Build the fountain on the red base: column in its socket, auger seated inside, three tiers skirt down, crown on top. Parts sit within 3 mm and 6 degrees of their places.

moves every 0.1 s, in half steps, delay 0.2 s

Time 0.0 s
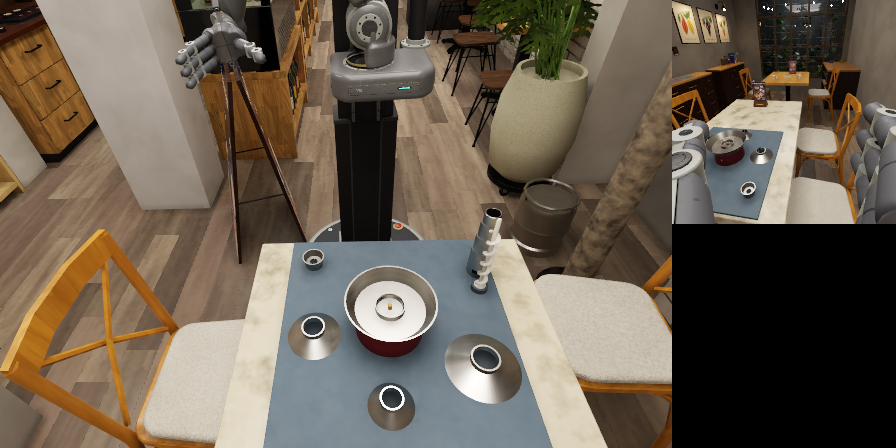C542 R428586490513507401401509487153t500408676i530590678m500590678r470590678e468498540

hold
Ri500503499r500503499
Ri500513494r500513494
Ri500520490r500520490
Ri500528483r500528483
Ri500522485r500522485
Ri500512491r500512491
Ri500506495r500506495
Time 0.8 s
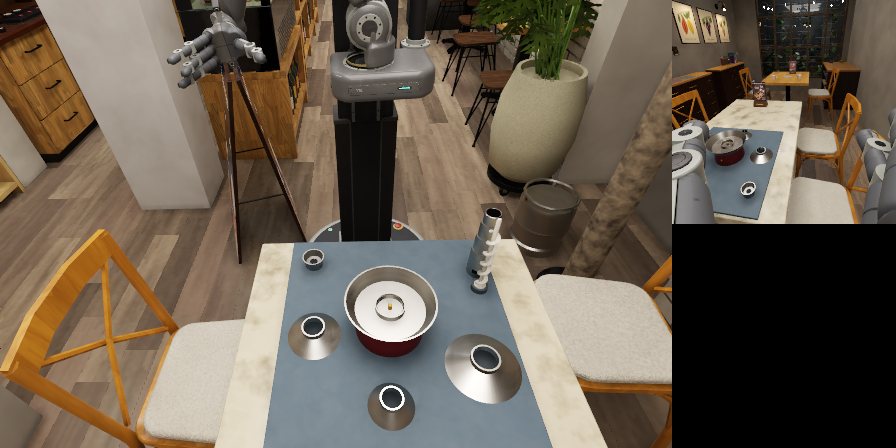C542 R428586490513507401401509487153t500407676i530619662m500590678r470619662e468498540

Ri500503497r500503497
hold
Ri500503498r500503498
R499500498i500504496r500504496
R501502496i500503497r500503497
R500502494i500501499r500501499
R499504490502498499500
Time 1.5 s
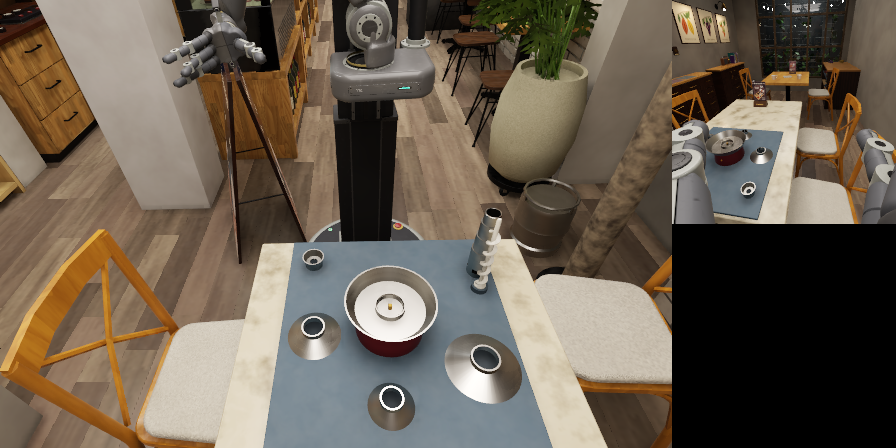C542 R428586489513507401401509487153t500407676i530624657m500590678r470624657e468498540

R500504487
R501506483502498499500
R501508481501498498500e496502480
R500508479501498498500e496504478
R501508477504498499500e496502480
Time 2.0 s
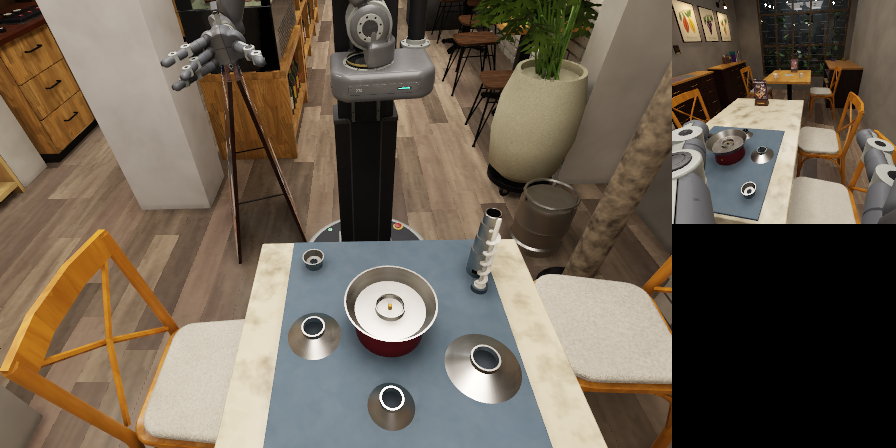C542 R428588486515508401401509486153t500407676i530625657m500590678r470625657e467498537

R503508474504498499500e497502478
R501512470504496499500e497504476
R503514468504496499500e496506474
R504512465504496499500e498504471
R504512463504498499500e499504469
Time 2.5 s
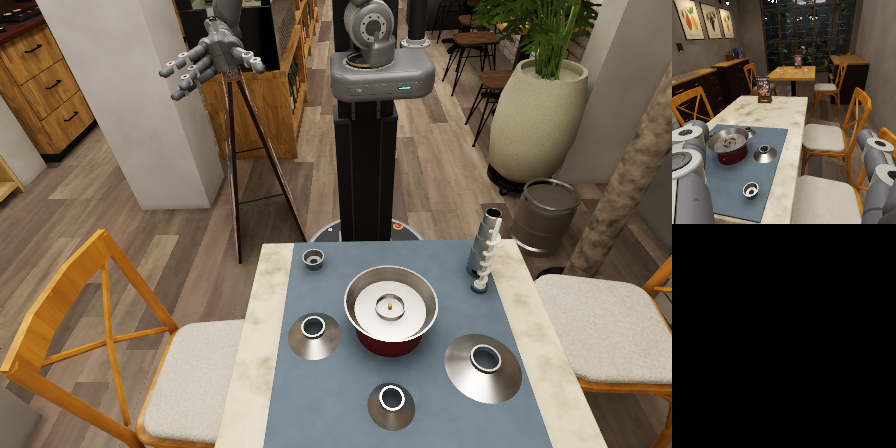C542 R429591479518511402402512483153t500407676i530625657m500590678r470625657e466499530

R505514461506496498500e500504466
R506516458506496498500e500504465
R508516458506496498500e502504464
R509518455506496500500e505506461
R511518455506496500500e506506458
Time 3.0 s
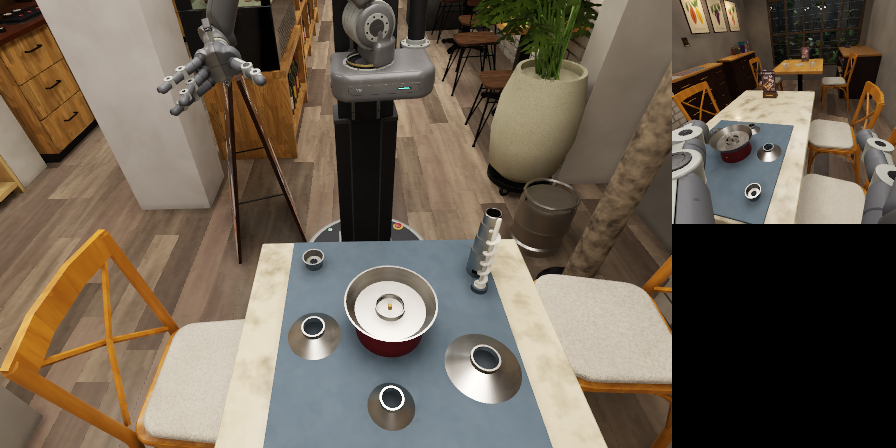C542 R430595468522515404403514480153t500407676i530625657m500590678r470625657e465501521

R515518452506496500500e508506458
R515518452506496500500e512506457
R516518449508496500500e513506454
R520520448508494500500e515506454
R522520447506494500500e518508455
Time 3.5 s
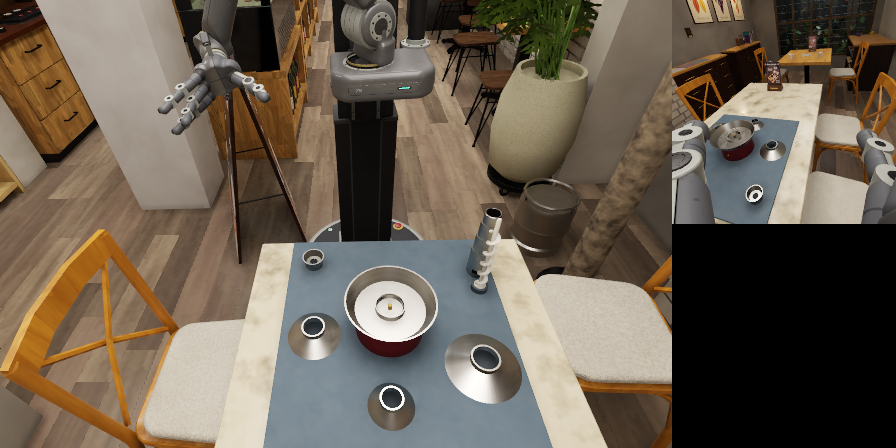C542 R434600455527520406404516476153t500407676i530625657m500590678r470625657e468503509

R522520447507496502500e522506454
R526518446509496502500e525506453
R527518446509494502500e528506454
R527518446507494504500e530508455
R530518447507496504500e534508454
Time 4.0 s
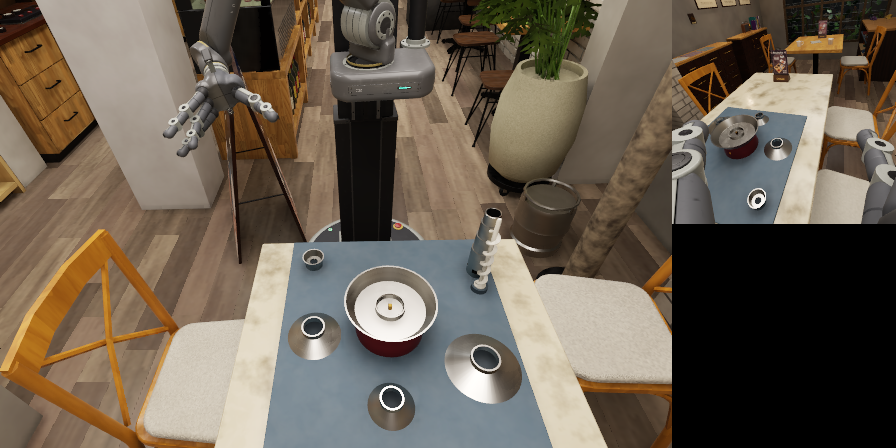C542 R440606440532527409406517472153t500407676i530625657m500590678r470625657e473505496

R534518448507496502500e537508455
R536516447507496502500e537508457
R536516447506494505500e540508459
R537514449506494505500e542508460
R539514450506496505500e547508463
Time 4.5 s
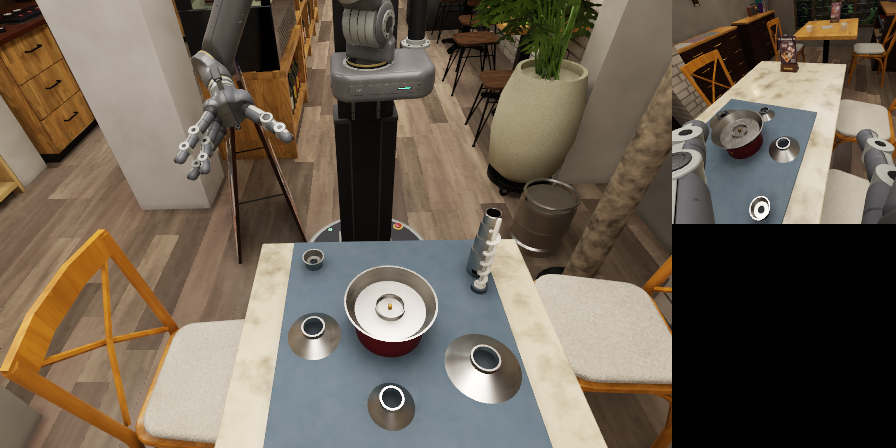C542 R449611425536534413407517468153t500407676i530625657m500590678r470625657e483507484

R541512450506496506500e548506467
R542510452506494506500e549506468
R542508452504496505500e550508470
R543510456504496505500e550510472
R545508457504496505500e551508476
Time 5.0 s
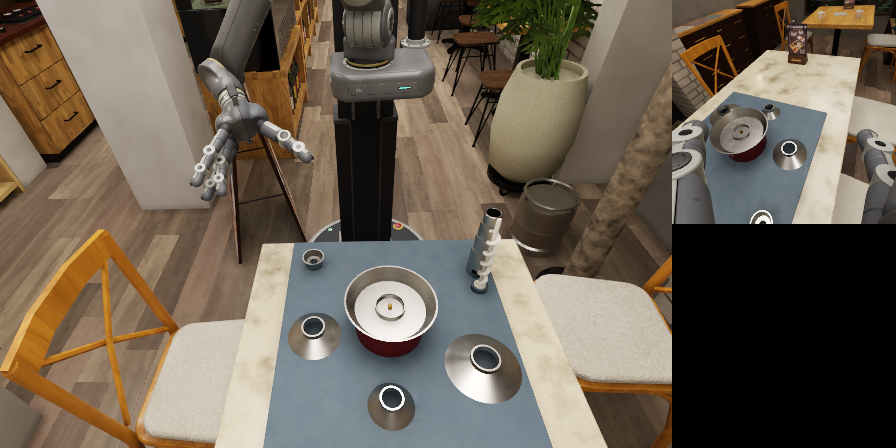C542 R460614411539541417408514463153t500407676i530625657m500590678r470625657e496510475

R545506457502496506500e552508480
R546506459502496506500e551508482
R545504463502496506500e552506484
R544502466502496506500e550506487
R546502465502496506500e549506489
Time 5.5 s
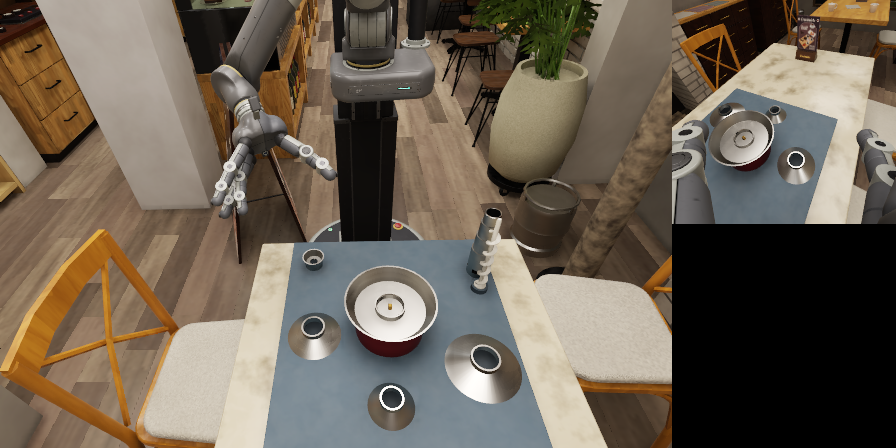C542 R473617400540545420409510460153t500407676i530625657m500590678r470625657e510512469

R545500468502496506500e548506492
R543498470499496504500e546506492
R542498473499496504500e544508495
R542500473499496504500e543506497
R539498476499496504500e539506499
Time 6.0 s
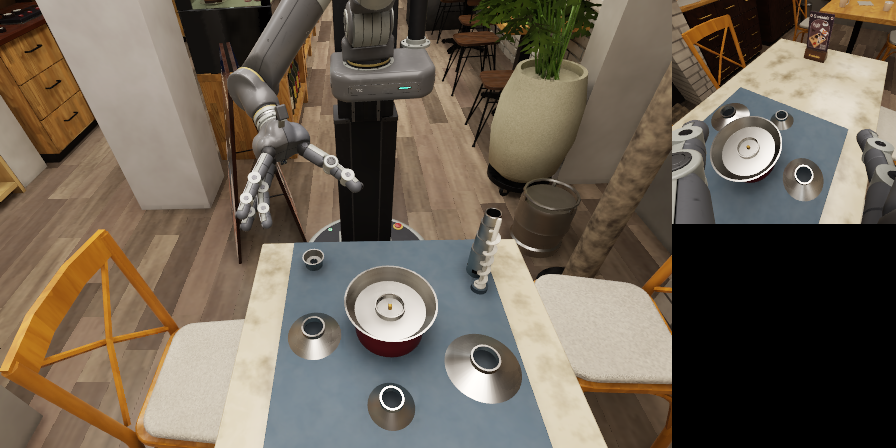C542 R485617391541548422410506456153t500407676i530625657m500590678r470625657e523514467

R537496478e537504499
R534496481499498502500e534504502
R532498482499498504500e532504503
R531498484499498504500e530504501
R528496487499498502500e526504503
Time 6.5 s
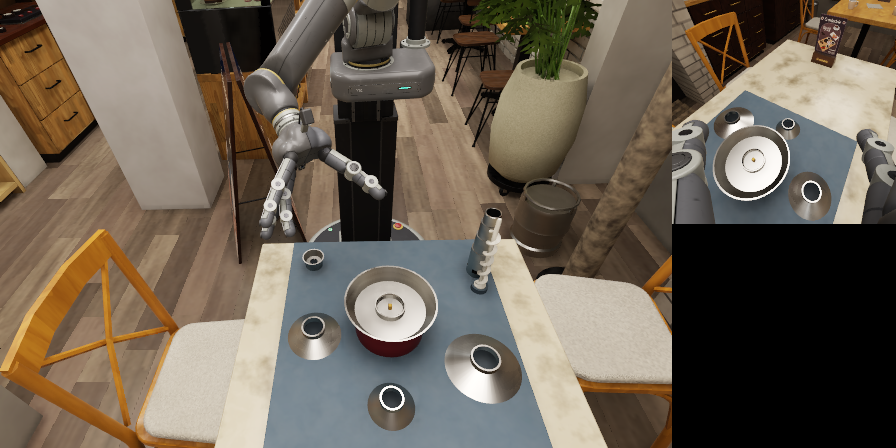C542 R495616384542549423412503453153t500407676i530625657m500590678r470625657e533515467

R524496489499498502500e521504502
R520498490e518502503
R519498492e515502502
R515498493500498500500e513502500
R511498495e509502502
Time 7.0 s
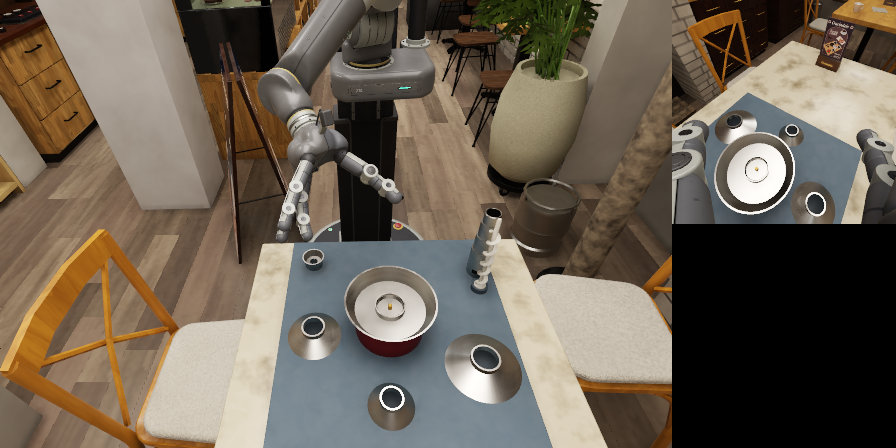C542 R502616381542549424412501452153t500407676i530625657m500590678r470625657e539516467

hold
R502498499498500501500
hold
hold
hold
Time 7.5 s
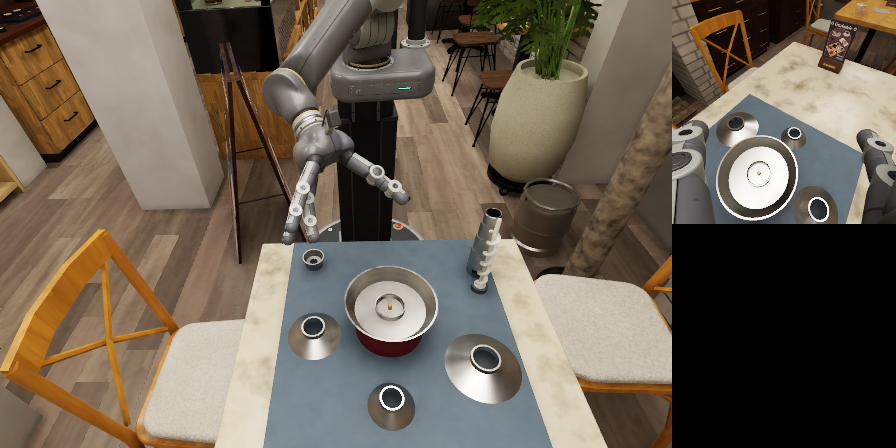C542 R504615380543549424413500451153t500407676i530625657m500590678r470625657e541516468

R514504511502502501500t500507500m500493500
R530510522505504503500t500512500m500488500
R551516537507506504500t500511500m500489500
R567522549510508505500t500509499m500490499
R576524557511508507500t500507499m500489499e570478558
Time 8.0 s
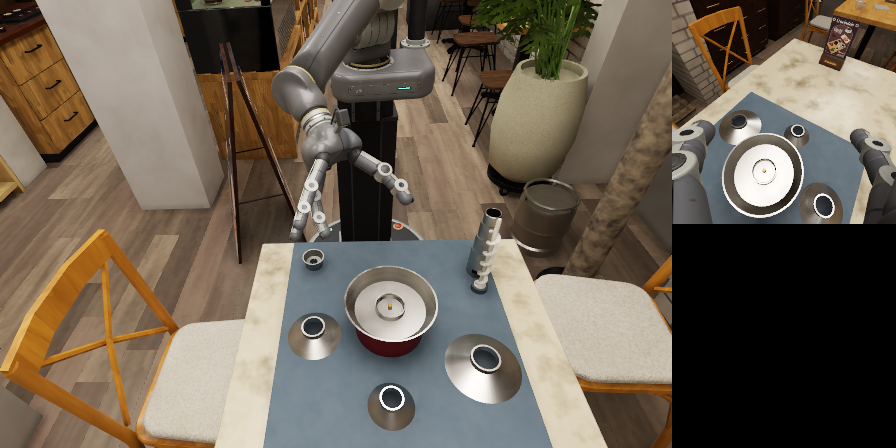C542 R510617385540552425411500453138t500418677i530625657m500579679r470625657e546514472

R581526559512510507500t500507500m500489500e574480565
R583526559512510507500t500507500m500488500e570482573
R581526559512510507500t500507500m500487500
R579526560512510507500t500507500m500488500
R581526561512510505500t500508499m500488500
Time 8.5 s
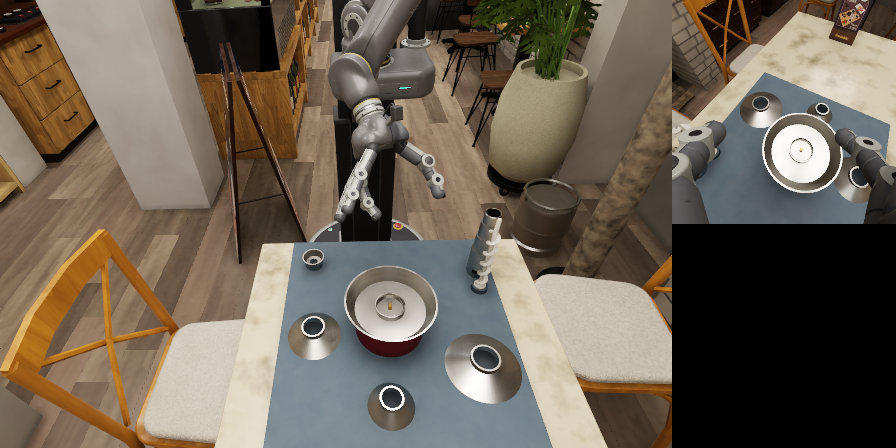C542 R532625401529563428408499462111t500428676i530625657m500562678r470625657e565508491

R581528561512510505500t500508499m500495500
R579528562512508507500t500509500m500495500
R577528562512508505500t500509500m500496500
R575528563512508505500t500510500
R575528563512508505500t500510500
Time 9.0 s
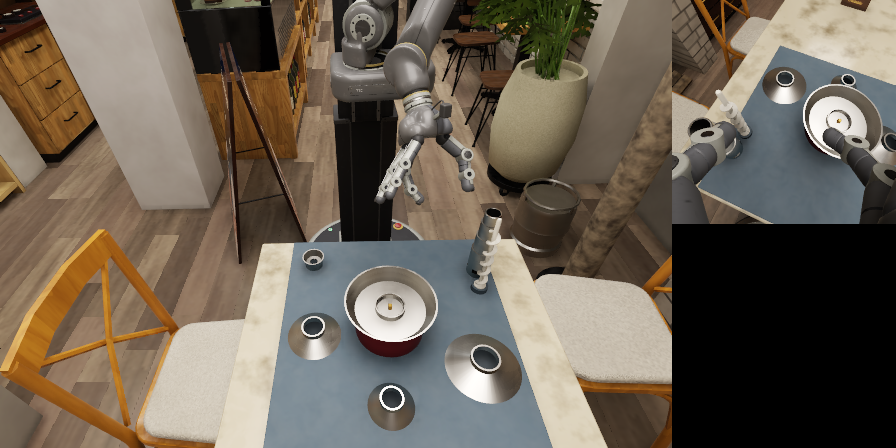C542 R554632418519572433404498471089t500439676i530625657m500551678r470625657e578507515

R574528565511508503500t500503500i500498502m500491499r500498502
R567530563509506503500t500502500i500501500m500499500r500501500
R558530554507504502500t500504500i500499500m500495500r500499500
R547526530507504502500t500503500i500500499m500504501r500500499
R536524508i500501499m500503500r500501499
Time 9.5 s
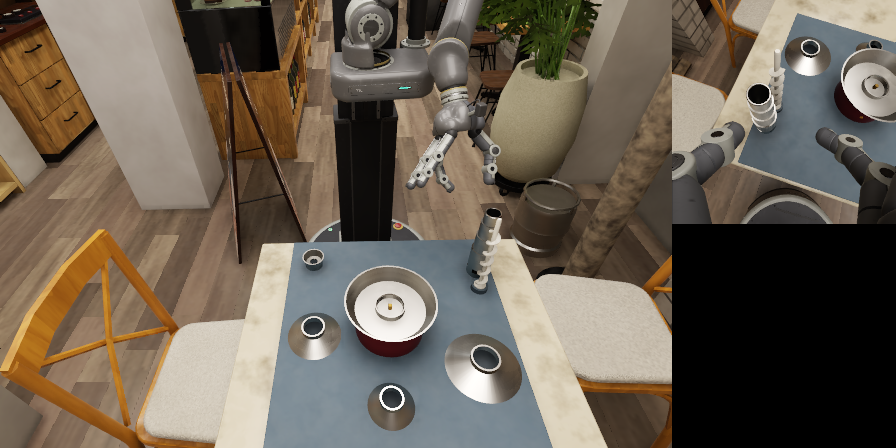C542 R572641435512578439403497477076t500447676i530625657m500545678r470625657e585509535

R521522487i500503497r500503497
R512516478502500499500i500503497r500503497
R506508484i500504496r500504496
R500502494
R498500501i500505496r500505496
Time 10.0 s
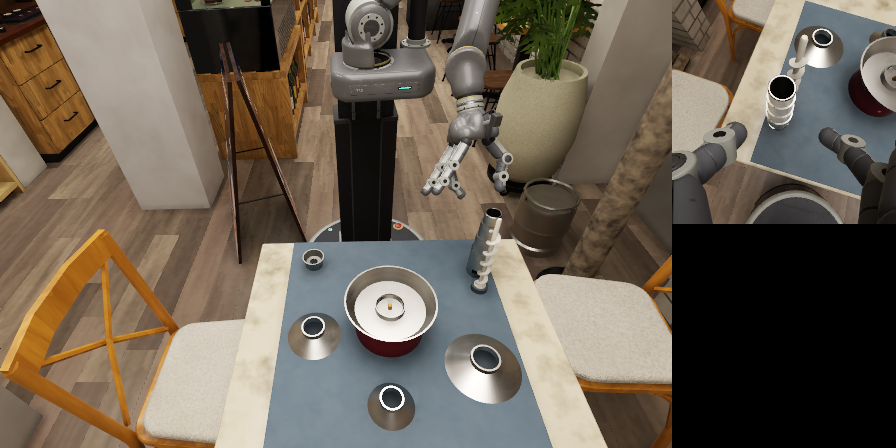C542 R578646433511580441402497479076t500449676i530620661m500548678r470620661e589512532

Ri500505496r500505496
R501502496t500504500i500503497m500496500r500503497
R506514473t500512500m500488500
R514526450t500512500i500501499m500488500r500501499e533540463
R517530438t500512500m500488500e532544455
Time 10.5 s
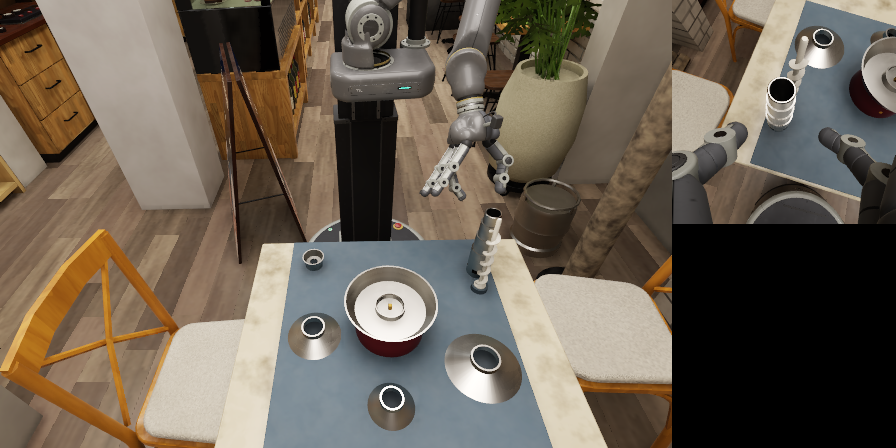C542 R579647431511580440402498478069t500452676i530622659m500544678r470622659e590514530

R515528445t500512500m500488500e520534454
R508518464t500512500m500488500e510522465
R504510480t500513500m500488500e507512481
R503504491t500503499m500496499e504506493
Rt500508497i500499500m500487495r500499500e501504498
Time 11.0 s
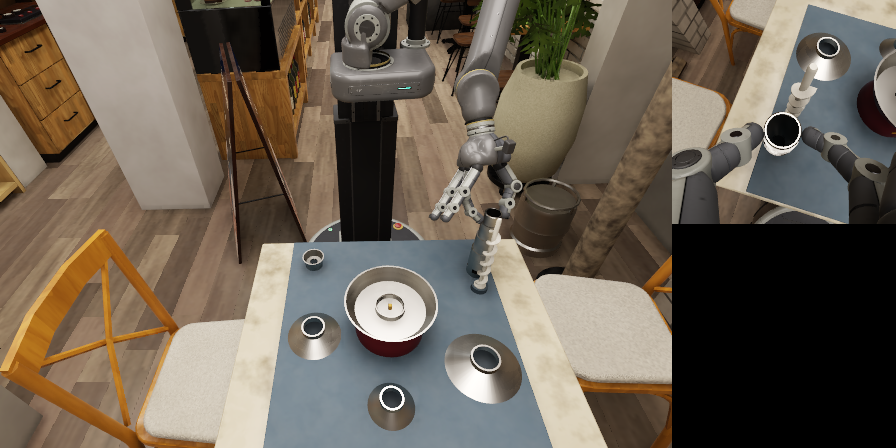C542 R582653419511580441402497478035t500469676i530622659m500527678r470622659e595522520

Rt500516494i500496503m500474489r500496503
Rt500522492i500493506m500468486r500493506
Ri500494505r500494505
Rt500523492i500495503m500468486r500495503
Rt500522492i500495503r500495503
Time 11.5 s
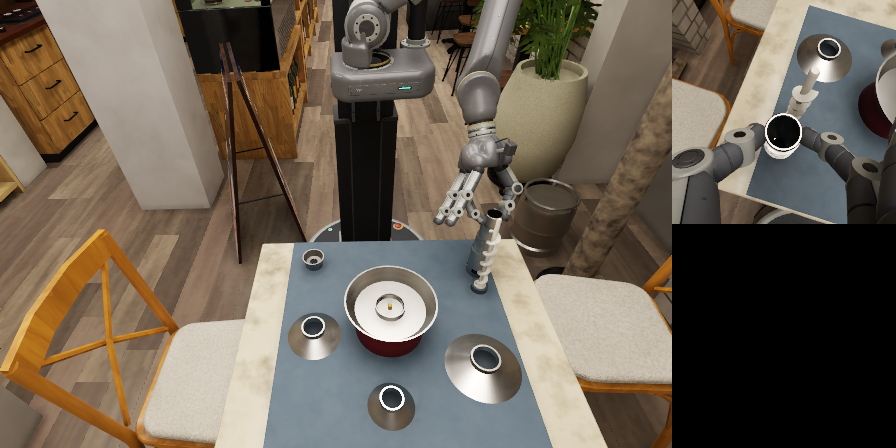C542 R582654418511580441402498478031t500471675i530614666m500525677r470614666e595523519

hold
Ri500501499r500501499
R500494500
R498488501
R493474504500498500500
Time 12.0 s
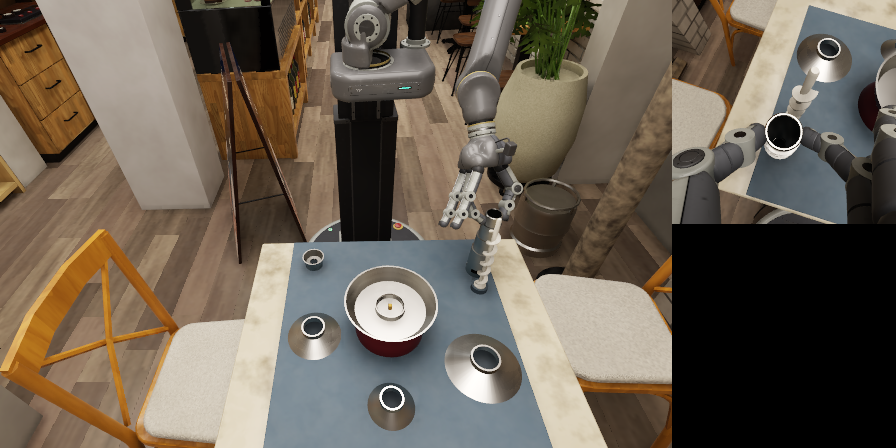C542 R582653418511580441402497478031t500471675i530603673m500525677r470603673e595522520

R485462507500496500500
R471450509500492500500
R459444508500490500500
R446442502500488500500e424434485
R435444492502486499500e410432471
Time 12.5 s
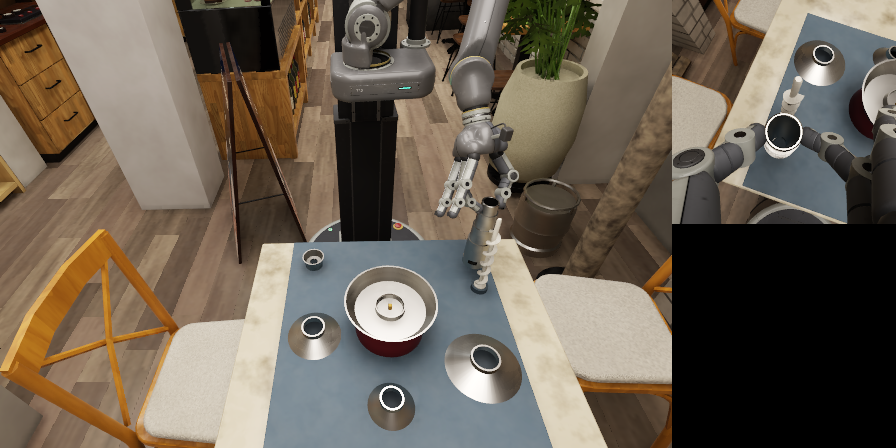C542 R576643420514580441404497473031t500471675i530603674m500525677r470603674e585511521

R426446476502484499500e405442462
R424450462500484500500e408454457
R422454450500486500500
R422460442500486500500
R422466436500486500500
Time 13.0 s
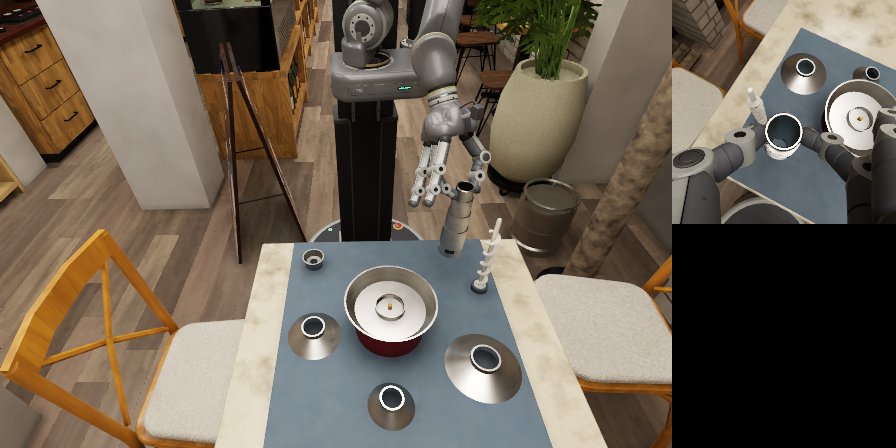C542 R557629413523580444409498460031t500471675i530603674m500525677r470603674e561497510

R425472433500488500500
R425482431500488500500
R425490431498488501500
R425498433498488501500
R429504438500488500500
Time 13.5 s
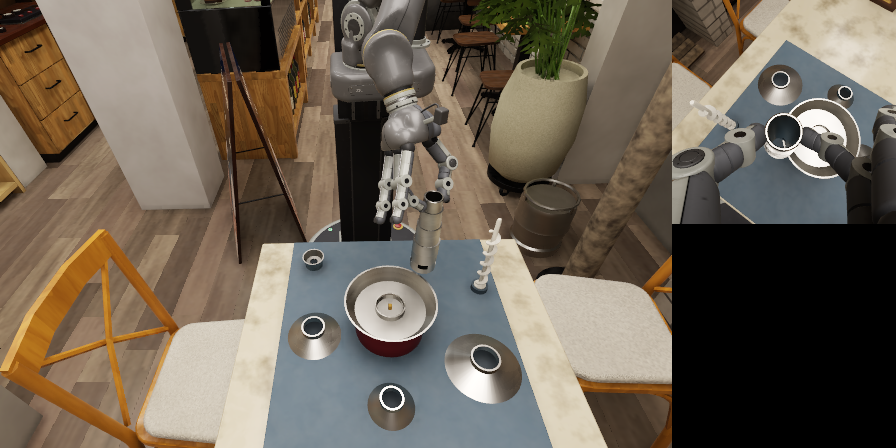C542 R536623394529580447414497448031t500471675i530603674m500525677r470603674e552500493

R440512447499490498500e481542431
R451516456498492499500
R468520470498494501500
R480518481
R491514490
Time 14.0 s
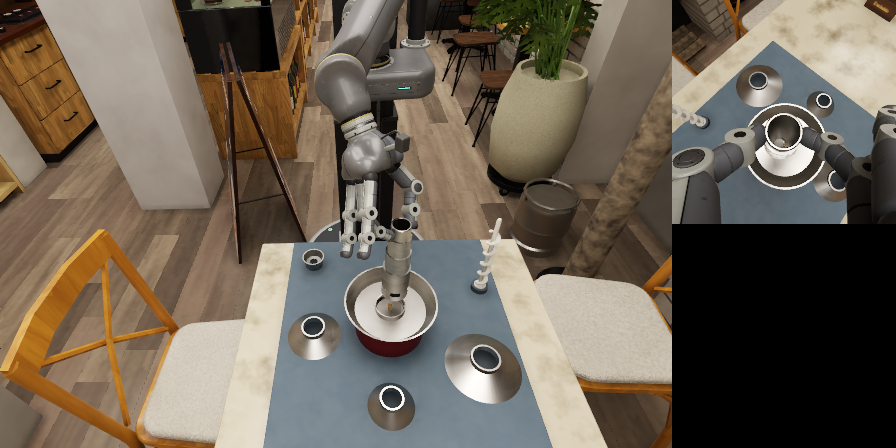C542 R521627380534580451420498440031t500471675i530603674m500525677r470603674e546511475

R497508497
hold
hold
hold
hold
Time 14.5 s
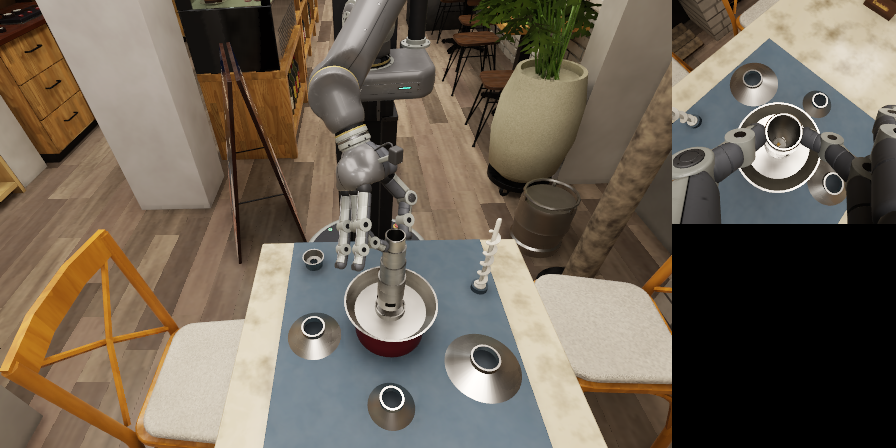C542 R520629379534580450420498441031t500471675i530603674m500525677r470603674e546513473

hold
hold
hold
hold
hold
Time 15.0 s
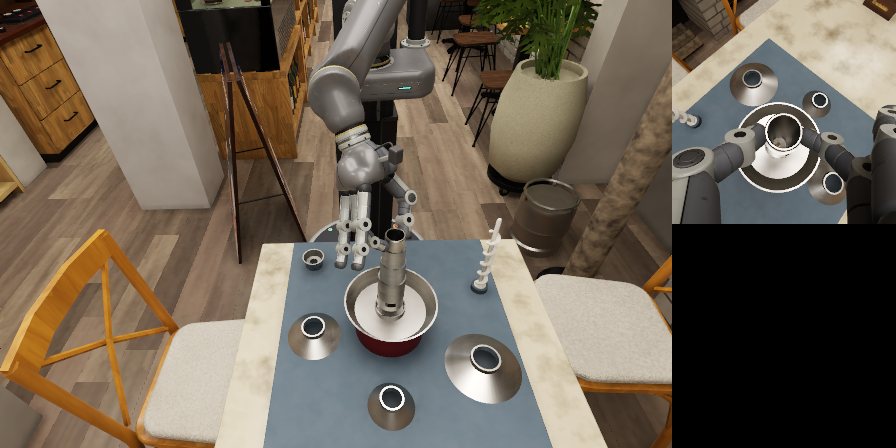C542 R520629379534580450420497441031t500471675i530603674m500525677r470603674e546513473

hold
R501506502
R502512501
R502514499
R500514500
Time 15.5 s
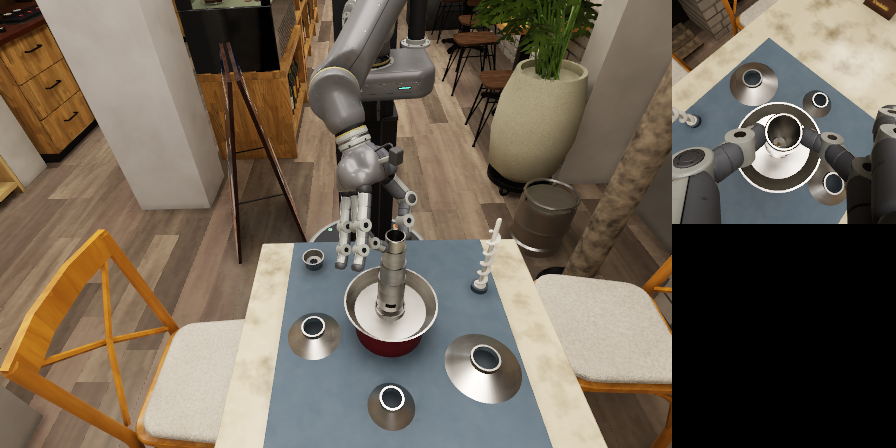C542 R520631379534580450420497441031t500471675i530603674m500525677r470603674e546513472

R499516502
R499514502
R501514502
R499512502
R499508502
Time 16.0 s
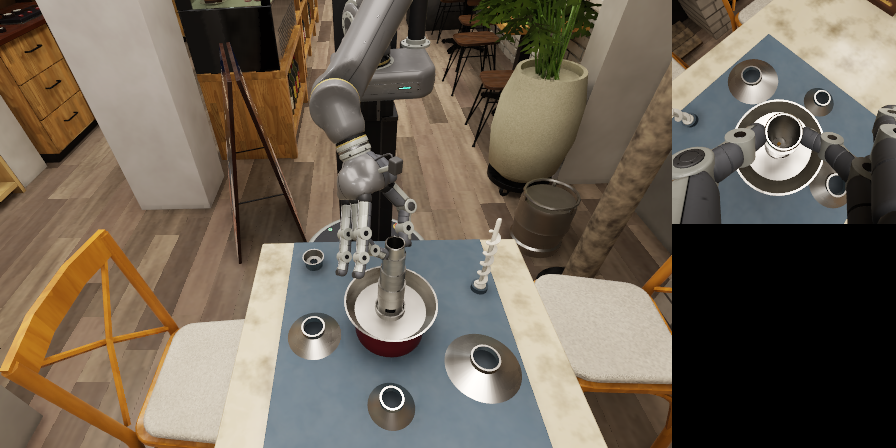C542 R520635379534580450420497441031t500471675i530603674m500525677r470603674e546516470

hold
hold
hold
Rt500517495i500504497m500475491r500504497
R500500500500498500500t500506499i500502499m500491498r500502499
Rt500499500i500501500m500501500r500501500
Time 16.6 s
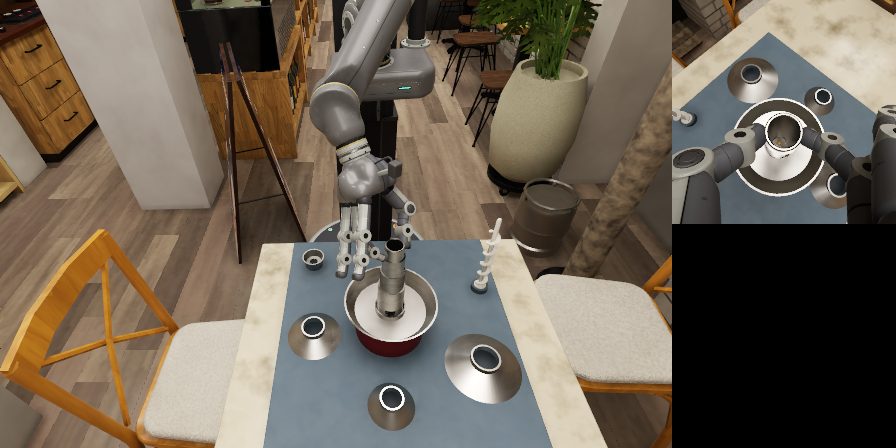C542 R520636379534580450420497441031t500471675i530602674m500525677r470602674e546516470

Rt500498500m500502500
Rt500497500m500503500
Rt500497500i500499500r500499500
Rt500497500i500504498m500503500r500504498
Rt500499500i500503498r500503498
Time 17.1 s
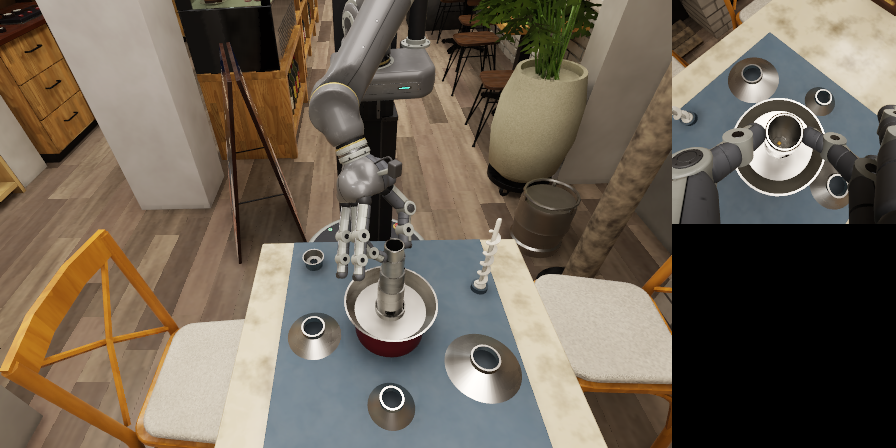C542 R520636379535580450420497440038t500468676i530602674m500529678r470602674e545516469

R500498500i500501500r500501500
R500496500i500509494m500499500r500509494
R494486508i500513491m500500501r500513491
R489474518i500514490r500514490
R491464532498500499500i500512490m500501500r500512490
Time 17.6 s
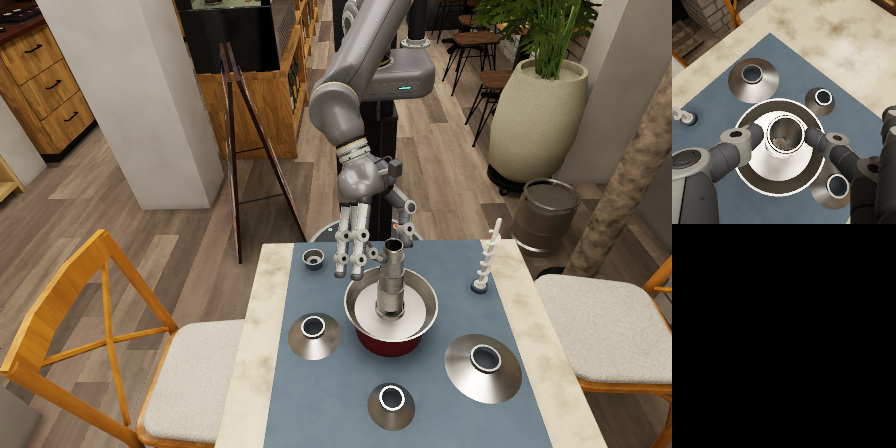C542 R520635380535580450420497440041t500466676i530611668m500531678r470611668e545515470

R500460542i500506495r500506495
R523472554494498495500i500505496r500505496
R544484564489496493500i500505496r500505496e500462548
R560496567489494493500i500504496r500504496
R569504569489494493500
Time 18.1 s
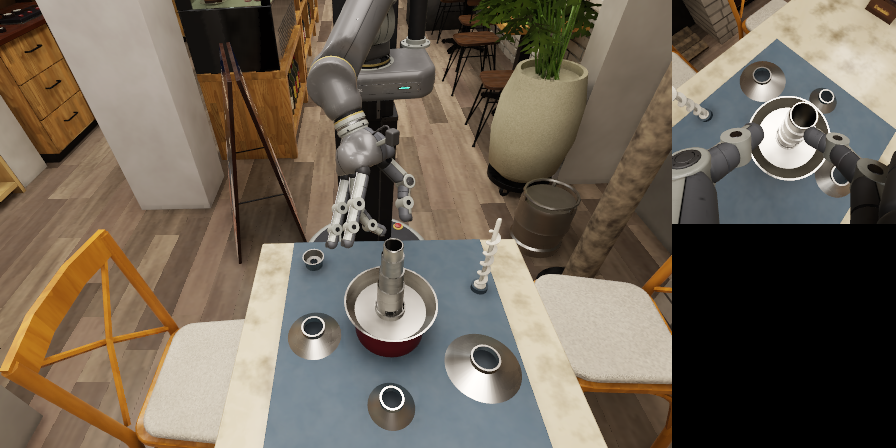C542 R523627392538575446421497439042t500466676i530622659m500531678r470622659e543504482

R575510567487494491500i500503497r500503497
R576512565487494491500i500503497r500503497
R577516560489494491500
R580520557488494489500
R580522549488496489500
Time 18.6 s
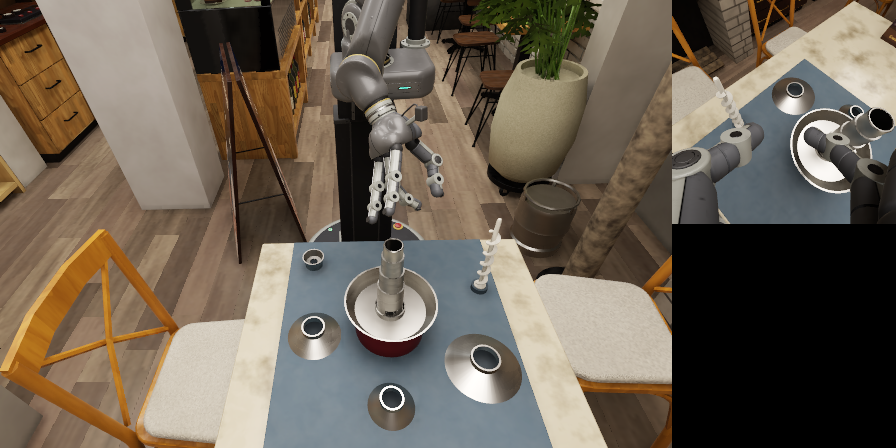C542 R544629411546566440423495436042t500466676i530621660m500531678r470621660e546499491

R579522539489496491500i500503497r500503497
R569524521492496494500
R554524500494496495500
R538520487i500503497r500503497
R524516482
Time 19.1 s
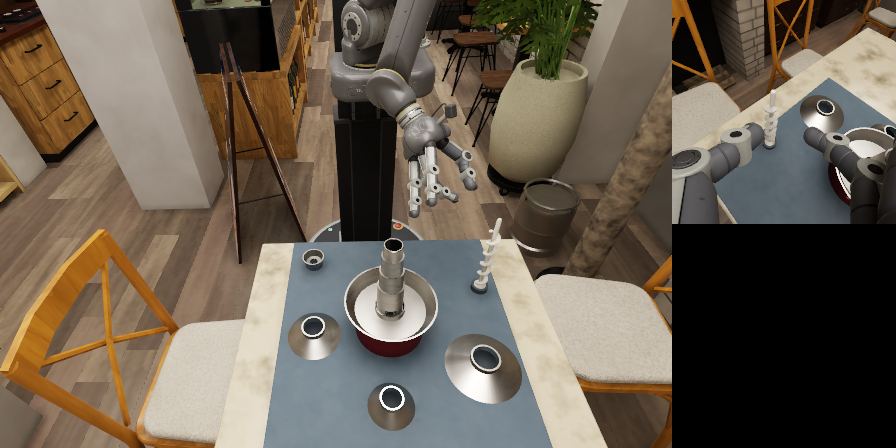C542 R564635418552557436425494434042t500466676i530619662m500531678r470619662e557505489

R512508490i500503497r500503497
R503502497i500503497r500506494
Ri500503497r500507494
hold
R503502495t500504500i500508493m500496500
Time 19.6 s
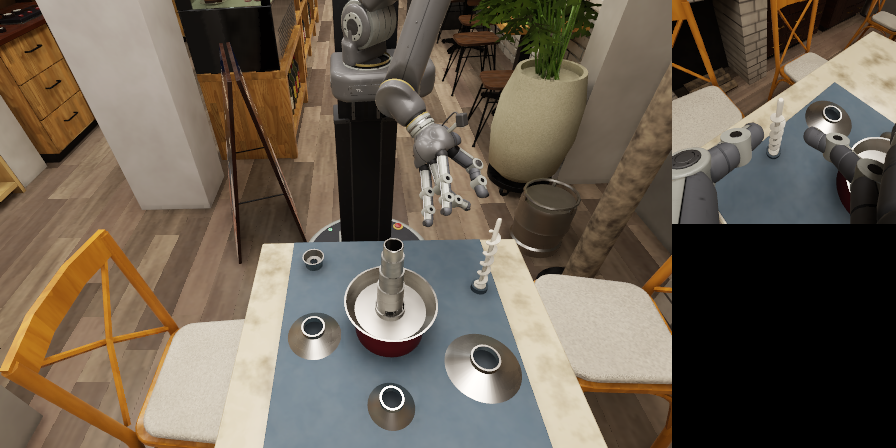C542 R567637416552556436426494434042t500466676i530616664m500531678r470619662e560508487

R521514479t500505500
R540526461m500496500e538534487
R547530454t500505500m500496500
R544526458t500504500m500496500
R529518470t500504500i500504496m500496500
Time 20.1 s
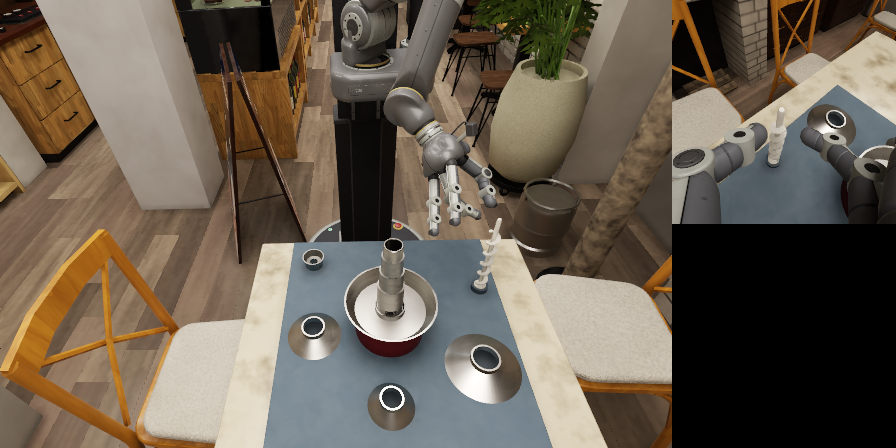C542 R574642409553557436426494433033t500471676i530621661m500527678r470624657e566514484

R514510483t500504500m500496500
R506504492t500504500m500496500
Rt500504500m500496500
Rt500504500m500496500
Rt500504500m500496500
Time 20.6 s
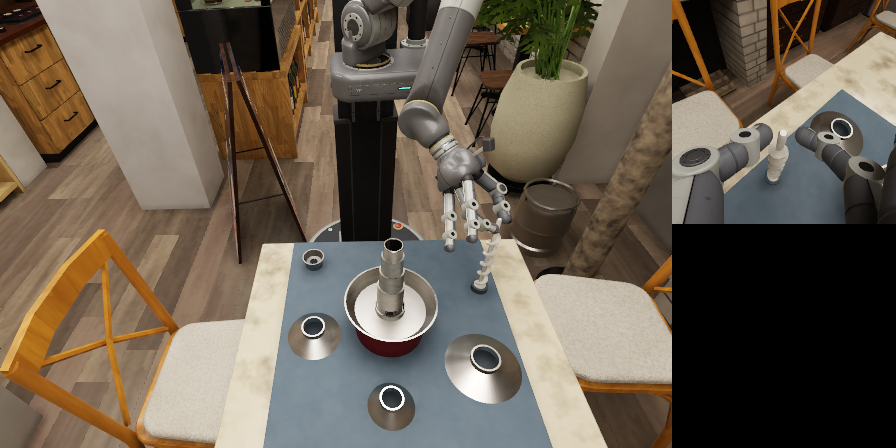C542 R578645404552556436426494433021t500477676i530620661m500521678r470624657e569517483

Rt500504500m500496500
Rt500504500m500496500
Rt500504500m500496500
Rt500504500m500496500
Rt500504500m500496500
Rt500501500m500499500
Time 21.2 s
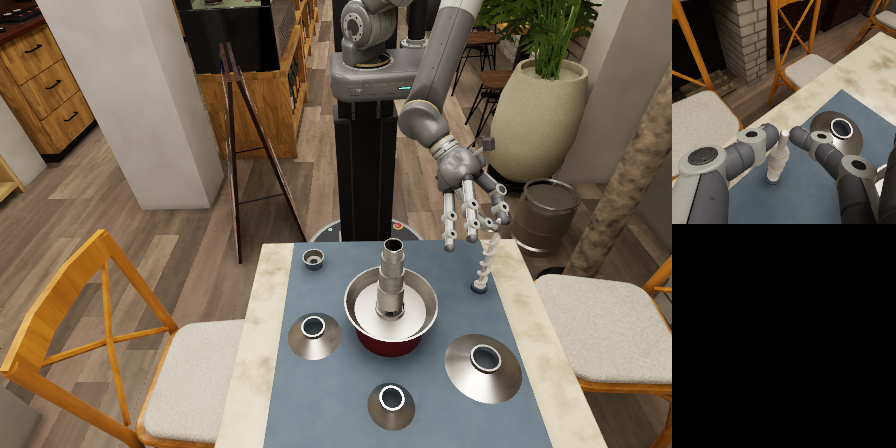C542 R578645404552556436426494434008t500483676i530620661m500515678r470624657e569517483

Rt500507497i500503497m500488495r500498501
Rt500514493i500499501m500477488r500495505
Rt500519490i500496504m500470483r500491507
Ri500494505m500472485r500492507
Ri500493505m500471485r500492506
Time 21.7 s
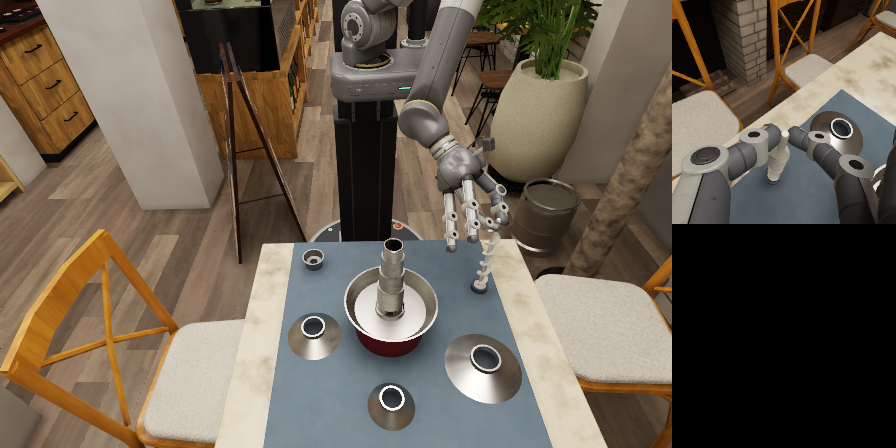C542 R578645404552556436426494434003t500486675i530618663m500512677r470618663e569517483

R500494500t500518492i500492505r500492505
R498484501t500513495i500493504m500478490r500492505
R493468498t500507498i500492505m500487495r500492505
R486452496i500492505r500492505
R476434490t500509496i500492504m500486494r500493504
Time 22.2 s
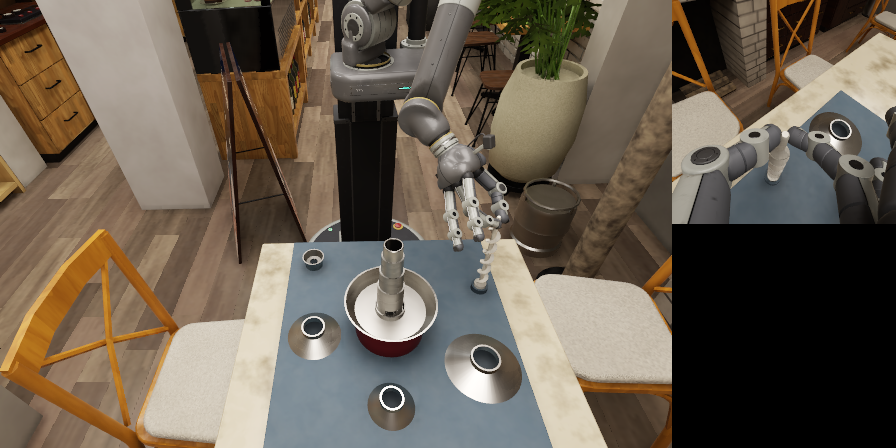C542 R578641404552556436426494434004t500485675i530606671m500512677r470606671e567514485

R466422485t500512495i500496502m500483492r500496502
R459414481t500514494i500498501m500480491r500498501
R451410477t500515493i500497501m500477489r500498501
R444410475t500517492i500497501m500474487
R442412476499500498500t500519491m500471485
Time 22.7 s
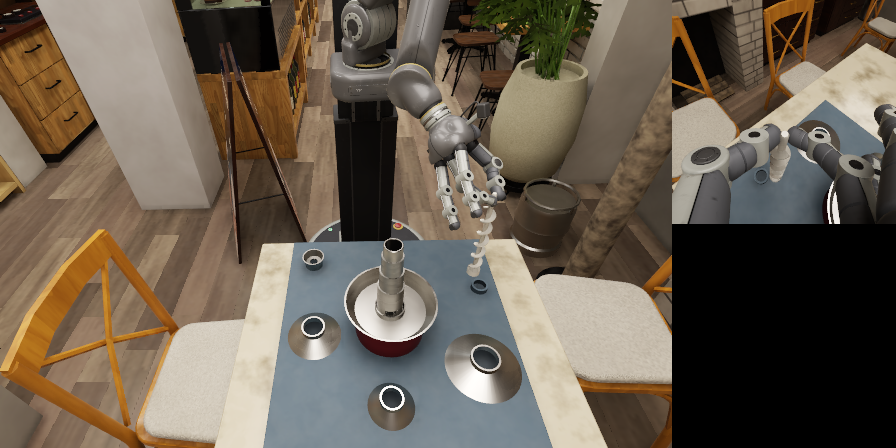C542 R568620400552556436425494434004t500485675i530599675m500512677r470599675e551499495

R440414474i500498501r500499500
R439414472
R437416473498498501500r500499500
R435418472r500497501
R432422468500500500500
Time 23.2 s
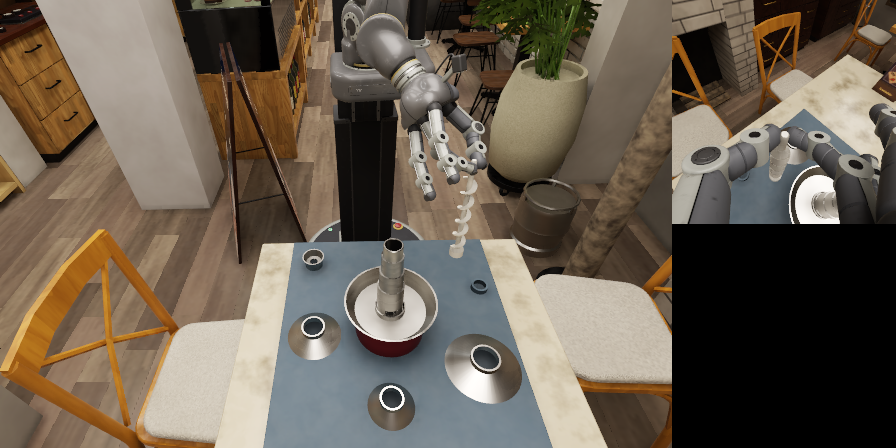C542 R552596393553556436426494433003t500486675i530595676m500512677r470597675e535490506

R429428467
R426438468
R423446467e496506480
R430460469
R439474472
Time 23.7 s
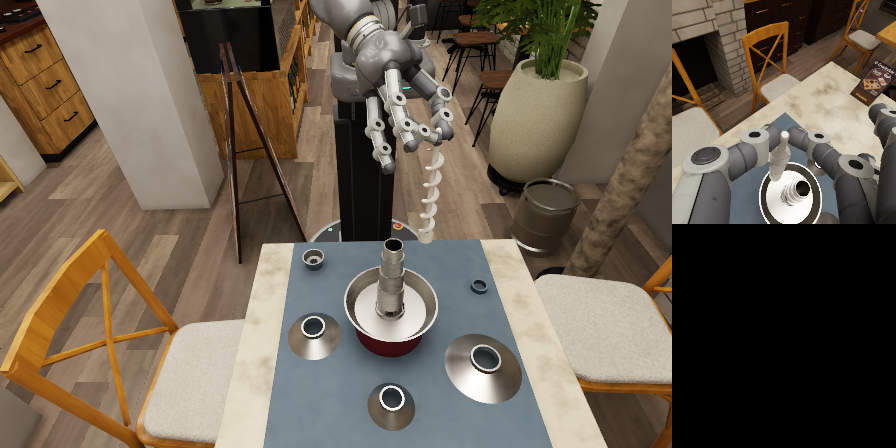C542 R531578384553556436426494433003t500486675i530595677m500512677r470595676e529489506

R454486478500500500500
R469496486
R486502494
R495504497
hold
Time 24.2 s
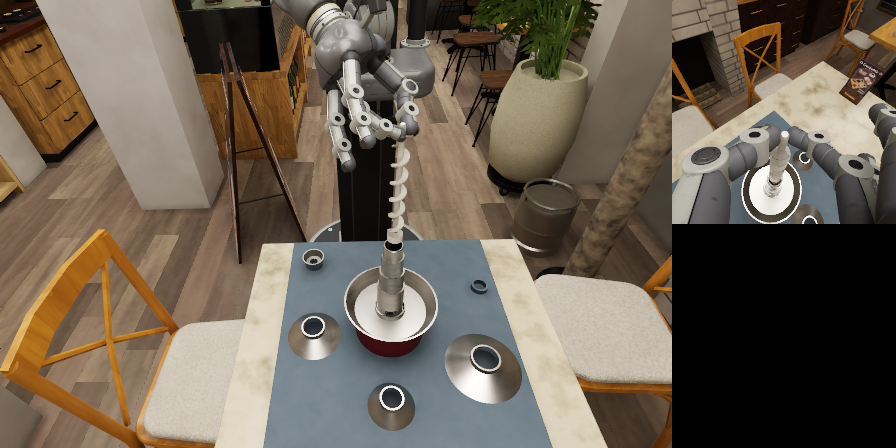C542 R520574379553556437426494433003t500486675i530595677m500512677r470595676e528491499

hold
hold
hold
hold
hold
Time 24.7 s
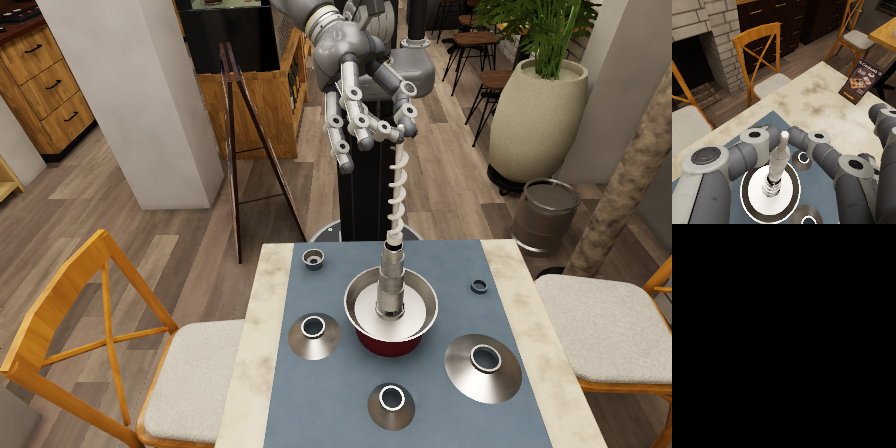C542 R520575379553556436426494433003t500486675i530595677m500512677r470595676e528492499

hold
R499500504
R498500507
hold
hold
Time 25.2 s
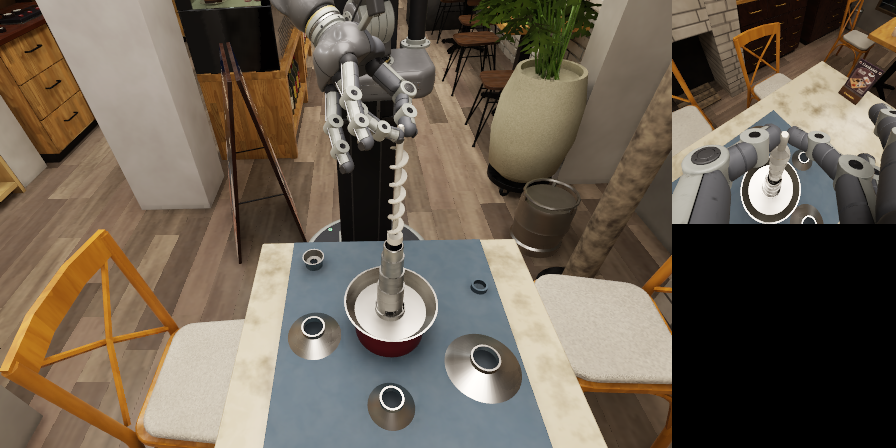C542 R520575379553556436426494433003t500486675i530595677m500512677r470595676e528491499

hold
hold
hold
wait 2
R501502502
R501506502
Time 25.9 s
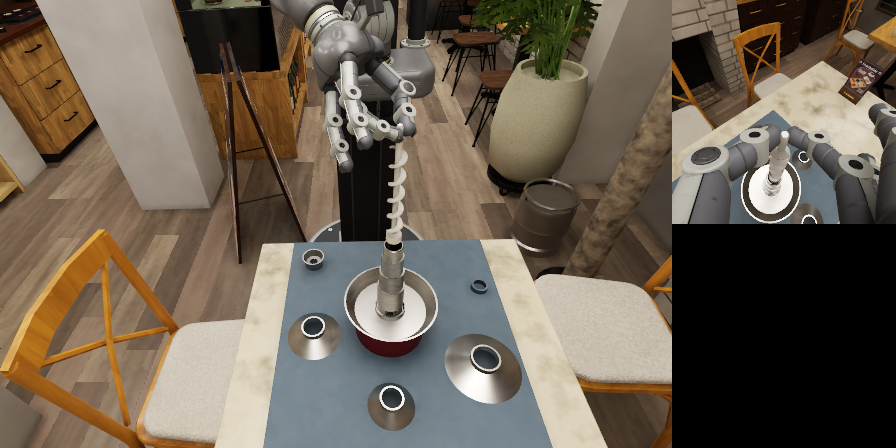C542 R520575380553556436426494433003t500486675i530595677m500512677r470595676e528491500

R500510500
R500512500
R500514500
R500512500
R500508500
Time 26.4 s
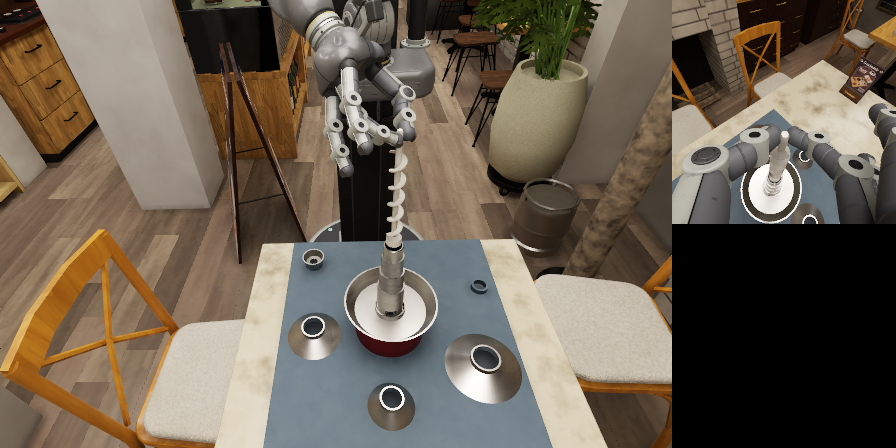C542 R520577380553556436426494433003t500486675i530595677m500512677r470595676e528492498

hold
hold
hold
R500516500
R502536499501500502500
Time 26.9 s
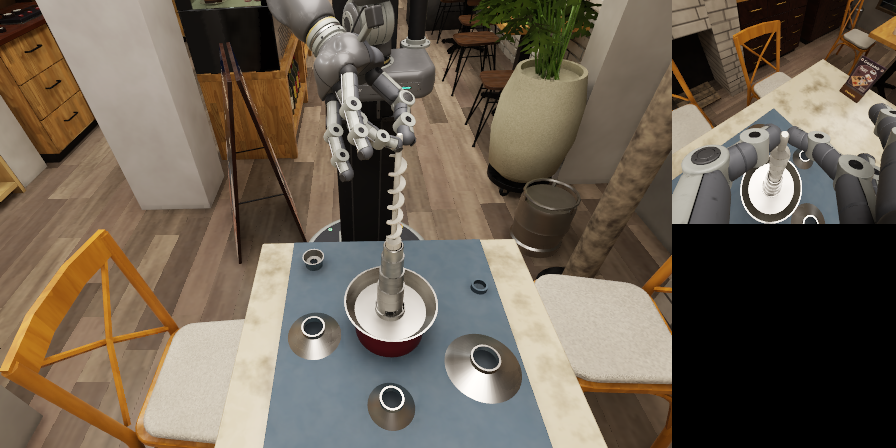C542 R520579380553556436426494433003t500486675i530595677m500512677r470595676e528492498

R501558498502500501500
R501570496
R501578498e513528452
R502580499e514532450
R500582500
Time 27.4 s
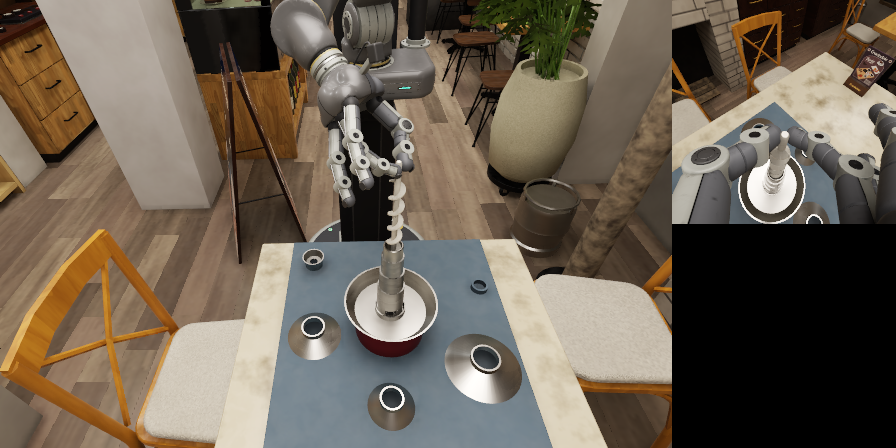C542 R520594379553557437426494433003t500486675i530595677m500512677r470595676e530497488

R498582501
R498580501
R501578502
R501566502
R501552502
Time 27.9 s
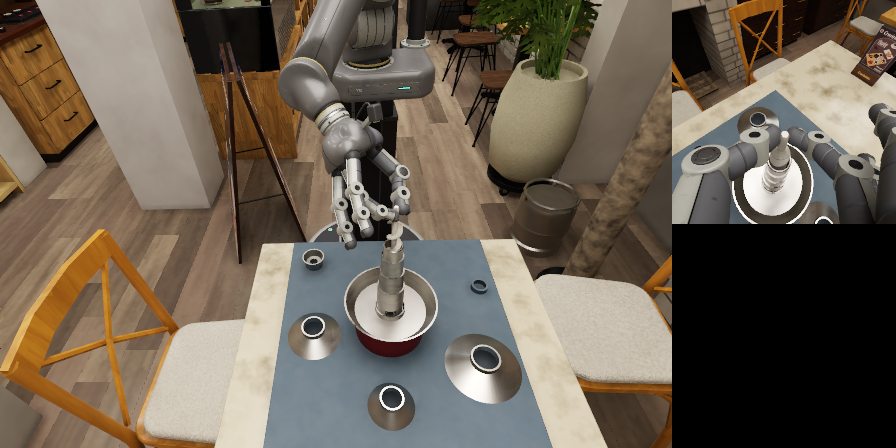C542 R520617379553557437426494433003t500486675i530595677m500512677r470595676e531508474

R498534501
R500522500
R500516500502500501500
R500514500
hold
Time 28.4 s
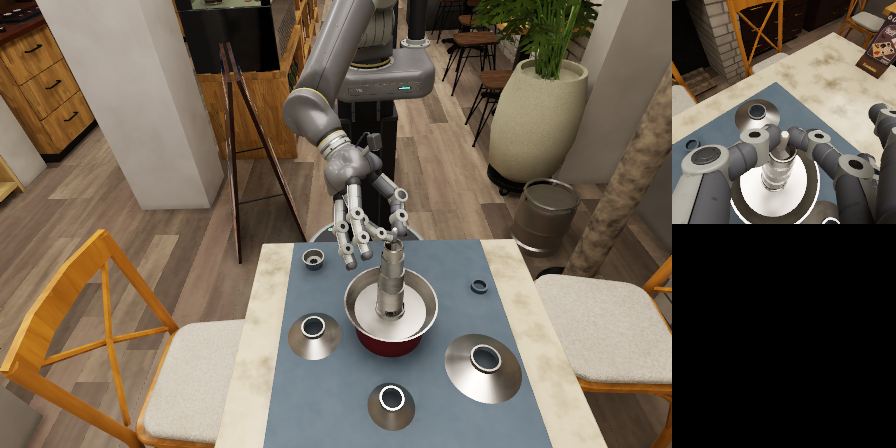C542 R520627379553557437426495433003t500486675i530595677m500512677r470595676e531513468

R501502502
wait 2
R500498500t500514493m500479490
Rt500505498m500492497
Rt500499500m500501500
Rt500498500m500502500
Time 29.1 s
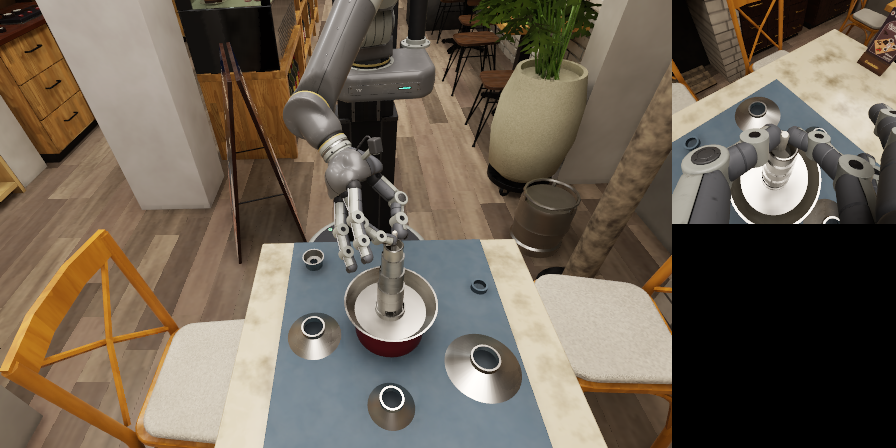C542 R520628379553558437426495433004t500485675i530595677m500512677r470595676e531513468

Rt500497500m500502500
hold
Rt500498500m500501500
hold
R499498502t500497500i500502499m500503500r500502499
R491490511t500488500i500516491m500512500r500515492
R483480520t500479500i500519489m500521500r500520489
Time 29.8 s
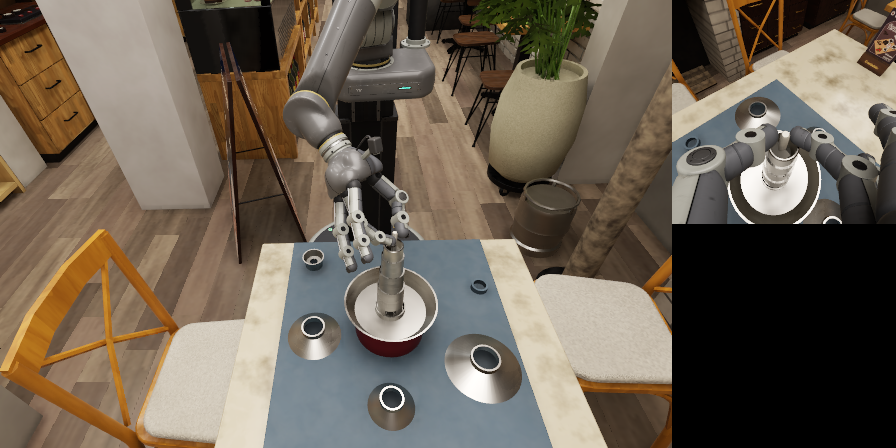C542 R520627379553558437426495433012t500481675i530595676m500516678r470595676e531513468

R485474521501500502500t500473500i500519488m500527500r500520488
R494478514503500503500t500471500i500515489m500528500r500516489
R520488492508498506500t500474500i500511491m500525500r500510492e525492513
R545498470512496511500i500508494r500506494e543502506
R567508451517496514500r500504496e556512500
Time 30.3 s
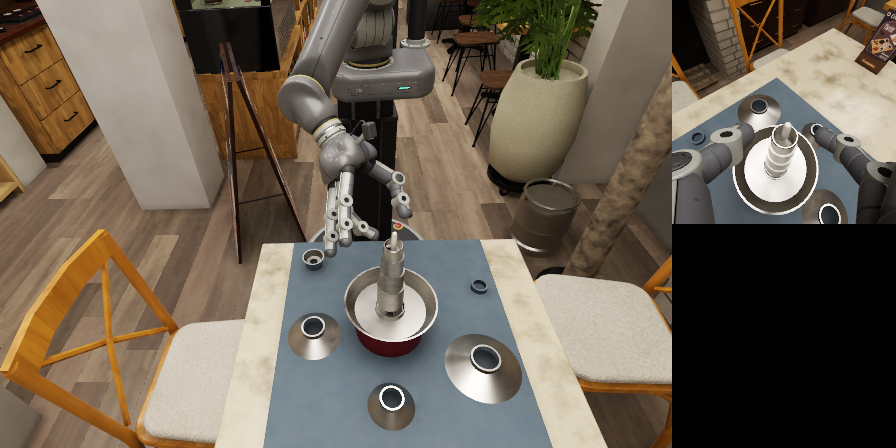C542 R519622382551561439426495433080t500448676i530620661m500551678r470621660e532509473

R578516441517496516500e563524494
R584526439518494518500e567538486
R583536442518496518500
R576550448518498518500t500499500
R568564456515498516500i500500499r500505496
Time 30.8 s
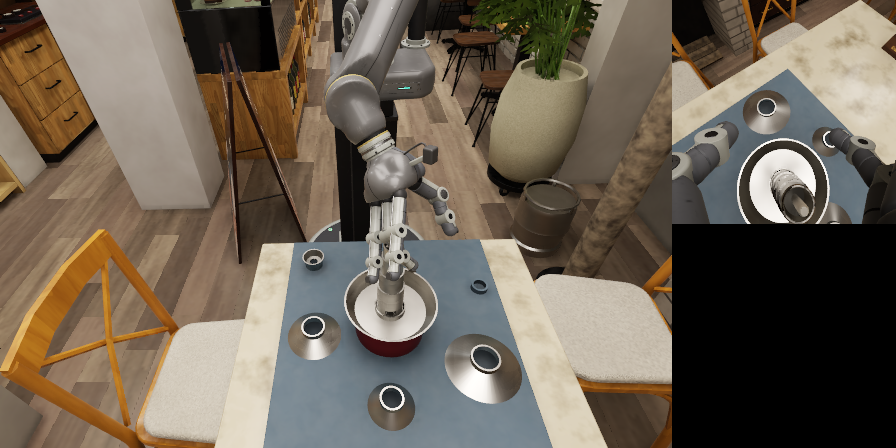C542 R540629368544577453430496428097t500439676i530624657m500559678r470621660e548517470

R559580466513498515500
R549590475512498513500i500502498
R539596484509498510500i500503497r500501499e539578471
R534600488507500510500i500503497
R531602491507500508500i500505496
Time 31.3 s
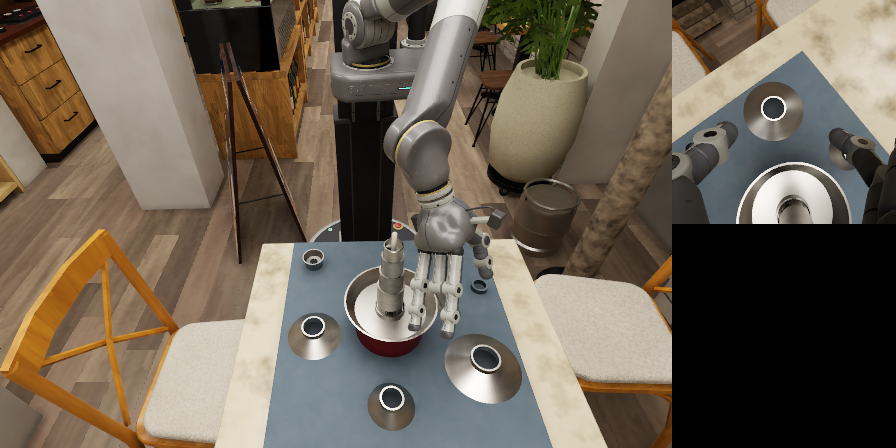C542 R555651359534588466433497426097t500439676i530621660m500559678r470625657e561537461

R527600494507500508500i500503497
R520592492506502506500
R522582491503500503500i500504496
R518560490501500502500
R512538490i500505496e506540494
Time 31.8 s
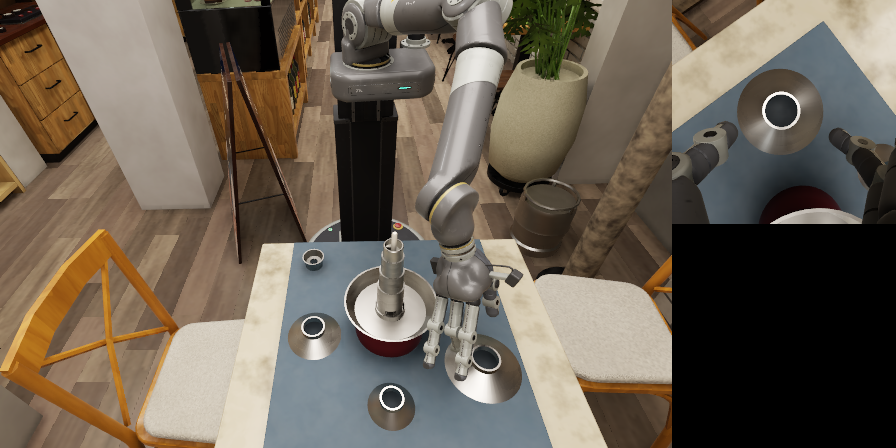C542 R562677356528592472433498426098t500439676i530620661m500559678r470625657e565558455

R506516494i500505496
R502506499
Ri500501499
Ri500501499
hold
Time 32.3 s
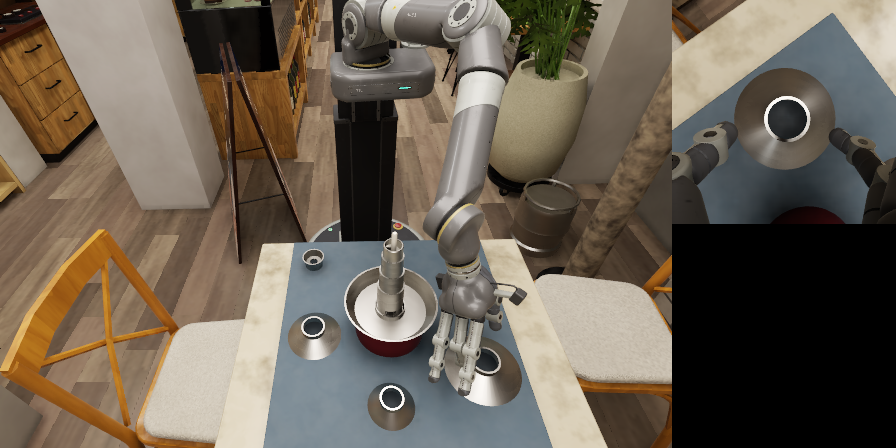C542 R564683355527592472433497426098t500439676i530624658m500559678r470625657e566564454

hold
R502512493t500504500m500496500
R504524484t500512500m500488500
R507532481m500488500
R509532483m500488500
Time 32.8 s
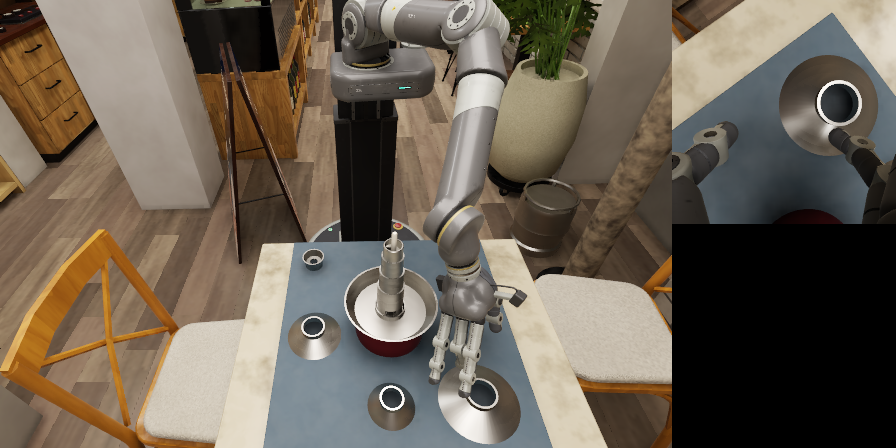C542 R564685354527592472433497426090t500442676i530623658m500555678r470625657e565567453

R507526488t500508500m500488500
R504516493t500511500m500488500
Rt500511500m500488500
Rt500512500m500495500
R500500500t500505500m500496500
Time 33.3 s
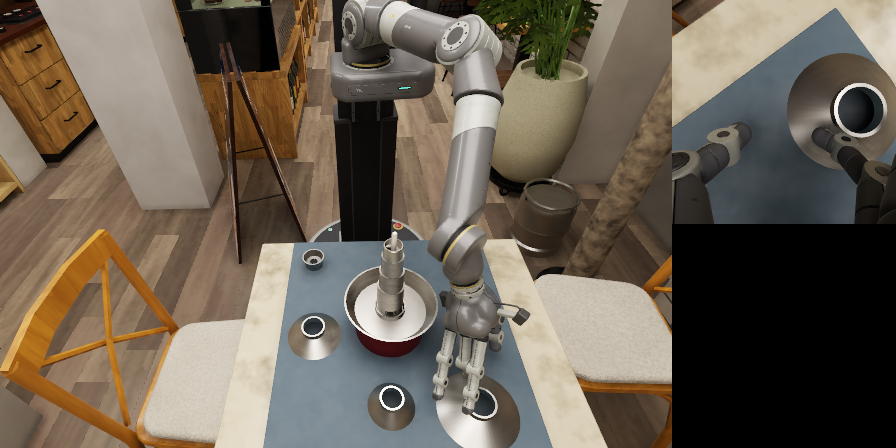C542 R566691350527592472433497426057t500457676i530623658m500537678r470625657e563573451

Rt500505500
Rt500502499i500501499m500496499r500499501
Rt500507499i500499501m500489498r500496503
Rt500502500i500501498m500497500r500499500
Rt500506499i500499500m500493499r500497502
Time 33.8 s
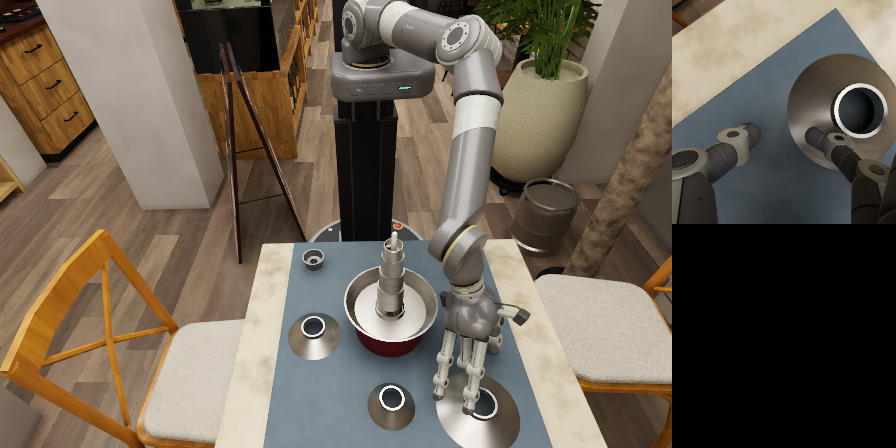C542 R566691350527592472433497426043t500464675i530623659m500530677r470624658e563573451

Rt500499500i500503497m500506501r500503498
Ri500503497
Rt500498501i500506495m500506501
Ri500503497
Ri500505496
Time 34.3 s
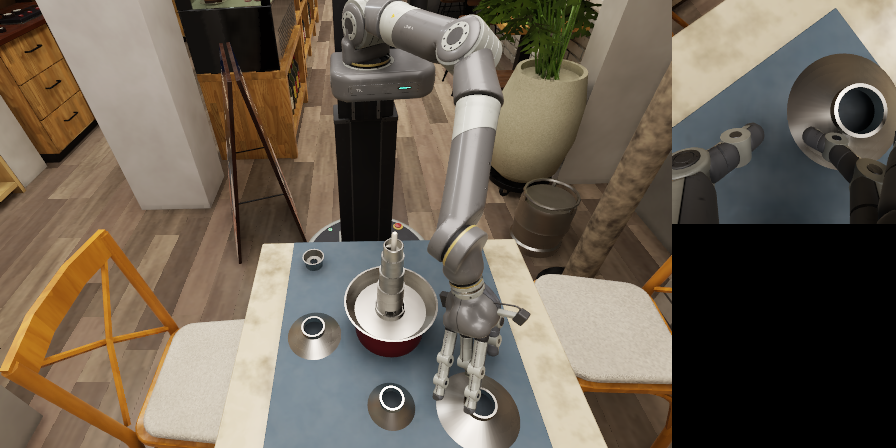C542 R566691350527592472433497426043t500466675i530620661m500532678r470625657e563573451

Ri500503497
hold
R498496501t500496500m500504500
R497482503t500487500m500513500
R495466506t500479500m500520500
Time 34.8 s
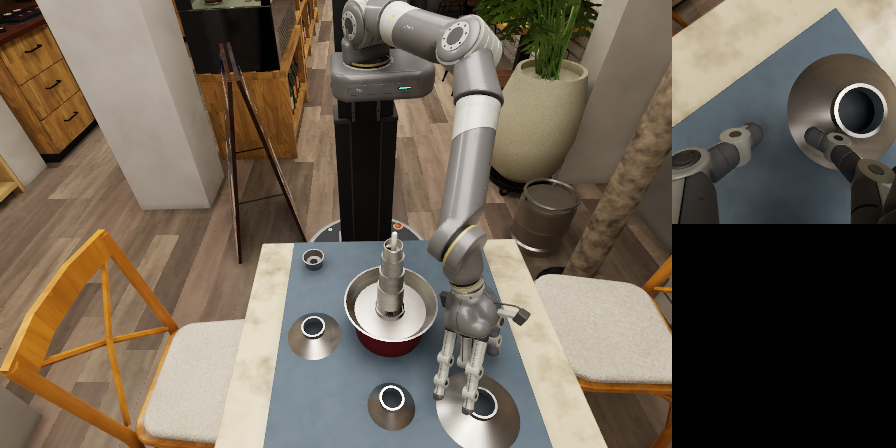C542 R566691350527592472433497426045t500465676i530624657m500533678r470624657e563573451

R497458503500504500500t500476500m500523500
R494464500500508500500
R486476481499516498500
R476488463499522498500
R467498441498526499500
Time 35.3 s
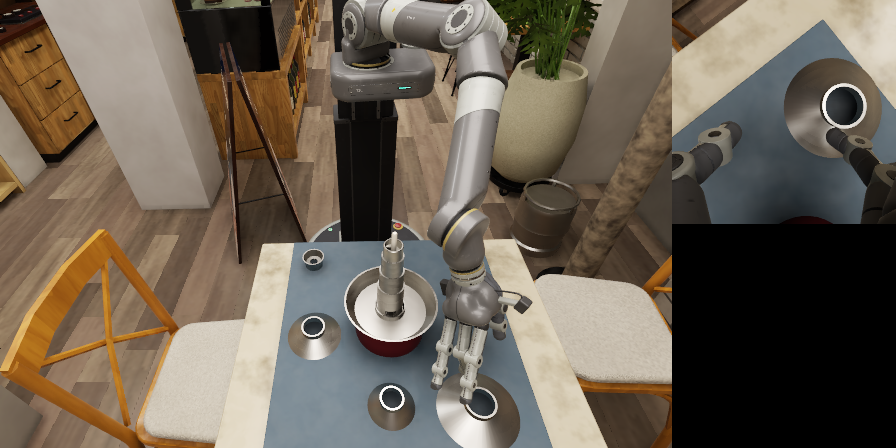C542 R564682350526592469428497431095t500440676i530625657m500558678r470624658e565567453

R464504429498526499500e471558480
R472506442498520499500
R480506462498514499500
R490502482
R496500493
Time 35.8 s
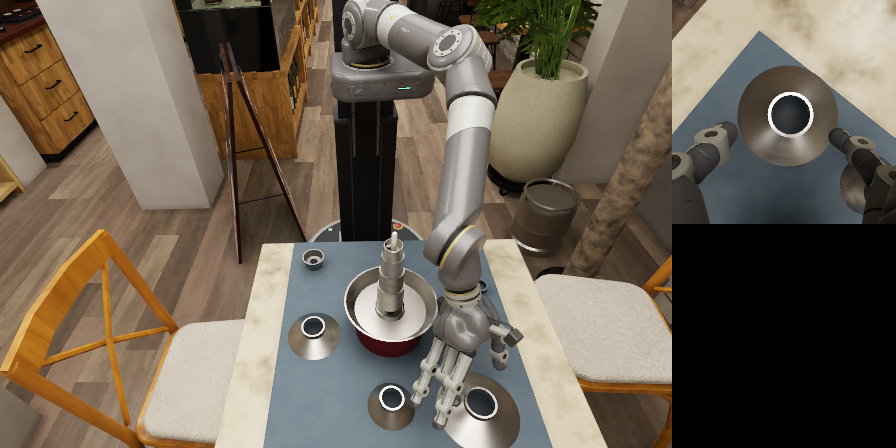C542 R556683335520591464415498447097t500439676i530625657m500559678r470624658e558578448

hold
hold
R505512494t500506500m500496500
R509524489t500513500m500488500
R509534487m500488500
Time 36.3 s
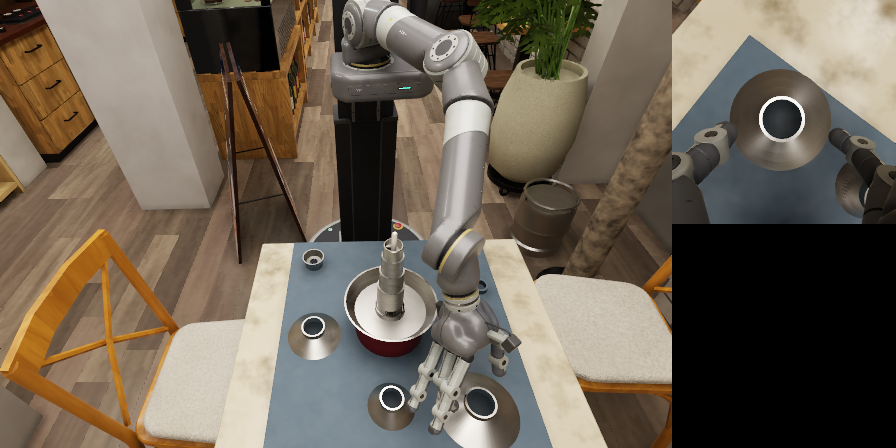C542 R556684333520591463415497447096t500439676i530625657m500559678r470624658e556580448

R508532485m500488500
R507524489t500508500m500488500
R506516492t500511500m500488500
Rt500511500m500489500
Rt500511500m500495500
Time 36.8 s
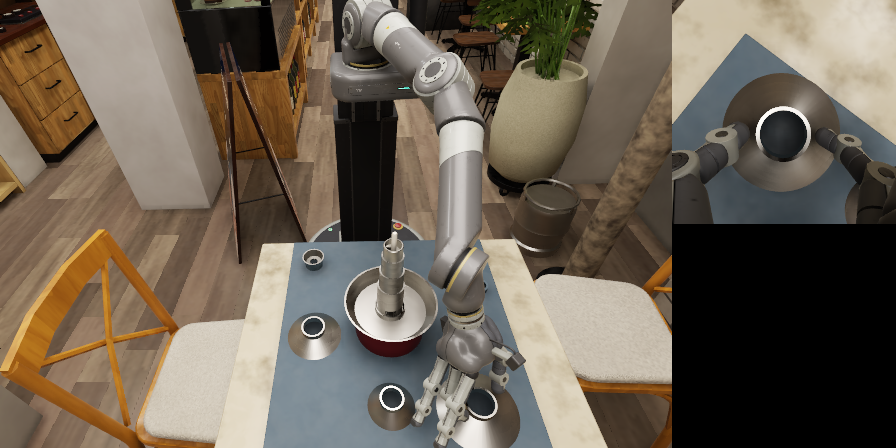C542 R558691330520591464415497447063t500454676i530625657m500540678r470624658e552590446

Rt500501500m500499500
Rt500506498i500497503m500488497r500499501
Rt500513496i500493506m500476493r500495504
Rt500520495i500493506m500468490r500491507
Ri500492506m500470491r500492507
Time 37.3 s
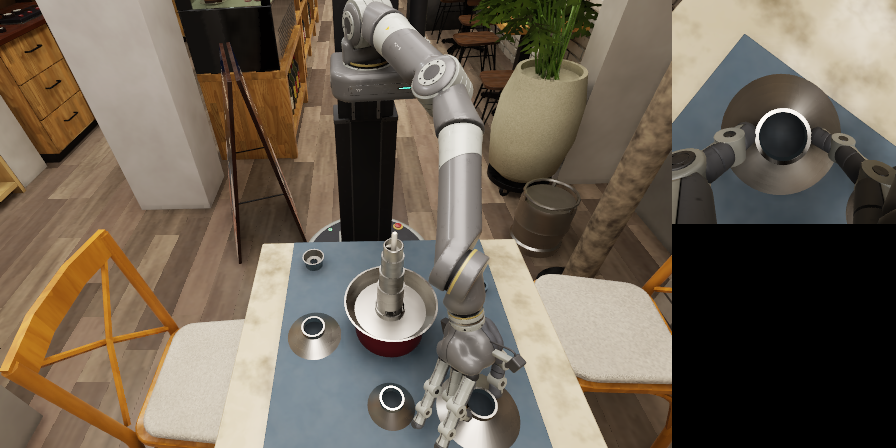C542 R558691330520591463415497447054t500459676i530622659m500536678r470623659e552590446

Rt500520495i500492506m500470491r500492506
R500498500t500521495i500492506r500492506
R500484500i500492505r500492505
R499462502i500492505r500492505
R493434511500502500500i500492505r500493504
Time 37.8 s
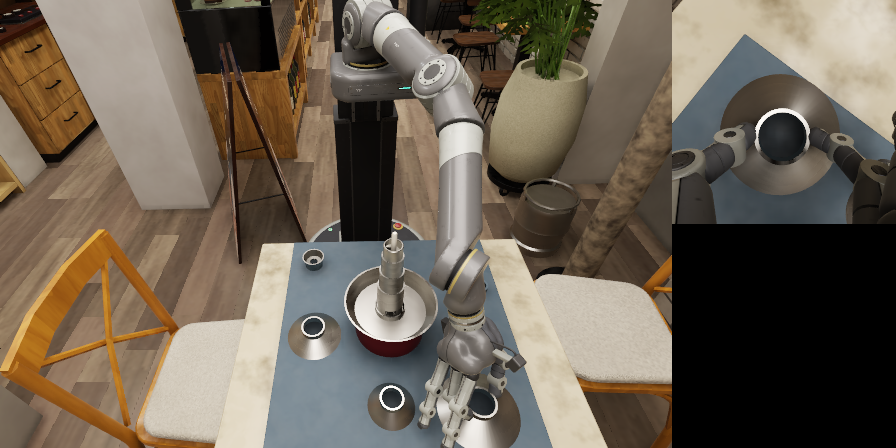C542 R558690330520591463415497447052t500460676i530610668m500535678r470610669e552589446

R487416519t500520495i500492505r500493504e537426512
R484402524502502499500
R480396529502504501500i500496502m500470490r500495502
R478394532
R479396534502502501500i500498500r500497501
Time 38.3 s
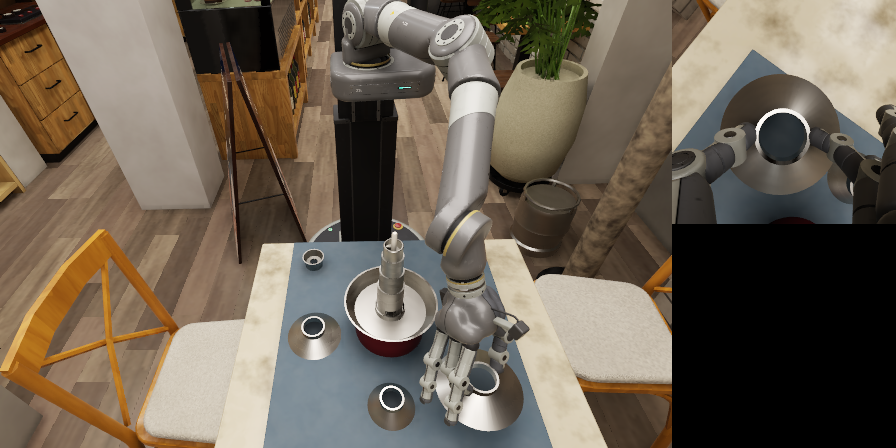C542 R555667335519591463414497449052t500460676i530600674m500535678r470600674e561567451

R477396534502504501500i500498501r500496502e520424532
R473396535502504501500i500497501
R474396537502502501500
R472398538503504503500
R468400539
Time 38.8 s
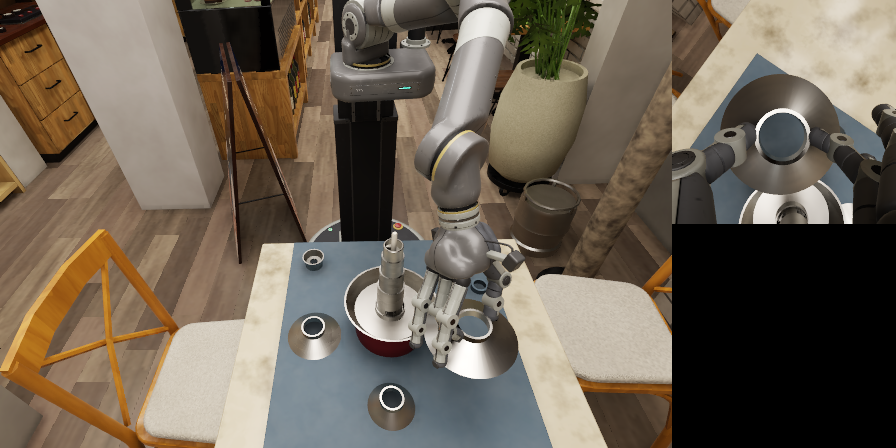C542 R548639345518591463412497452052t500460676i530596676m500535678r470595676e565544460

R467404543502504501500e501436539
R459410552e500438542
R451420559502504499500
R441444568502504499500
R433472575500504500500
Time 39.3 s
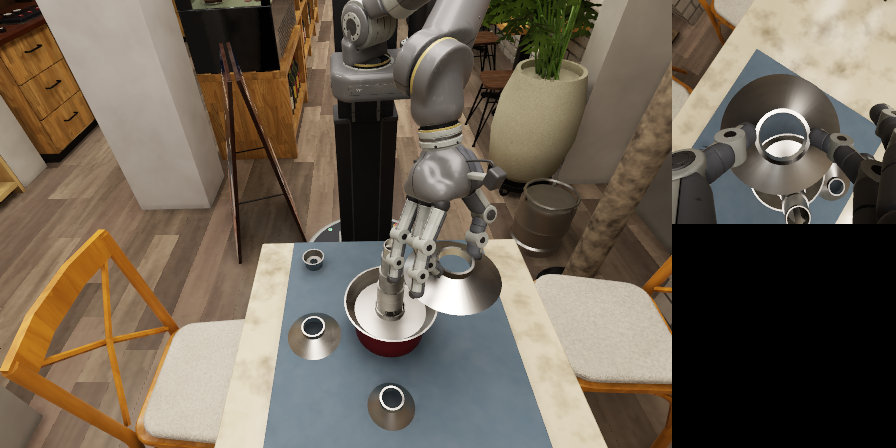C542 R538614358515592463411497455052t500460676i530595676m500535678r470595677e565525472

R433504577498504501500
R436530572498504501500
R453550552e489490505
R472558531500502500500e497508489
R488552514
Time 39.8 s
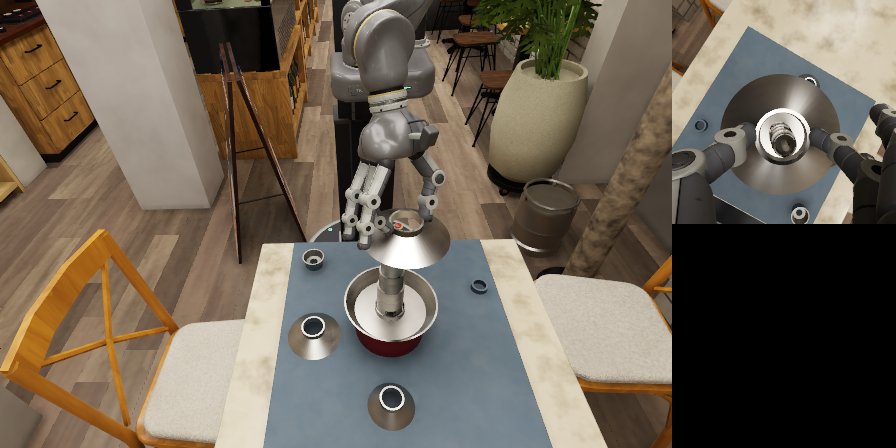C542 R522617377515591460409496458052t500460676i530595676m500535678r470595677e561514480

R495538506
R499520502
hold
hold
R500498500
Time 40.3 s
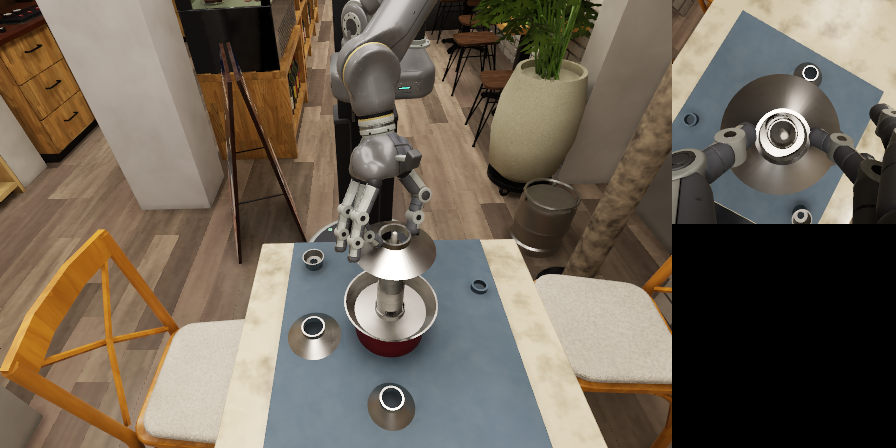C542 R520626379514591460409496459052t500460676i530595676m500535678r470595677e561516477

R500500500
R498514499
R498528499
R498538499
R500542500
R501550502
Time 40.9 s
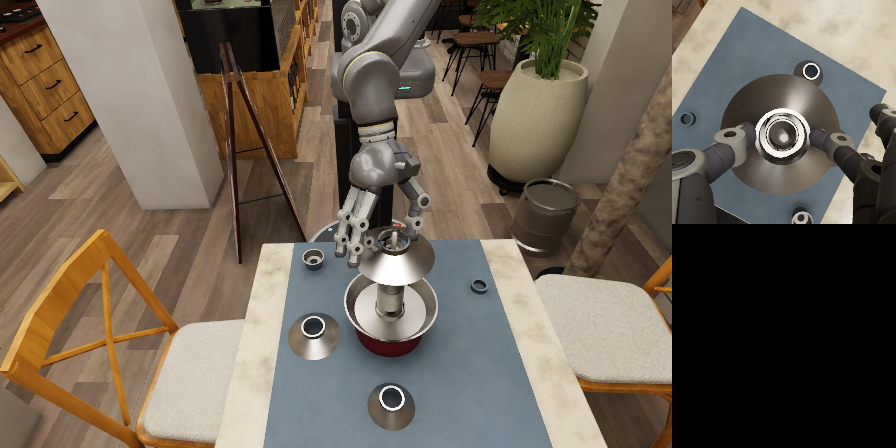C542 R520632378514591461409496458052t500460676i530595676m500535678r470595677e560519475

R498554501e503530476
R498550501e504528478
R501542502e501522483
R501534502e500518485
R500532500e500520485
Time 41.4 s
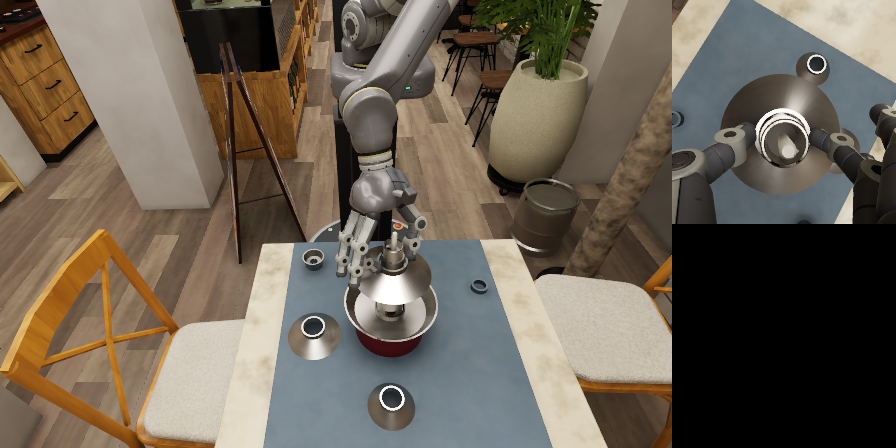C542 R520645378514591461409496458052t500460676i530595676m500535678r470595677e561525469

R500540500e501524483
R500546500e501528481
R500536500e499522484
R499524502e499514490
R499510502
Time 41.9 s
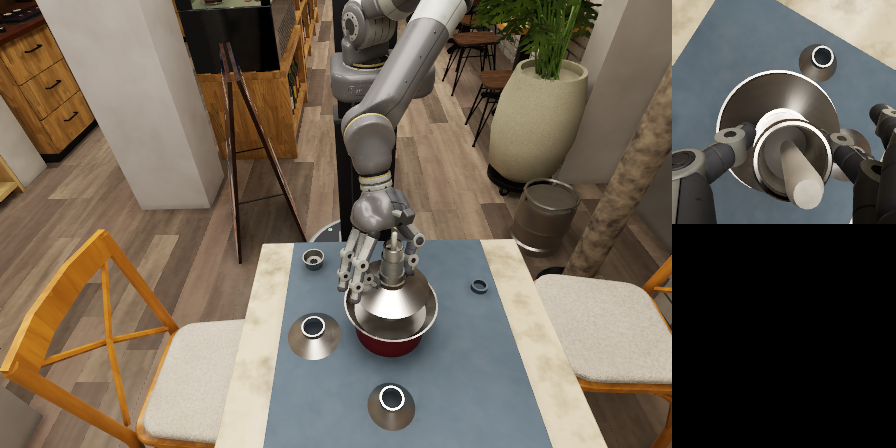C542 R520656378514591461409496458052t500460676i530595676m500535678r470595677e561532464

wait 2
Rt500515497i500499500m500477494
R500500500t500505499i500499500m500492498
Rt500499500i500501500m500501500
Rt500498500i500501500m500502500
Rt500497500m500503500
Rt500496500m500504500
Rt500495500i500514492m500506500r500515492
Rt500497500i500517491m500504500r500522487
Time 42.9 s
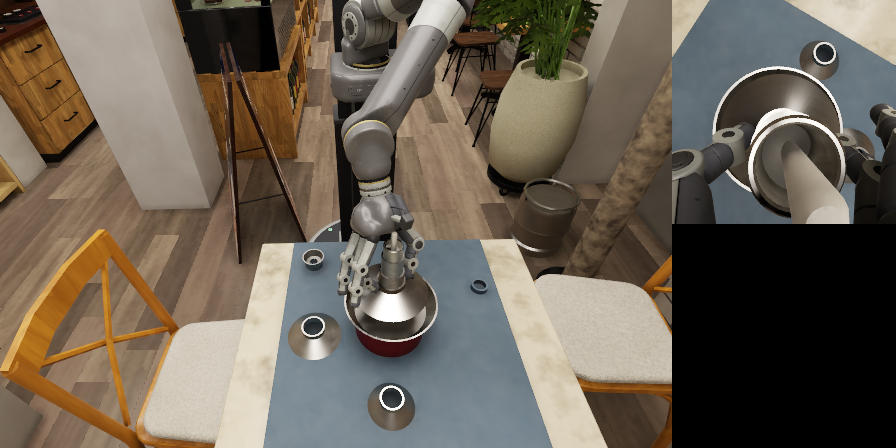C542 R520657378514591460409496459058t500457676i530596676m500539678r470595677e561532464

R500496500t500497500i500516490m500504500r500523486
R498482507t500490500i500516489m500511500r500515489
R492466515t500488500i500512490m500512500r500510492
R478458523498496499500i500509492
R461464524494492495500i500504497r500504497
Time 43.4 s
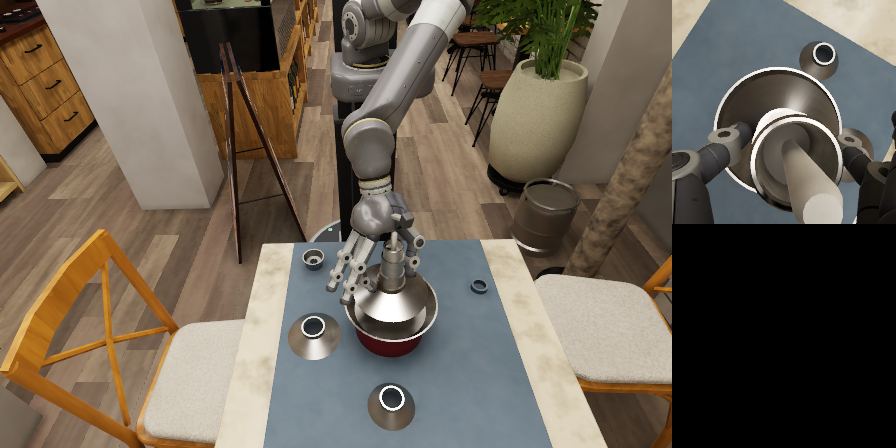C542 R520655379514591460409496459075t500450676i530618663m500548678r470619661e561529466

R434486522488488493500i500503497m500502500e437476486
R412508518483484491500i500505496e412496464
R399526512481482487500e402526446
R399538505481482485500r500501499e394548438
R406552499481482485500e383560439
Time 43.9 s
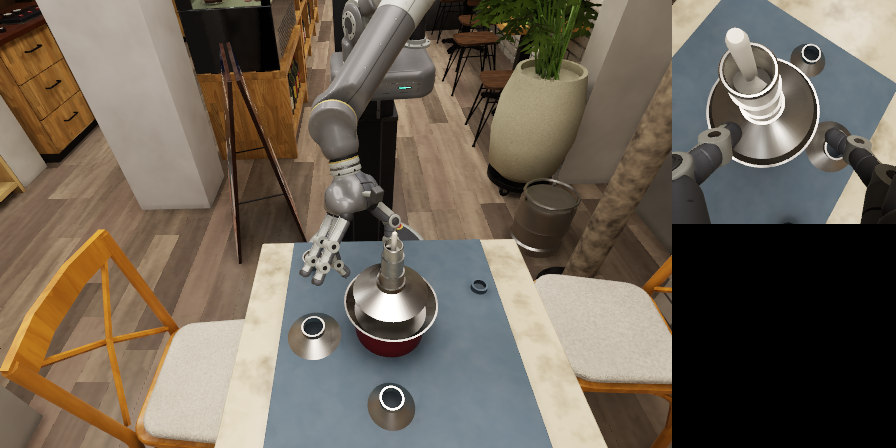C542 R504650385524585453414496449089t500443676i530623658m500555678r470624658e542526460

R408560494481484485500
R415570490481484485500r500502498
R424580483481484485500
R444584479483488486500
R465580479488490489500
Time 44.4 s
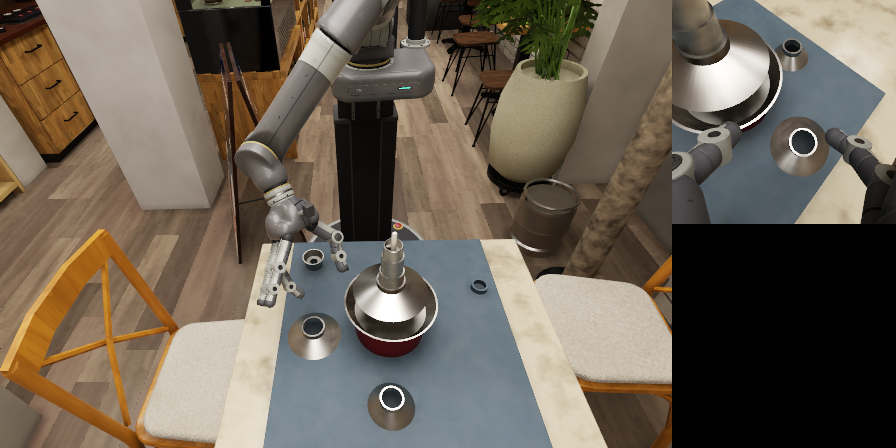C542 R479666383543571444423497436089t500443676i530625657m500555678r470623659e508547447

R488564481494494494500
R504546484e491548492
R510524491e508524493
hold
R500500500
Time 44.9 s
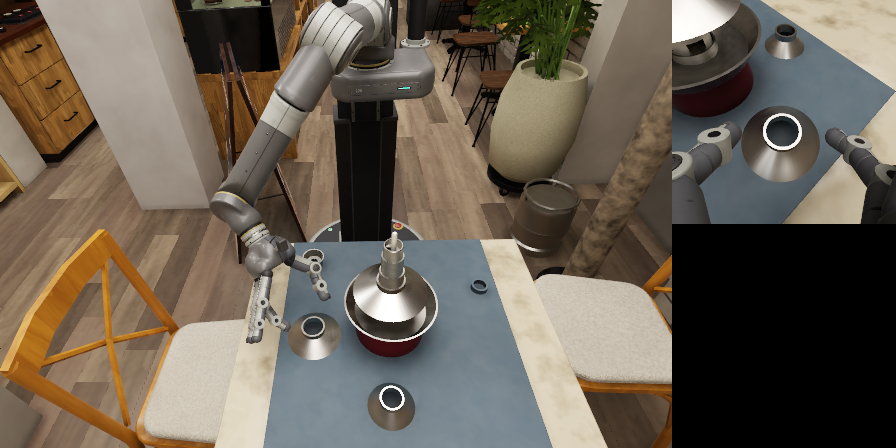C542 R474683378552563443427498431089t500443676i530625657m500555678r470623659e497565444

hold
Rt500502500m500497500r500502498
R505510494t500511500m500489500
R507522489t500512500m500488500
R509530489t500512500m500488500
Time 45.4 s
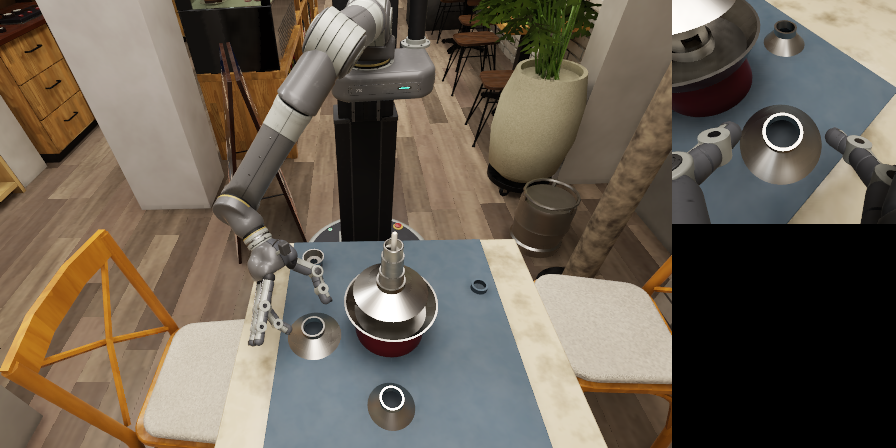C542 R474684378552564442427497432088t500443676i530625657m500554678r470622659e497565444

R509532489t500511500m500488500
R507526489t500512500m500488500
R506518494t500512500m500489500
R505508496t500502500m500497500
Rt500506498i500497503m500490497r500500499
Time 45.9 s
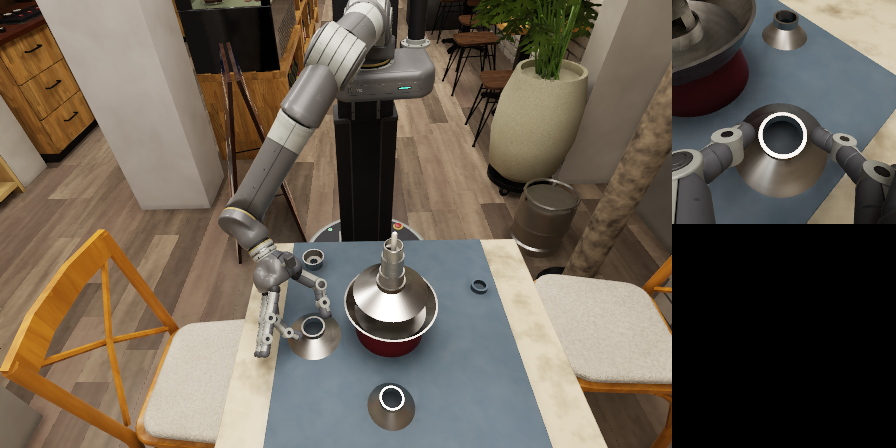C542 R476691375552563443427498432052t500460676i530625657m500535678r470622660e497572443

R502502499500500500500t500511497i500493506m500479494r500497503
R500502500t500516496i500493506m500475492r500494505
Ri500492506r500493505
Rt500517496i500492506m500475493r500492506
Ri500492506r500493505
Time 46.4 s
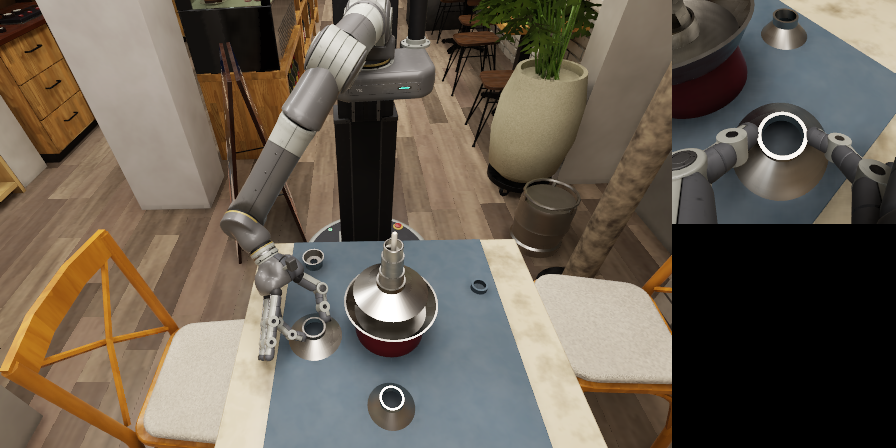C542 R476692375552563442427498432047t500462676i530619662m500533677r470617664e497572443

R500488500i500492505r500493505
R500470500i500492505r500496503
R496442499498502501500i500493504r500498501e513456502
R487420500500504500500i500492504m500475492e514440506
R484406501500506500500e516426512
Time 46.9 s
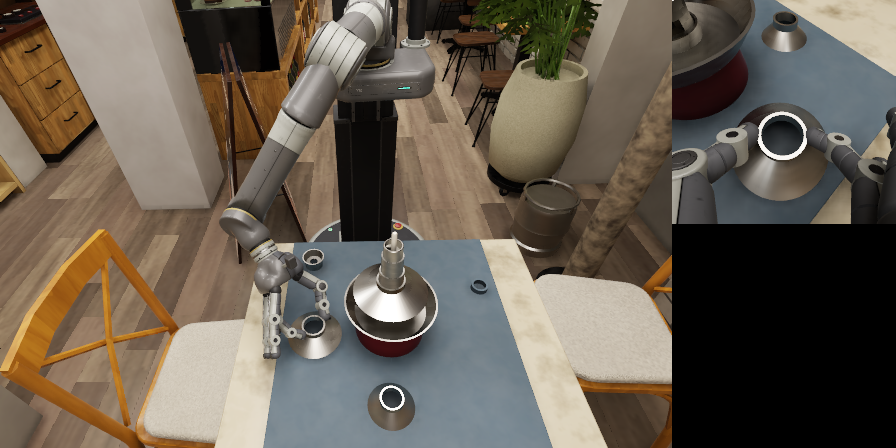C542 R476687375552563442427497432047t500462676i530606671m500533678r470607671e499566443

R486398502500508500500i500494503r500504498e517420516
R492392502500508500500i500494503e523416520
R501392504500508500500e528416525
R514394504500506500500e538418528
R525396505499506498500r500499501
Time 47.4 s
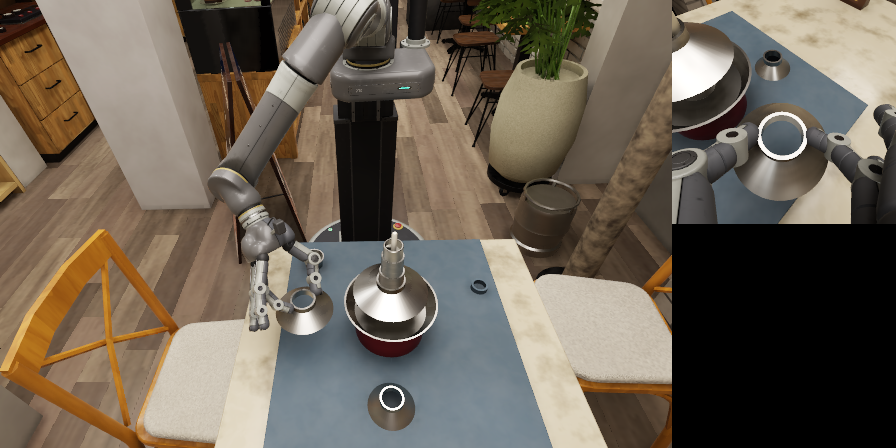C542 R473660375547563438422497438047t500462676i530597675m500533678r470606671e505544448

R535398506499508498500
R544402508500508500500
R552406507500506500500r500501499
R555408508499506498500e558430554
R561414509499508498500e560434559
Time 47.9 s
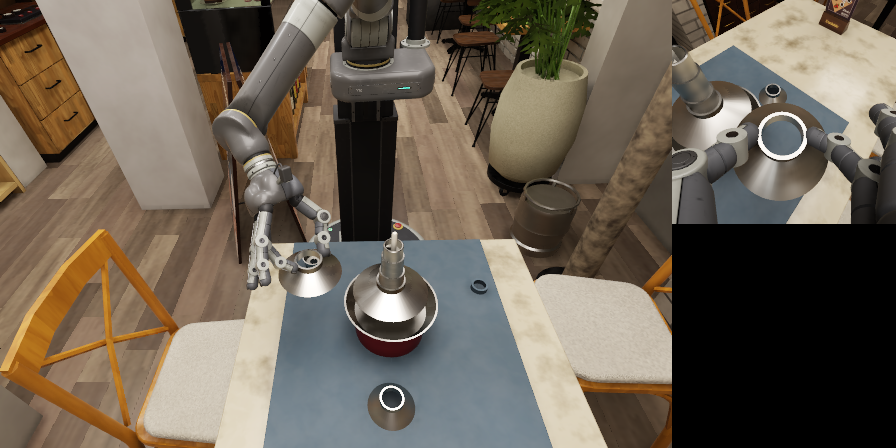C542 R482632377542563435417496444047t500462676i530595676m500533678r470606671e519521461

R571422506500508500500r500497502
R581440507500510500500
R590462506500510500500
R593496503502510499500
R590528502502510499500r500501499
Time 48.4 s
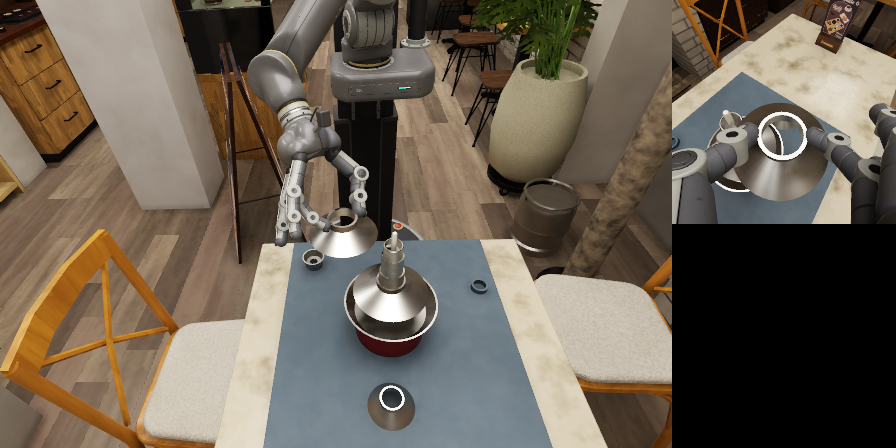C542 R501612379536563431413497452047t500462676i530595676m500533678r470605672e535504479

R570550502500508500500e552516499
R540560502500506500500
R517554501r500498501
R504542501
R500522500r500496502
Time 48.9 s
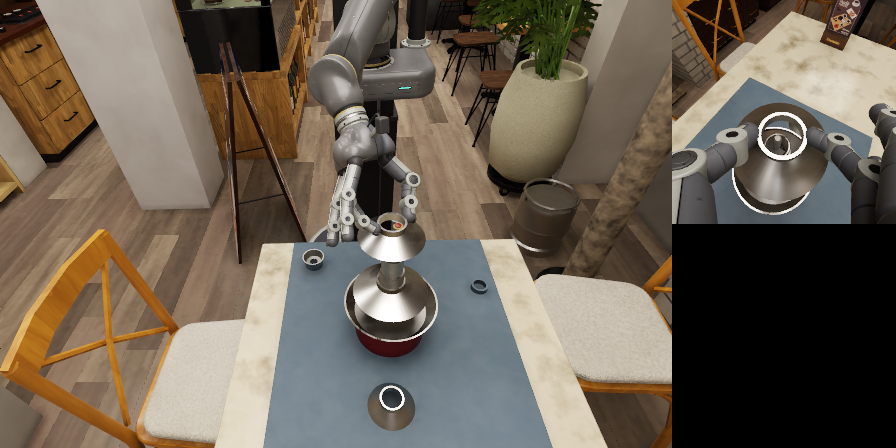C542 R519622380530563429409497458047t500462676i530595676m500533678r470605672e546508478

R500508500
hold
Rr500497501
hold
R500510500r500497501
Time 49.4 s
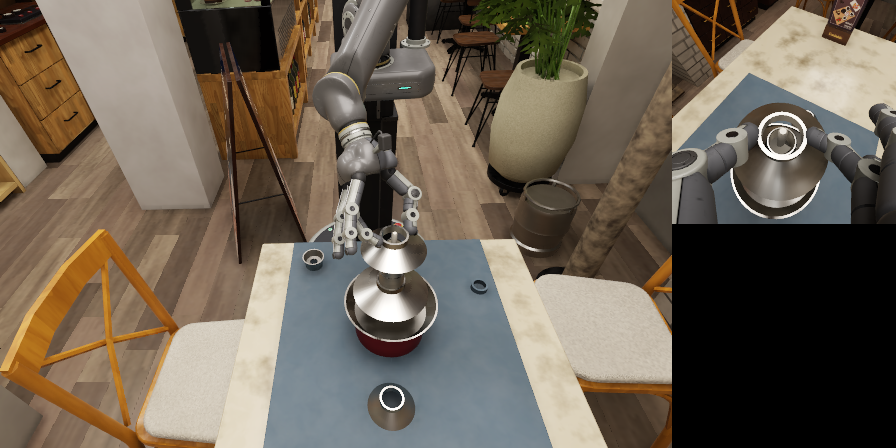C542 R520627380531563429409497458047t500462676i530595676m500533678r470600674e547511476

R500526500r500496501
R499538498
R499542498
R501538502
R501532502
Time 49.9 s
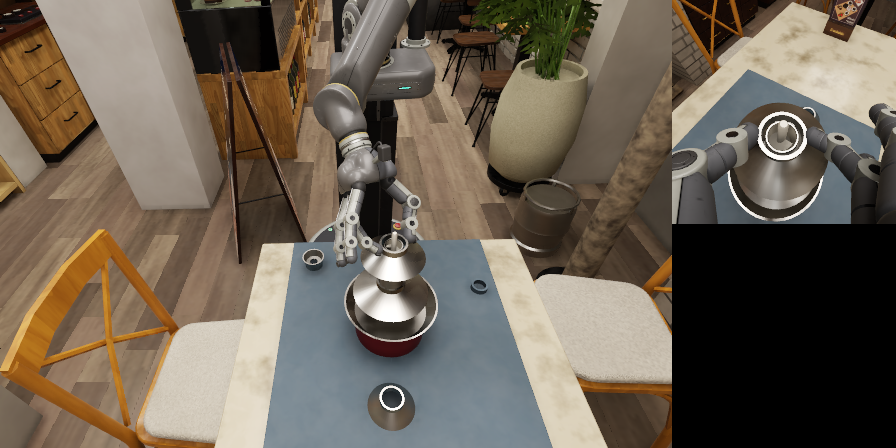C542 R520634379531563429409497458047t500462676i530595676m500533678r470594676e548516471

R498536501
R498546501
R500542500
R502528499
R501514502
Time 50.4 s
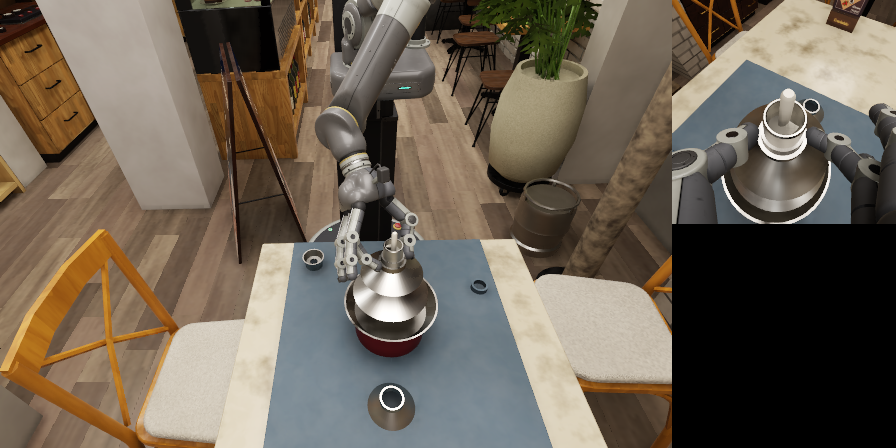C542 R520645379531563429409497458047t500462676i530595676m500533678r470594676e549524464

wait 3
R500500500t500511498m500485496
Rt500502500m500497500
Rt500499500m500501500
Rt500497500m500502500
Rt500496500m500503500
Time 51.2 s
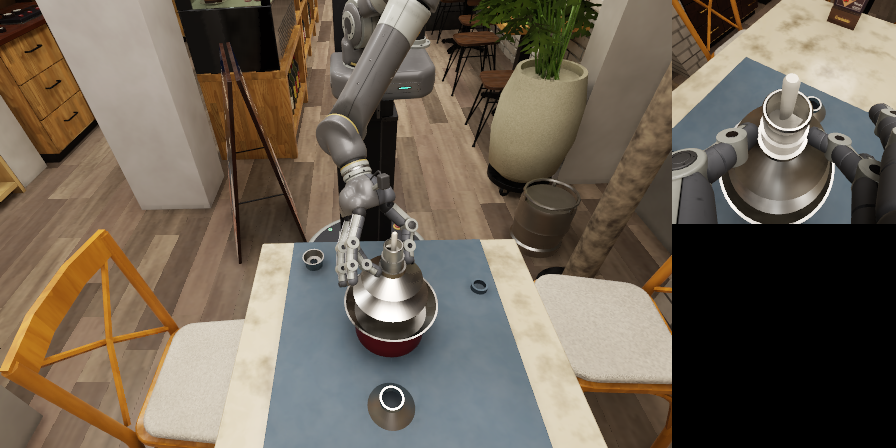C542 R520647379531563429409497458051t500461676i530595676m500535678r470594676e549525463

Rt500495500i500505497m500505500r500506498
Ri500517491m500505500r500518491
Rt500499500i500520488r500520489
R499496502t500497500i500516490m500505500r500517489
R494486514t500489500i500514490m500512500r500513490
R489476526i500510492m500512500r500510492
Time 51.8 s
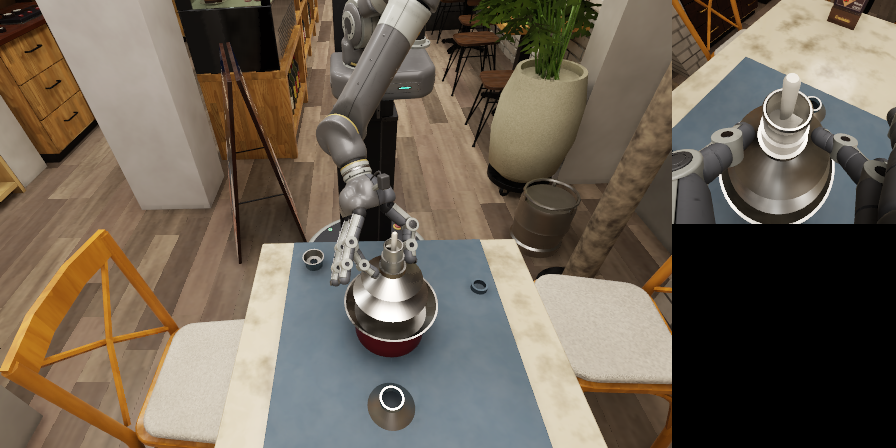C542 R520647380531563429409497458061t500457676i530613666m500541678r470614666e549525463

R485470532500496500500t500491500i500507494
R483472532500492500500
R484478524500484500500i500502498r500501499
R485486513502474499500
R481492506502468499500i500501499
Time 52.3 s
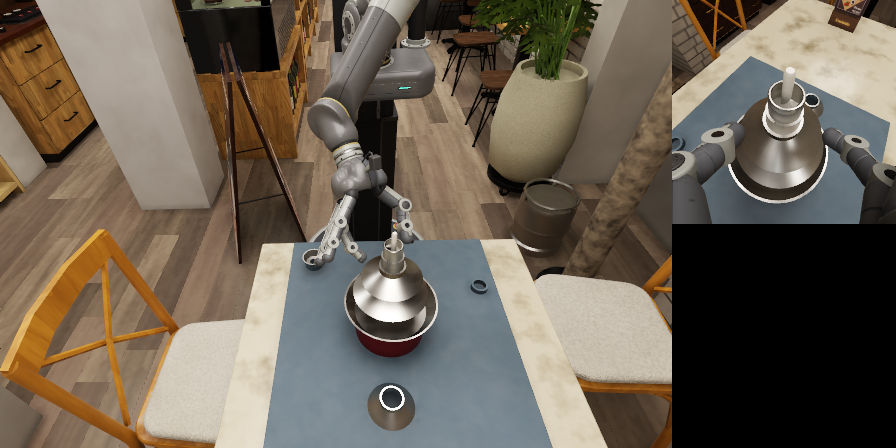C542 R516640387535563431412497453083t500446676i530624658m500552678r470624658e544518467

R478494504502464499500
R474496504500462500500
R469496501500462500500
R468498499502464499500
R470498499502468499500e456526478
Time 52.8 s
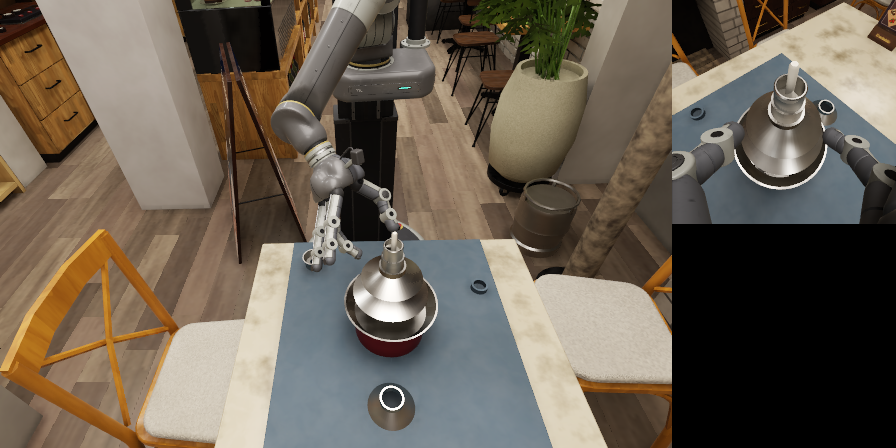C542 R510638389555564446432497427084t500446676i530624657m500552678r470624657e528520461

R479498500500476500500
R487500500500484500500
R494500500500492500500
hold
hold
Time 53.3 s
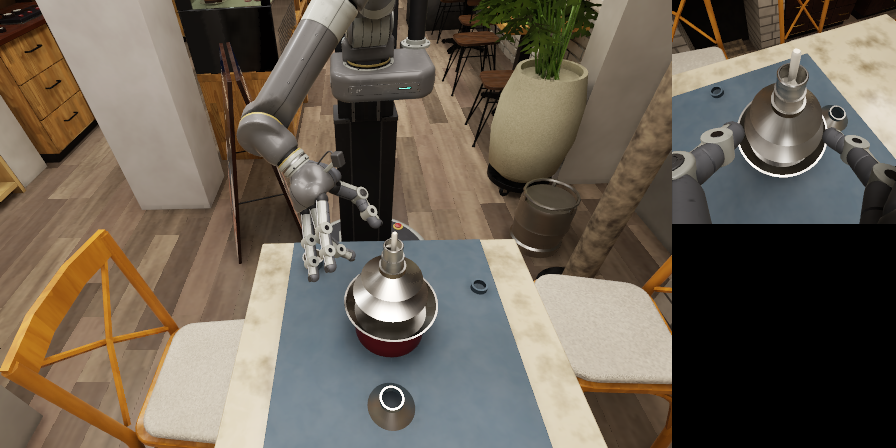C542 R505638389565564459448497414084t500446676i530624657m500552678r470624657e520525458

B501500499
B508500494
B521500484
B535499473
R496504493 B547499464
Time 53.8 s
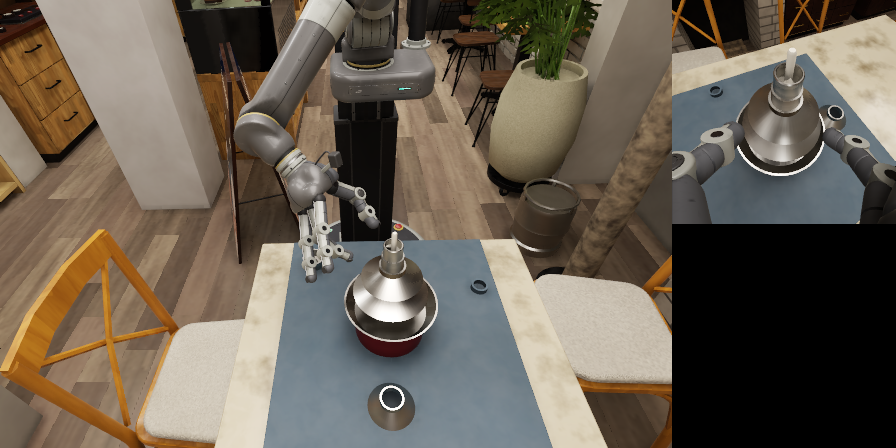C542 R502637386564564457446497416084t500446676i530624657m500552678r470624657e518525454

B554498460
B557498456
B556498457
B552498461
B544498467
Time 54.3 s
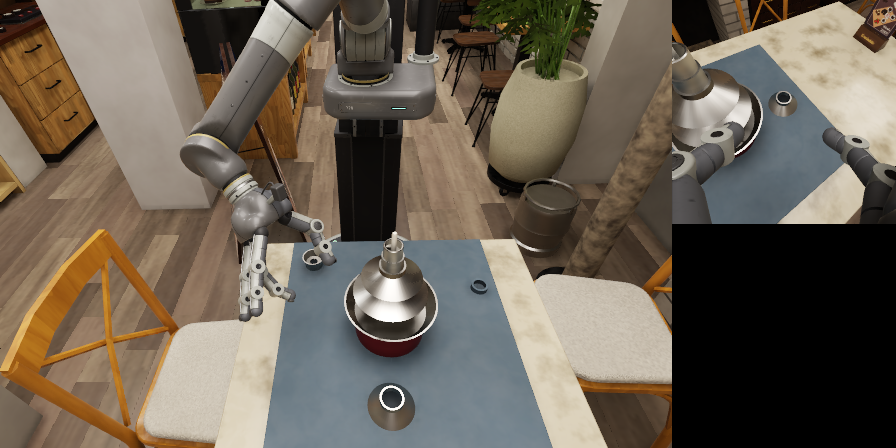C542 R474638361556564448434497425084t500446676i530624657m500552678r470624657e501525426

B531499477
B516500489
R506496506
hold
hold
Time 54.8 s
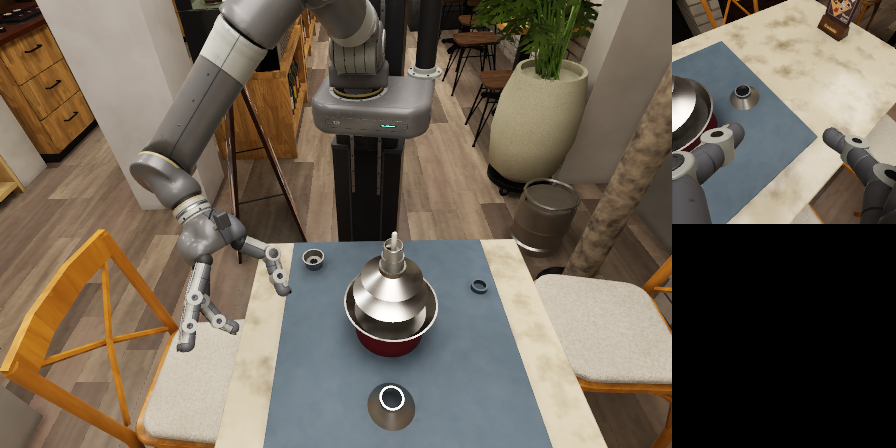C542 R460638351553564444429498430084t500446676i530624657m500552678r470624657e491525413

hold
hold
hold
R511508496500494500500
R523518488500486500500
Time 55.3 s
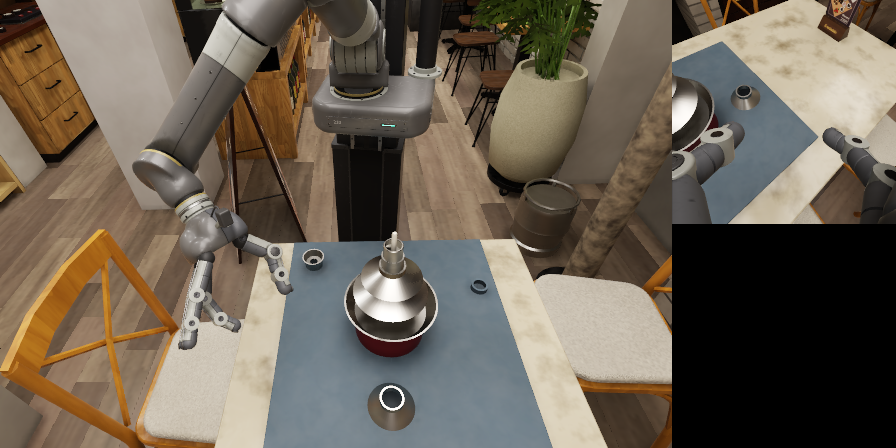C542 R460638351552564444429497430084t500446676i530624657m500552678r470624657e491525414

R538532482500478500500
R551540476500472500500
R558546472500468500500
R562548472500466500500
R564548471500464500500e507556470
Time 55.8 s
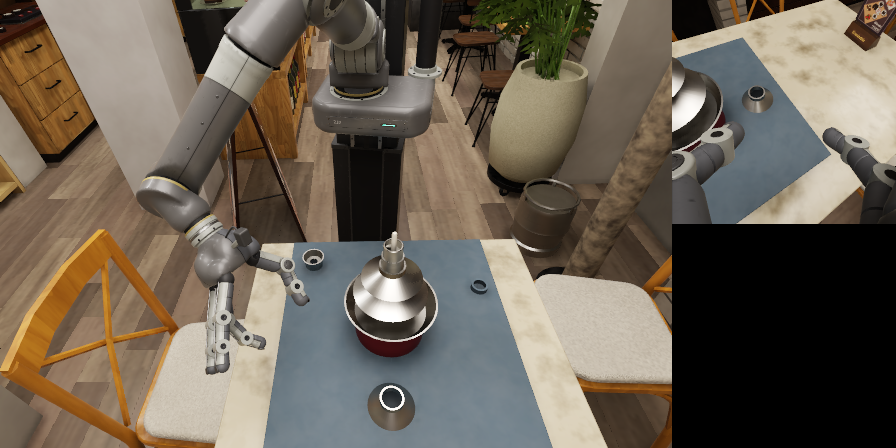C542 R471647346564564457446497416084t500446676i530624657m500552678r470624657e490533409

R564548471500464500500e509560469
R564550471500464500500e508562472
R562550472500466500500
R562550472500466500500
R564550471499466498500
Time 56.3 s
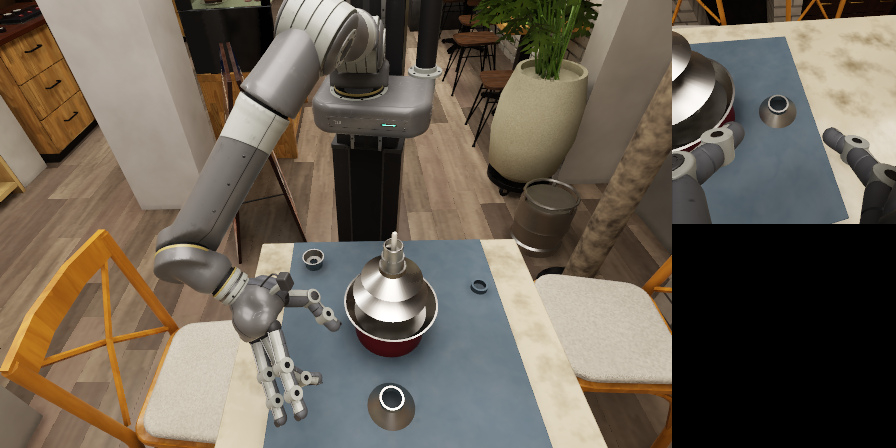C542 R489661338575564482478498402084t500446676i530624657m500552678r470624657e492550401

R563554473497466499500
R563556476498466501500
R559558481500472500500
R552558485500480500500e513580490
R534548494498488501500
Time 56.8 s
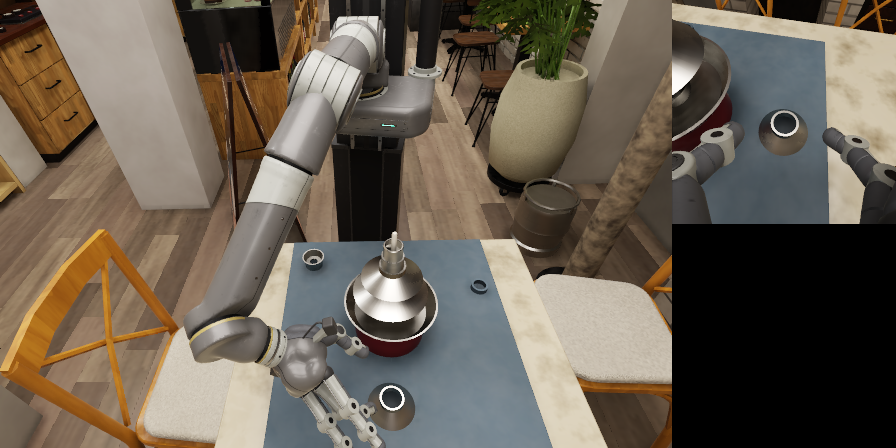C542 R507676332577564507510498401084t500446676i530624657m500552678r470624657e494572396

R521532499
R510516501
hold
hold
hold
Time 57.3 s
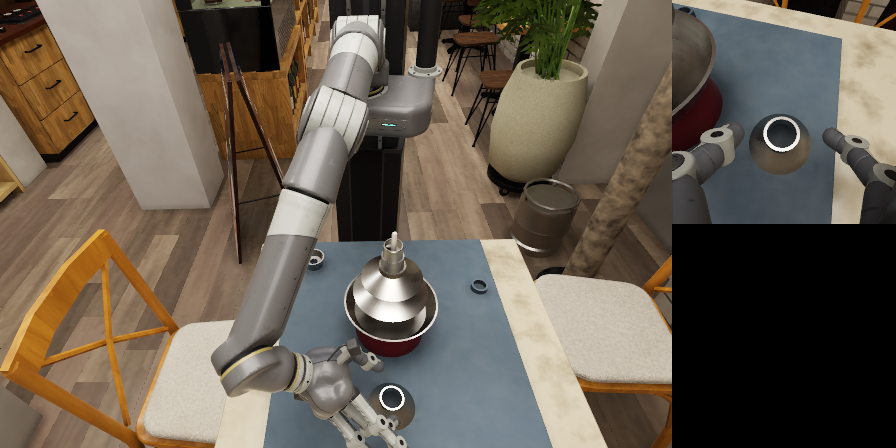C542 R512684331576564511516497401084t500446676i530624657m500552678r470624657e496581395

hold
R505512501t500504500m500496500
R508524502t500512500m500488500
R513530502m500488500
R514530503t500512500m500488500
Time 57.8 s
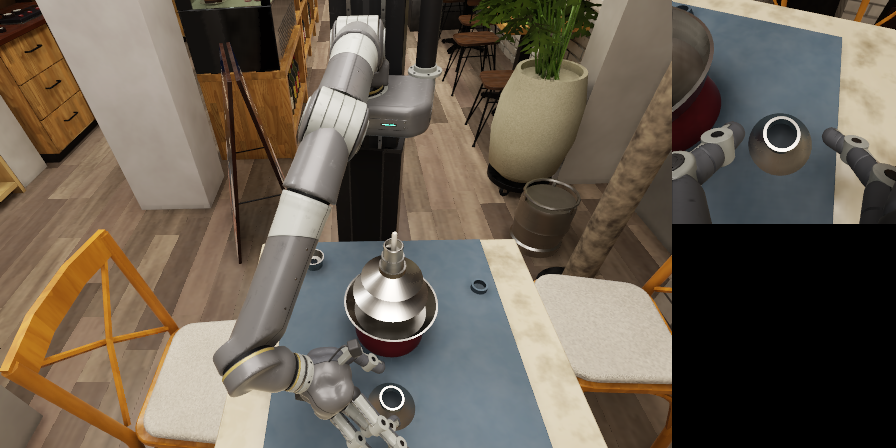C542 R513686332576564510516497401076t500449676i530624657m500548678r470624657e496582395

R511524503t500512500m500488500
R508516502t500512500m500488500
R503508501t500512500m500489500
R500502500t500505499i500499501m500494499r500499501
Rt500508497i500495505m500487496r500495504
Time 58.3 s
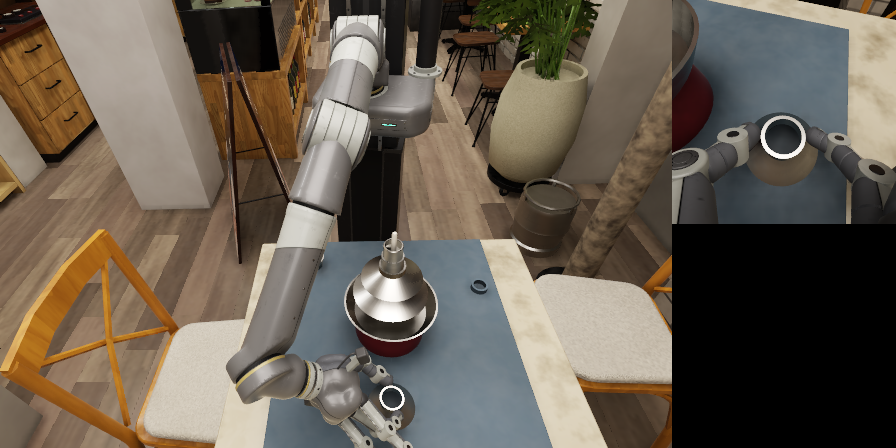C542 R516692332576564511516497401043t500465676i530624657m500532678r470624657e496586395

Rt500513496i500493506m500478493r500493506
Ri500493506m500478493r500493506
R500500500t500515496i500492506m500477493r500492506
R500498500i500492506r500492506
R500482500i500492506r500492506e507488496
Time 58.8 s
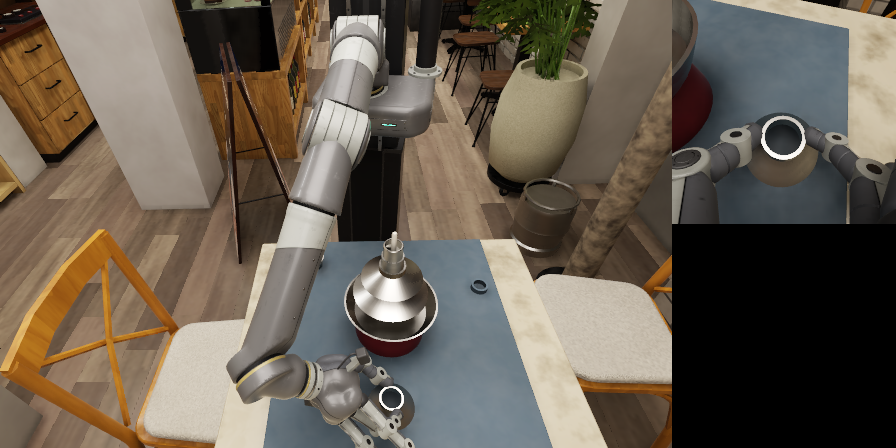C542 R516692332576564510516497401041t500466676i530617664m500530678r470617664e496586395

R499464498i500492505r500492505e512470497
R493438497500504500500i500492505r500493505
R486418497502506499500
R479402496502508499500i500493504r500496502
R476396498500512500500r500502499e505410509
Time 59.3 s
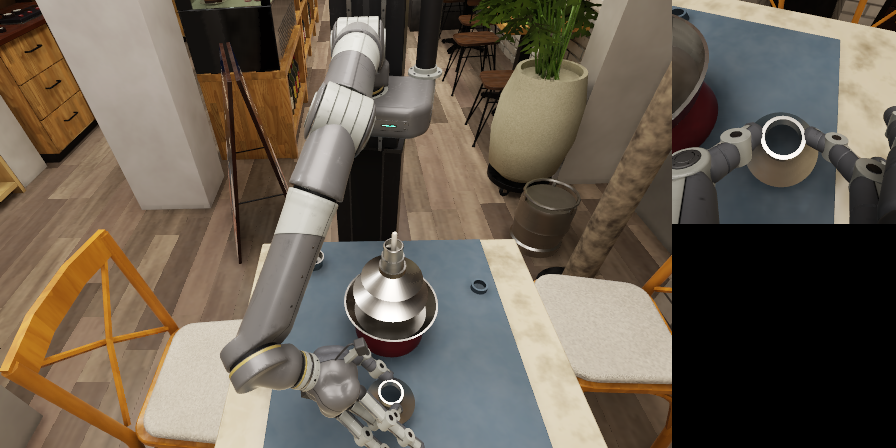C542 R514679331576564508513497401041t500466676i530605672m500530678r470606671e498574395

R480394505500514500500e512402516
R486394515499514498500i500497501r500499500e513400522
R492396528502516499500r500499500
R498398539502518499500i500497501r500499501
R506402548500520500500i500496501r500496502
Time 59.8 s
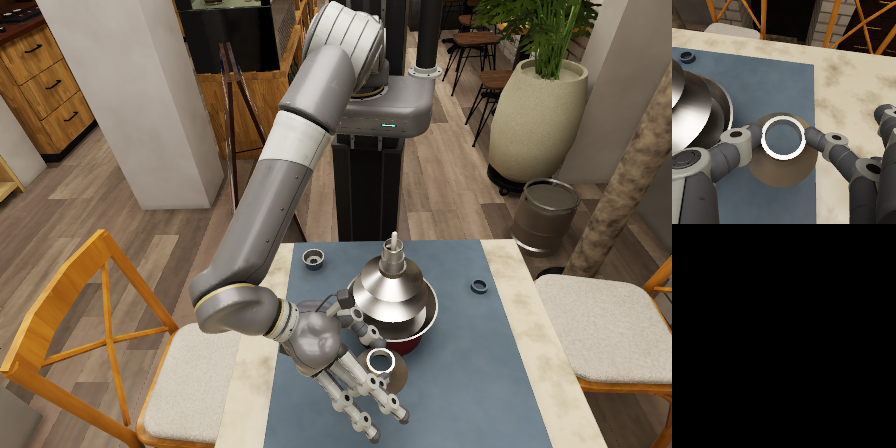C542 R509650334577564497498497400041t500466676i530598675m500530678r470604672e502546401

R510406555500520500500r500496502e536392560
R514408562502520499500r500499500
R516412565502522499500r500498501
R516416570503524501500
R518424576503524501500
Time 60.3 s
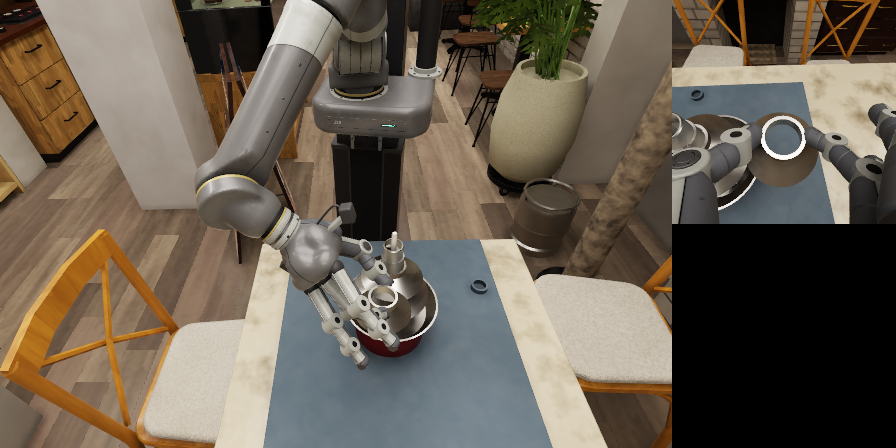C542 R512624349574564480477496403041t500466676i530594676m500530678r470602673e511515419

R521440581502526499500e527418603
R521462581500530500500e523430603
R523498580500530500500
R521528574502530499500
R515552552503522501500
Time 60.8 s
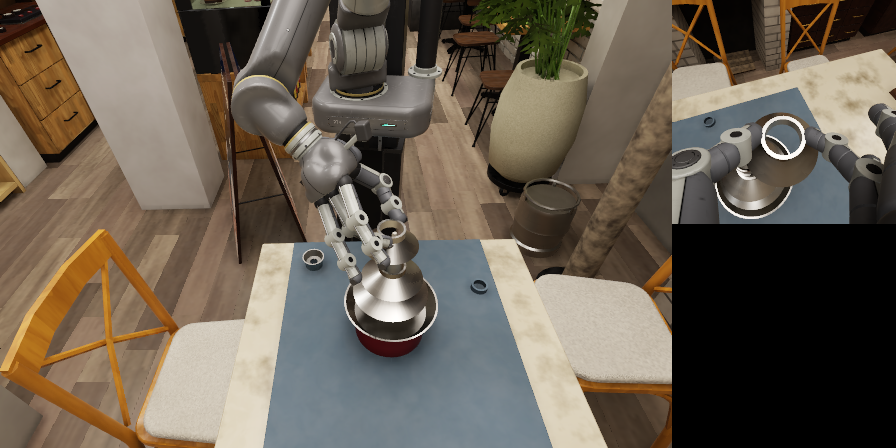C542 R518612370566564460451496413041t500466676i530594676m500530678r470600675e517494447

R510564532503512501500
R506558513
R501540502500502500500
R498520501
hold
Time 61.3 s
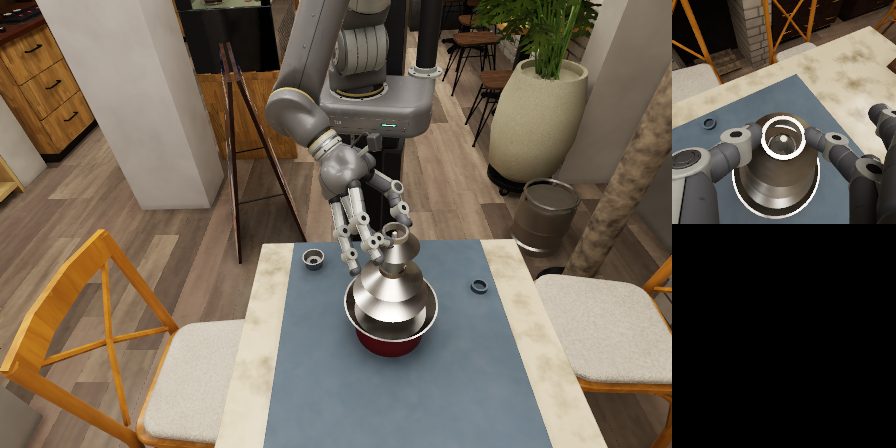C542 R520626378560564453440497420041t500466676i530594676m500530678r470600675e518497442

R500500500
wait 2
R500510500
R499522498
R499532498
R500536500e507528461
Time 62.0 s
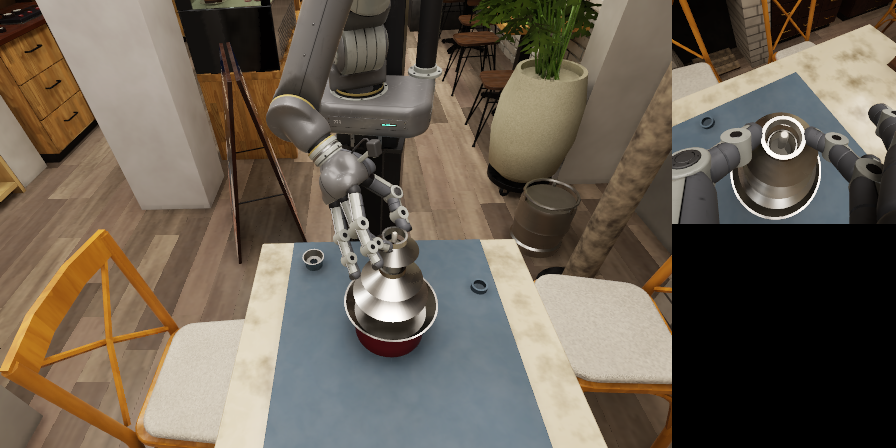C542 R520628378560564453440497420041t500466676i530594676m500530678r470600675e519499439

R500532500
R501524502
R500514500
hold
hold
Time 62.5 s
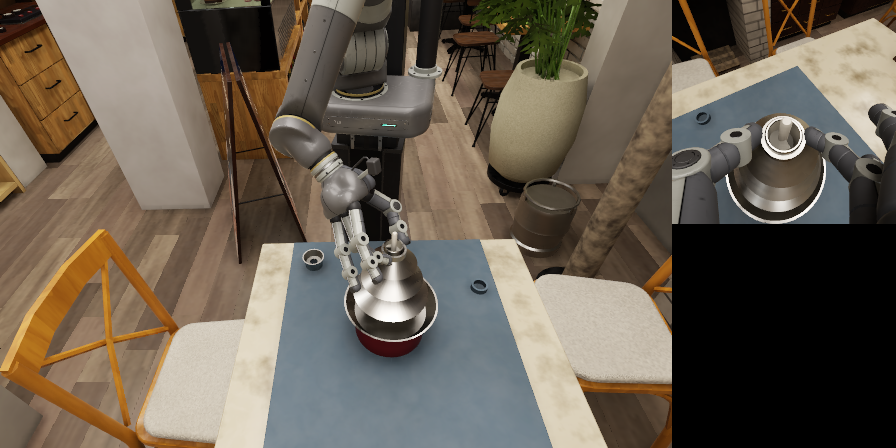C542 R520636378560564453440497420041t500466676i530594676m500530678r470600675e519504431

R500502500
Rt500511497m500483495r500499500
Rt500504499m500494498
R500500500t500499500m500501500r500501500
Rt500498500m500502500r500501500
Rt500497500m500503500
Rt500496500m500504500
Rt500495500i500514493m500505500r500512493
Rt500497500i500520489r500514491
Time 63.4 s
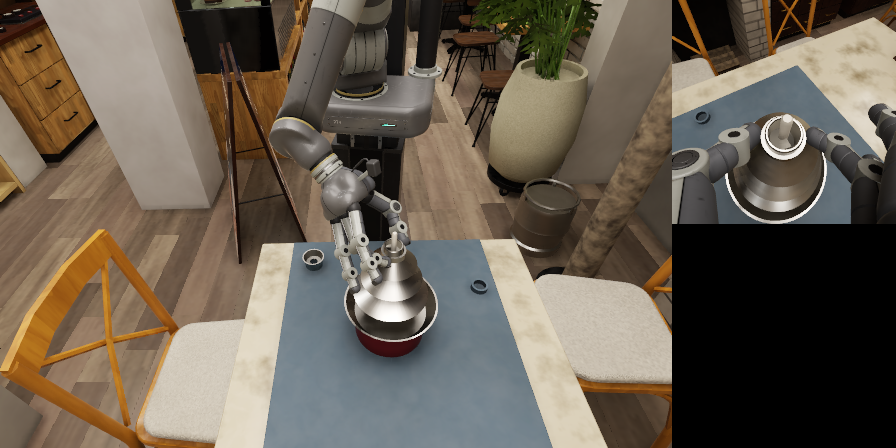C542 R520636378560564453440497420047t500464676i530594676m500533678r470600675e519504431

Rm500502500r500512492
R498498501t500496500i500517488m500504500r500513490
R489488509t500488500m500512500r500514489
R476478522t500482500i500509493m500518500
R458478535501498502500i500505496r500505496
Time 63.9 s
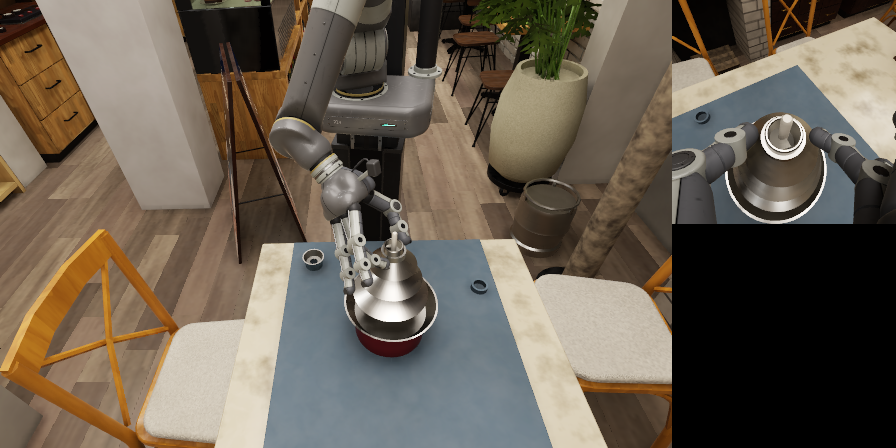C542 R519636378560564453440497420057t500459676i530617663m500539678r470615665e519503432

R445490545m500508500r500503497
R436516553504496502500
R431538560505496504500
R429552564503496505500r500504497e449538454
R433558566504496507500e447546450
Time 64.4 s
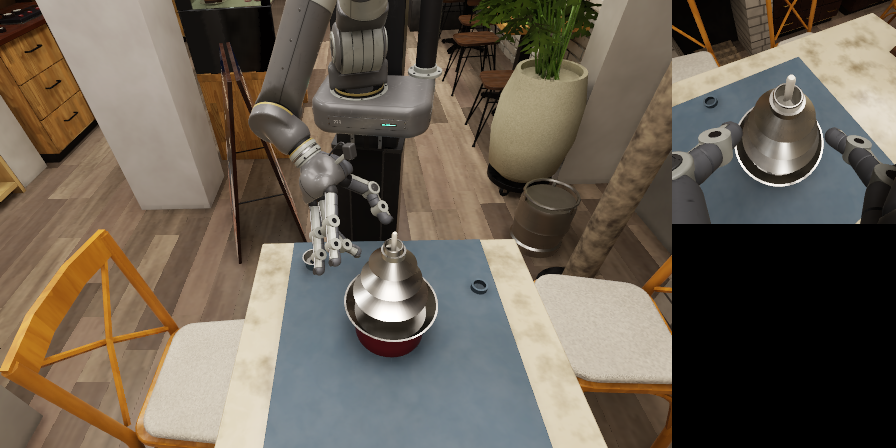C542 R506635390560566455442496419089t500443676i530624657m500555678r470622660e508503432

R437562566506498506500r500502498
R442562566506500506500
R443564567504500507500
R445566568504500507500
R445568568506500506500
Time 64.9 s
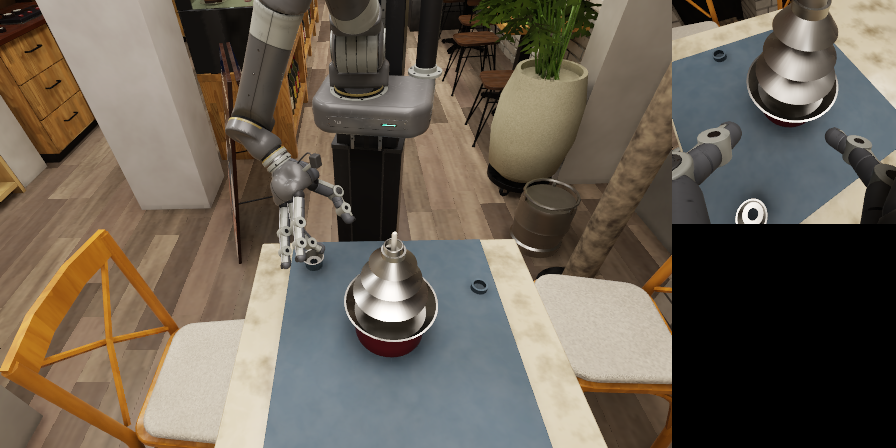C542 R488652409557571458443496418089t500443676i530624657m500555678r470625657e490517420

R447568567506500506500e432568476
R450570565505500509500e433574482
R455572560505502509500e435574485
R467570546
R483564529505500504500
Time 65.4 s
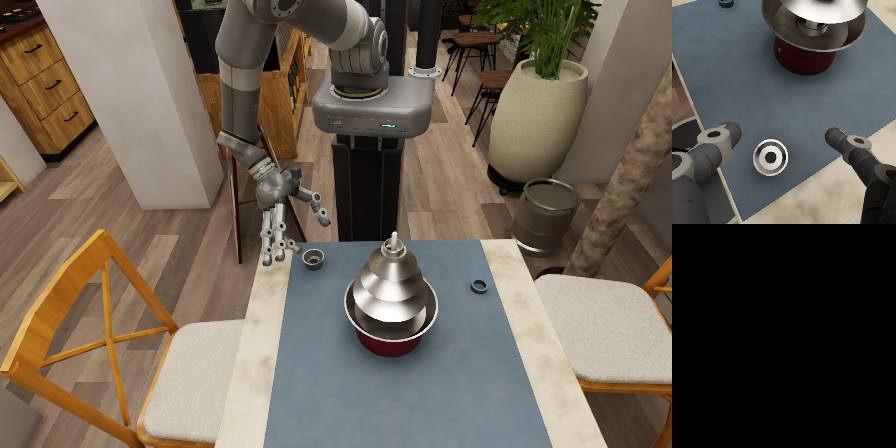C542 R473671427553575460444496418089t500443676i530624657m500555678r470624657e469537415

R499550510
R508536498
R507520496
hold
hold
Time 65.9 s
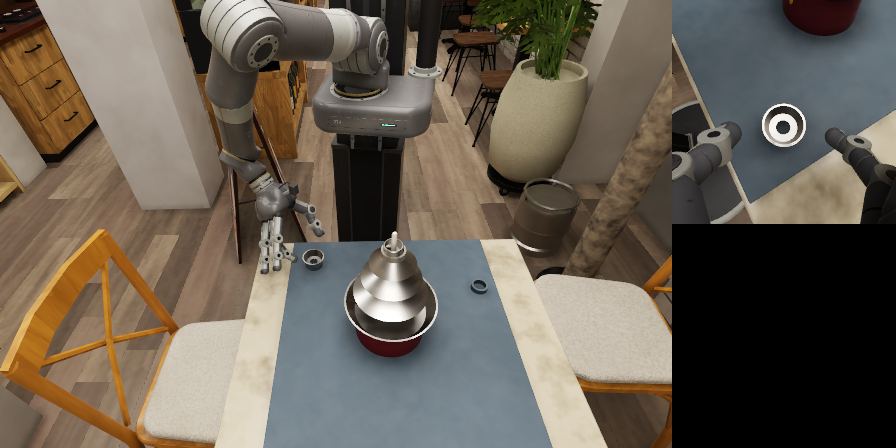C542 R471685432551577462443497418089t500443676i530624657m500555678r470624657e463549412

hold
R504510495t500509500m500492500
R508524490t500512500m500488500
R512530488t500512500m500488500
R514530489t500512500m500488500
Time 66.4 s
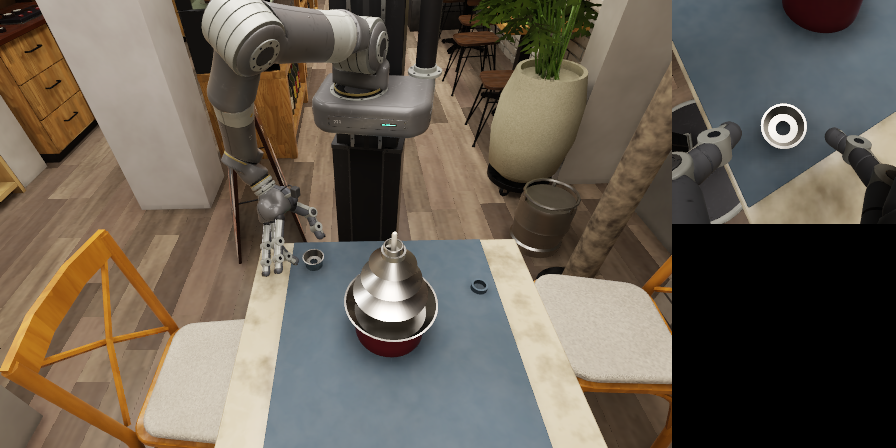C542 R472687431551577462443497418083t500446676i530624657m500552678r470624657e463551411

R512524493t500512500m500488500e507524489
R507516496t500512500m500488500e506520491
R503508498t500501500m500498500
Rt500502499i500498502m500494498r500498502
Rt500505499i500493506m500488497r500493506
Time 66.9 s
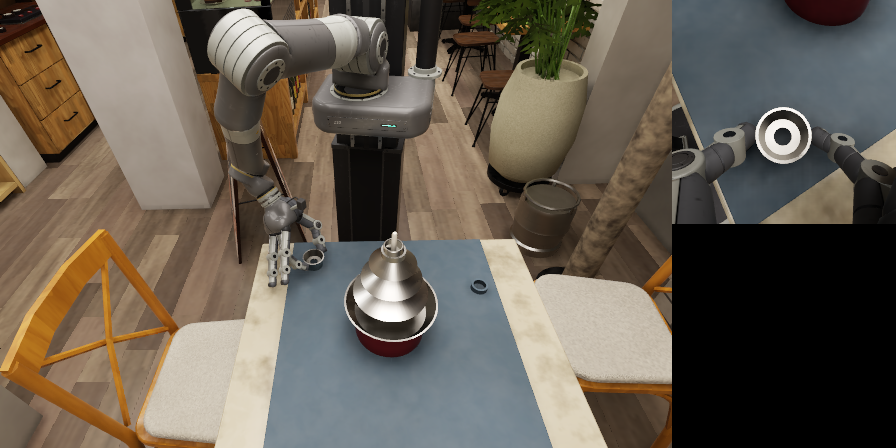C542 R474694429551577462443497418051t500462676i530624657m500536679r470624657e464556409

Rt500509498m500485496
Ri500492506m500487497r500492506
Rt500511498i500492506m500486497r500492506
R500496500i500492506r500492506
R501482497i500492505r500492505
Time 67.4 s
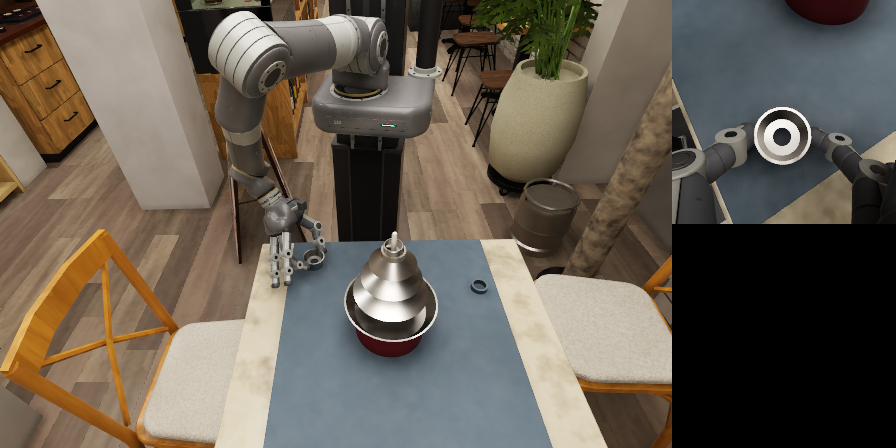C542 R474694429551577462443497418049t500461675i530616664m500533678r470616664e464556409

R501464495i500492505r500492505
R508444486i500492505r500492505
R516426472i500492505r500492505
R524416458500498500500
R528412450499496498500e581408514
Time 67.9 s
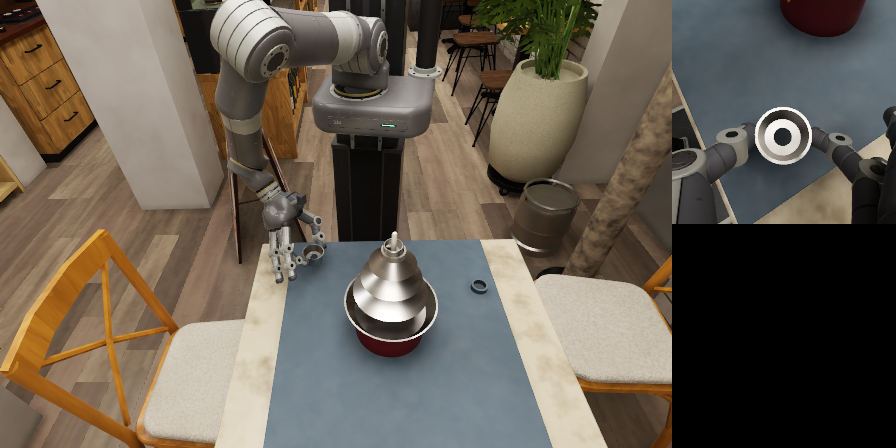C542 R475684427551577462443497418049t500462676i530604672m500534678r470604672e471543410

R529412447499496498500
R531412446
R532412448499498498500
R534412449
R536414448e575428558
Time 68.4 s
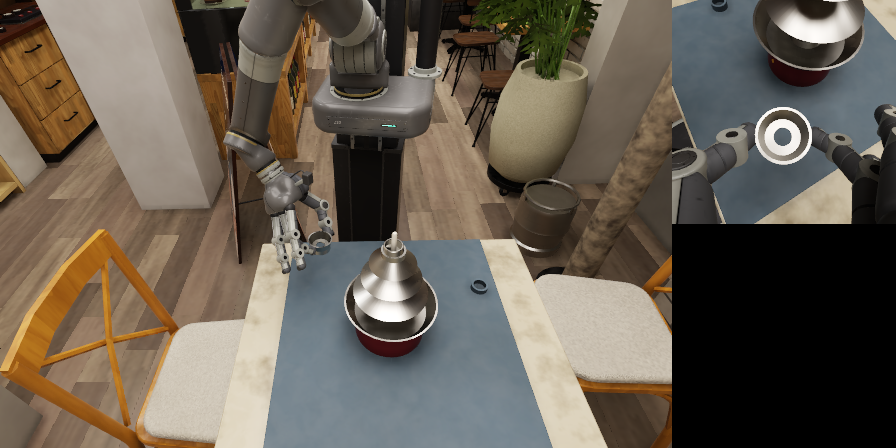C542 R483660413551577463445497416049t500462676i530600675m500534678r470600675e494517419

R539414448
R543416451
R544416453499502498500
R548416455
R553418452499502498500
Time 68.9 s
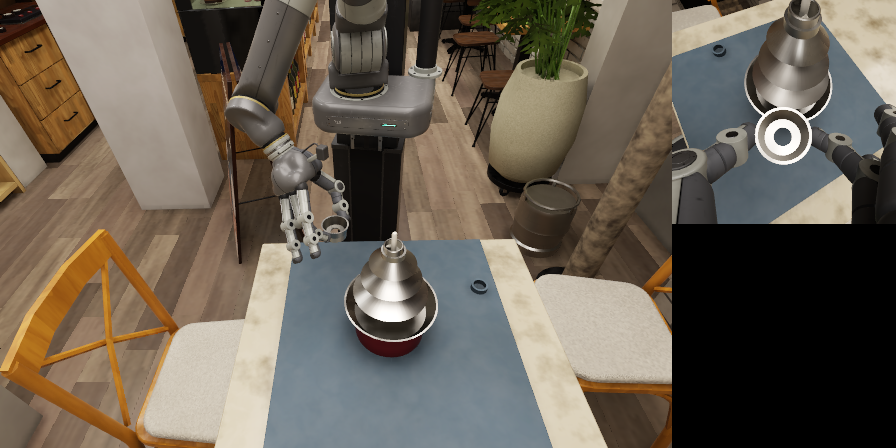C542 R494636399552577463445497416049t500462676i530600675m500534678r470600675e512498440

R561426449499504498500e527462587
R565436449502504499500
R568460450502504499500
R564486452500506500500
R547516465
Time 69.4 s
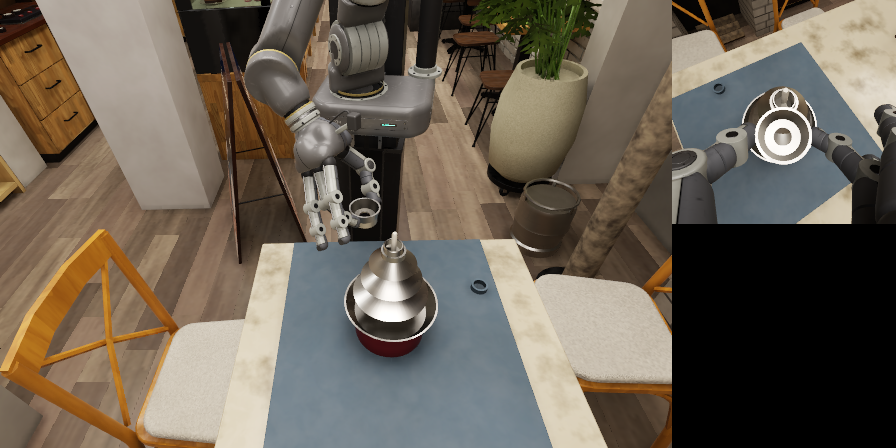C542 R510616385551577462443498418049t500462676i530600675m500534678r470600675e519488461

R528536481
R511540491
R501534497
R498520501
hold
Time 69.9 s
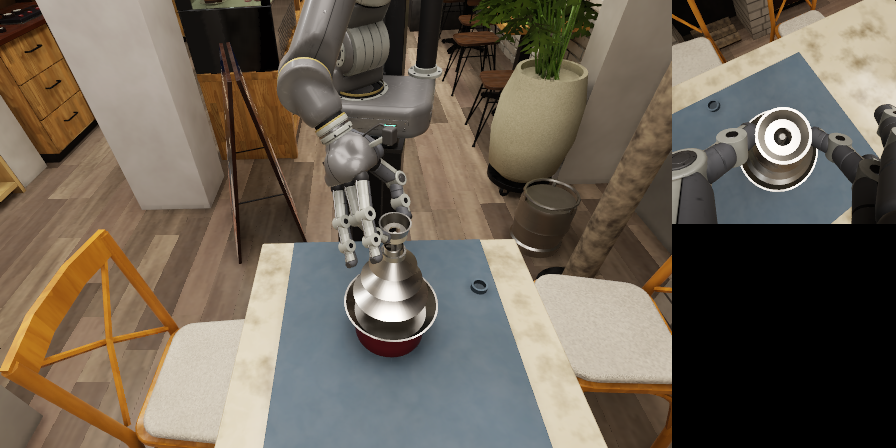C542 R520622378550578461441498419049t500462676i530600675m500534678r470600675e525492453

R501500502500502500500
hold
hold
R498512501
R498522501
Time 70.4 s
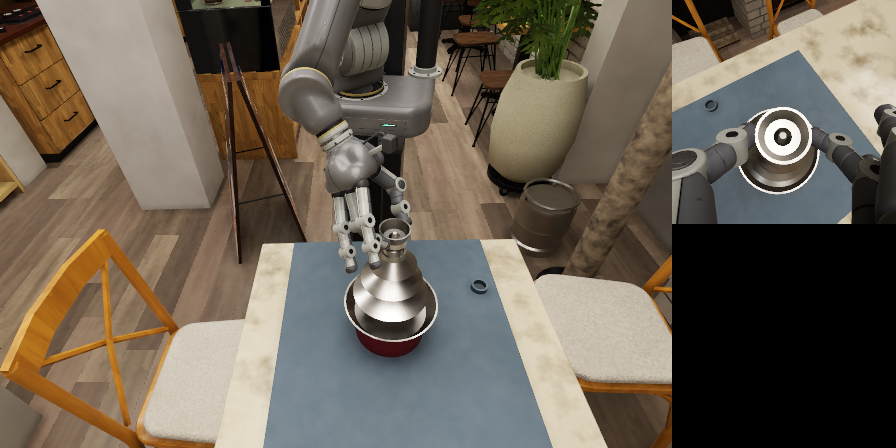C542 R520624378550577461440498420049t500462676i530600675m500534678r470600675e525493452

R500524500
R500520500e513514478
hold
R501504502
hold
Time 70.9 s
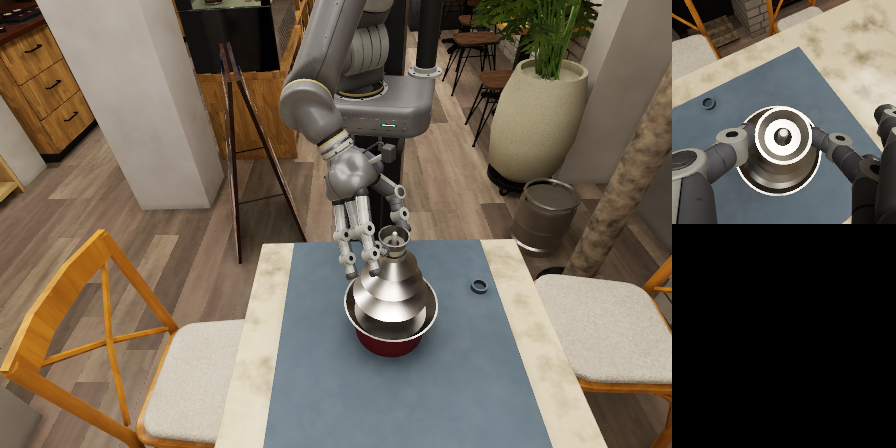C542 R519629378550577461440498420048t500462676i530600675m500534678r470600675e527496447

hold
R500500500t500507499m500489498
R500498500t500502499m500496499
Rt500499500m500501500
Rt500498500m500502500
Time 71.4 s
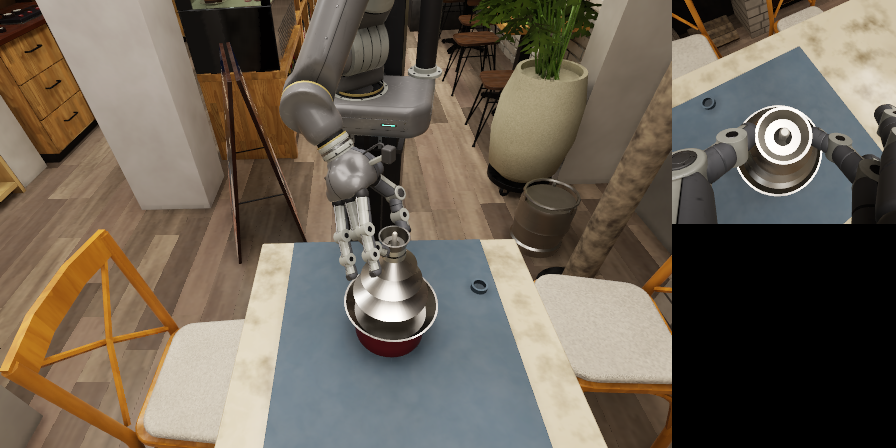C542 R520629379550577461440498420049t500462676i530600675m500534678r470600675e527496447

Rt500497500m500503500
Rt500496500m500503500
hold
Rt500498500i500508495m500503500r500508495
Ri500514491r500514491
R498498501t500497500i500515490m500505500r500515490
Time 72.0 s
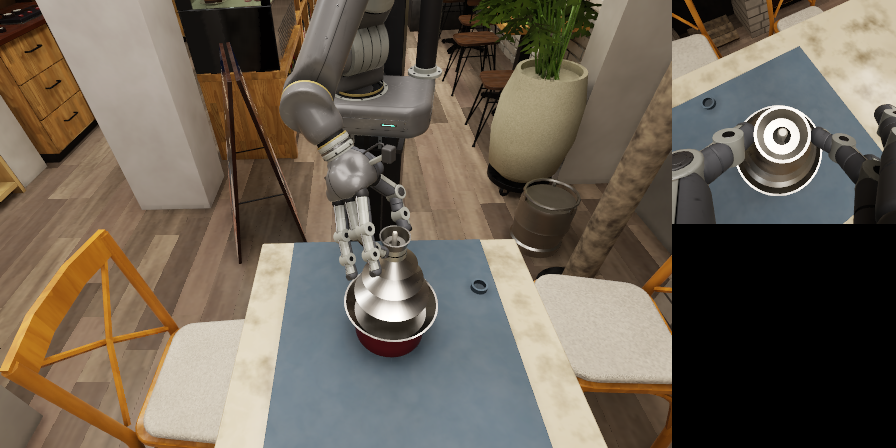C542 R520629379550577461440498420058t500458676i530600675m500539678r470600675e527496447

R491494505t500488500i500515489m500512500r500515489
R482490513t500480500i500512491m500520500r500512491
R470482523i500509493r500509493
R458474530499500498500i500505496
R448466538497498495500t500495500i500502498
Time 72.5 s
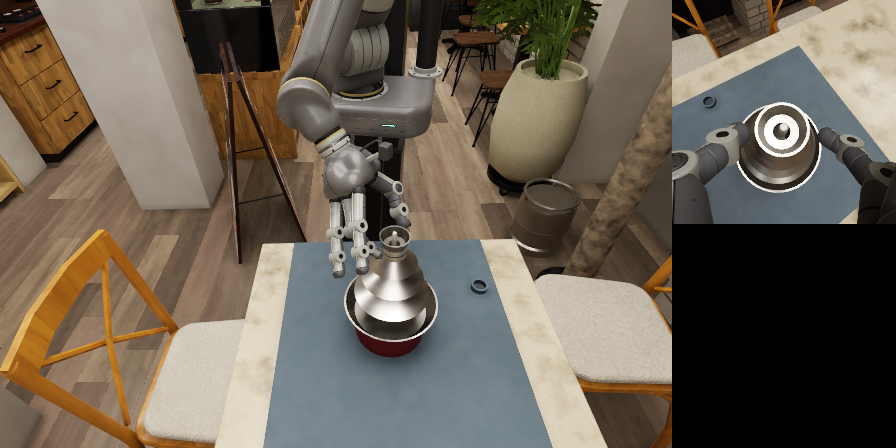C542 R517627381550577461440498420086t500445676i530621660m500554678r470622660e524494450

R440460543498498492500r500501499
R440460543498500492500
R448466538498500492500
R462474530498498492500
R474482518
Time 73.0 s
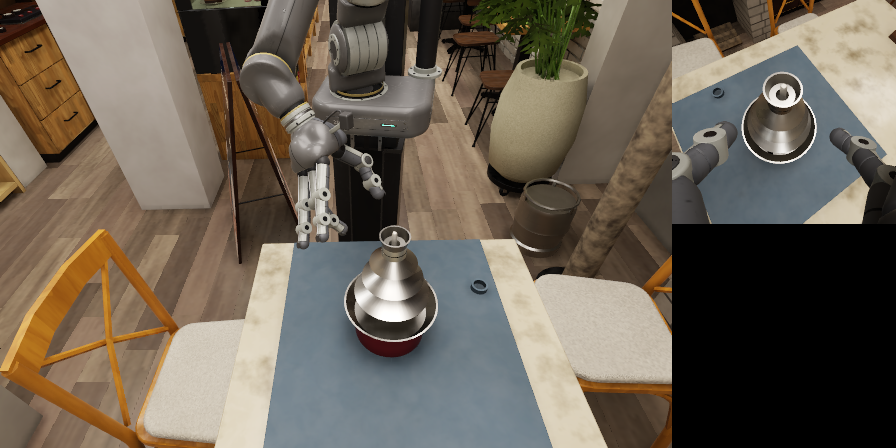C542 R502617391554573458440498420099t500438676i530624657m500560678r470624658e513489459

R486492508501500497500
hold
hold
hold
hold
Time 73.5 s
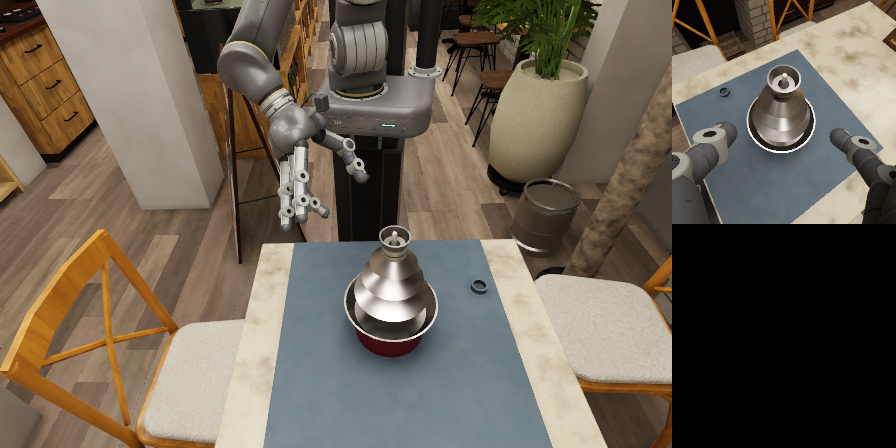C542 R497614395556571458440500420099t500438676i530624657m500560678r470623658e510488460

hold
hold
hold
hold
hold
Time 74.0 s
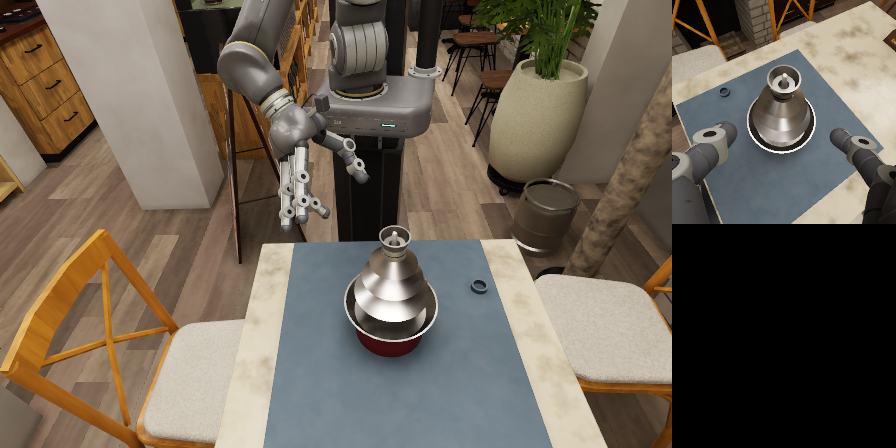C542 R497614395556571458440500420099t500438676i530624657m500560678r470623658e510489460

hold
hold
hold
hold
hold
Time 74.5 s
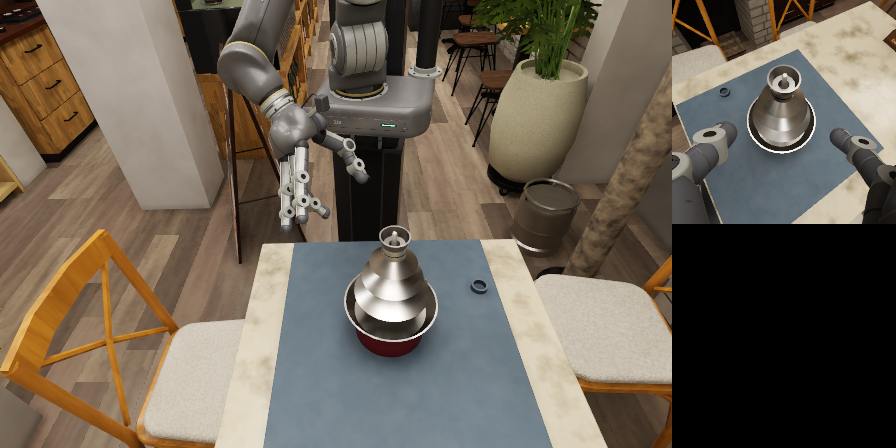C542 R497614395556571458440500420099t500438676i530624657m500560678r470623658e510489460

done
